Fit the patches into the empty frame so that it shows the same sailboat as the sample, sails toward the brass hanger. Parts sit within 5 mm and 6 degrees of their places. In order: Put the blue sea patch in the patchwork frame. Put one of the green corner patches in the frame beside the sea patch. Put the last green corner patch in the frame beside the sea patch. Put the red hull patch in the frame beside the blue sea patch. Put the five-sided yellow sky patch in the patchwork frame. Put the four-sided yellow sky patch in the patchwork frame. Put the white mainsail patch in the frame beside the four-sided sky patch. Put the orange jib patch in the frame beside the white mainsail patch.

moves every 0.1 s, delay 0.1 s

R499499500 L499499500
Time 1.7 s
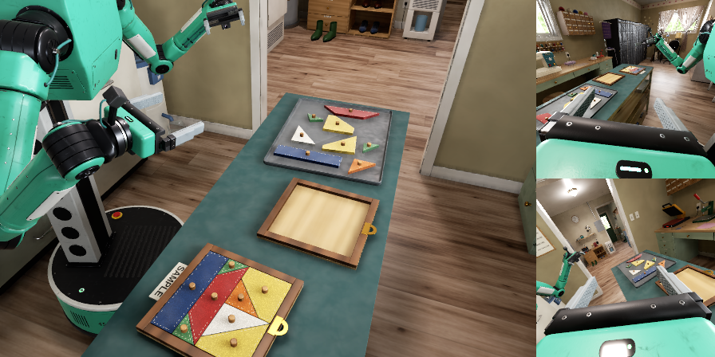C537 R455591423564508577574520436110e353648402 L465602592515512402403522488110e386655658

B501502499
B504508496
B508516493
B512525489
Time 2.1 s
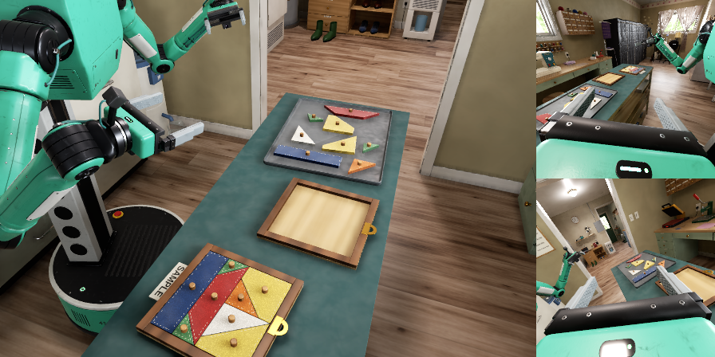C537 R455591423564507576574520436110e353648403 L466602592514512402403522489110e387655659

B515533486
B519540482
B522546479
B525552477
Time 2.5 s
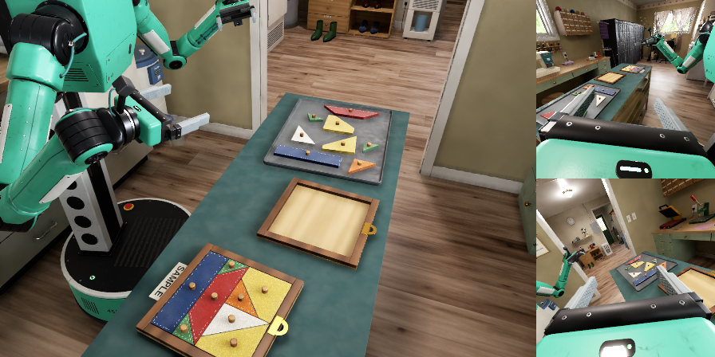C537 R458591434567508573571520433110e355648415 L476602602510512401403522493110e399655670

B528558474
B529560473
B530562472
B531564472
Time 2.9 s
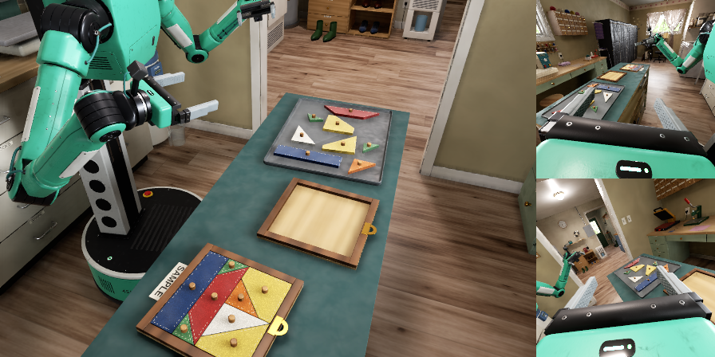C537 R462591449573508568566520427110e358648438 L493602616502512401402522501110e421655689

B533566470
B532564471
B531563472
B529560473
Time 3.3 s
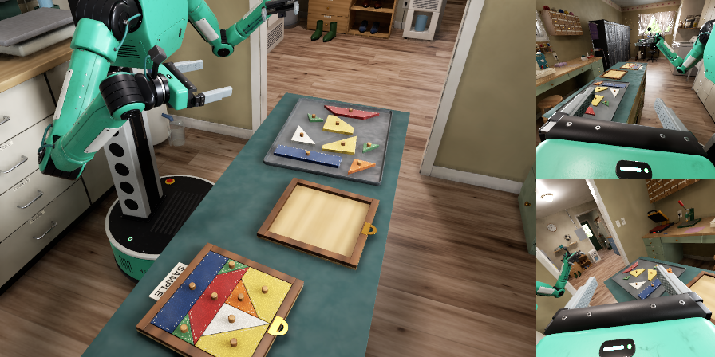C537 R470591466578508562559520422110e364648464 L515603629494512401403522509110e448655708

B527556474
B524550477
B522546480
B519540483
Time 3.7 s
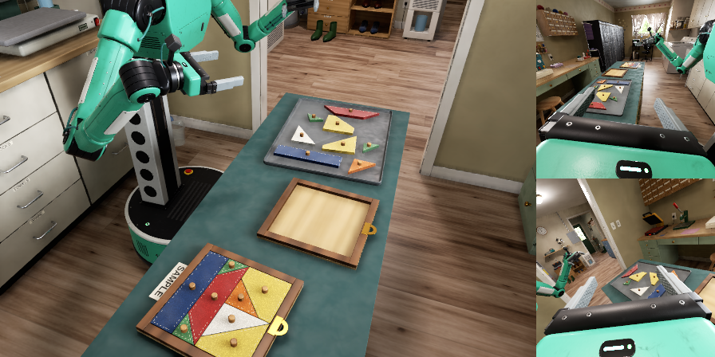C537 R476591480583508556553520418110e371648486 L533602639486512402404522516110e473655724

B516532486
B512524489
B507516492
B503507496
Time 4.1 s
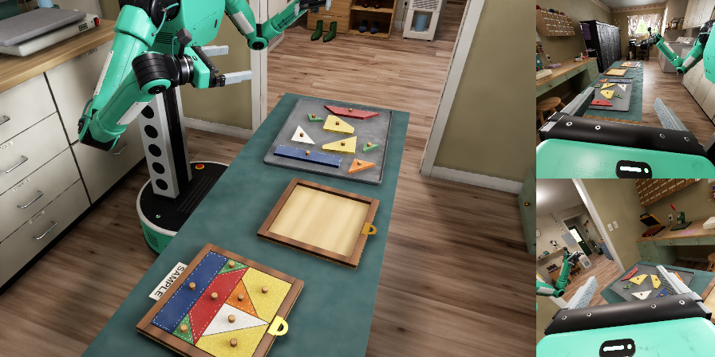C537 R481591487585508552550520416110e376648499 L544603645483512402404521520110e489655732

hold
hold
hold
hold
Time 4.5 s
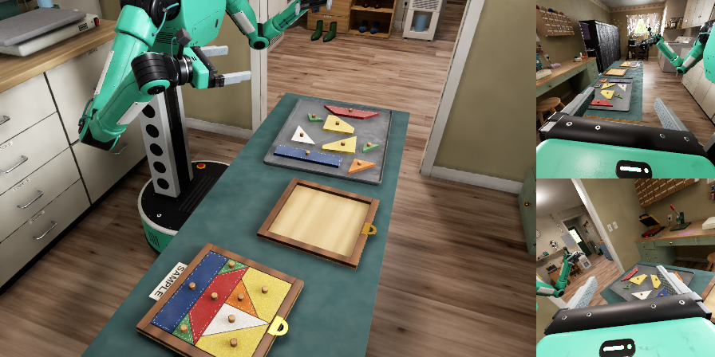C537 R480591487585508552550520416110e377648500 L544602644482512402404522520110e491655733

hold
hold
hold
hold
R499503501e500504500 L499503501e501504500
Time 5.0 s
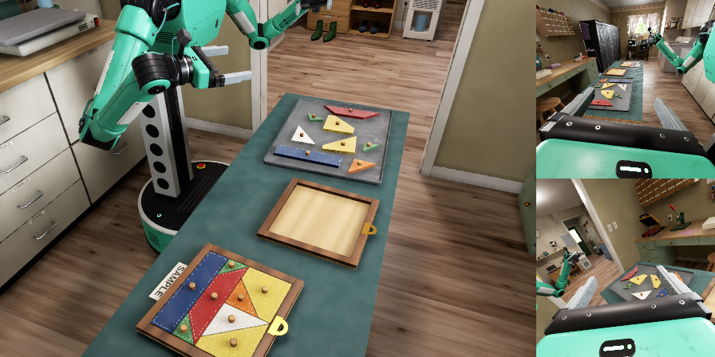C537 R480591487585508552550520416110e377648500 L544602644482512402404522520110e491655733

R499510501e500511500 L499511501e501511500
R499517501e501518499 L499517501e501518500
R499518501e501519499 L500518501e501519499
R499513501e501514499 L499513501e501514499
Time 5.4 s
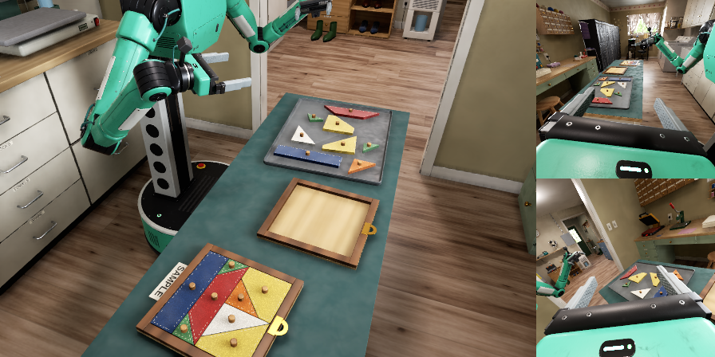C537 R480597487585508552550520416110e377652500 L544608644482512402404522520110e490659733

L499505501
hold
hold
hold
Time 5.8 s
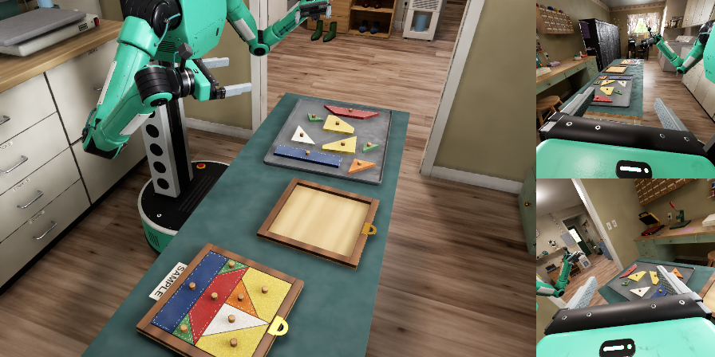C537 R480599487585508552550520416110e377656500 L544610644482512402404522520110e491663732

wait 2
R501499501
R505500503499498500500
R510501505499497499500
R515502507499495499500
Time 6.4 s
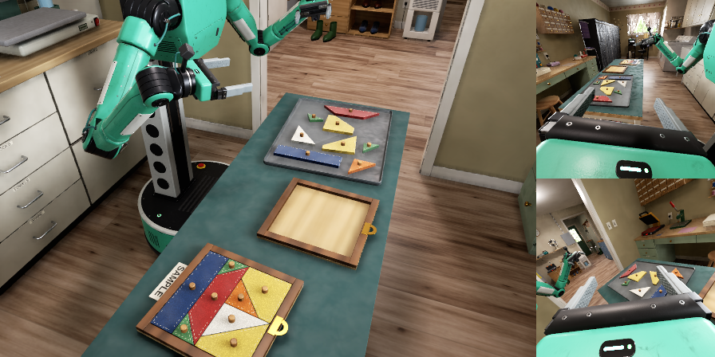C537 R481599488584508553551520416110e378655500 L544610644482512402404522520110e491663732

R520502509498494500500
R523503511497493500500
R527504513497493499500e517491485
R529506515496492499500e519488483
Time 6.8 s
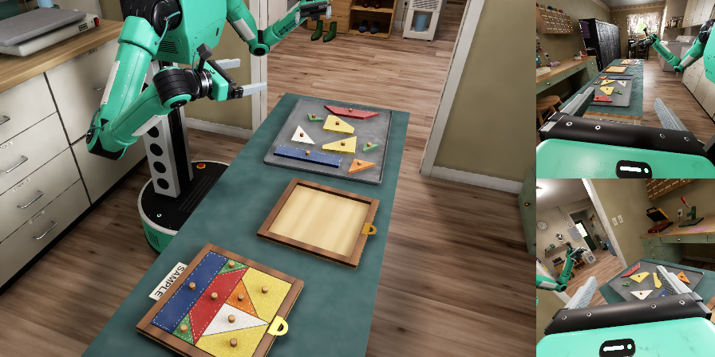C537 R490600491580509560558517420110e383653495 L544610644482512402404522520110e491663732

R531508516495491500500e521485482
R532510517495491501500e522483482
R532513518494491502500e522481481
R531516517493491502500e521480481
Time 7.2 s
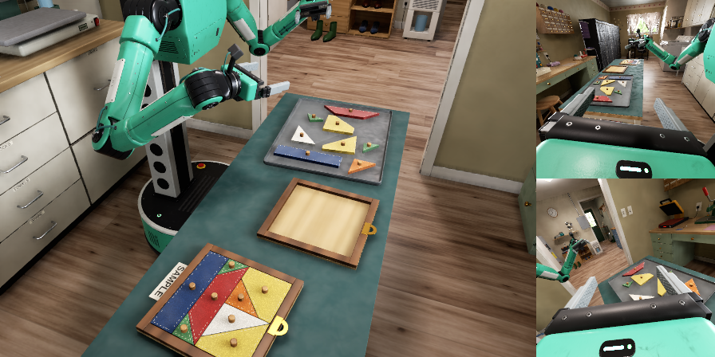C537 R503604497571513569568513428110e391647488 L544610644482512402404522520110e491663732

R529519515492492502500e520477481
R527522512492493502500e518475482
R523524508491494503500e516474483
R520526504491495504500e515473484
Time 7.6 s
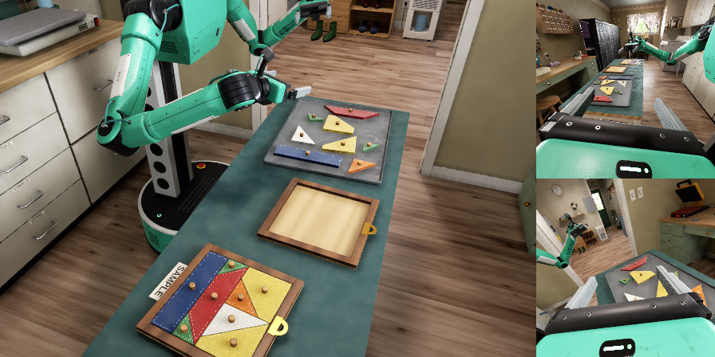C537 R516612503562523575576508435110e400638480 L544610644482512402404522520110e491663733

R516528499491496504500e512472485
R512529494490497504500e510473487
R508528490490498504500e508473488
R505528487491498504500e506475490
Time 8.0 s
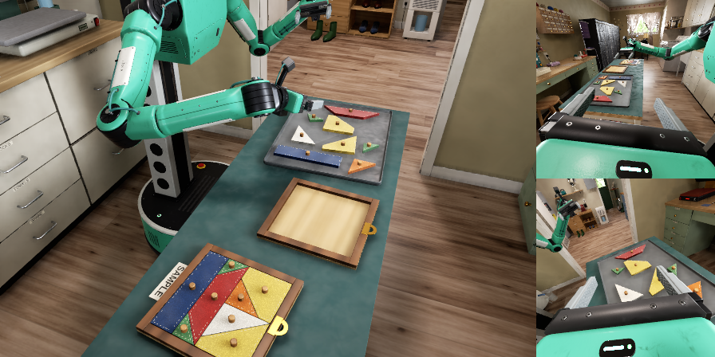C537 R524624503555536575580504440110e404627474 L544610644482512402404522520110e491663733

R502527484491499504500e504477491
R499525482491500504500e502480493
R497522481492501503500e500482494
R495518482494501503500e500484495
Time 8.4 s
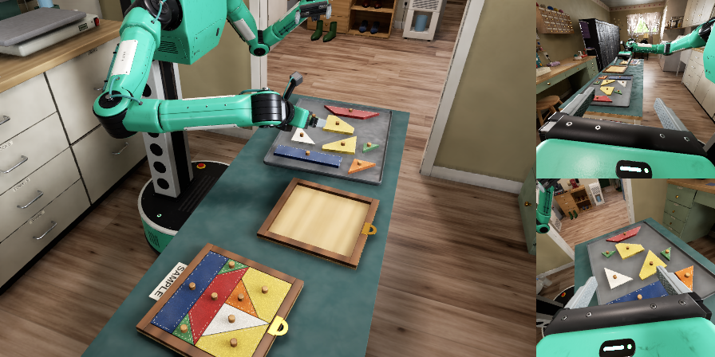C537 R526636496551549571581502441110e406617470 L544610644482512402404522520110e491663733

R494516483494500503500e501487496
R495512485495500502500e501490497
R496509489496501501500e500493498
R497506493e500496499
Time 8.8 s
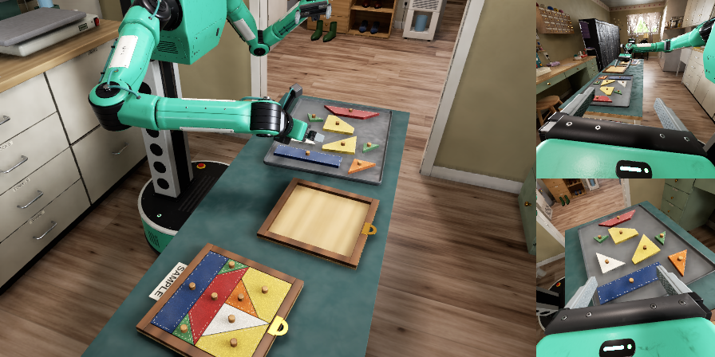C537 R524643489549556567580500441110e405611468 L544610644482512402404522520110e491663733

R497503497499500501500
hold
hold
hold
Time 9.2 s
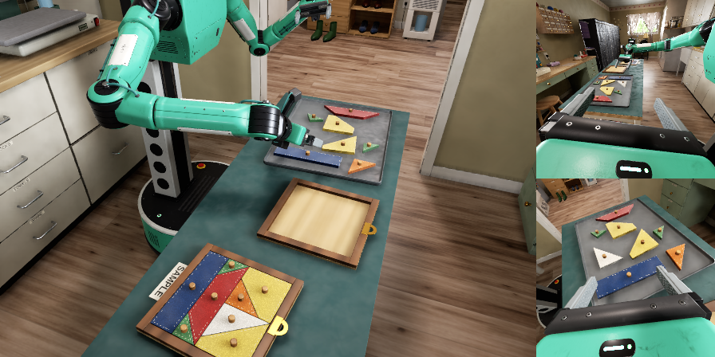C537 R523645487549558565580500440110e405610468 L544610644482512402404522520110e491663733

hold
hold
R499497502
hold
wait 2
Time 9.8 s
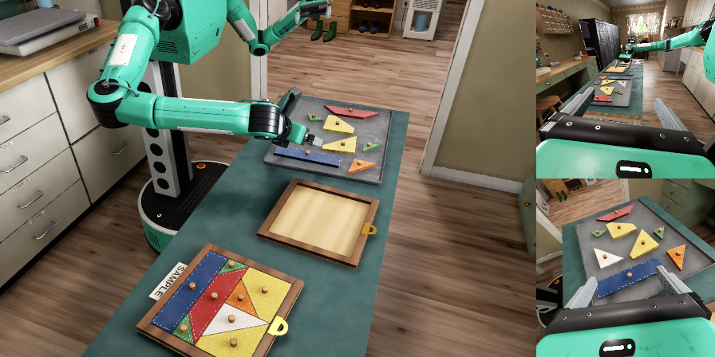C537 R523644487549558565580500440110e404610468 L544610644482512402404522520110e491663733

R501505503500500500460
R503512506500500500460
R506520510500500500460
R507524513500500500460
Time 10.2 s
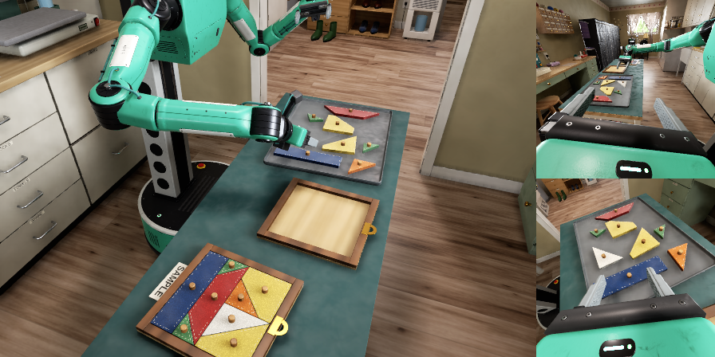C537 R524648488549558565580500440068e405611468 L544610644482512402404522520110e491663733

R506522512500500500475
R504515508
R502508505
hold
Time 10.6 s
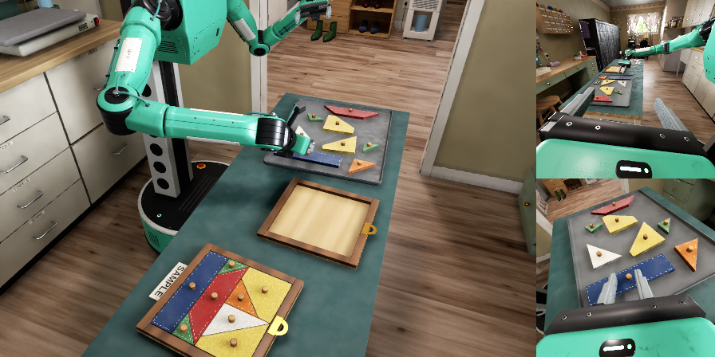C537 R527656492549558565580500440033e408615469 L544610644482512402404522520110e491663733

hold
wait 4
R502503503
R505508505499500499500
R506511506
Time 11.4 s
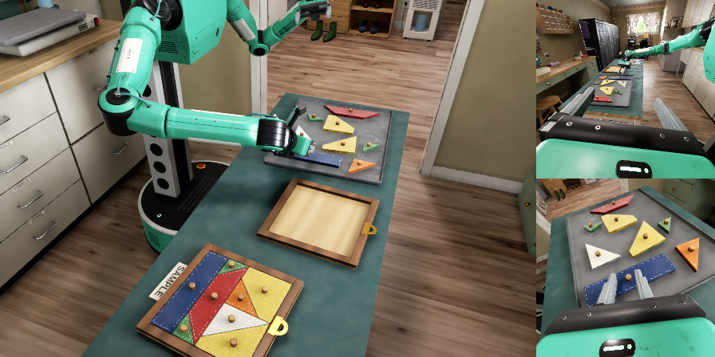C537 R528658493549558565580500440033e409616470 L544610644482512402404522520110e491663733

R504510505
R502507504
R501503502
hold
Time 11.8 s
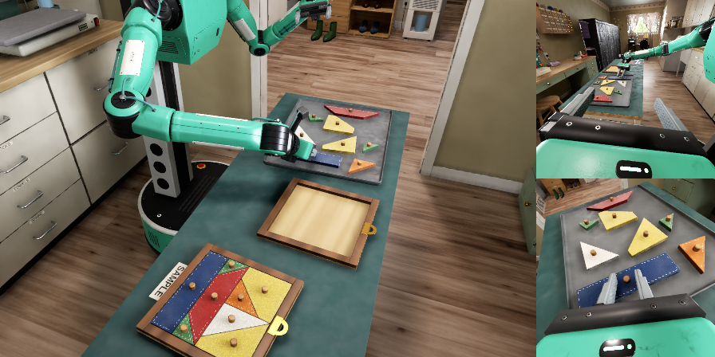C537 R530662495549558565580499440033e411618470 L544610644482512402404522520110e491663733

hold
R499499501500500500467
hold
hold
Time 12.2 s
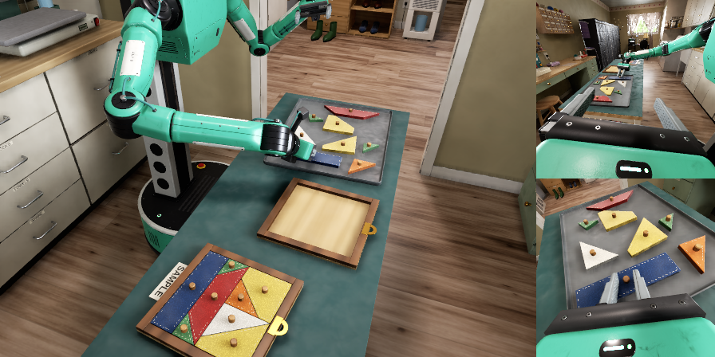C537 R530662495549558565580499440016e411619471 L544610644482512402404522520110e491663733

hold
R499498501
R499494501
R500488501
R500484501
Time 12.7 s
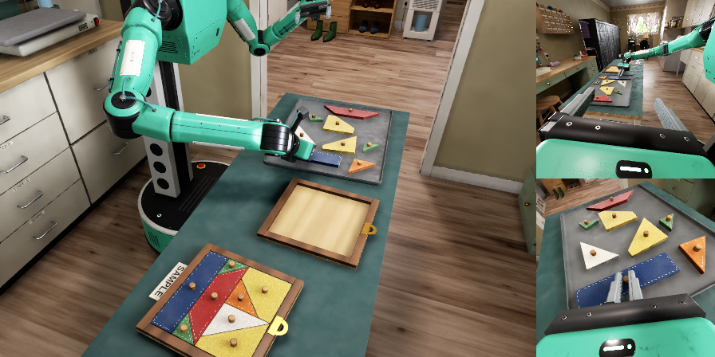C537 R530661495549558565580499440011e411618470 L544610644482512402404522520110e491663733

R499483500
R499488500
hold
hold
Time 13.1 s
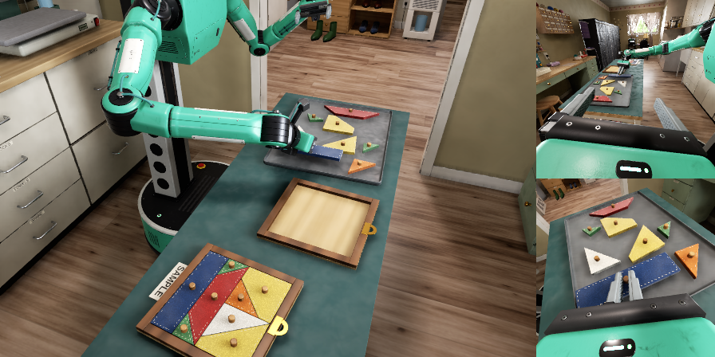C537 R530655495549558565580499440011e410616470 L544610644482512402404522520110e491663733

hold
R498496497500504500500
R497492491500508500500
R495488481500515500500
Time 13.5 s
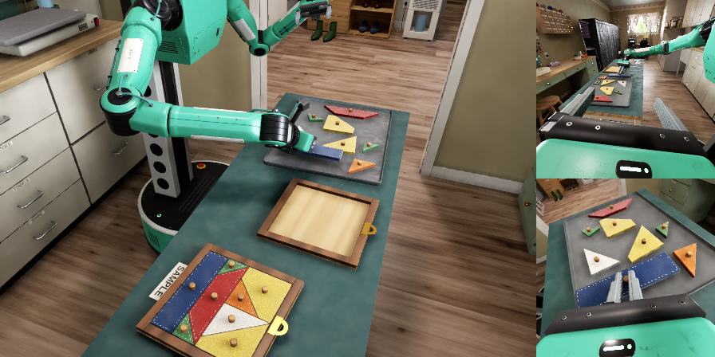C537 R530655494551558563578499437011e410616470 L544610644482512402404522520110e491663733

R494487473500521500500
R493490468500525499500
R492494466500526499500
R492497465500527500500
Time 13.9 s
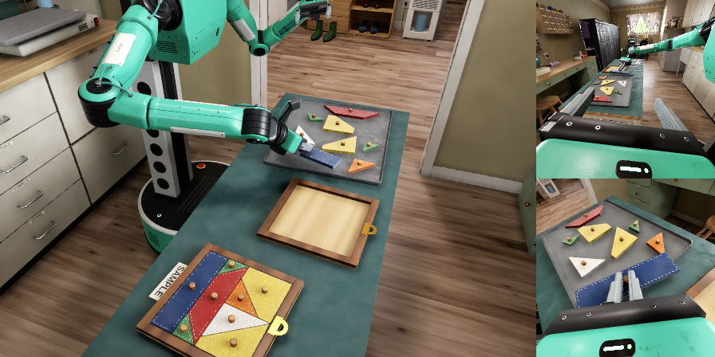C537 R527651482568558545555499417011e399609468 L544610644482512402404522520110e491663733

R492498465499528501500
R492499465499528500500
R492499465499527500500
R491498465500527500500
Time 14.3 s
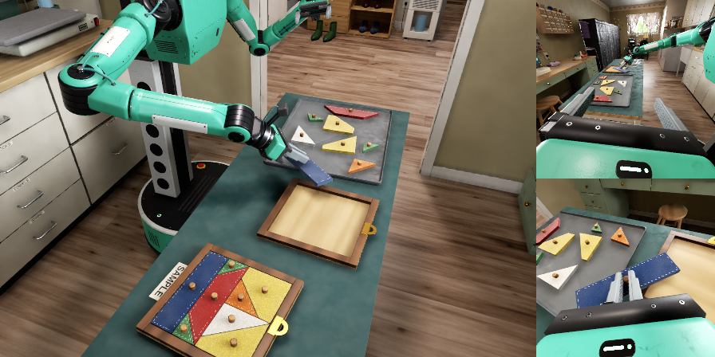C537 R524650467580559514518499402011e390601468 L544610644482512402404522520110e491663733

R491498466500527500500
R491499466500527500500
R492499465500528500500
R492498464500528500500
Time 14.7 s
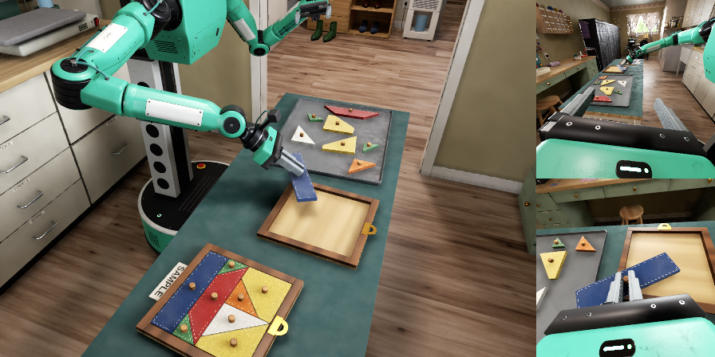C537 R521650452579559484480500402011e386597468 L544610644482512402404522520110e491663732

R491498465499528500500
R491501467499527500500
R492504471500524499500e512512500
R494509479500518500500e510511500
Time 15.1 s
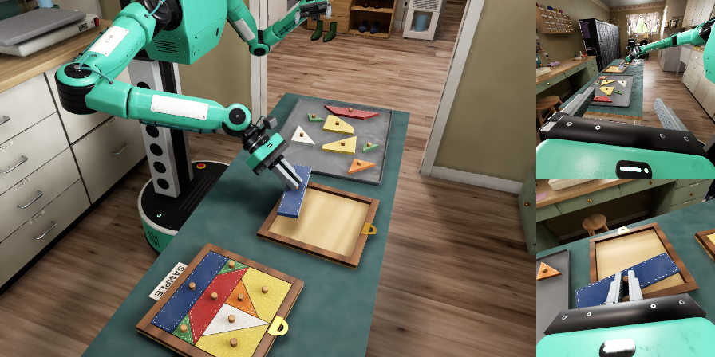C537 R517651438567559455445500417011e388600468 L544610644482512402404522520110e491663733

R496512487499511500500e509509500
R497511495
R498506499500502500500
R499502501
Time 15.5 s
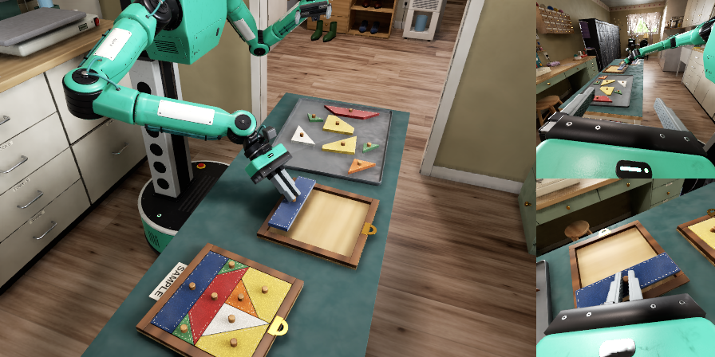C537 R516656433561558446434500425011e391603468 L544610644482512402404522520110e491663733

hold
hold
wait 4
R500500502503499498500
R501502502505499497500
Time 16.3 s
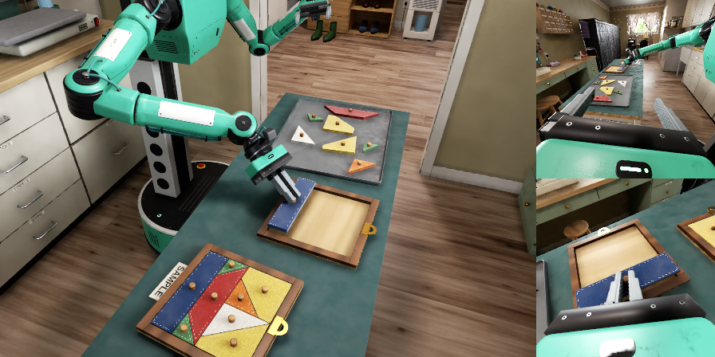C537 R516656433560559446433500425011e392604468 L544610644482512402404522520110e490663733

R500505502504499497500
R500507501
R498505499500500500500
R498501498
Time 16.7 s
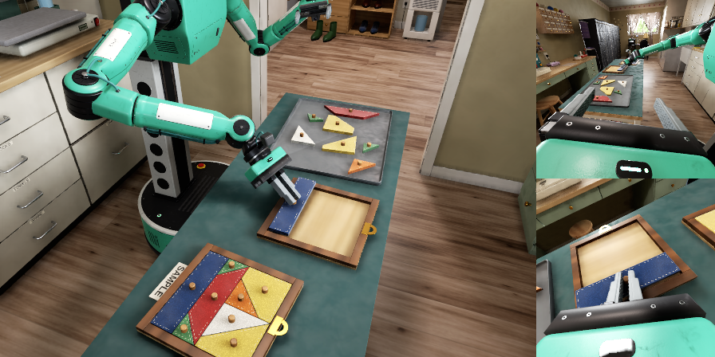C537 R516659433563559450435506425011e391604468 L544610644482512402404522520110e490663733

R498501499497500501500
R499503501494500502500
R498503503
R496502504
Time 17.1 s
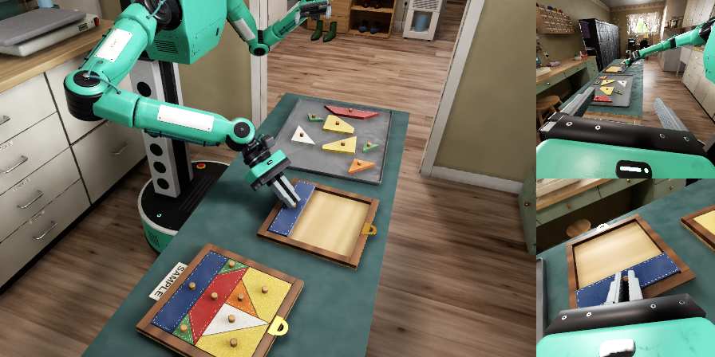C537 R516660433562558448434502425011e392605468 L544610644482512402404522520110e490663733

R496501503
R498501502
hold
hold
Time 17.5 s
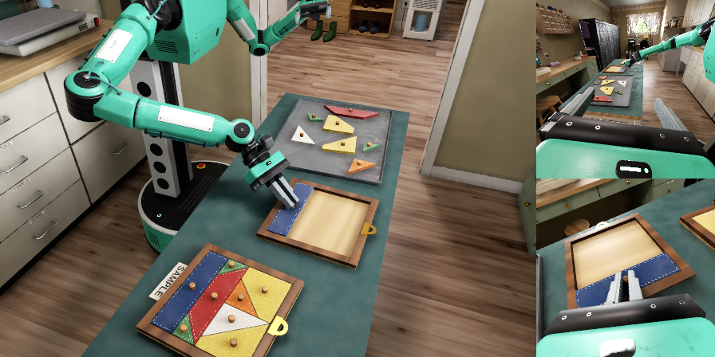C537 R515661434562558447434501425011e391605468 L544610644482512402404522520110e490663733

hold
R499499501500500500522
hold
hold
hold
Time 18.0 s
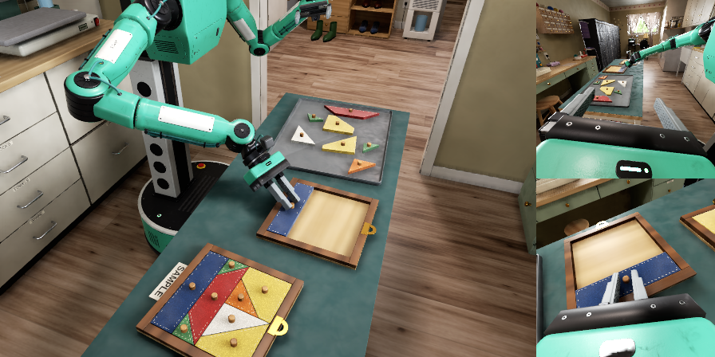C537 R515662434562558447434501425032e391605468 L544610644482512402404522520110e490663733

R500496500
R500491500
R503485505500498500500
R510480514500494500500
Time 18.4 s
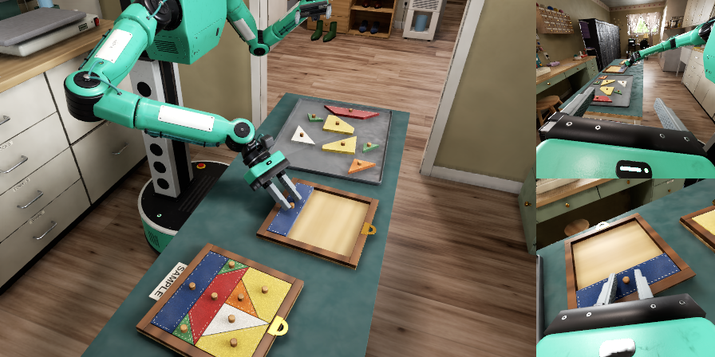C537 R515660433562558447434501425033e391605468 L544610644482512402404522520110e491663733

R522479528500488500500
R534481541499482500500
R543487552499478499500
R546493556500476499500e529513500
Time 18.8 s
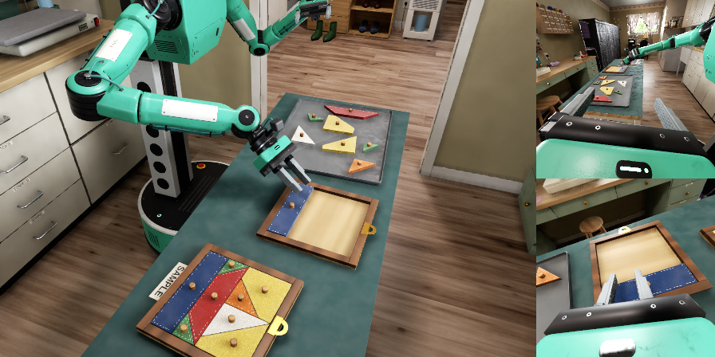C537 R524653444569558457447500415033e394605468 L544610644482512402404522520110e490663733

R547497558500475499500e534513501
R546498557500474499500e537511502
R547499558500474499500
R546499557500475499500
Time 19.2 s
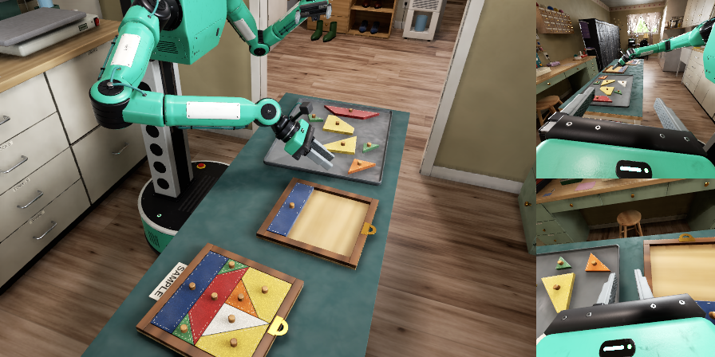C537 R544651467581557484480500402033e407611468 L544610644482512402404522520110e491663733

R546500558500474499500
R546501557500474499500
R542505552500477499500
R535509545500480499500
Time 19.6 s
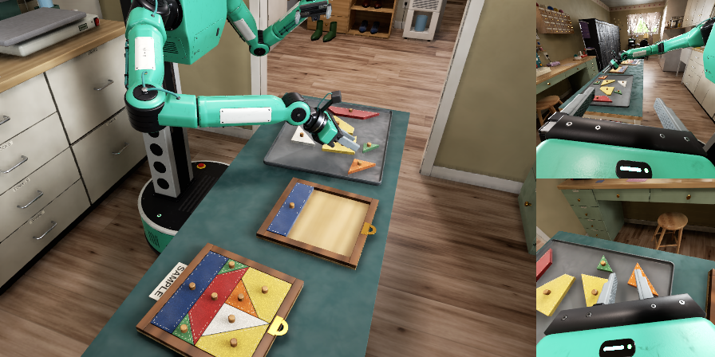C537 R564651490582556514517500401033e427615471 L544610644482512402404522520110e491663733

R523510531500486499500
R511508517500492499500
R503504506
hold
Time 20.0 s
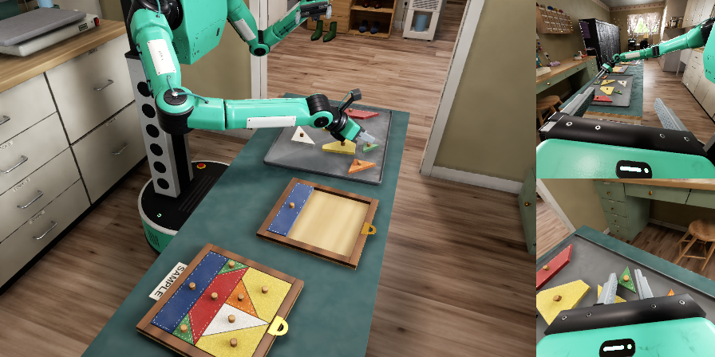C537 R576655504577555531538500407033e440620477 L544610645482512402404522520110e491663733

R499499500
hold
hold
L499499500
hold
R499499500
hold
R499499500
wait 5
R501504501501500500500
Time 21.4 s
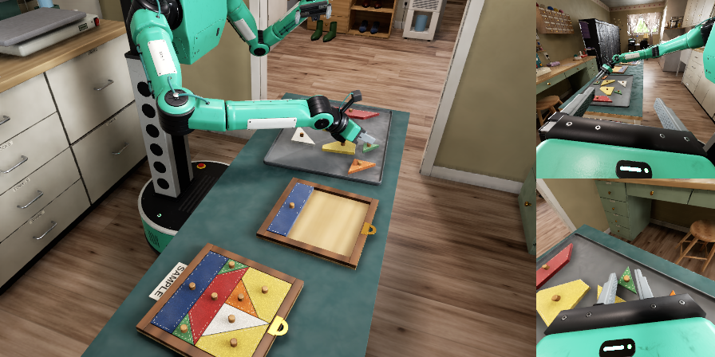C537 R576656504577555532538500407033e440620477 L544610644482512402404522520110e491663733

R503509503
R505511504
R505510503
R503507502
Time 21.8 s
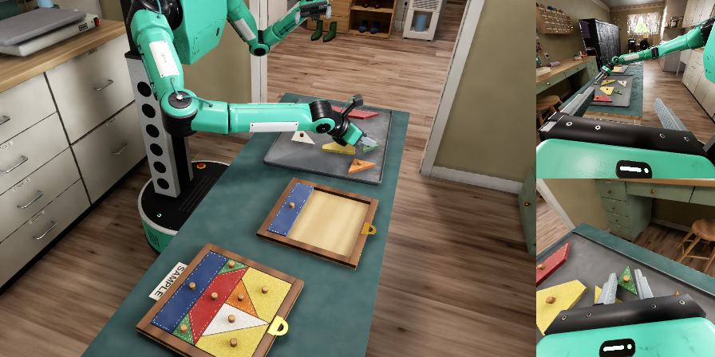C537 R578660505577555532538501408033e442622478 L544610644482512402404522520110e491663733

R501504501
hold
hold
R499499501500500500467
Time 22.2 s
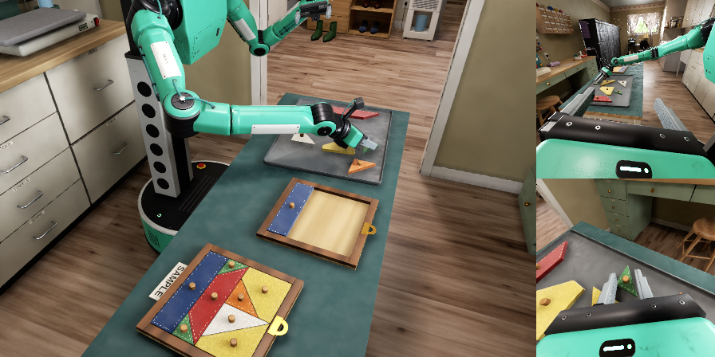C537 R579662505577555532538501407033e443623479 L544610644482512402404522520110e491663733

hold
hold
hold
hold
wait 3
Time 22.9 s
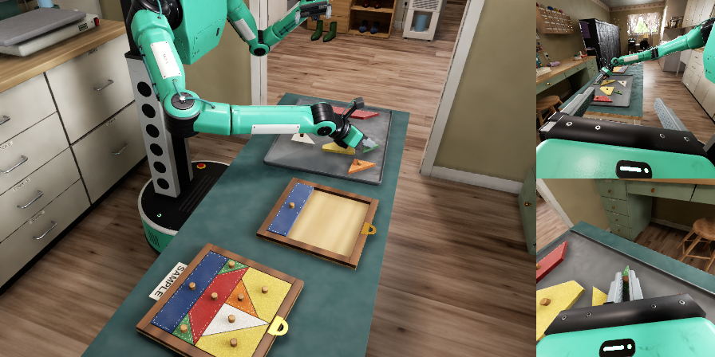C537 R579662505577555532538501407011e443623479 L544610644482512402404522520110e491663733

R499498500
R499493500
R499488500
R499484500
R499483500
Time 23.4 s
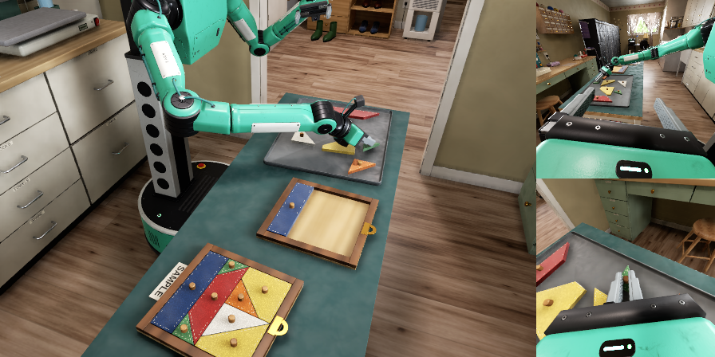C537 R579660505577555532538501408011e443622479 L544610644482512402404522520110e491663733

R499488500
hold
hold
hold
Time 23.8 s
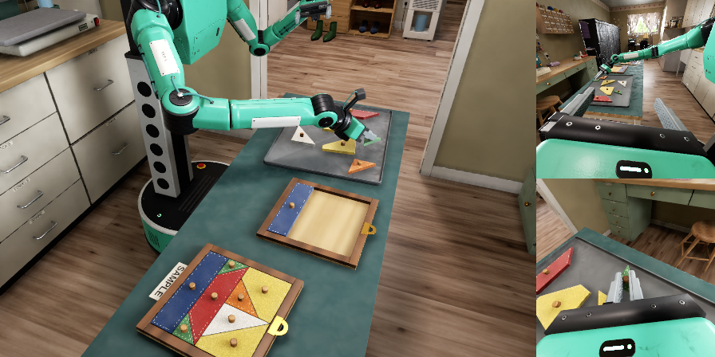C537 R578655505577555532538501407011e443621478 L544610644482512402404522520110e491663733

hold
R494496494500501500500
R488492485e490492493
R477488471500503500500
R468487460500504500500
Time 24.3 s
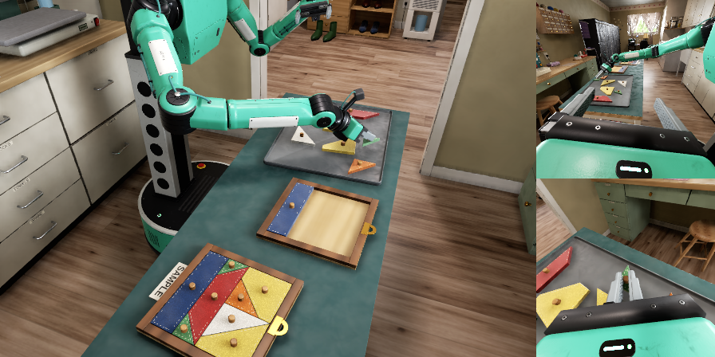C537 R576654503578555531537501407011e441619477 L544610644482512402404522520110e491663733

R462490453500505500500
R461494450500505500500
R461497448500505500500
R461499449500505500500
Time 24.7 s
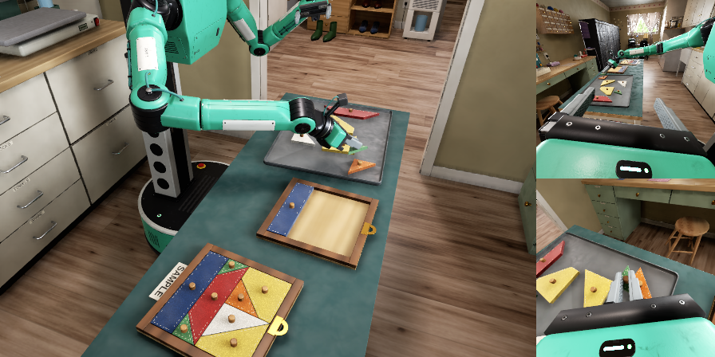C537 R562650484580555526530500405011e425614471 L544610644482512402404522520110e490663733

R460499449500506500500
R460499450500506500500
R463502453500505500500
R467505457500504500500
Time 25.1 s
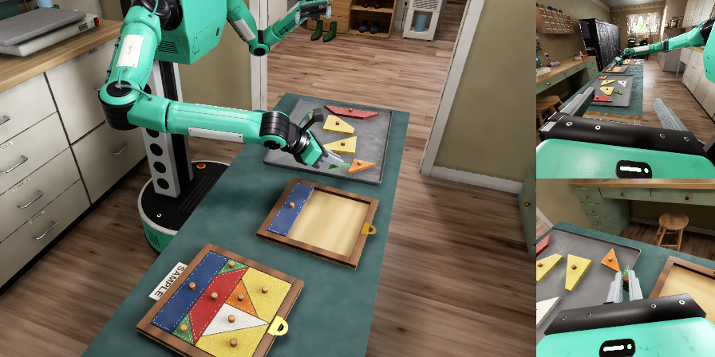C537 R545650462581555519523501403011e409610468 L544610644482512402404522520110e490663733

R476509470500503500500
R485512482500502500500
R493511493
R498507498
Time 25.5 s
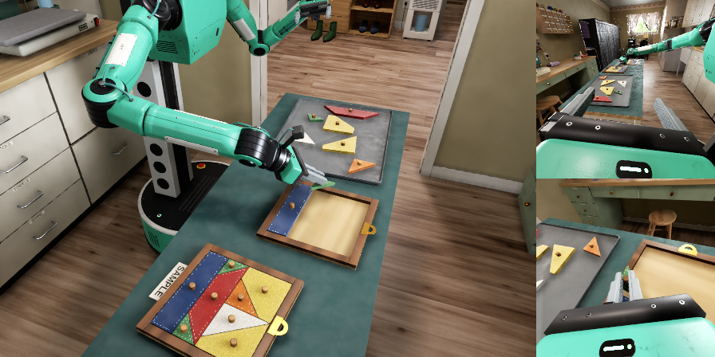C537 R534654449582555516518501402011e401610468 L544610644482512402404522520110e491663732

hold
hold
R499499501
hold
hold
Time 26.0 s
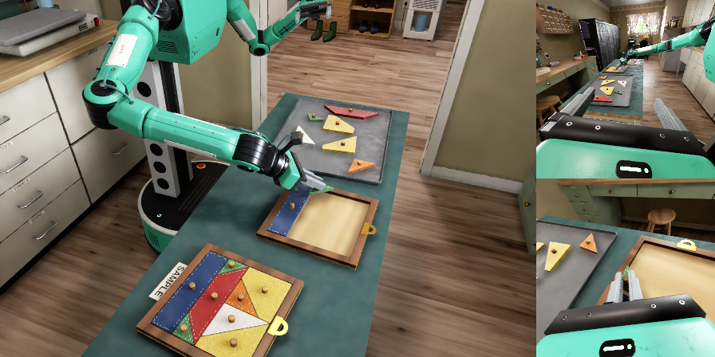C537 R534656448582555516518501402011e401610468 L544610644482512402404522520110e491663732

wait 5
R500498502
hold
hold
hold
R499502502500498499500
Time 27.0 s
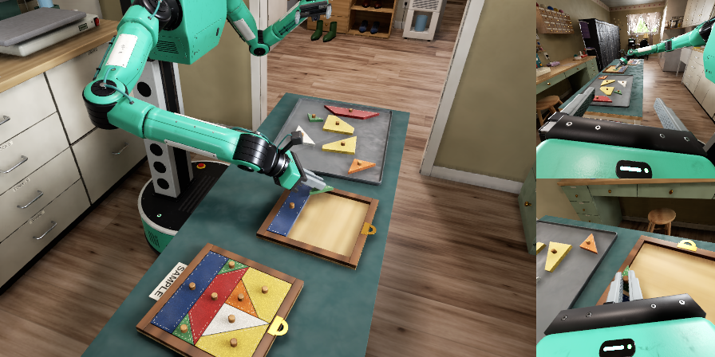C537 R534656448582555516518501402011e401610468 L544610644482512402404522520110e491663732

R498505502500496498500
R499507502
R499507501
R498506504
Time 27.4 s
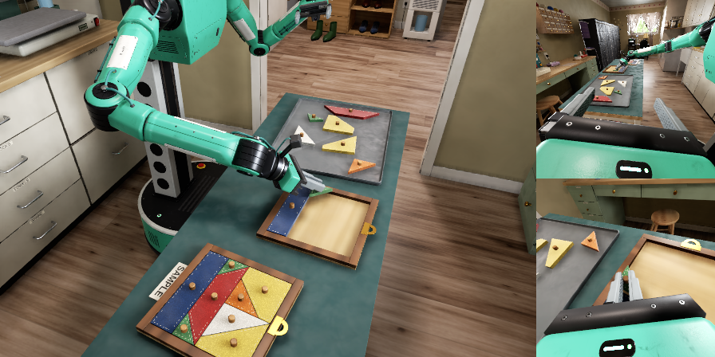C537 R534658449583553519522501402011e402612469 L544610644482512402404522520110e491663732

R497504506
R498502505
R499501503
R499501502
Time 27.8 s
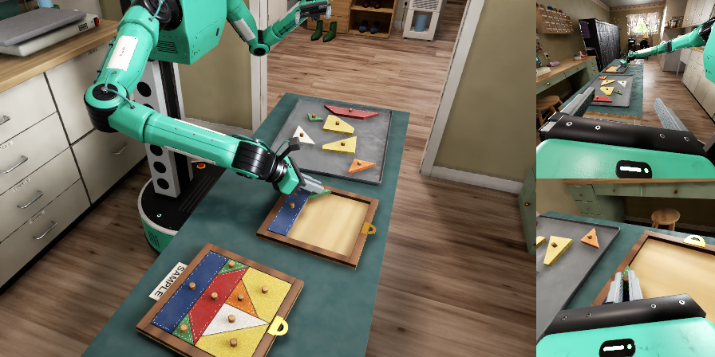C537 R533661450583553518521500402011e401613469 L544610644482512402404522520110e491663732

hold
hold
hold
R499499502500500500522
hold
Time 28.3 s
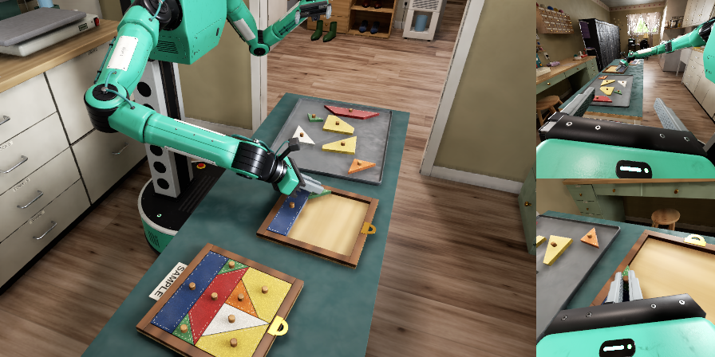C537 R533661450583553518521500402011e401613469 L544610644482512402404522520110e491663732

hold
hold
R500496500
R500492500
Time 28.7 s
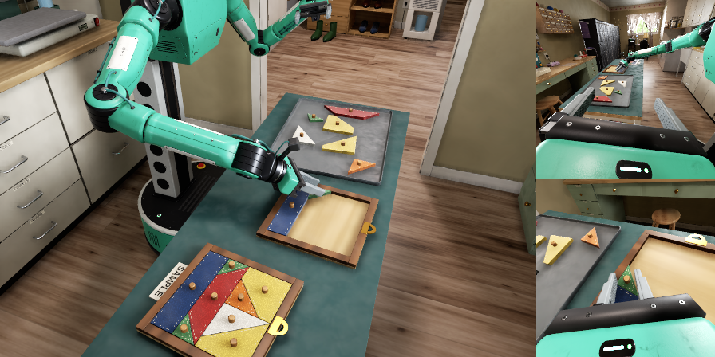C537 R533661450583553518521500402033e401613469 L544610644482512402404522520110e491663732

R500485506500499500500
R500479517500498500500
R500478533500496501500
R501481549499494501500
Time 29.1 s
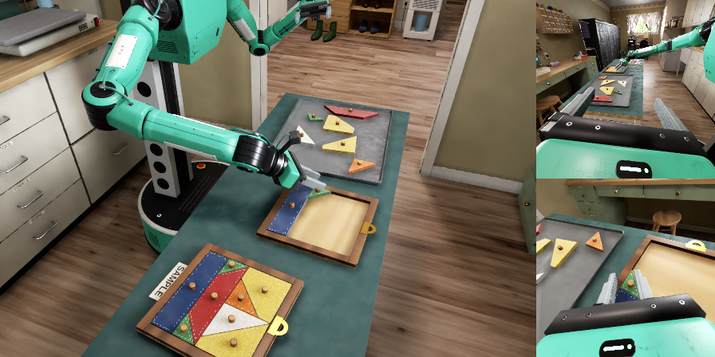C537 R534656453582553519523501403033e400611468 L544610644482512402404522520110e491663732

R502487561499493501500
R503493568500492501500e503496499
R502497569500492501500e507498499
R502498569500492500500e512502500
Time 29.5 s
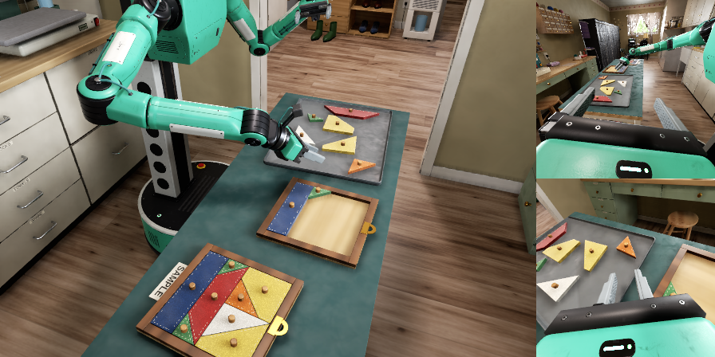C537 R535651476579555526532500405033e399607468 L544610644482512402404522520110e491663732

R502499569500492501500
R502499569500492501500
R502499569500492501500
R502499568500492501500
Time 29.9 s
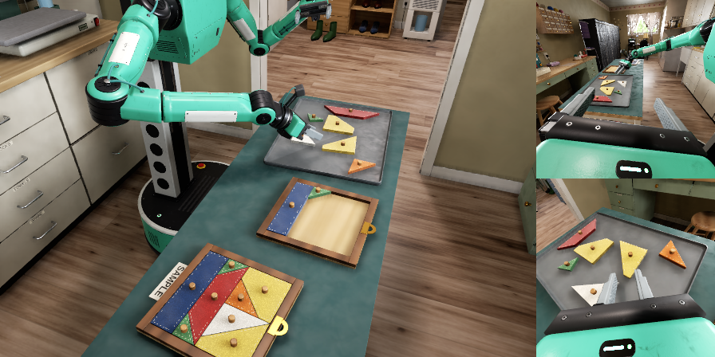C537 R536651505575556535542500409033e404609468 L544610644482512402404522520110e491663732

R502500569499492501500
R501502568499492500500e532517507
R501505564500492500500
R501509553500493501500
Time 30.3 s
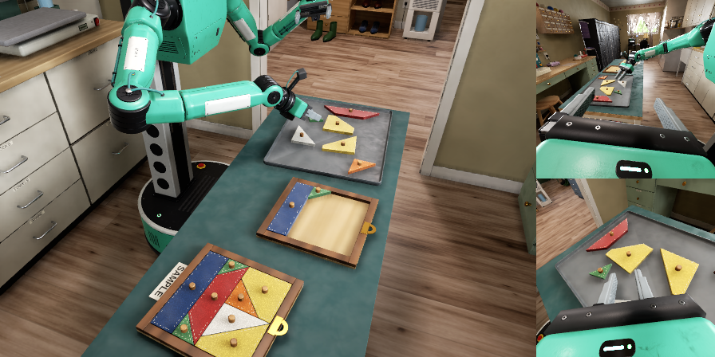C537 R538652533570557542552500415033e415615470 L544610644482512402404522520110e491663732

R500510538500495501500
R499508520
R499504508
R499501502
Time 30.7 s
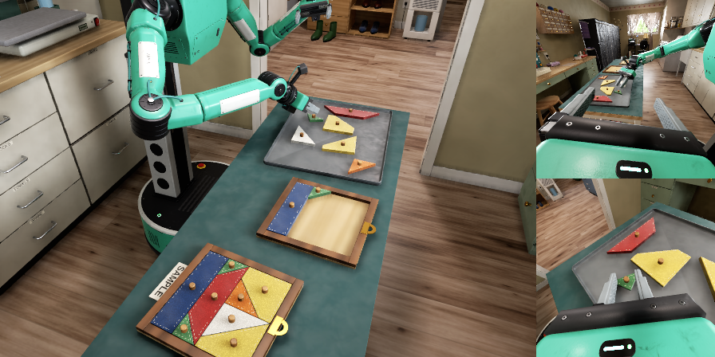C537 R538655550566558547558500419033e424622473 L544610644482512402404522520110e491663733

hold
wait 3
R499499499
hold
hold
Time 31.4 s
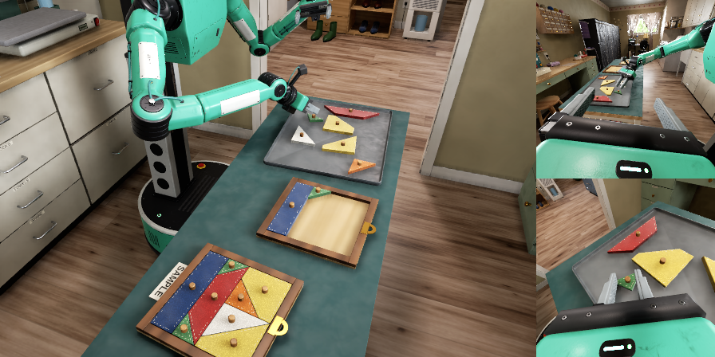C537 R538656550566558547558500419033e424622473 L544610644482512402404522520110e491663733

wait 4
R500505501
R502511503499499500500
R503513504
R504511504
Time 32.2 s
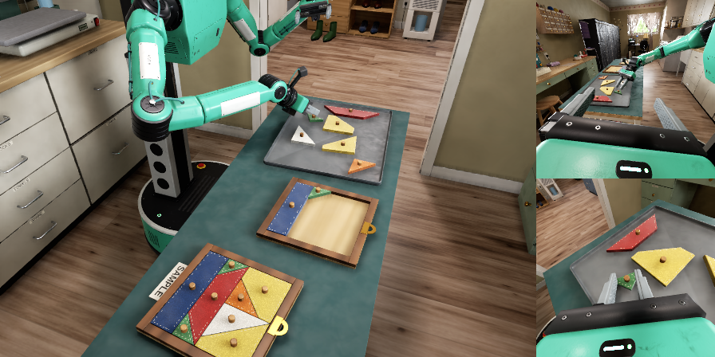C537 R539658551566558547558500419033e425623474 L544610644482512402404522520110e491663733

R502508503
R501504502
hold
hold
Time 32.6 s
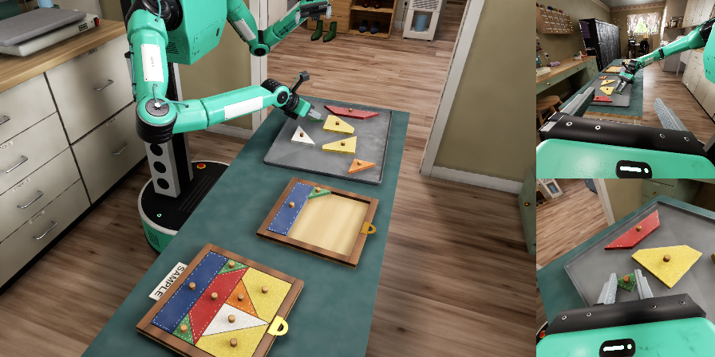C537 R541662552566558548559500419033e426625475 L544610644482512402404522520110e491663733

R499499500500500500467
hold
hold
hold
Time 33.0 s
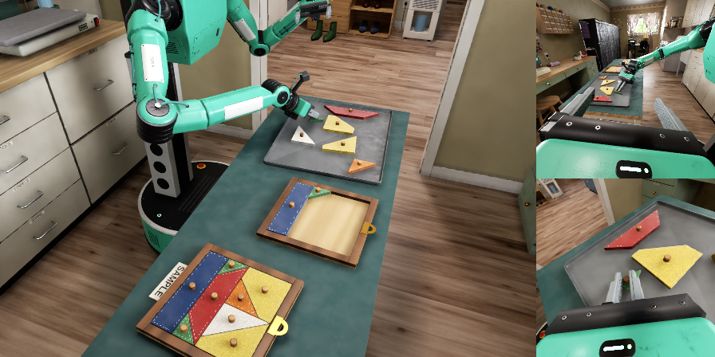C537 R541662552566558548559500419011e426625475 L544610644482512402404522520110e491663733

hold
R499494500
R499489500
R499484500
R499483501
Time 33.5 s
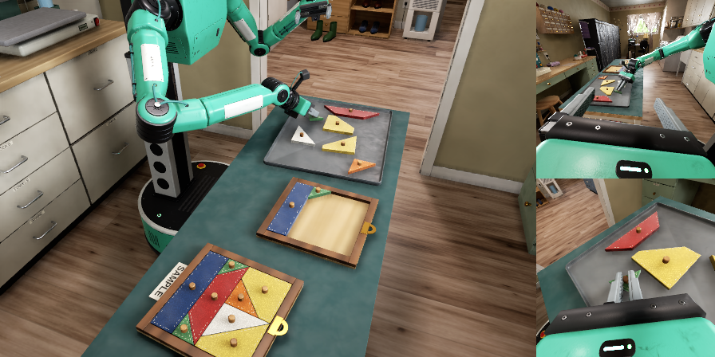C537 R541660552566558547559500419010e426625475 L544610644482512402404522520110e491663733

R499488501
Re503495499
hold
hold
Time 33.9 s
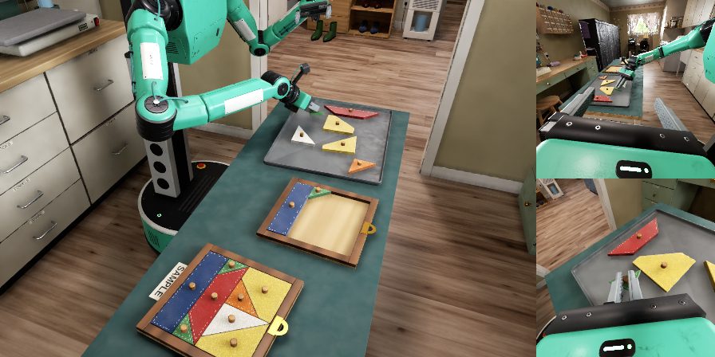C537 R540656552566558548559500419010e427623474 L544610644482512402404522520110e491663733

R499500500
hold
R498497496500501500500
R497494488
R495491474500503500500
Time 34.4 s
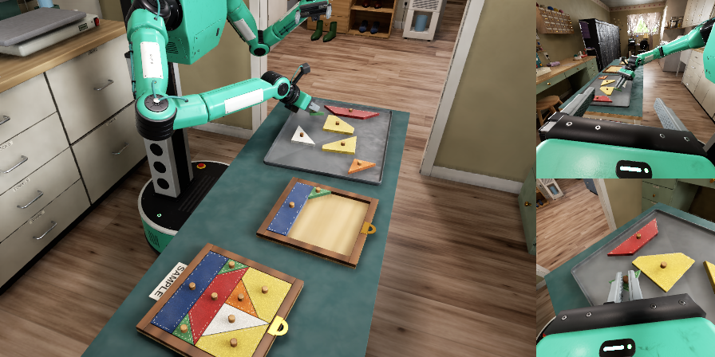C537 R541655551566558547558500419010e427622474 L544610644482512402404522520110e491663732

R493488457500504500500
R491488444500505500500
R489491437500506500500
R489496436500507500500
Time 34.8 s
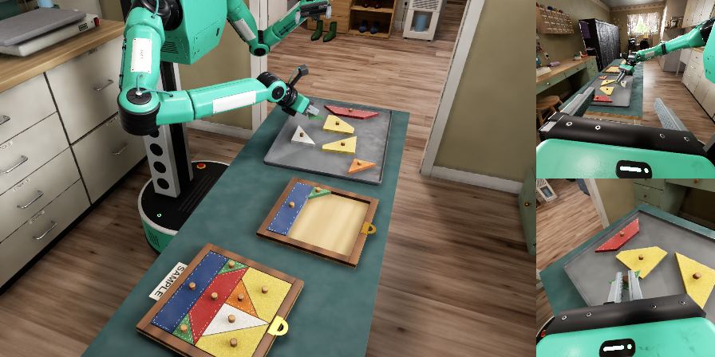C537 R538651535568559544554500416010e417615470 L544610644482512402404522520110e491663732

R489499436500507500500
R490500436500507500500
R490499436500507500500
R489499436500506500500
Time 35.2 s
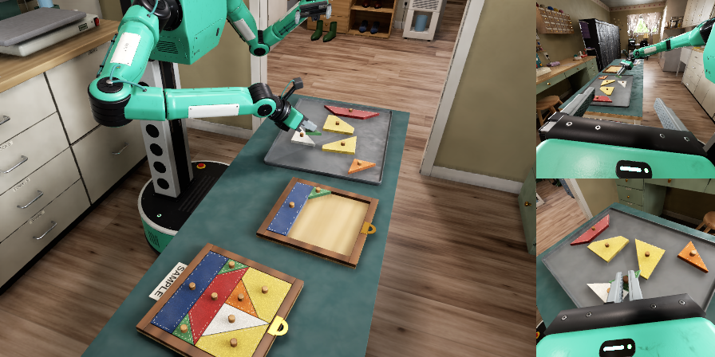C537 R533651508572558537545500411010e403608467 L544610644482512402404522520110e491663732

R489499436500506499500
R489500436499507500500
R489499436499507500500e490493500
R489499437500507500500e493494500
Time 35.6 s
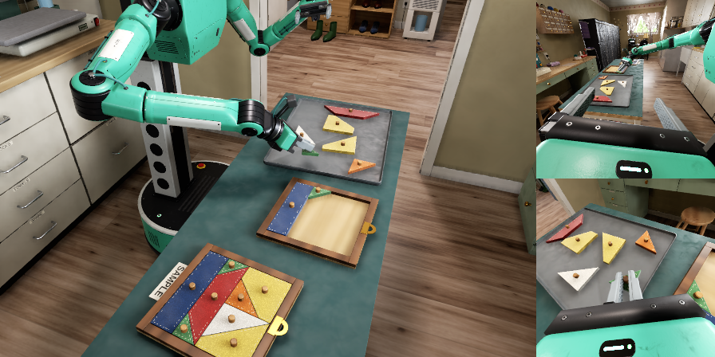C537 R529651481576558530537500407011e395604467 L544610644482512402404522520110e491663732

R489499437500507500500e497497500
R490499437500507500500e501501500
R490499437499506500500
R489499437499506500500
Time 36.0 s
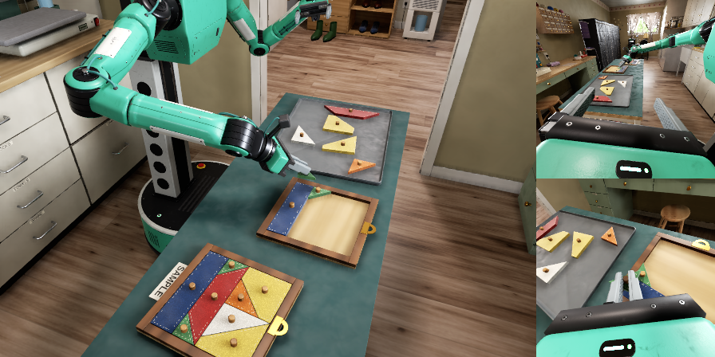C537 R524650453578558523528501404010e393602467 L544610644482512402404522520110e491663732

R489499437499507500500
R489500439500507500500
R491502444500506500500
R493506455499505500500
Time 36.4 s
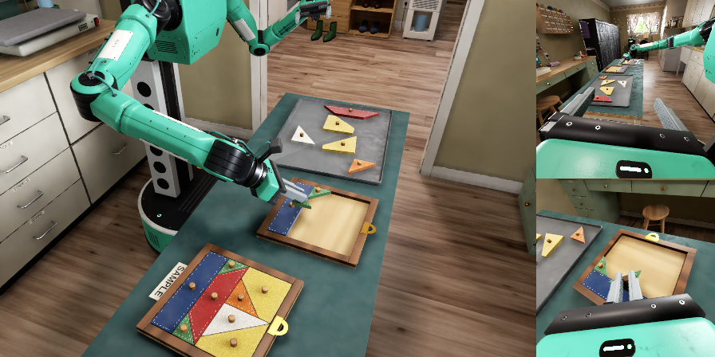C537 R519651427580558516519500402010e397605467 L544610644482512402404522520110e491663733

R495511471499504500500
R497512486
R498509495
R500504500
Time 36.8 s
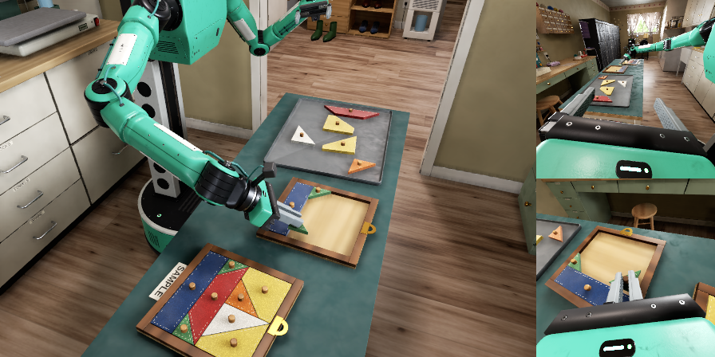C537 R517655412581558512514500401011e404609468 L544610644482512402404522520110e491663733

hold
hold
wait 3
R499498502
hold
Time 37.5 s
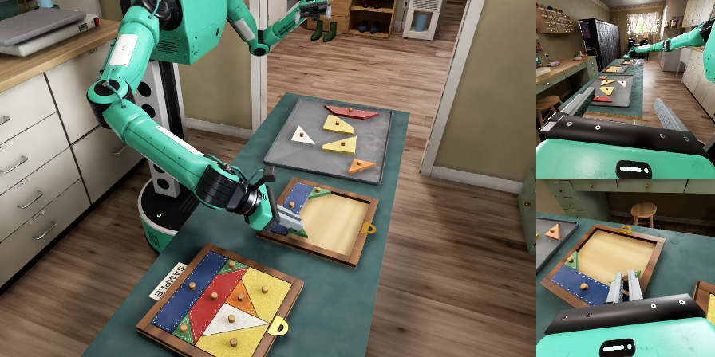C537 R517657412581558511514500401010e404610468 L544610644482512402404522520110e491663733

R499498502
hold
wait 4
R500501501500500501500
R501505500
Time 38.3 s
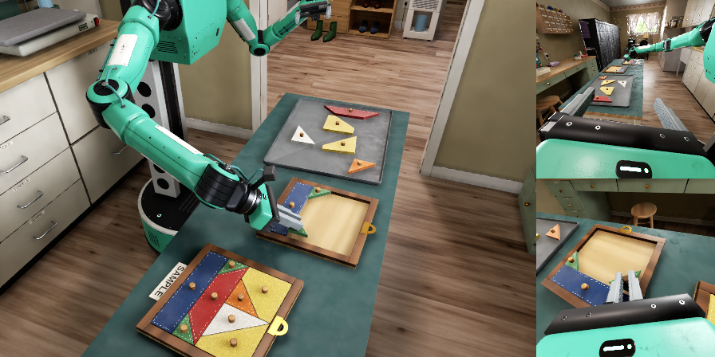C537 R517657412581558511514500401010e404610468 L544610644482512402404522520110e491663732

R501507500
R499507501
R496505500
R494504499
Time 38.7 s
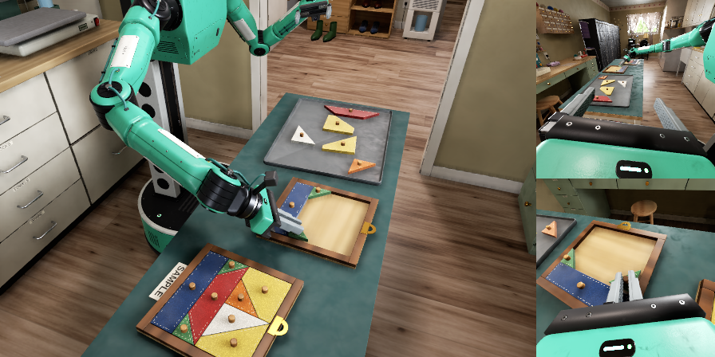C537 R517660412580559511514500401010e406611468 L544610644482512402404522520110e491663732

R495502499
R498501501
hold
hold
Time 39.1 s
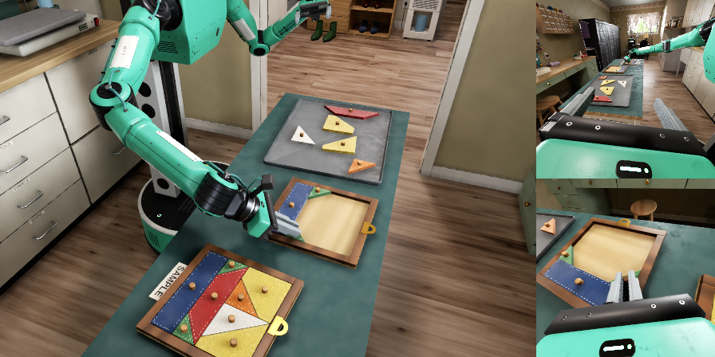C537 R516661411580558511514500401010e405612468 L544610644482512402404522520110e491663733

hold
R500498501500500500522
hold
hold
hold
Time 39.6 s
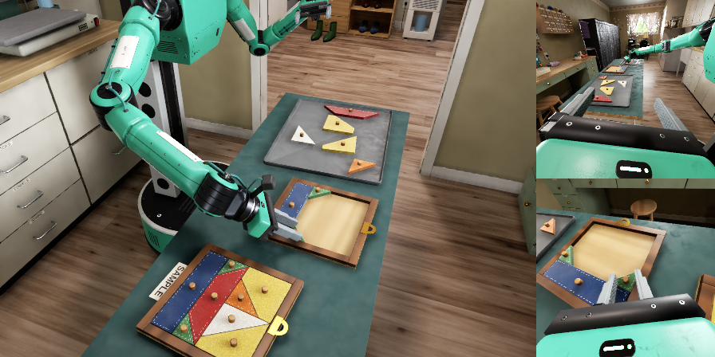C537 R516661411580559511514500401032e405612468 L544610644482512402404522520110e491663732

R499496501
R499491501
R501485507500499500500
R505479516500497500500
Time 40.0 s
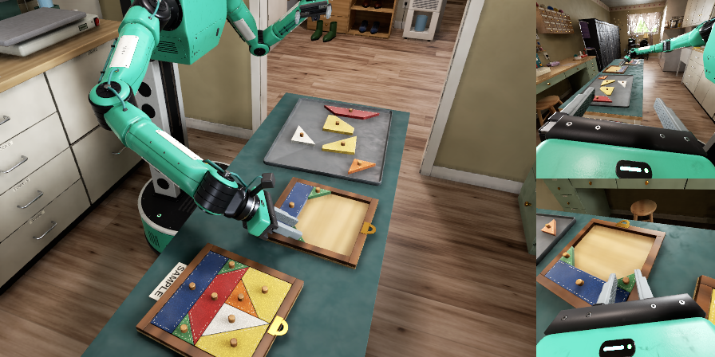C537 R516659411580559511514500401032e405611468 L544610644482512402404522520110e491663732

R510478531500494500500
R516481546500492500500
R521487558500490499500
R523493564500489499500
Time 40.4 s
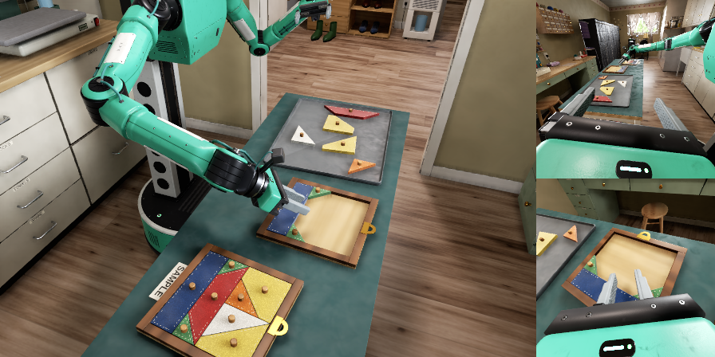C537 R522652426579558519523500403032e402608468 L544610644482512402404522520110e491663732

R523497566500488500500e506501500
R523499566501488500500e511502500
R523498565501488499500
R523499565500488499500
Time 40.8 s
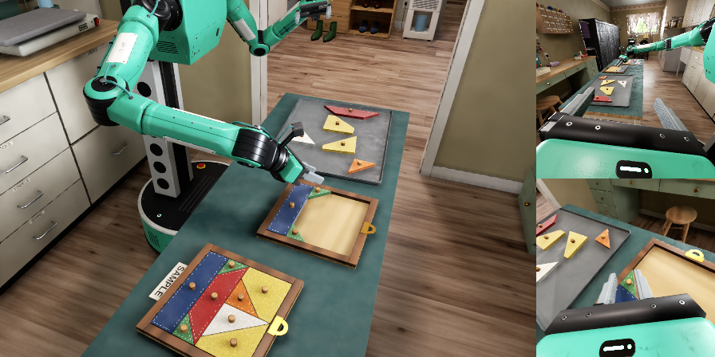C537 R532651453575558532539500408032e403608467 L544610644482512402404522520110e491663732

R523498565500488499500
R523499566501488500500
R523499566501488500500
R523498565500488499500
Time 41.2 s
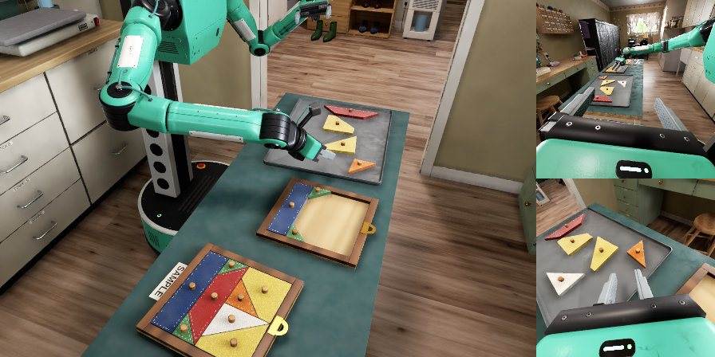C537 R542651480569558544554501416032e411612468 L544610644482512402404522520110e491663733

R523499566500488499500
R522499565500489499500
R522498565500489500500e538509511
R522498564500489500500e541508513
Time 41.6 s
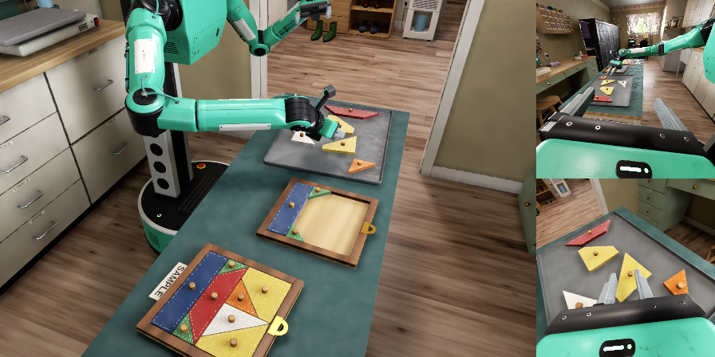C537 R552651507561557555567500426032e424617471 L544610644482512402404522520110e491663733

R523498564501488499500e543509516
R523500565501488499500
R522500564500489500500
R522501565500489500500
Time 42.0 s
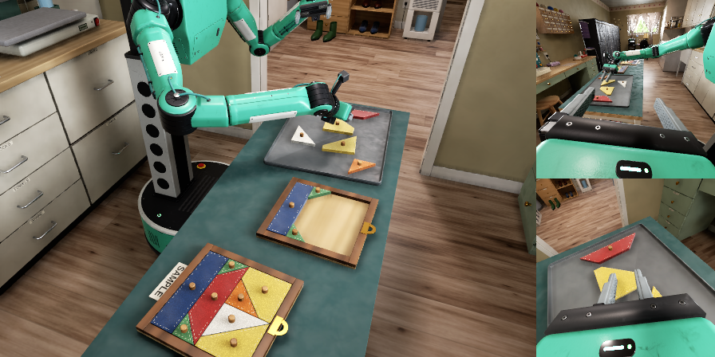C537 R563651534551556565579500438032e441620477 L544610644482512402404522520110e491663733

R520505560500489499500
R517509549500491499500
R511511534500494500500
R505508518
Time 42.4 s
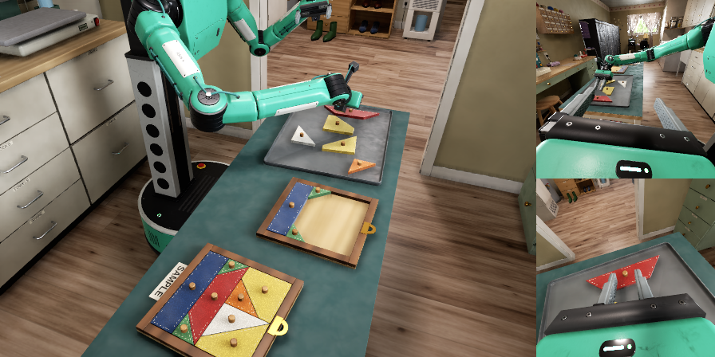C537 R572654557541556572587500451032e458624488 L544610645482512402404522520110e491663733

R501504506
R499501500
hold
hold
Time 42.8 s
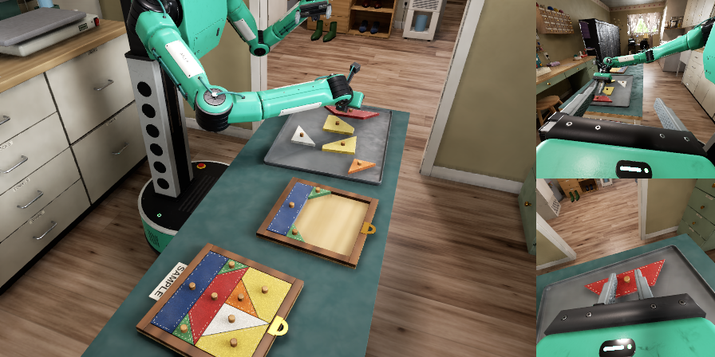C537 R573656560540556572587500451032e462626491 L544610645482512402404522520110e491663733

R499499500
hold
hold
R498500499
R498500498
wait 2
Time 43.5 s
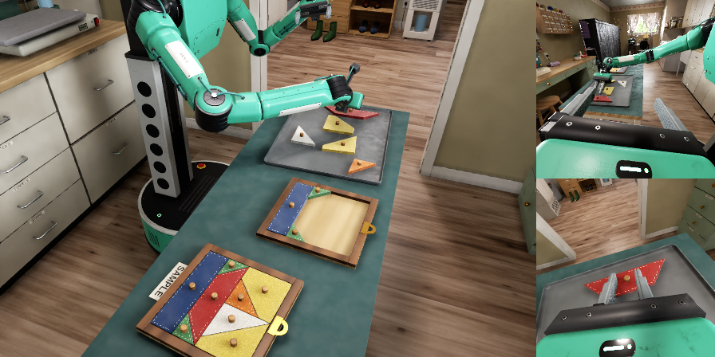C537 R572656559540556572587500451032e461626491 L544610645482512402404522520110e491663733

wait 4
R500504503501499499500
R501508506
R501511507
R502509506
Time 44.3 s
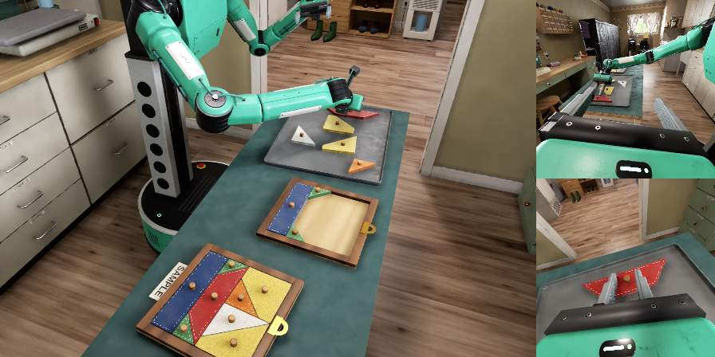C537 R573659561540555573588500452032e462628492 L544610645482512402404522520110e491663733

R501507504
R500504502
hold
hold
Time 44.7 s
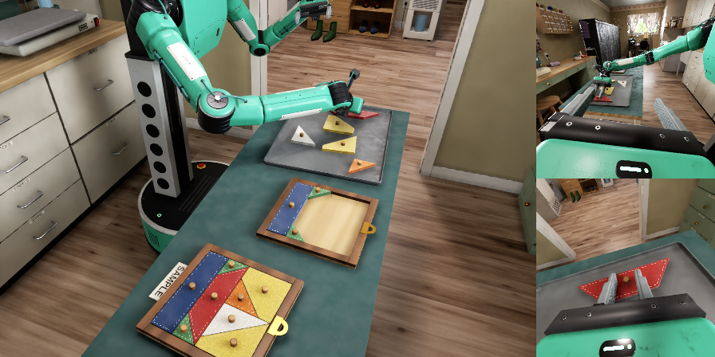C537 R574662562540555573588500452032e463629494 L544610645482512402404522520110e491663733

R499498500500500500467
hold
hold
hold
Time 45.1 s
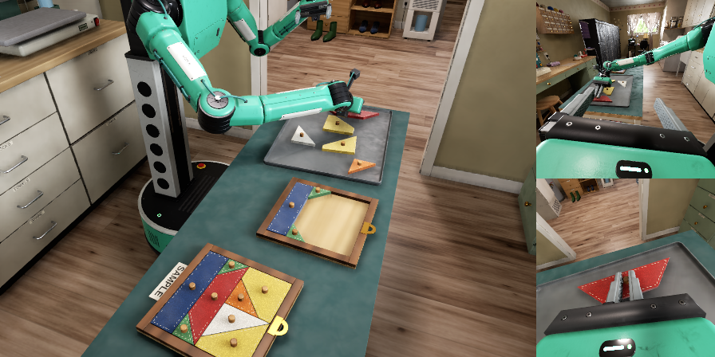C537 R574662562540555573588500452011e463629494 L544610645482512402404522520110e491663733

hold
R499494499
R499488499
R499483500
R499483500
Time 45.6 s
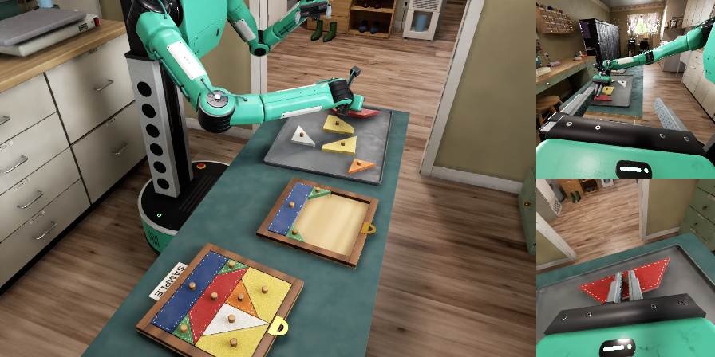C537 R574659562540555573588500452011e463628493 L544610645482512402404522520110e491663733

R499488499
hold
hold
hold
R496496492500503500500
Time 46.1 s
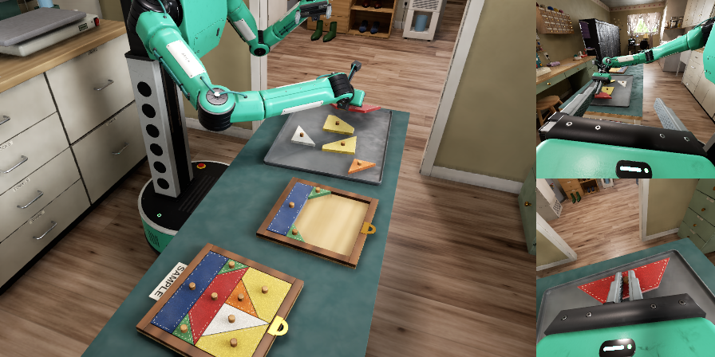C537 R574655562540555573588500452011e463626492 L544610645482512402404522520110e491663733

R493493481500507500500
R487489462500513500500
R482488446501519500500
R478490435501523499500e451483466
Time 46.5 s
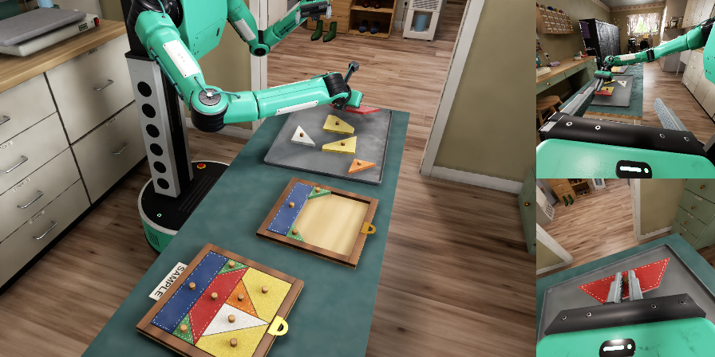C537 R571653554547556569583500444011e457624487 L544610645482512402404522520110e491663733

R477494432500524499500
R478496432500524500500
R477498431500524500500
R477499431500524500500
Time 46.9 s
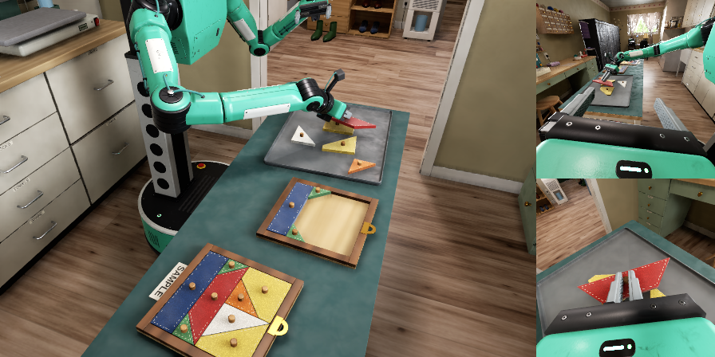C537 R562650526568555549559500419011e435617474 L544610644482512402404522520110e491663733

R477500431500524500500
R477499432500525500500
R477499431500525500500
R477499432500525500500
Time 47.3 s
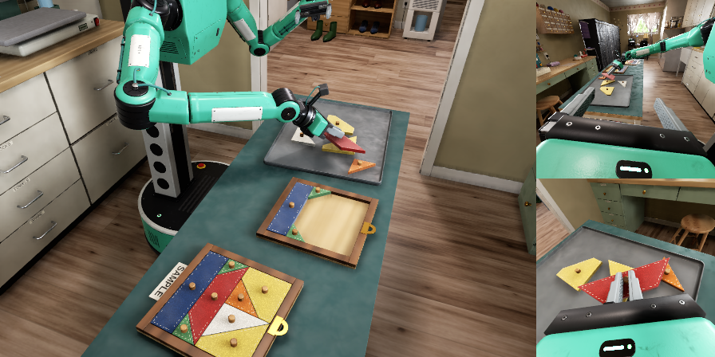C537 R552650497580555523527501404011e417610468 L544610644482512402404522520110e491663733

R477499431500525500500
R477499432500525500500e478492498
R476499431499525500500
R476498432499525500500
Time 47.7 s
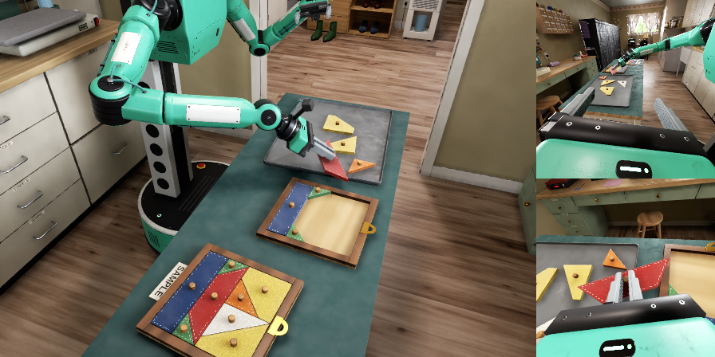C537 R542651468583555493491501400011e404607467 L544610644482512402404522520110e491663733

R476499432500525500500
R478501437500523500500
R480504442500521500500
R485509460499515500500
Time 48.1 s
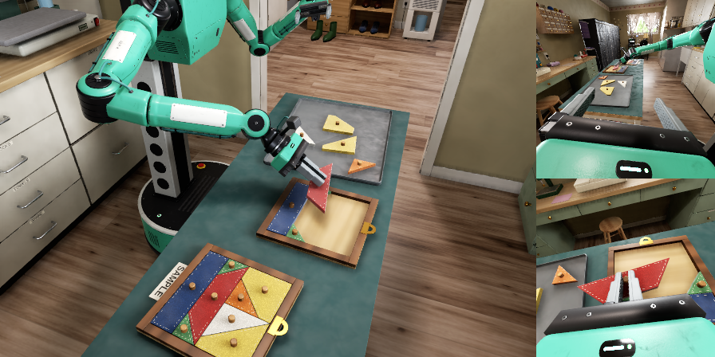C537 R532651440576555465458501409011e399606467 L544610644482512402404522520110e491663733

R490513476499510500500e504505501
R496511490
R499506498
R499503502
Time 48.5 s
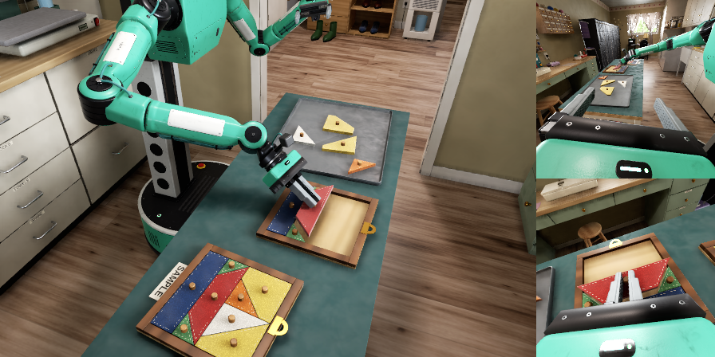C537 R528655427570555454444501417011e399607468 L544610644482512402404522520110e491663732

hold
hold
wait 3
R500498502
hold
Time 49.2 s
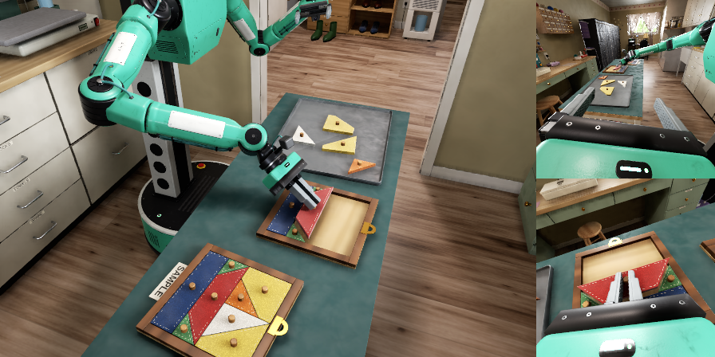C537 R528656428569555454444501417011e399608468 L544610644482512402404522520110e491663732

hold
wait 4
R499502501501501500500
R499505501501502500500
R499507501
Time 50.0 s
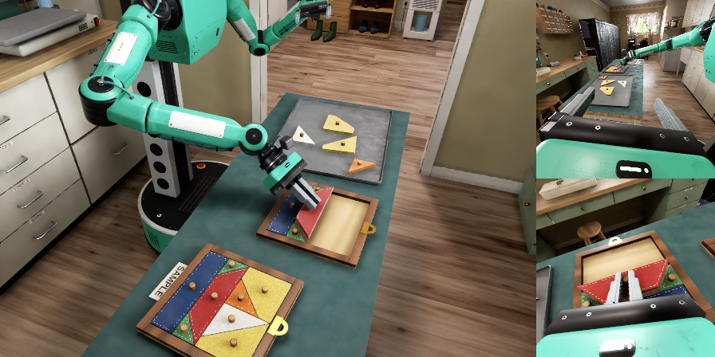C537 R528657428569555454443501418011e400608468 L544610644482512402404522520110e491663732

R499508501
R497506502
R496504503
R496502502
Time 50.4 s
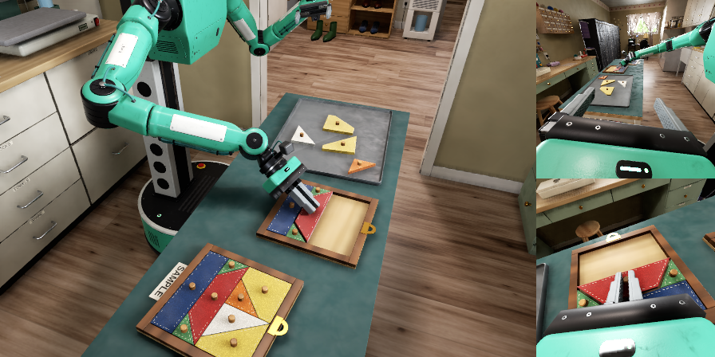C537 R528661428569555453443501418011e400610468 L544610644482512402404522520110e491663732

hold
R499500501
hold
R499499501
hold
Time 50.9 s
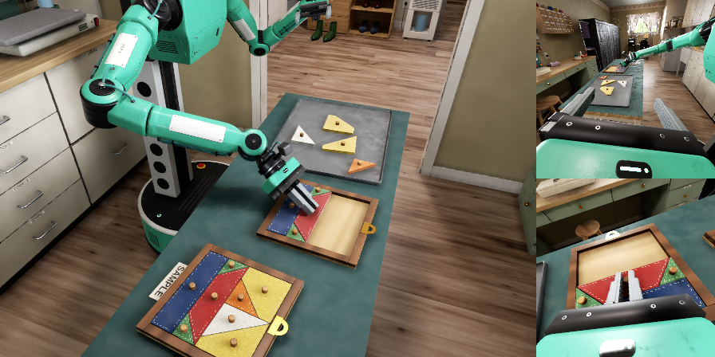C537 R527661428569555453443501418011e399610468 L544610644482512402404522520110e491663732

R499499501500500500522
hold
hold
hold
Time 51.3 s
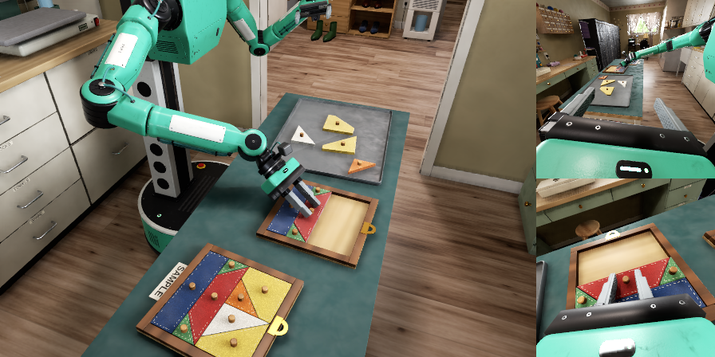C537 R527661428569556453443501418033e399610468 L544610644482512402404522520110e491663732

R499498501
R499494501
R500488502500499500500
R502482508500496500500
R504478518500491500500
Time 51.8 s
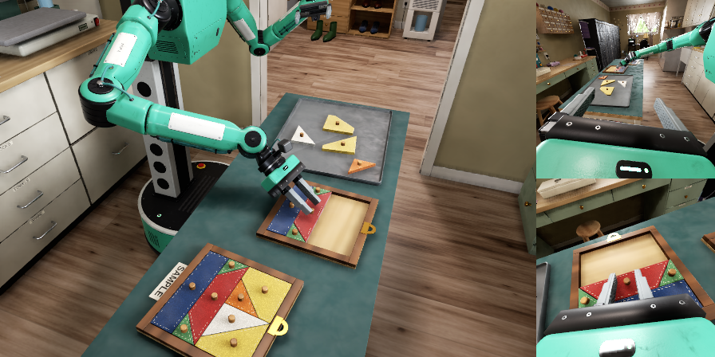C537 R527659429569556454444501417033e399609468 L544610644482512402404522520110e491663732

R509479532501483501500
R512483543501477502500
R514490550501473501500
R514496552500472501500
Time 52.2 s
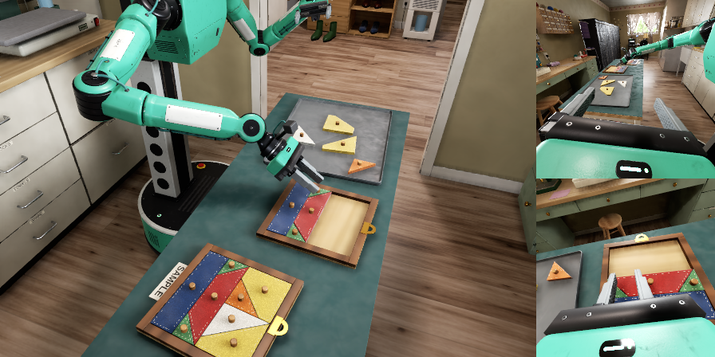C537 R531651443578557473467501406033e397604467 L544610644482512402404522520110e491663732

R515498553500471501500
R514499553500471502500
R514499554500471502500
R514499554500471502500e524509501
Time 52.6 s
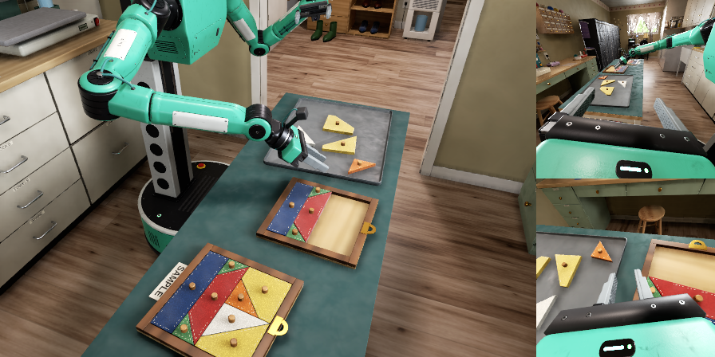C537 R538651465580559506508500400033e401604467 L544610644482512402404522520110e491663732

R514499554500471501500e527514503
R514498554500471501500e532518505
R513500554500471502500e536519507
R514499553499471501500e540515508
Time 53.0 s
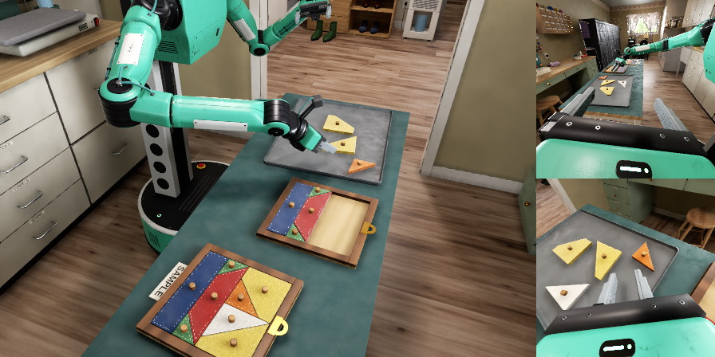C537 R544651487570561538548501412033e411609468 L544610644482512402404522520110e491663732

R513499553499472501500
R513499553499472501500
R513498553499471501500
R512499553498471501500
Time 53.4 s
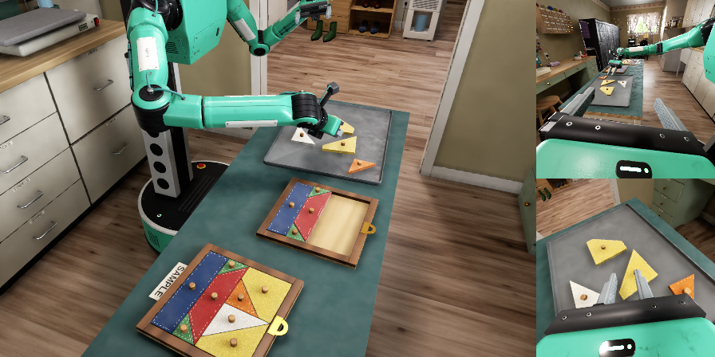C537 R550651509548562562579500439033e428615471 L544610644482512402404522520110e491663732

R512501553498472501500
R512503550498473500500
R510507543499476500500
R507510535499481500500
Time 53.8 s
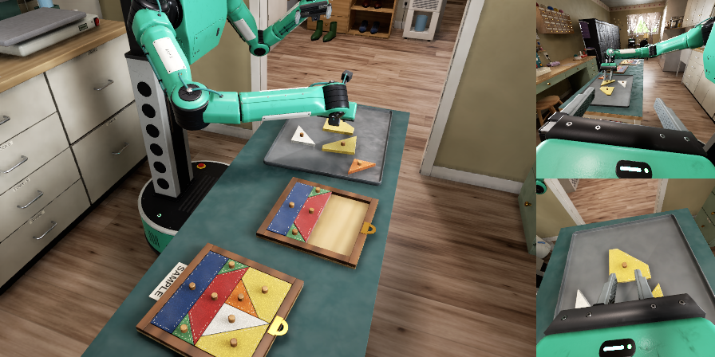C537 R556652530520564574597499475033e450618480 L544610644482512402404522520110e491663733

R503509521499489500500
R501506509499495500500
R499503502500498500500
hold
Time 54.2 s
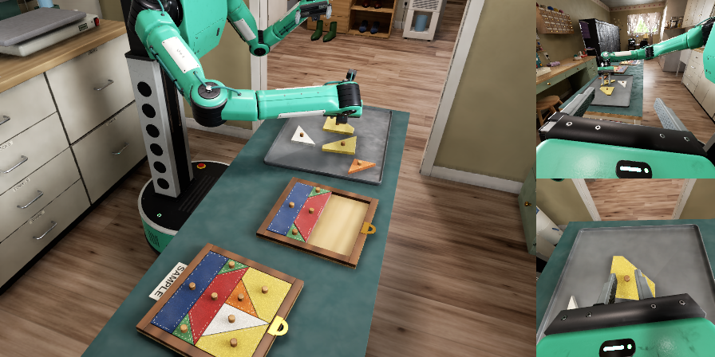C537 R558656538508565575599499490033e460620487 L544610645482512402404522520110e491663733

hold
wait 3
R499499499
hold
hold
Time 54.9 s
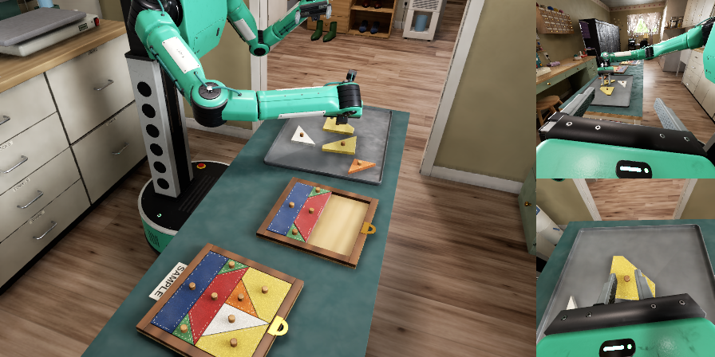C537 R558656538508565576599500490033e460620487 L544610645482512402404522520110e490663733

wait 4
R499504502
R499509505
R499512506
R499511506
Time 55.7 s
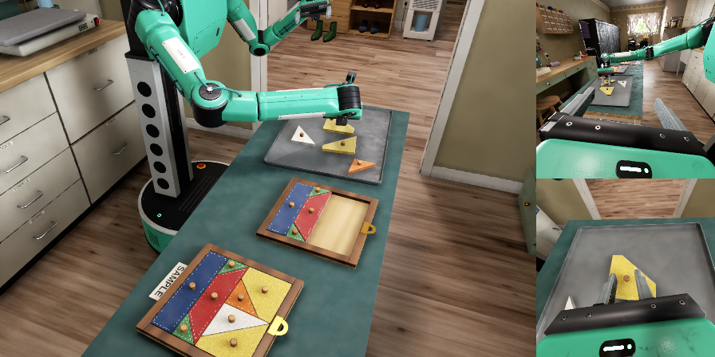C537 R558658538508565576599500490033e461621488 L544610644482512402404522520110e491663733

R498508504
R499504502
R499501501
hold
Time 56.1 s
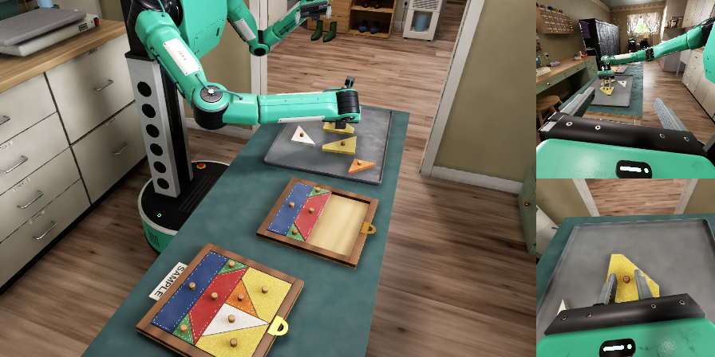C537 R558662540508565576599500490033e461623489 L544610644482512402404522520110e491663733

R499499500499500500467
hold
hold
hold
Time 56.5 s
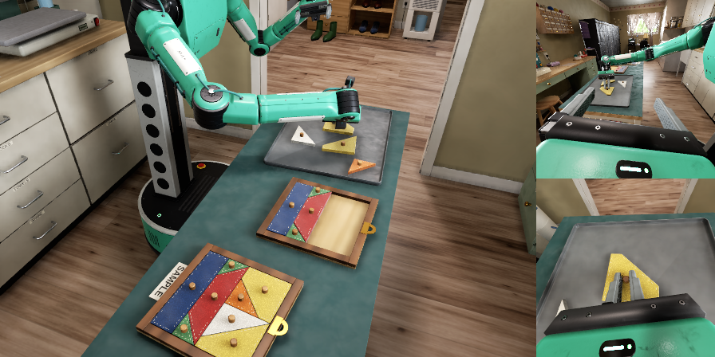C537 R558662540508566575599500490011e461623489 L544610644482512402404522520110e491663733

R499498500
R499494500
R499488500
R499484500
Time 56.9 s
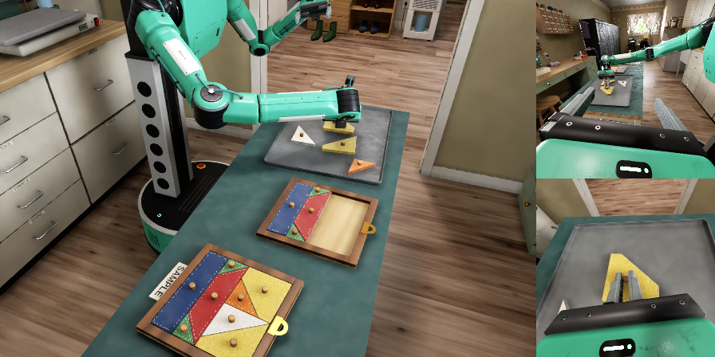C537 R558661540508566575599500490011e461622489 L544610644482512402404522520110e491663733

R499483500
R499488500
hold
hold
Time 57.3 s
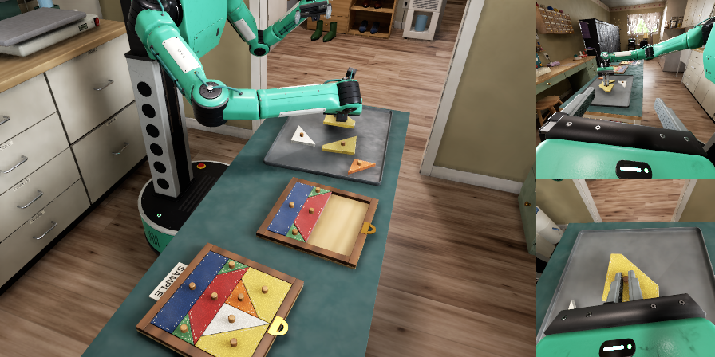C537 R558656540508566575599499490011e461620488 L544610645482512402404522520110e491663733

hold
R499496496501504500500
R499492491500508500500
R498489482500516499500
R498488474500522499500
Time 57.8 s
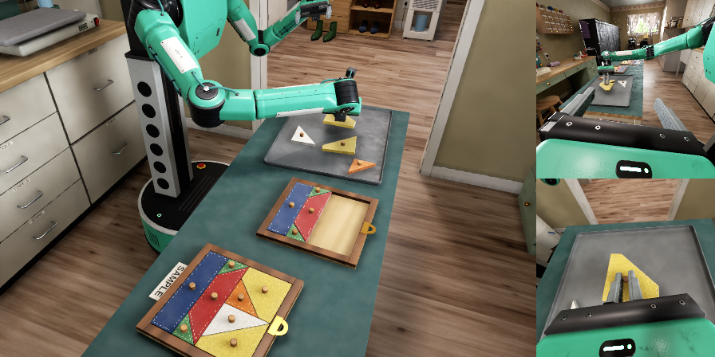C537 R558654538514565574598500482011e459620486 L544610645482512402404522520110e491663733

R498490469500526500500
R498493467500529500500e466489479
R498497466500530500500e466489481
R498498466500529500500
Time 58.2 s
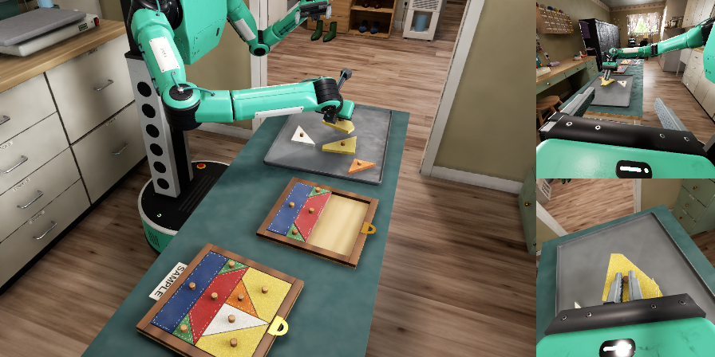C537 R558651525541566563584500446011e445617477 L544610644482512402404522520110e490663733

R498499467500528500500
R498499467499529500500
R498499467499529500500
R498498466500529500500
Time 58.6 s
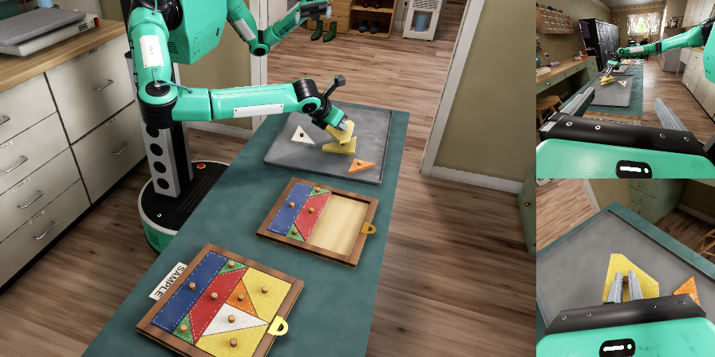C537 R557651510563566541554500416011e432612472 L544610644482512402404522520110e491663733

R498499466500529500500
R498499466500529500500
R498499467500529500500
R497499467500530500500
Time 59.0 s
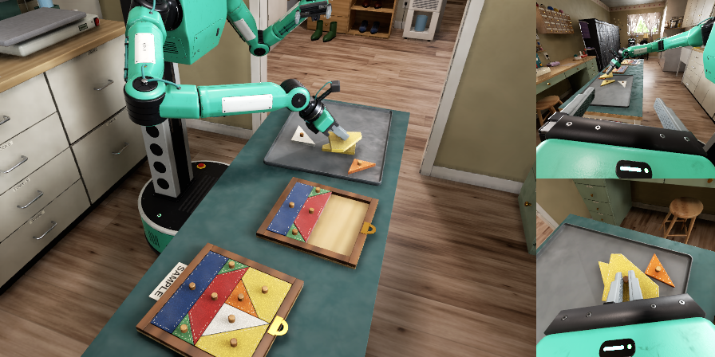C537 R556650496574566512516500401011e425609469 L544610644482512402404522520110e491663733

R497499466500530500500
R497499466499530500500
R497499466499530500500
R497499467500530500500
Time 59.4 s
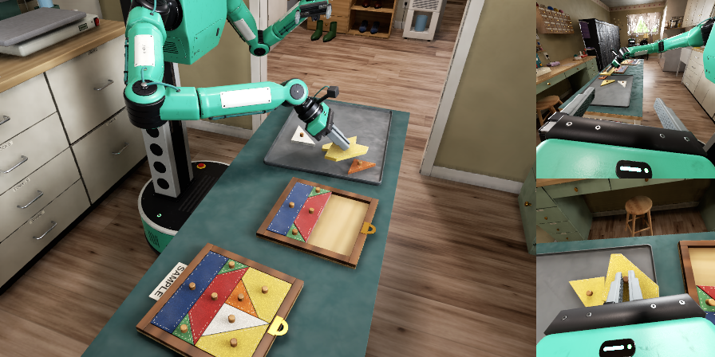C537 R555651482572566480473500404011e424611470 L544610644482512402404522520110e491663733

R497498466500529500500
R496499467500529500500e520504506
R495499466500530500500e523503507
R496499466500530501500e525505509
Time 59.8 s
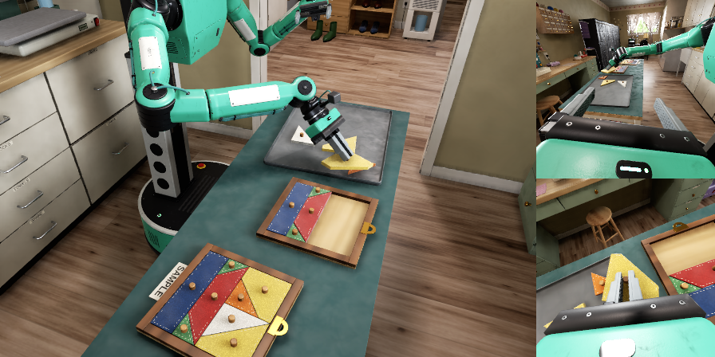C537 R554651467558566453436502423010e430614472 L544610644482512402404522520110e491663733

R496499466500530501500
R495499467499530500500
R495499468499530500500
R495499468500530501500e534491512
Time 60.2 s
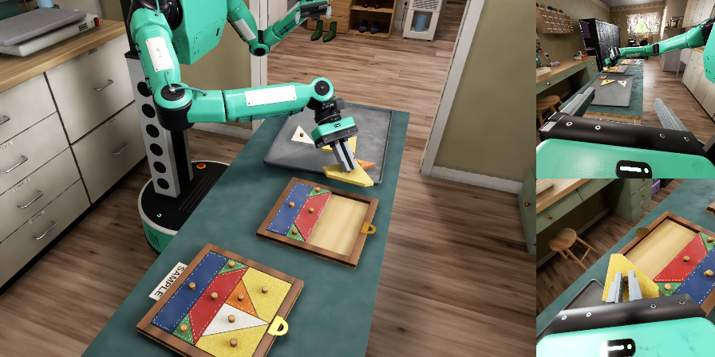C537 R552651453534566433410502456010e440616475 L544610644482512402404522520110e491663733

R495499468500530501500e536479511
R495498467500529500500e539474512
R495501470500527500500e538475515
R495503474500525500500e536481519
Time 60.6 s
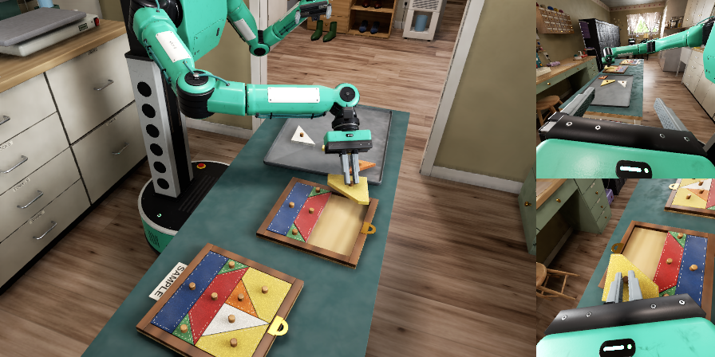C537 R551651439503567426400501497010e454610480 L544610644482512402404522520110e491663733

R496507482500518499500e529490517
R497511490500510499500e519499513
R498510495500504500500
R499507499
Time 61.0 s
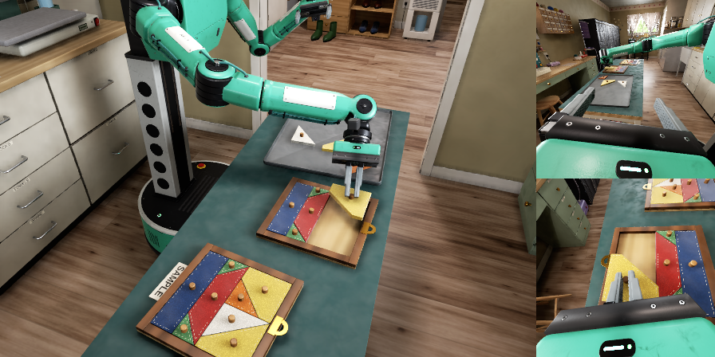C537 R549655432486567427402502520010e465604485 L544610644482512402404522520110e491663733

R499503501
hold
hold
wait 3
R499504501
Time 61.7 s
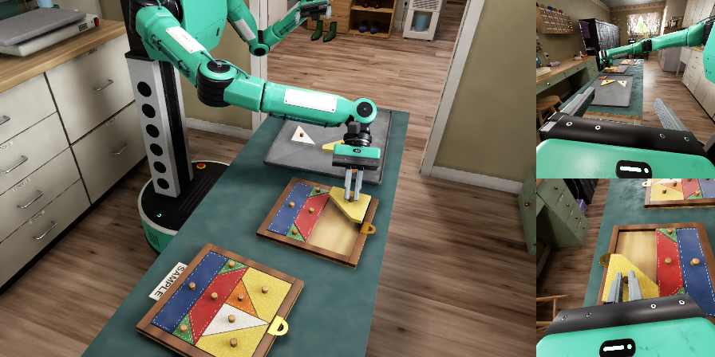C537 R550657432486567427402501520010e466605486 L544610644482512402404522520110e490663733

R499508502500501501500
R499508502
R500505502
R499503501
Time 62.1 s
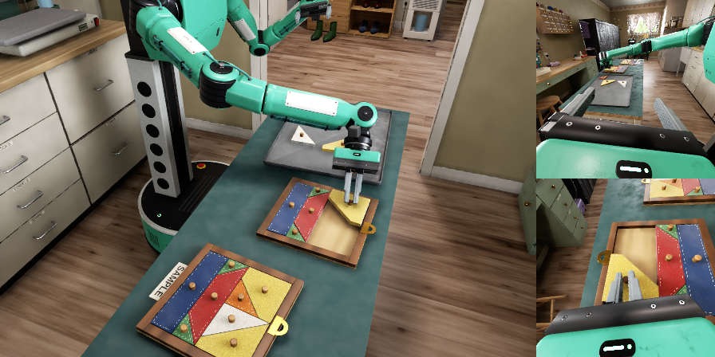C537 R550660432484567427402500521010e467607487 L544610644482512402404522520110e490663733

R499503501
R500504502
R502504503
R502502503
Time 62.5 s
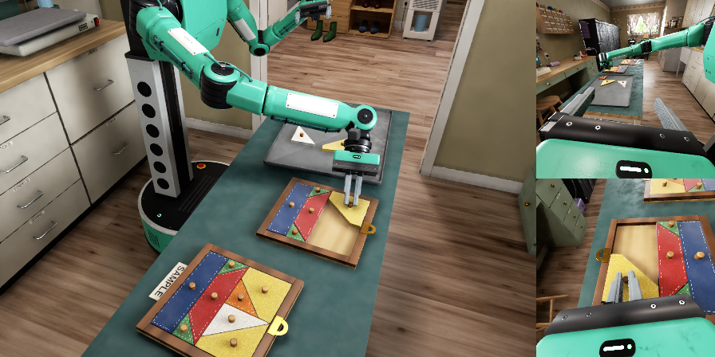C537 R550662433484567427402500521010e468608488 L544610644482512402404522520110e490663733

R500501502
hold
hold
R500500501500500500522
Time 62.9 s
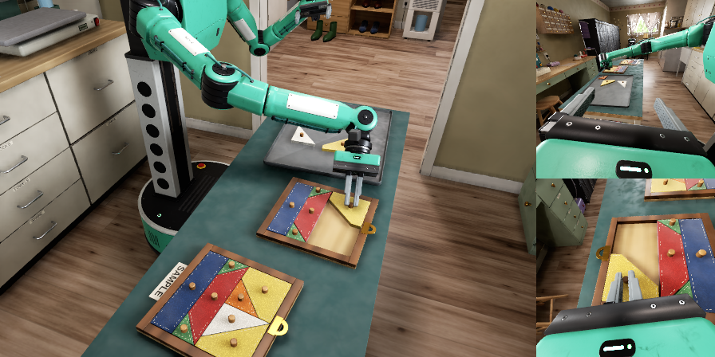C537 R550662433485567427402501521010e468608489 L544610644482512402404522520110e491663733

hold
hold
hold
R498498500
R498494500
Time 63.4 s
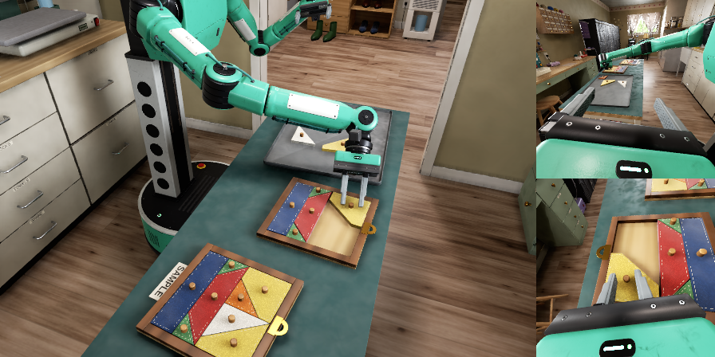C537 R551663433485567427402500521032e469608489 L544610644482512402404522520110e490663733

R498488501
R500481509500498500500
R500477520499496500500
R502478536498493500500
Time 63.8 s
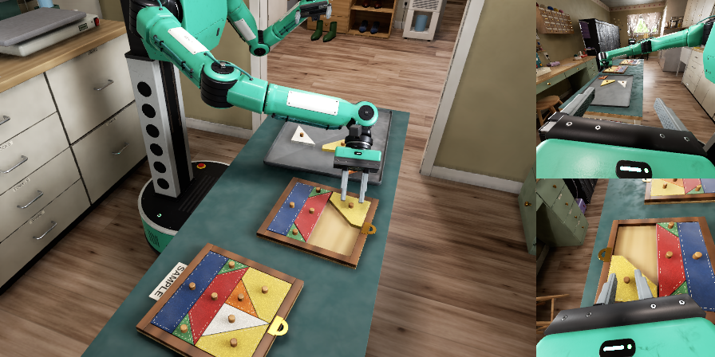C537 R551659434485567427402500520032e467606487 L544610644482512402404522520110e490663733

R503482549498491500500e494490493
R504489556498490500500e497488496
R503495559497490500500e503488500
R503499561497489500500e507488503
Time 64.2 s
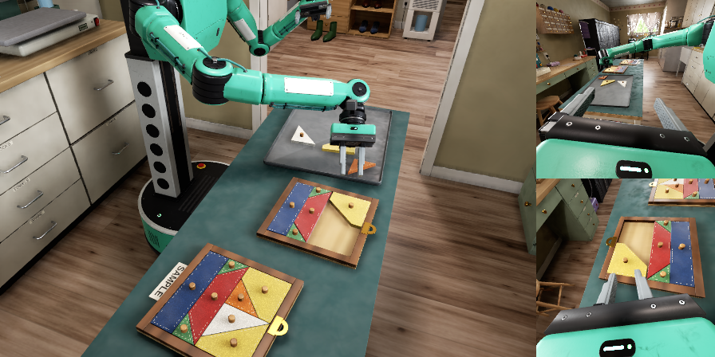C537 R552651453495565424400501508032e463602484 L544610644482512402404522520110e490663733

R504500561498489500500e513488507
R504499560498489500500e515487509
R504500561498489500500e519488513
R504501561498489500500e520487515
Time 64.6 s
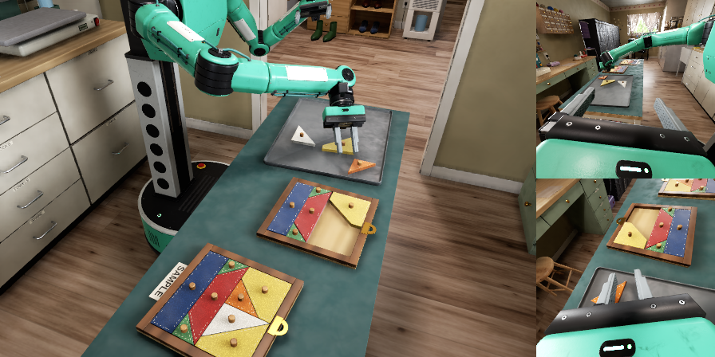C537 R554651478508561421400501491032e467596485 L544610644482512402404522520110e491663733

R503504557498490499500e524483519
R503509550498491499500e523491520
R502511541498493500500
R500510525499495500500
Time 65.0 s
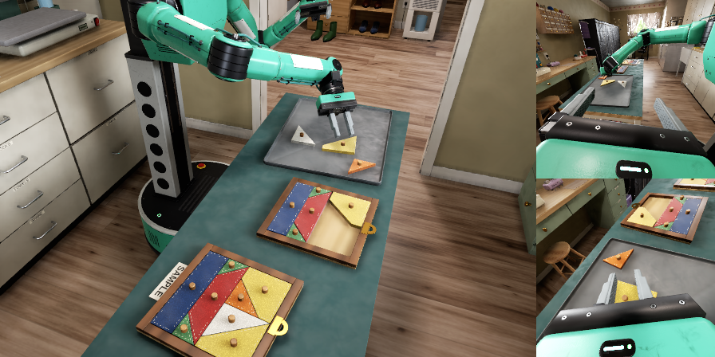C537 R557653502520558421403502477032e475591492 L544610645482512402404522520110e491663733

R499507511
R499503502
hold
hold
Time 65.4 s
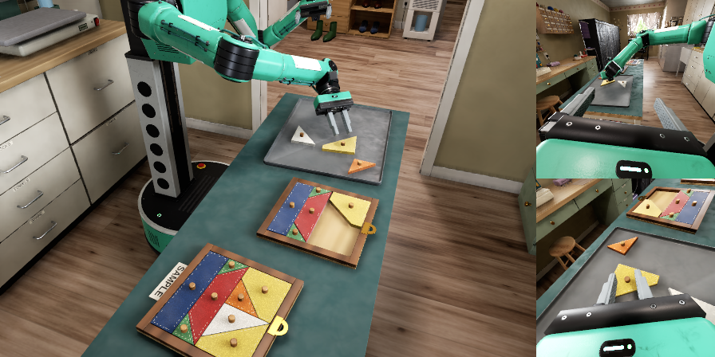C537 R557656509523557421404501472032e478593494 L544610645482512402404522520110e490663732

hold
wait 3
R500505497
R500511494
R500514493500499500500
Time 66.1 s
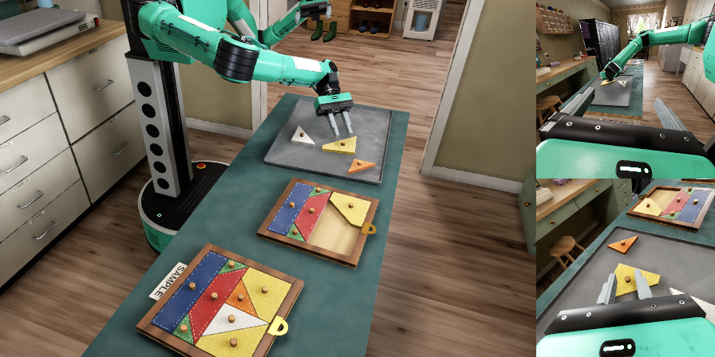C537 R557658508523557421404501472032e478593495 L544610645482512402404522520110e490663733

R500511493
R500507495
R500504498
hold
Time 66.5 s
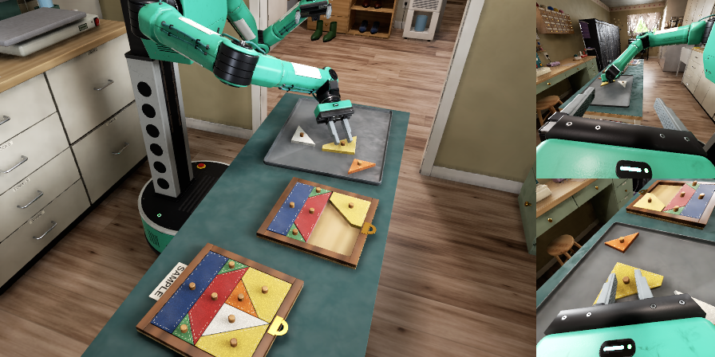C537 R558662506524557422404501472032e478596494 L544610645482512402404522520110e490663733

R499500500
R498499499500500500467
hold
R499499500
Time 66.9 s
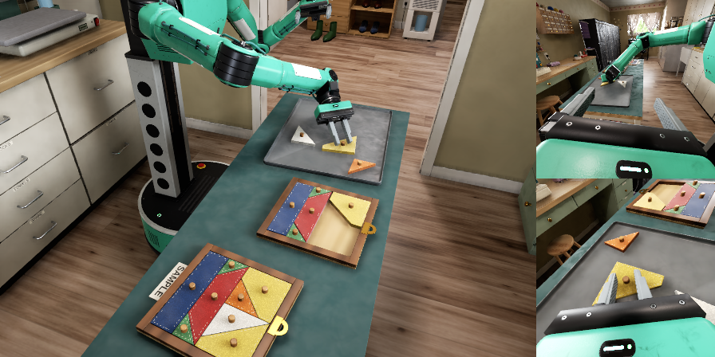C537 R558663506524557422404501472020e478596494 L544610645482512402404522520110e490663733

hold
R499499500
R499494500
R499488500
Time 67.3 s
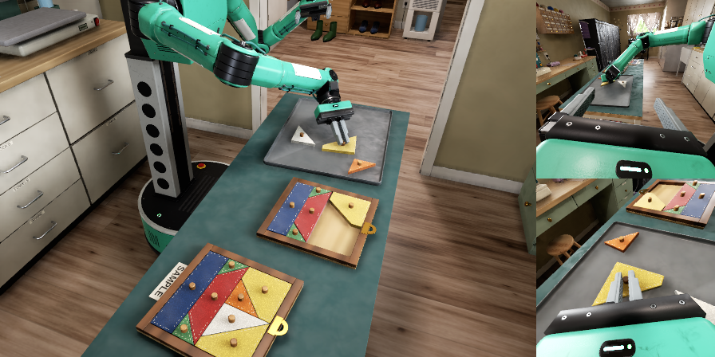C537 R558663506524557422404501472011e478596494 L544610645482512402404522520110e490663733

R499484500
R499484499
R499488499
hold
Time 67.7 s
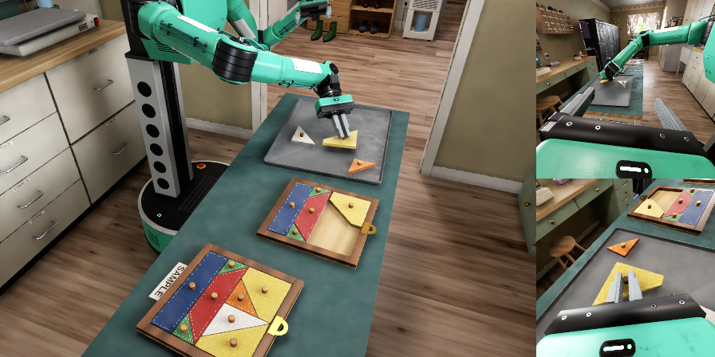C537 R558657506524557422404501472011e477593493 L544610645482512402404522520110e490663733

hold
hold
R497496492500501500500
R495492481
R492488463500502500500e482489483
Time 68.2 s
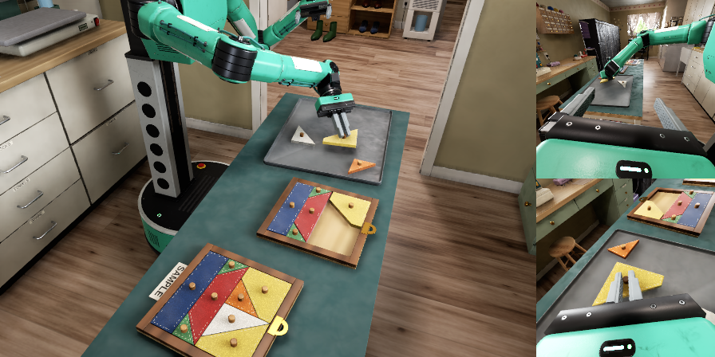C537 R558656505523557421404501472011e476593493 L544610645482512402404522520110e490663733

R489486448500503500500e477486479
R488488438500504500500
R487493435500504500500
R487496434500503500500
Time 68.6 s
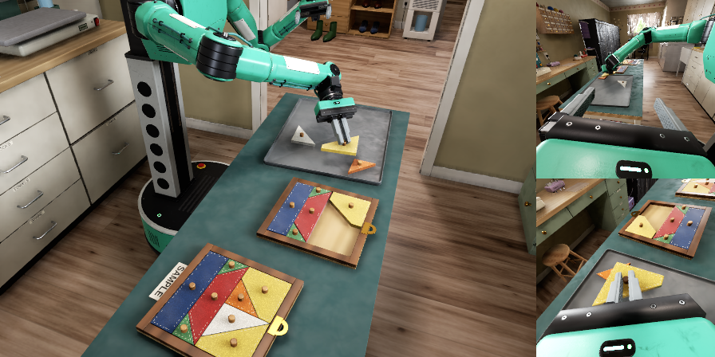C537 R554651485520557421403501476011e467588484 L544610645482512402404522520110e491663733

R486498434500503499500
R486499435500504499500e479500487
R487499434500504500500e482498490
R487498434500503500500e483500491
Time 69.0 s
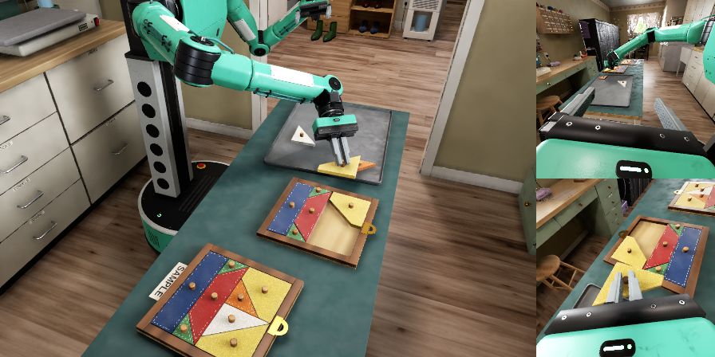C537 R548651457516558420402501481011e455588477 L544610644482512402404522520110e491663733

R487498434500503500500e486503493
R486499434500504500500e491503496
R487499437500503500500 Le501499499
R488501440499503499500
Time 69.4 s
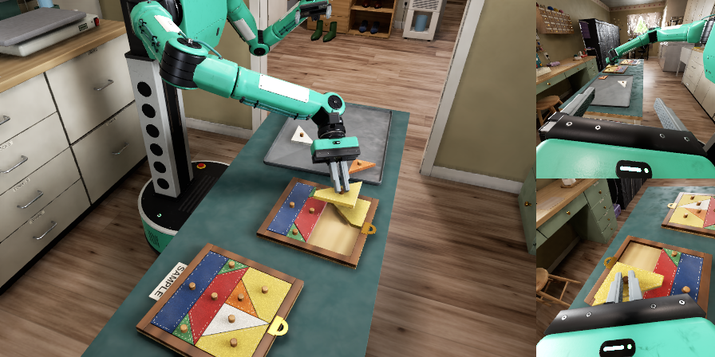C537 R543651429511558419401501487011e449588474 L544610644482512402404522520110e490662732

R489505445499503499500
R493509462e508508504
R495513478500501500500
R498511492
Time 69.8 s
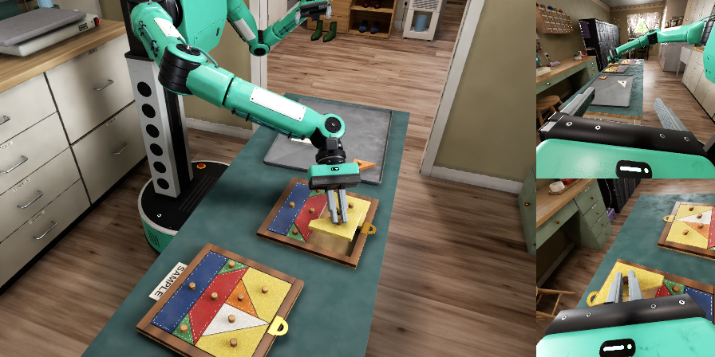C537 R538653406508558419400502491011e448591474 L544610644482512402404522520110e491663733

R499507499
hold
hold
hold
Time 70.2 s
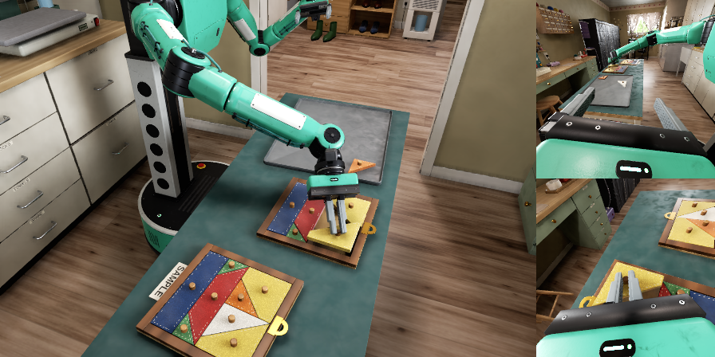C537 R538657404508558419400501491011e450593475 L544610644482512402404522520110e491663733

R499499501
hold
R500499502
hold
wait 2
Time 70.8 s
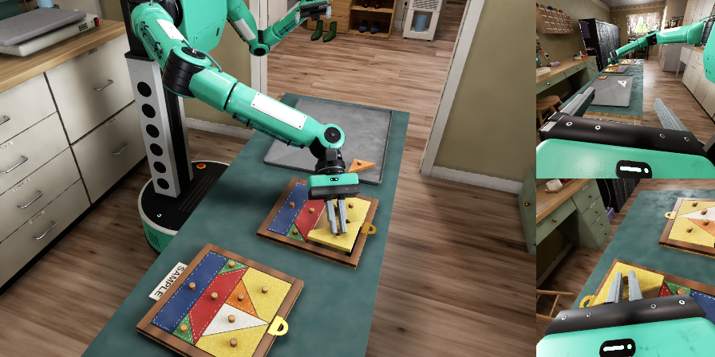C537 R538657404508558419400501491011e450593475 L544610644482512402404522520110e491663733

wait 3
R499502501
R499505501499500500500
R499506501
R499504501
R499503501
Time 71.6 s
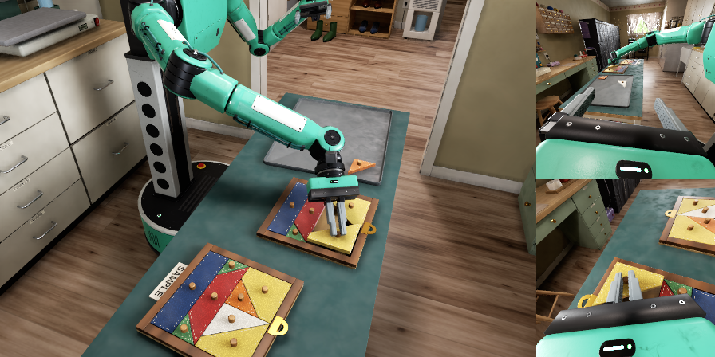C537 R538659404508557418400501491011e450594475 L544610644482512402404522520110e491663733

R500503500
R500503499
R500503499
R499502499
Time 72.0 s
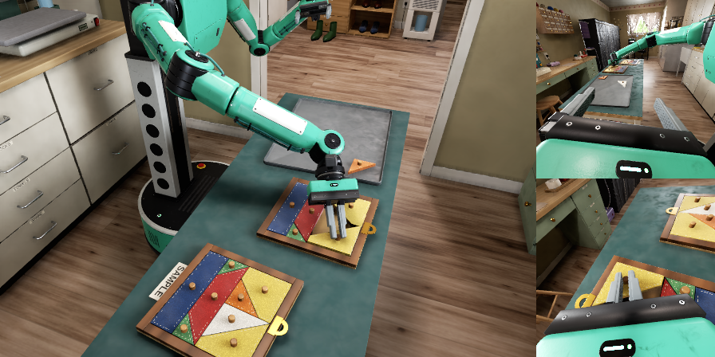C537 R538661404508557418400501491011e451595476 L544610644482512402404522520110e491663733

R499501500
hold
hold
R499500500
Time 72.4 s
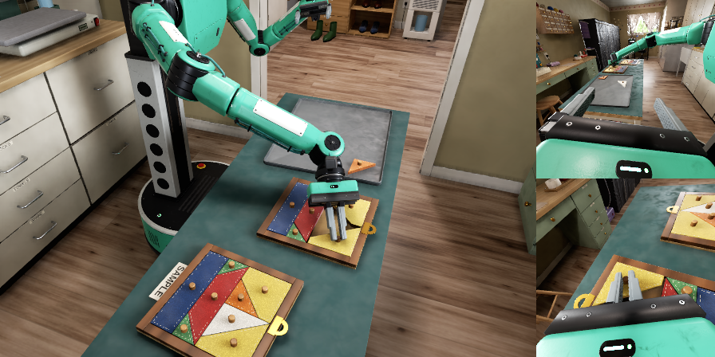C537 R539662404508557418400501491011e452596476 L544610644482512402404522520110e491663733

hold
R499500500500500500522
R499499500
hold
hold
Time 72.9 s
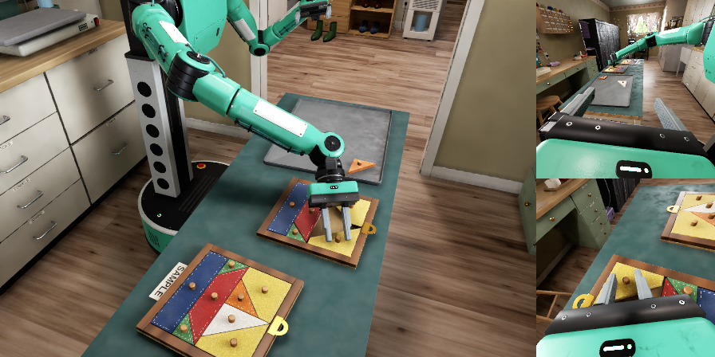C537 R539663404508557418400501491033e452596476 L544610644482512402404522520110e491663733

R499497501
R499493501
R499488502500499499500
R498482510500495500500
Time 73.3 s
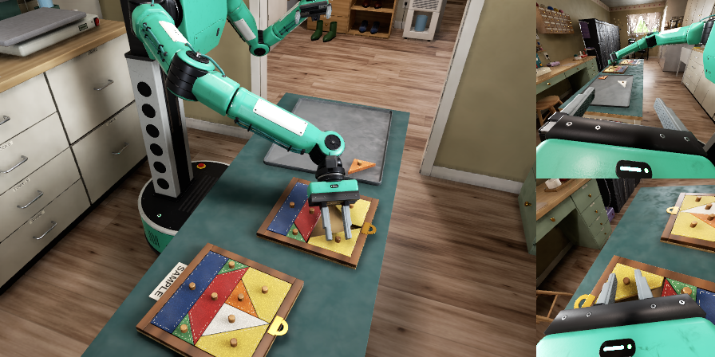C537 R539661404508557418400501491033e451596476 L544610644482512402404522520110e491663733

R496478520500491500500
R495478536500484500500
R494481549501477500500e456481483
R493489557501473500500
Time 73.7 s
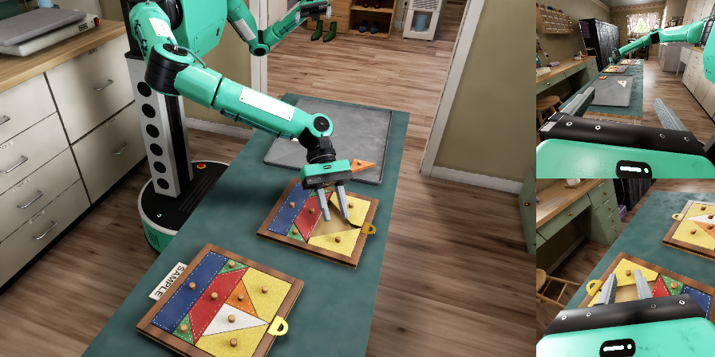C537 R537653415522557421404501474033e441590471 L544610644482512402404522520110e491663733

R492496561501472501500
R492500562501472501500
R493500562501472500500e465498494
R493500563500471500500e469498495
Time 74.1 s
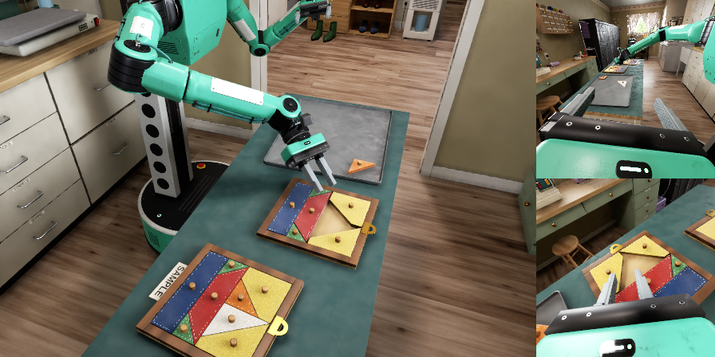C537 R535651440551558436421501438033e422586466 L544610644482512402404522520110e491663733

R492500562500471500500e473499497
R492501563501471501500e475500498
R492500563501471501500e479500498
R492500563501471500500e483499499
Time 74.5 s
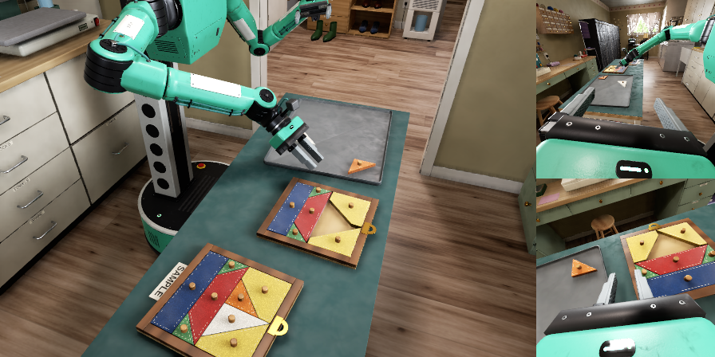C537 R532651465572558461452501412033e409586465 L544610644482512402404522520110e490663732

R492500564501470500500
R492500563500471500500
R491500564500471500500
R491502563501471501500e500503500
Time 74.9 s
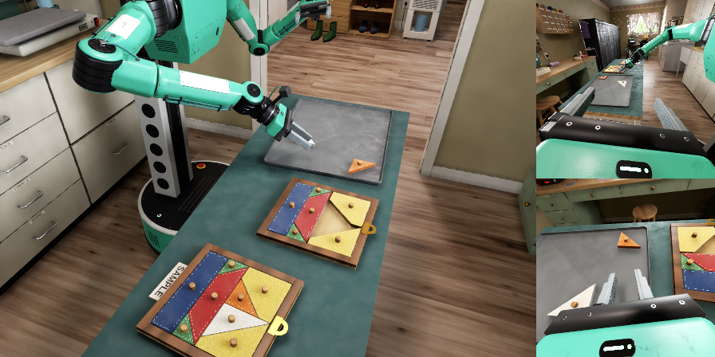C537 R529651491581558493491500400033e403585465 L544610644482512402404522520110e490663732

R491504561501471501500
R492509553500475500500
R494511542500480500500e516499500
R496511528500487500500e514501500
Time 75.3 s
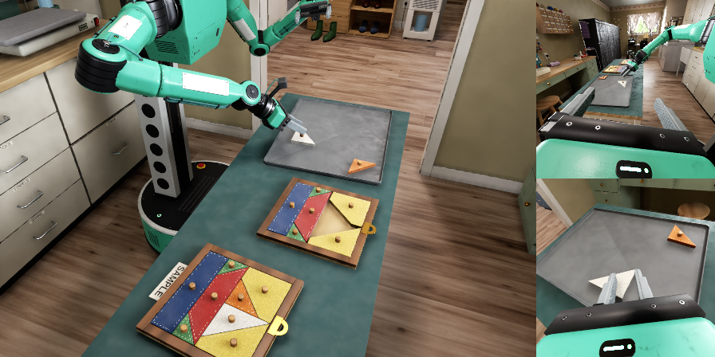C537 R526653514578559523528500404033e405585465 L544610644482512402404522520110e491663732

R498507513
R498503505500498500500
hold
hold
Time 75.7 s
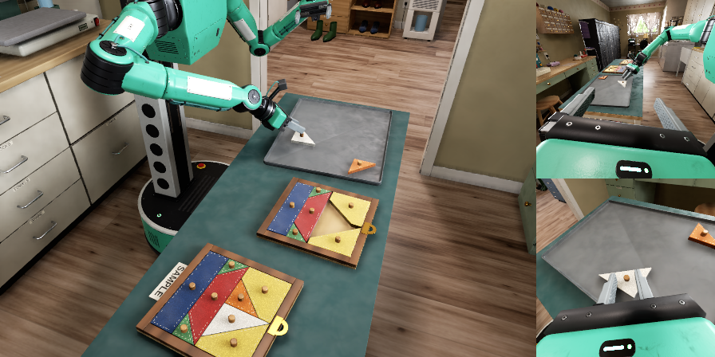C537 R525656520576559529536500407033e408586465 L544610644482512402404522520110e491663732

hold
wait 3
R502505502
R505511503
R506513503
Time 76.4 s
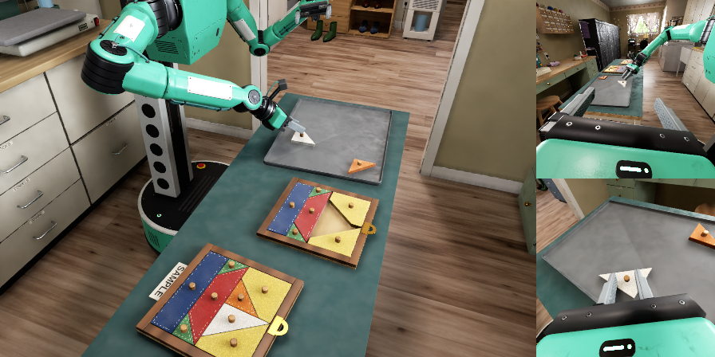C537 R526657520575559530537500407033e409587465 L544610644482512402404522520110e491663733

R505511503
R503507503
R501504501
R500501500
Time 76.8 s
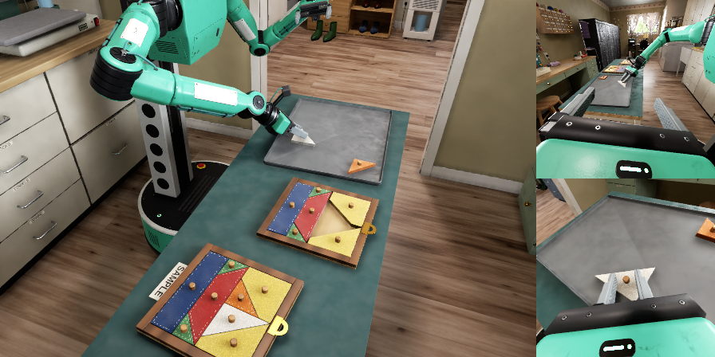C537 R528662521575559530537500407033e412590465 L544610644482512402404522520110e491663732

hold
hold
R499499501500500501467
hold
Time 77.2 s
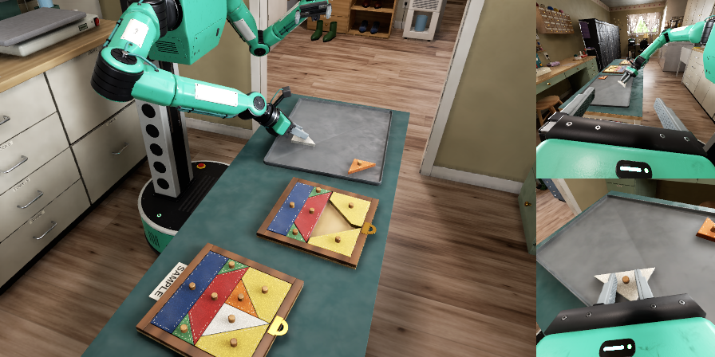C537 R528662521575559530537500407032e412591465 L544610644482512402404522520110e491663733

R499499501500500500500
hold
hold
R499494500
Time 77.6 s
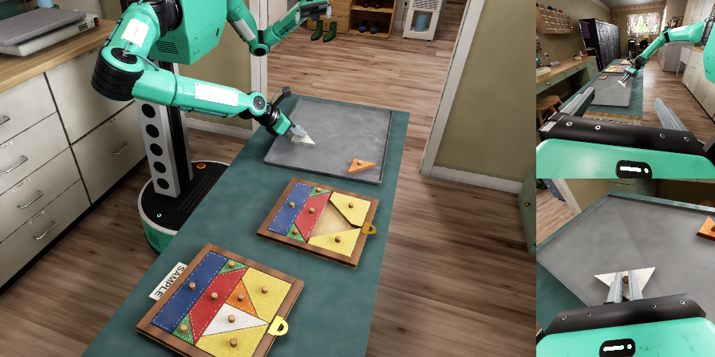C537 R528662521575559530537500407011e412590465 L544610644482512402404522520110e491663732

R499489500
R500484501
R500483501
R500488500
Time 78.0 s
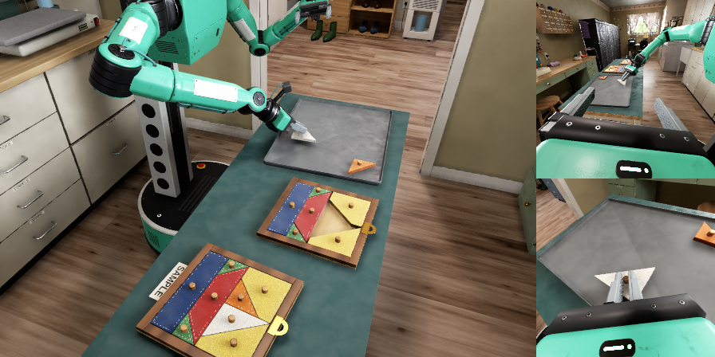C537 R528658521575559530537500407011e412588465 L544610644482512402404522520110e491663732

hold
R499499501
hold
R499498500500501500500
R500496493500504500500
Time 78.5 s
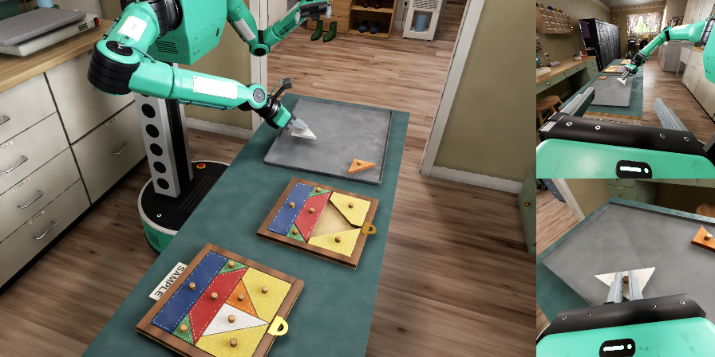C537 R528656521575559530536500407011e411586465 L544610644482512402404522520110e491663732

R501493483500508500500e494500500
R503489468500515500500e487501500
R504487454500521500500e484504500
R504490445500525500500e487506501
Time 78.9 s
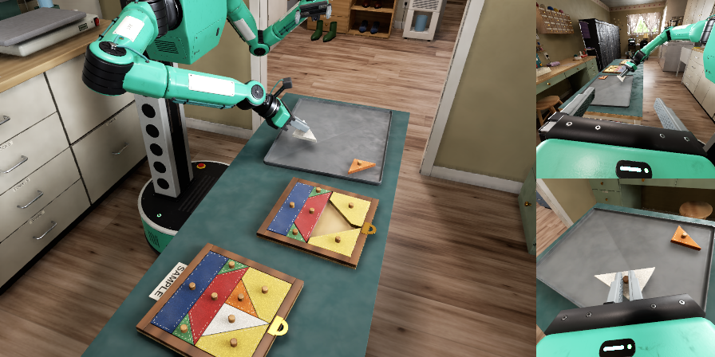C537 R529653511579559518521501402011e408587465 L544610644482512402404522520110e491663732

R505492441500527500500e493506501
R505496440499528500500e498505500
R505499440499528500500e504505500
R505499440499528500500e510503500
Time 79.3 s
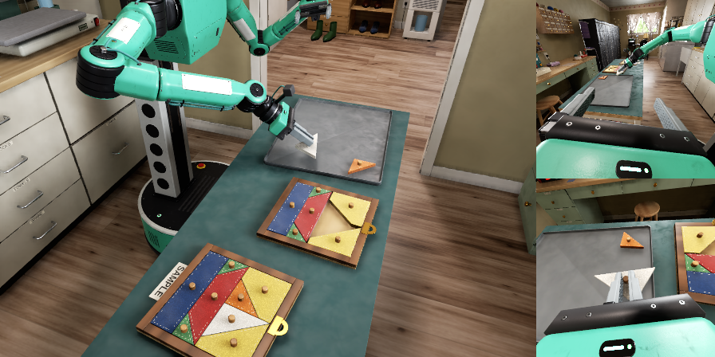C537 R531651486579560487483501401011e404589465 L544610644482512402404522520110e491663732

R505499440500528500500e514502500
R505498440500529500500e518502500
R505499440499529500500e524503501
R505498441499528500500e527504502
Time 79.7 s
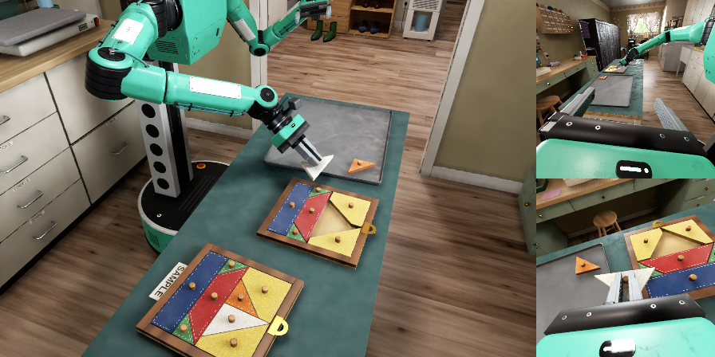C537 R533651461567560457445502416011e408590465 L544610644482512402404522520110e491663733

R504498441499528500500e528502502
R503499441500528500500e534504504
R504499442500528500500e535503505
R504501446500526500500 Le501498500
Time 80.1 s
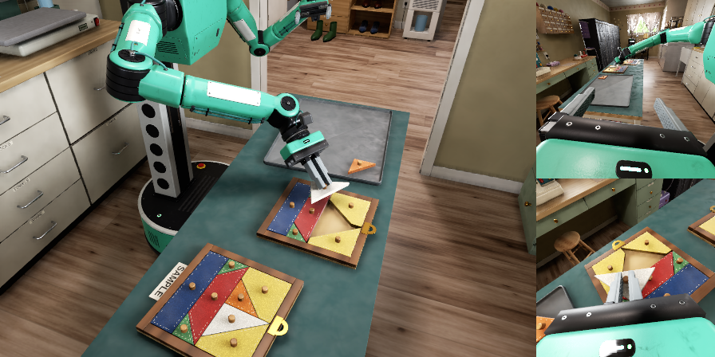C537 R535650435545560434417502445011e419592466 L544610644482512402404522520110e491663732

R503505451499523500500
R502508466499517500500
R500514480499510500500
R500511492500505500500
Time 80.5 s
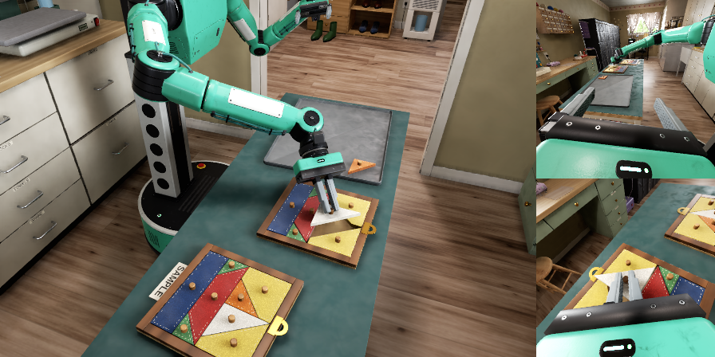C537 R536654417524560424404502471011e433593468 L544610644482512402404522520110e491663733

R500508498
R500503501500500500500
hold
hold
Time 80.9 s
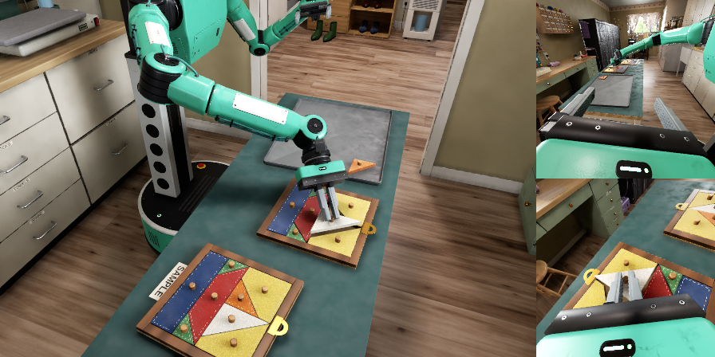C537 R536657416522560423403502474011e436595470 L544610644482512402404522520110e491663733

hold
hold
R499499501
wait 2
R499501501
R499505501500499501500
R500507501
R499507501
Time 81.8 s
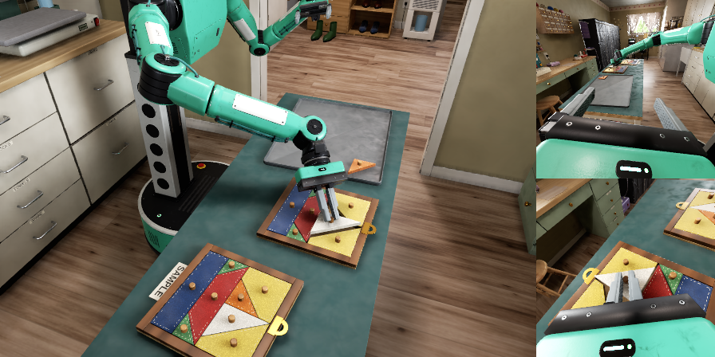C537 R536659416522561424404501473011e436595470 L544610644482512402404522520110e491663733

R499505501
R499504500
R499503500
hold
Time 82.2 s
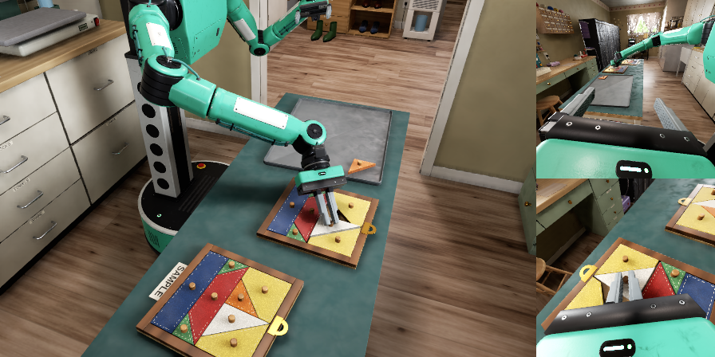C537 R536662416522561424404501473011e437597470 L544610644482512402404522520110e491663733

hold
R499499501
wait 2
R499499501500500500522
hold
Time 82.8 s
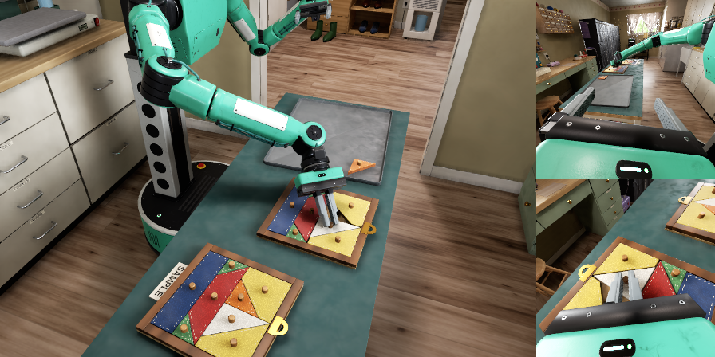C537 R536662416522561424404501473013e437597470 L544610644482512402404522520110e491663733

hold
hold
R500496500
R500491500
R501485505500501500500
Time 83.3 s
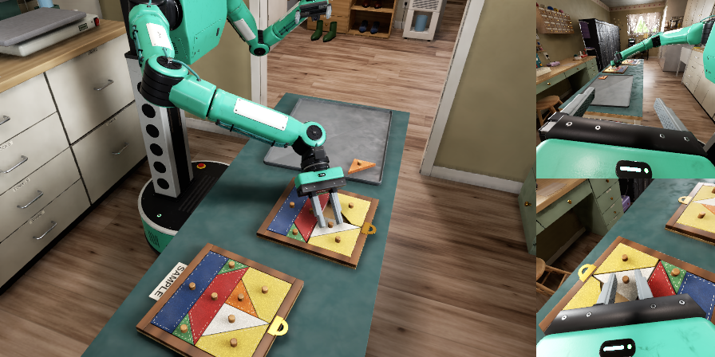C537 R536662416522561424404501473033e437597470 L544610644482512402404522520110e491663733

R504479513499504500500
R510477526499507500500
R516478539499511500500
R520485548499513500500
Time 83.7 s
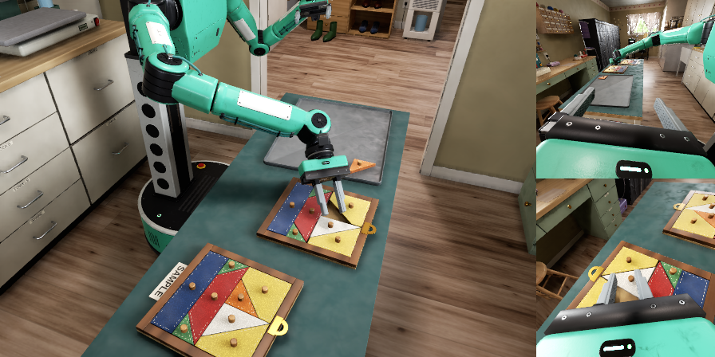C537 R538655421518560422402501478033e439595471 L544610644482512402404522520110e491663733

R523492552499515500500
R522497553499516500500
R522499554498515500500e550505531
R522499555498515500500
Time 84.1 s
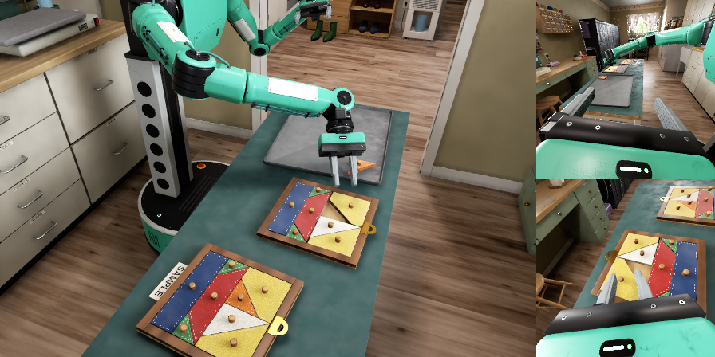C537 R548651441502559420400501498033e456596478 L544610644482512402404522520110e491663733

R523498555499515500500
R522500554499515500500e551502546
R522502554499515500500e550502552
R520505549499514500500e544508554
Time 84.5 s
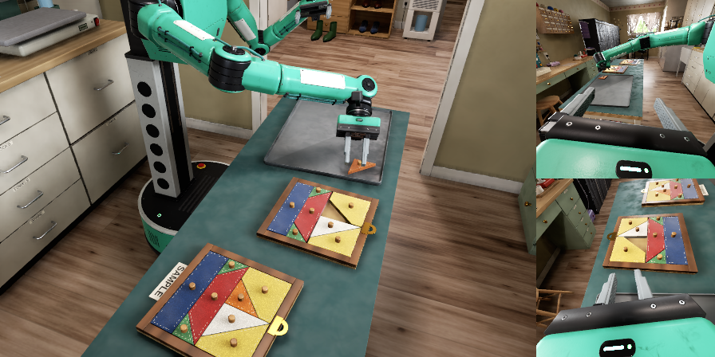C537 R558652464484558420402500520033e477598494 L544610644482512402404522520110e491663733

R516511541499512500500
R510512528499508500500
R505509515500504500500
R500505505
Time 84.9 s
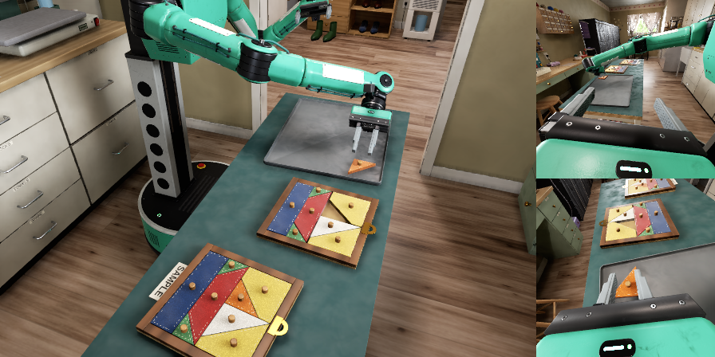C537 R566655482470557423407500537033e492601513 L544610645482512402404522520110e490663733

hold
hold
hold
hold
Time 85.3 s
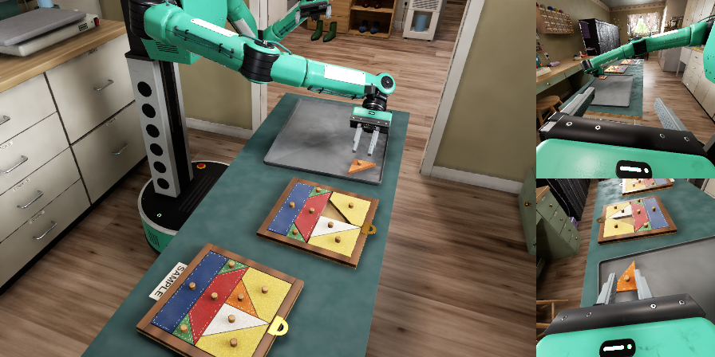C537 R566657483469557424407500538033e493602515 L544610645482512402404522520110e490663733

hold
hold
R498499498
hold
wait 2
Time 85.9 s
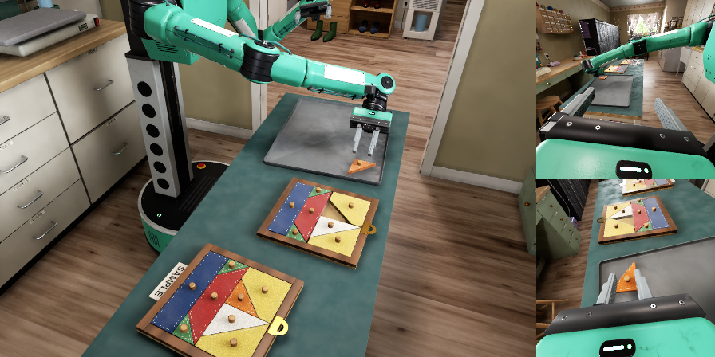C537 R566657483469557424407500538033e493602515 L544610645482512402404522520110e490663733

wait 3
R497505498
R496510495499501500500
R496513493
R496511494
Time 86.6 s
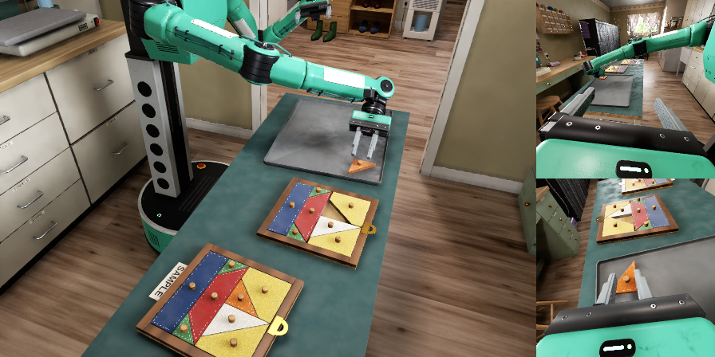C537 R565660481468556424408500538033e492604515 L544610645482512402404522520110e490663733

R496508496
R497504497
hold
hold
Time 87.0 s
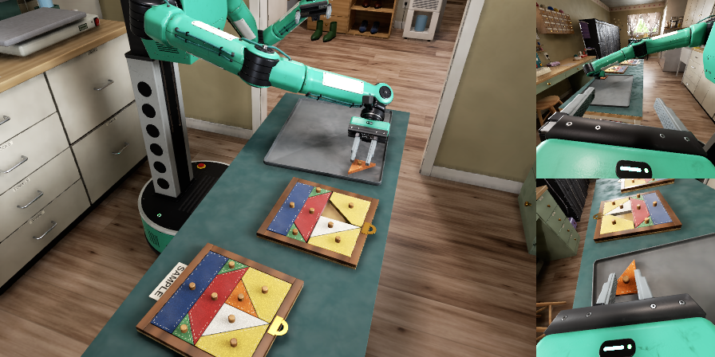C537 R565663480468556424408500538033e492606516 L544610645482512402404522520110e490663733

R499499500500500500467
hold
hold
hold
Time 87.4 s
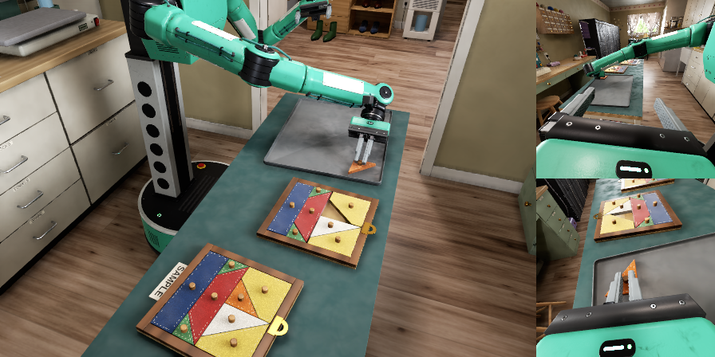C537 R565663480468556424408500538011e492606516 L544610645482512402404522520110e490663733

R498498499
R498494499
R498488500
R498484500
R498484500
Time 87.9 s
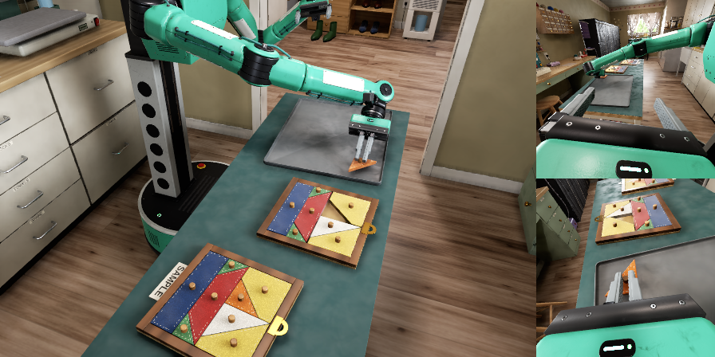C537 R565660480469556423408500538011e492605515 L544610645482512402404522520110e490663733

R498489500
hold
hold
hold
R497496495500496500500
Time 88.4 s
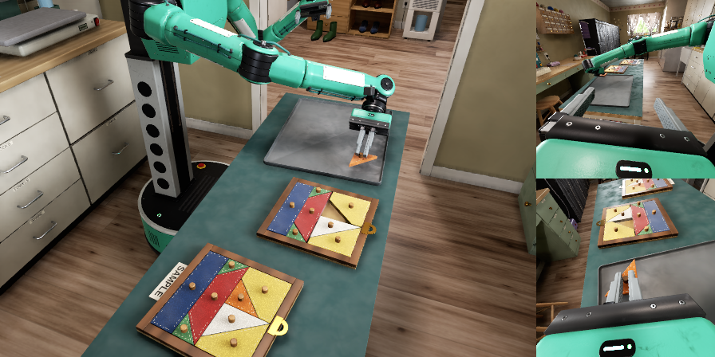C537 R565657480468556424408500538011e492602514 L544610645482512402404522520110e490663733

R494492489500491500500
R490487479500484500500
R486485472500478500500
R484488468501474500500
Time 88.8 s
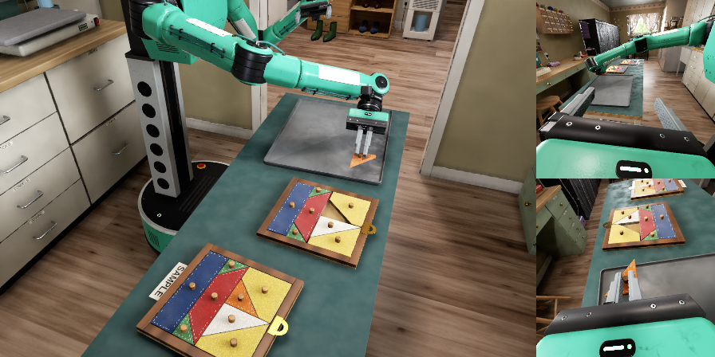C537 R563654476479556420403500526011e485599504 L544610645482512402404522520110e490663733

R483493467501472500500
R483497466500472500500
R484499466500471500500
R484500467500471500500
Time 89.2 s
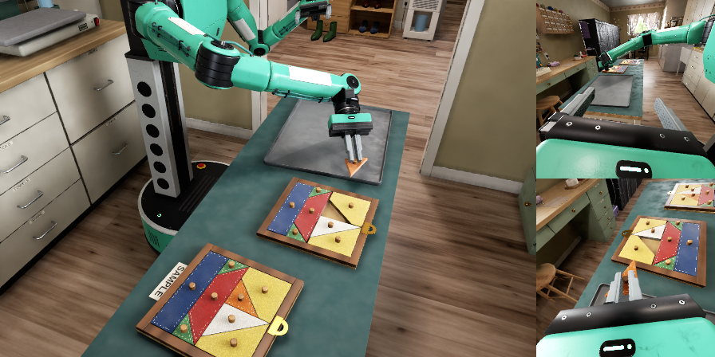C537 R556650462511556418401501487011e464592483 L544610645482512402404522520110e490663733

R483500467500471500500
R483500467500471500500
R484499467500470500500
R484499467501470499500e446493485
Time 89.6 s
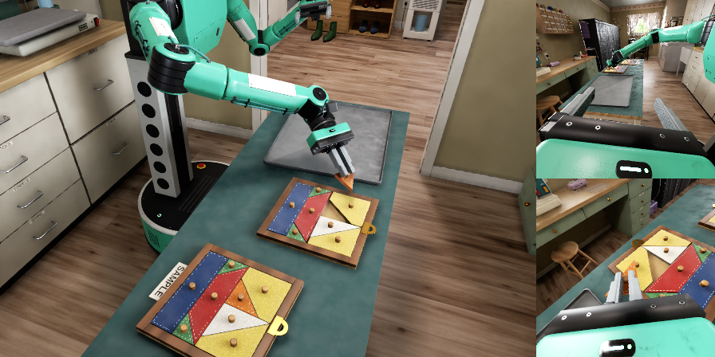C537 R550650448544555429415500447011e439589470 L544610644482512402404522520110e490663733

R484500468501471500500
R484502469501473500500
R485505472500475499500
R489509480500482499500
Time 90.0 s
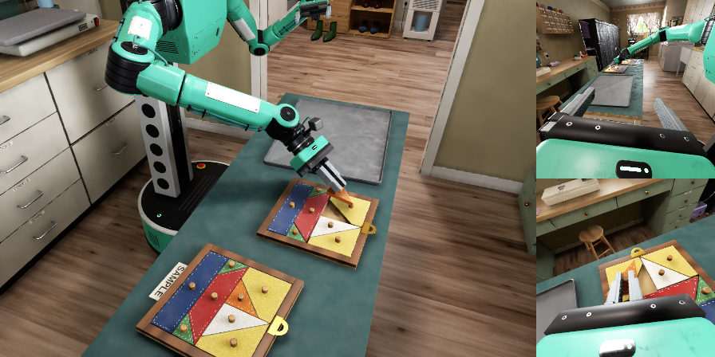C537 R543651435569556454444501417011e418587466 L544610644482512402404522520110e490663733

R494511488500489499500
R498510496
R499507499500499500500
hold
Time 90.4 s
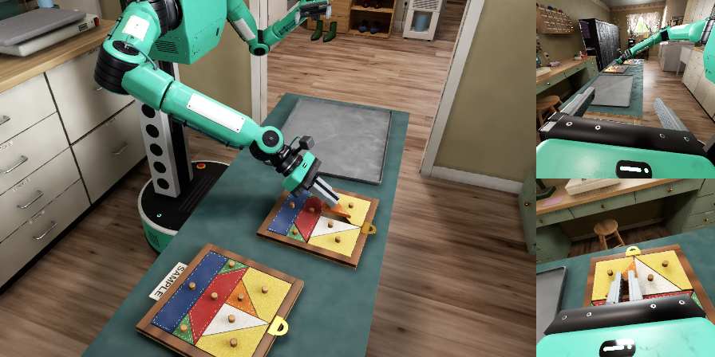C537 R540656429577554467460501408011e415587465 L544610644482512402404522520110e491663733

hold
R499499501
R499499501
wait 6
R500498502
hold
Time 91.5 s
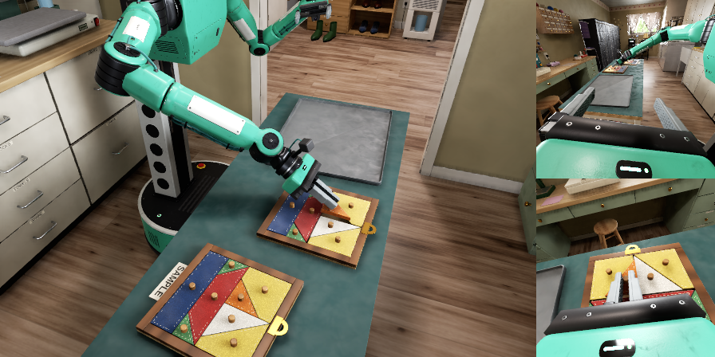C537 R540657429577555467460501408011e415587465 L544610644482512402404522520110e491663733

hold
hold
R500503502
R500506502500499499500
R500508502
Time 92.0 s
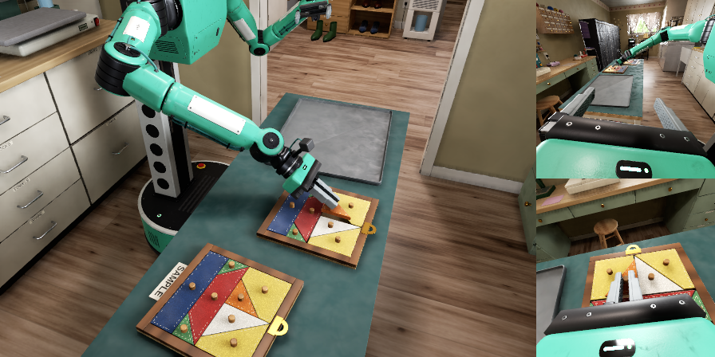C537 R541657429577555467460501408011e415588465 L544610644482512402404522520110e491663733

R500507501
R500506502
R499504501
R499503501
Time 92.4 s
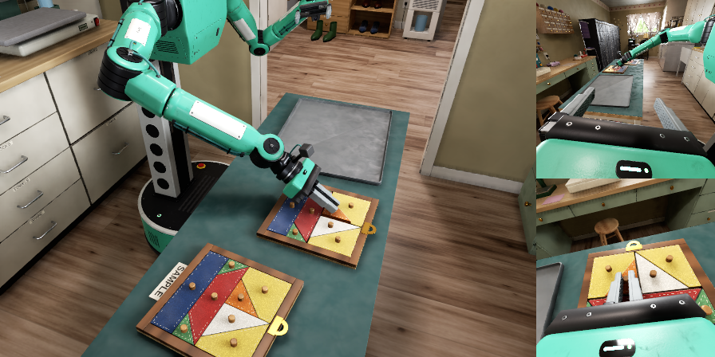C537 R541660429578554468461502408011e416590465 L544610644482512402404522520110e491663733

R499501501
hold
hold
R499500501500500500522
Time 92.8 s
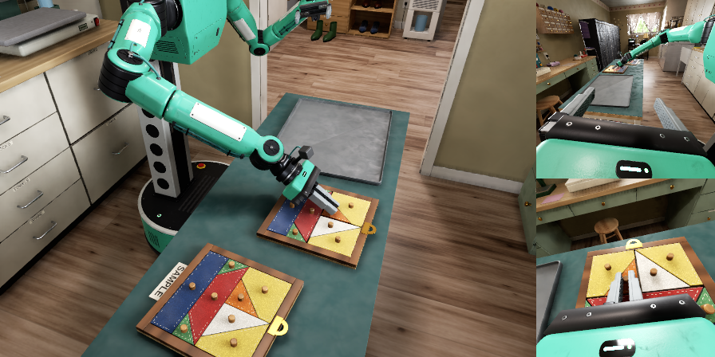C537 R541661429578554468461502408011e416591465 L544610644482512402404522520110e491663733

hold
hold
hold
R499494501
R499485501e503488499
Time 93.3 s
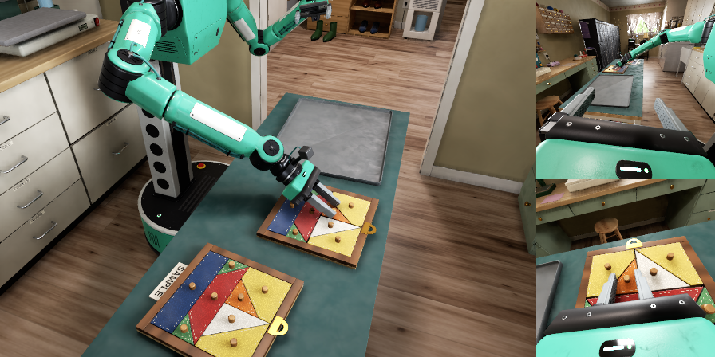C537 R541662429578554468461502408033e416591465 L544610644482512402404522520110e491663733

R499473502
R497462504
R492457508e483484499
R487455514e477489499
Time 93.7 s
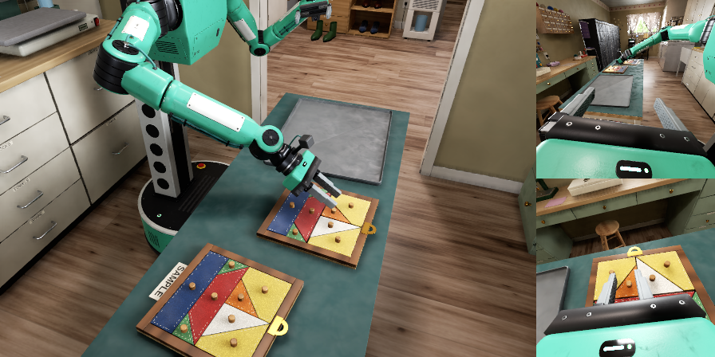C537 R540652430578554468461502408033e414585465 L544610644482512402404522520110e491663733

R483458517e473491500
R482460519e473491501
R482470519
R483483520
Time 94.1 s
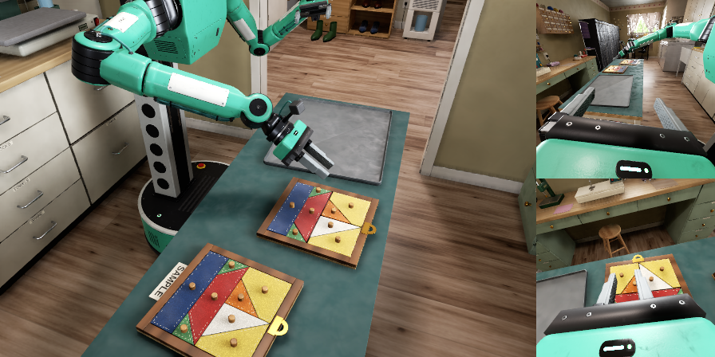C537 R534635436578554468461501408033e402581465 L544610644482512402404522520110e491663733

R482493519
R482497520
R481499519
R482499518
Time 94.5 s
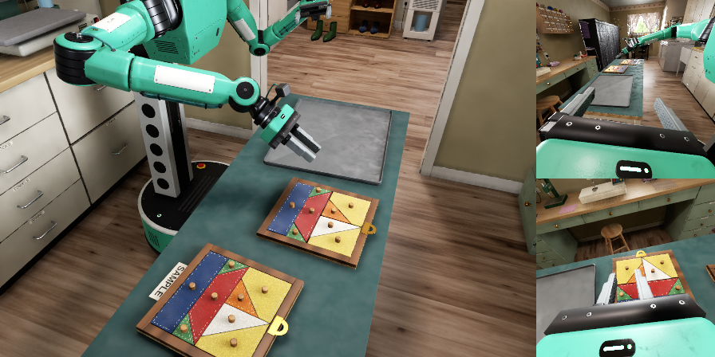C537 R526630444578554468461501408033e392582466 L544610644482512402404522520110e491663733

R485499515
R490499511
R494500507
R498499504
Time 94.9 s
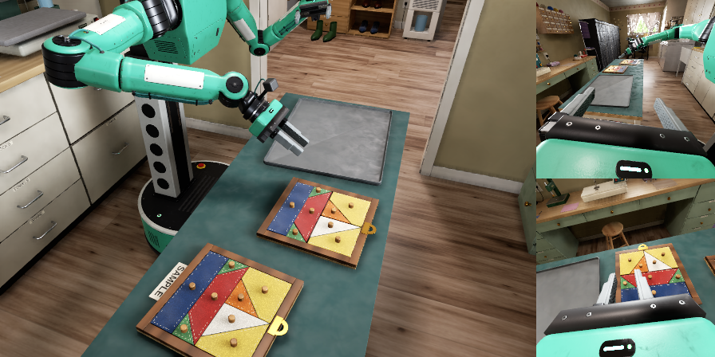C537 R520630450578554468461501408033e386584467 L544610644482512402404522520110e491663733

hold
hold
hold
hold
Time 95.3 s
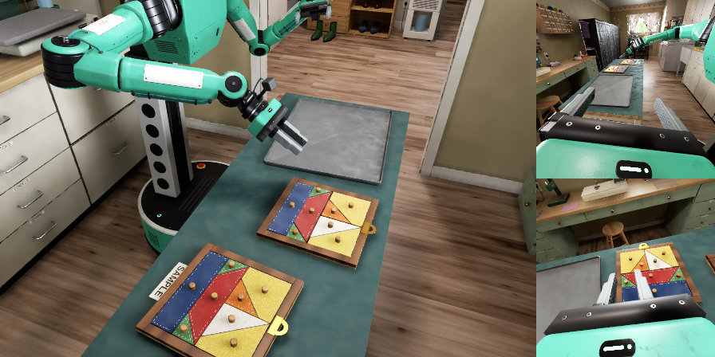C537 R520630451578554468461501408033e386584467 L544610644482512402404522520110e491663733

hold
hold
hold
hold
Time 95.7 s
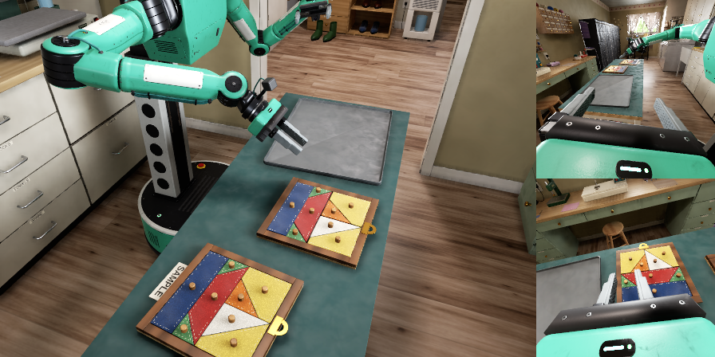C537 R520630451578554468461501408033e386584467 L544610644482512402404522520110e491663733

done
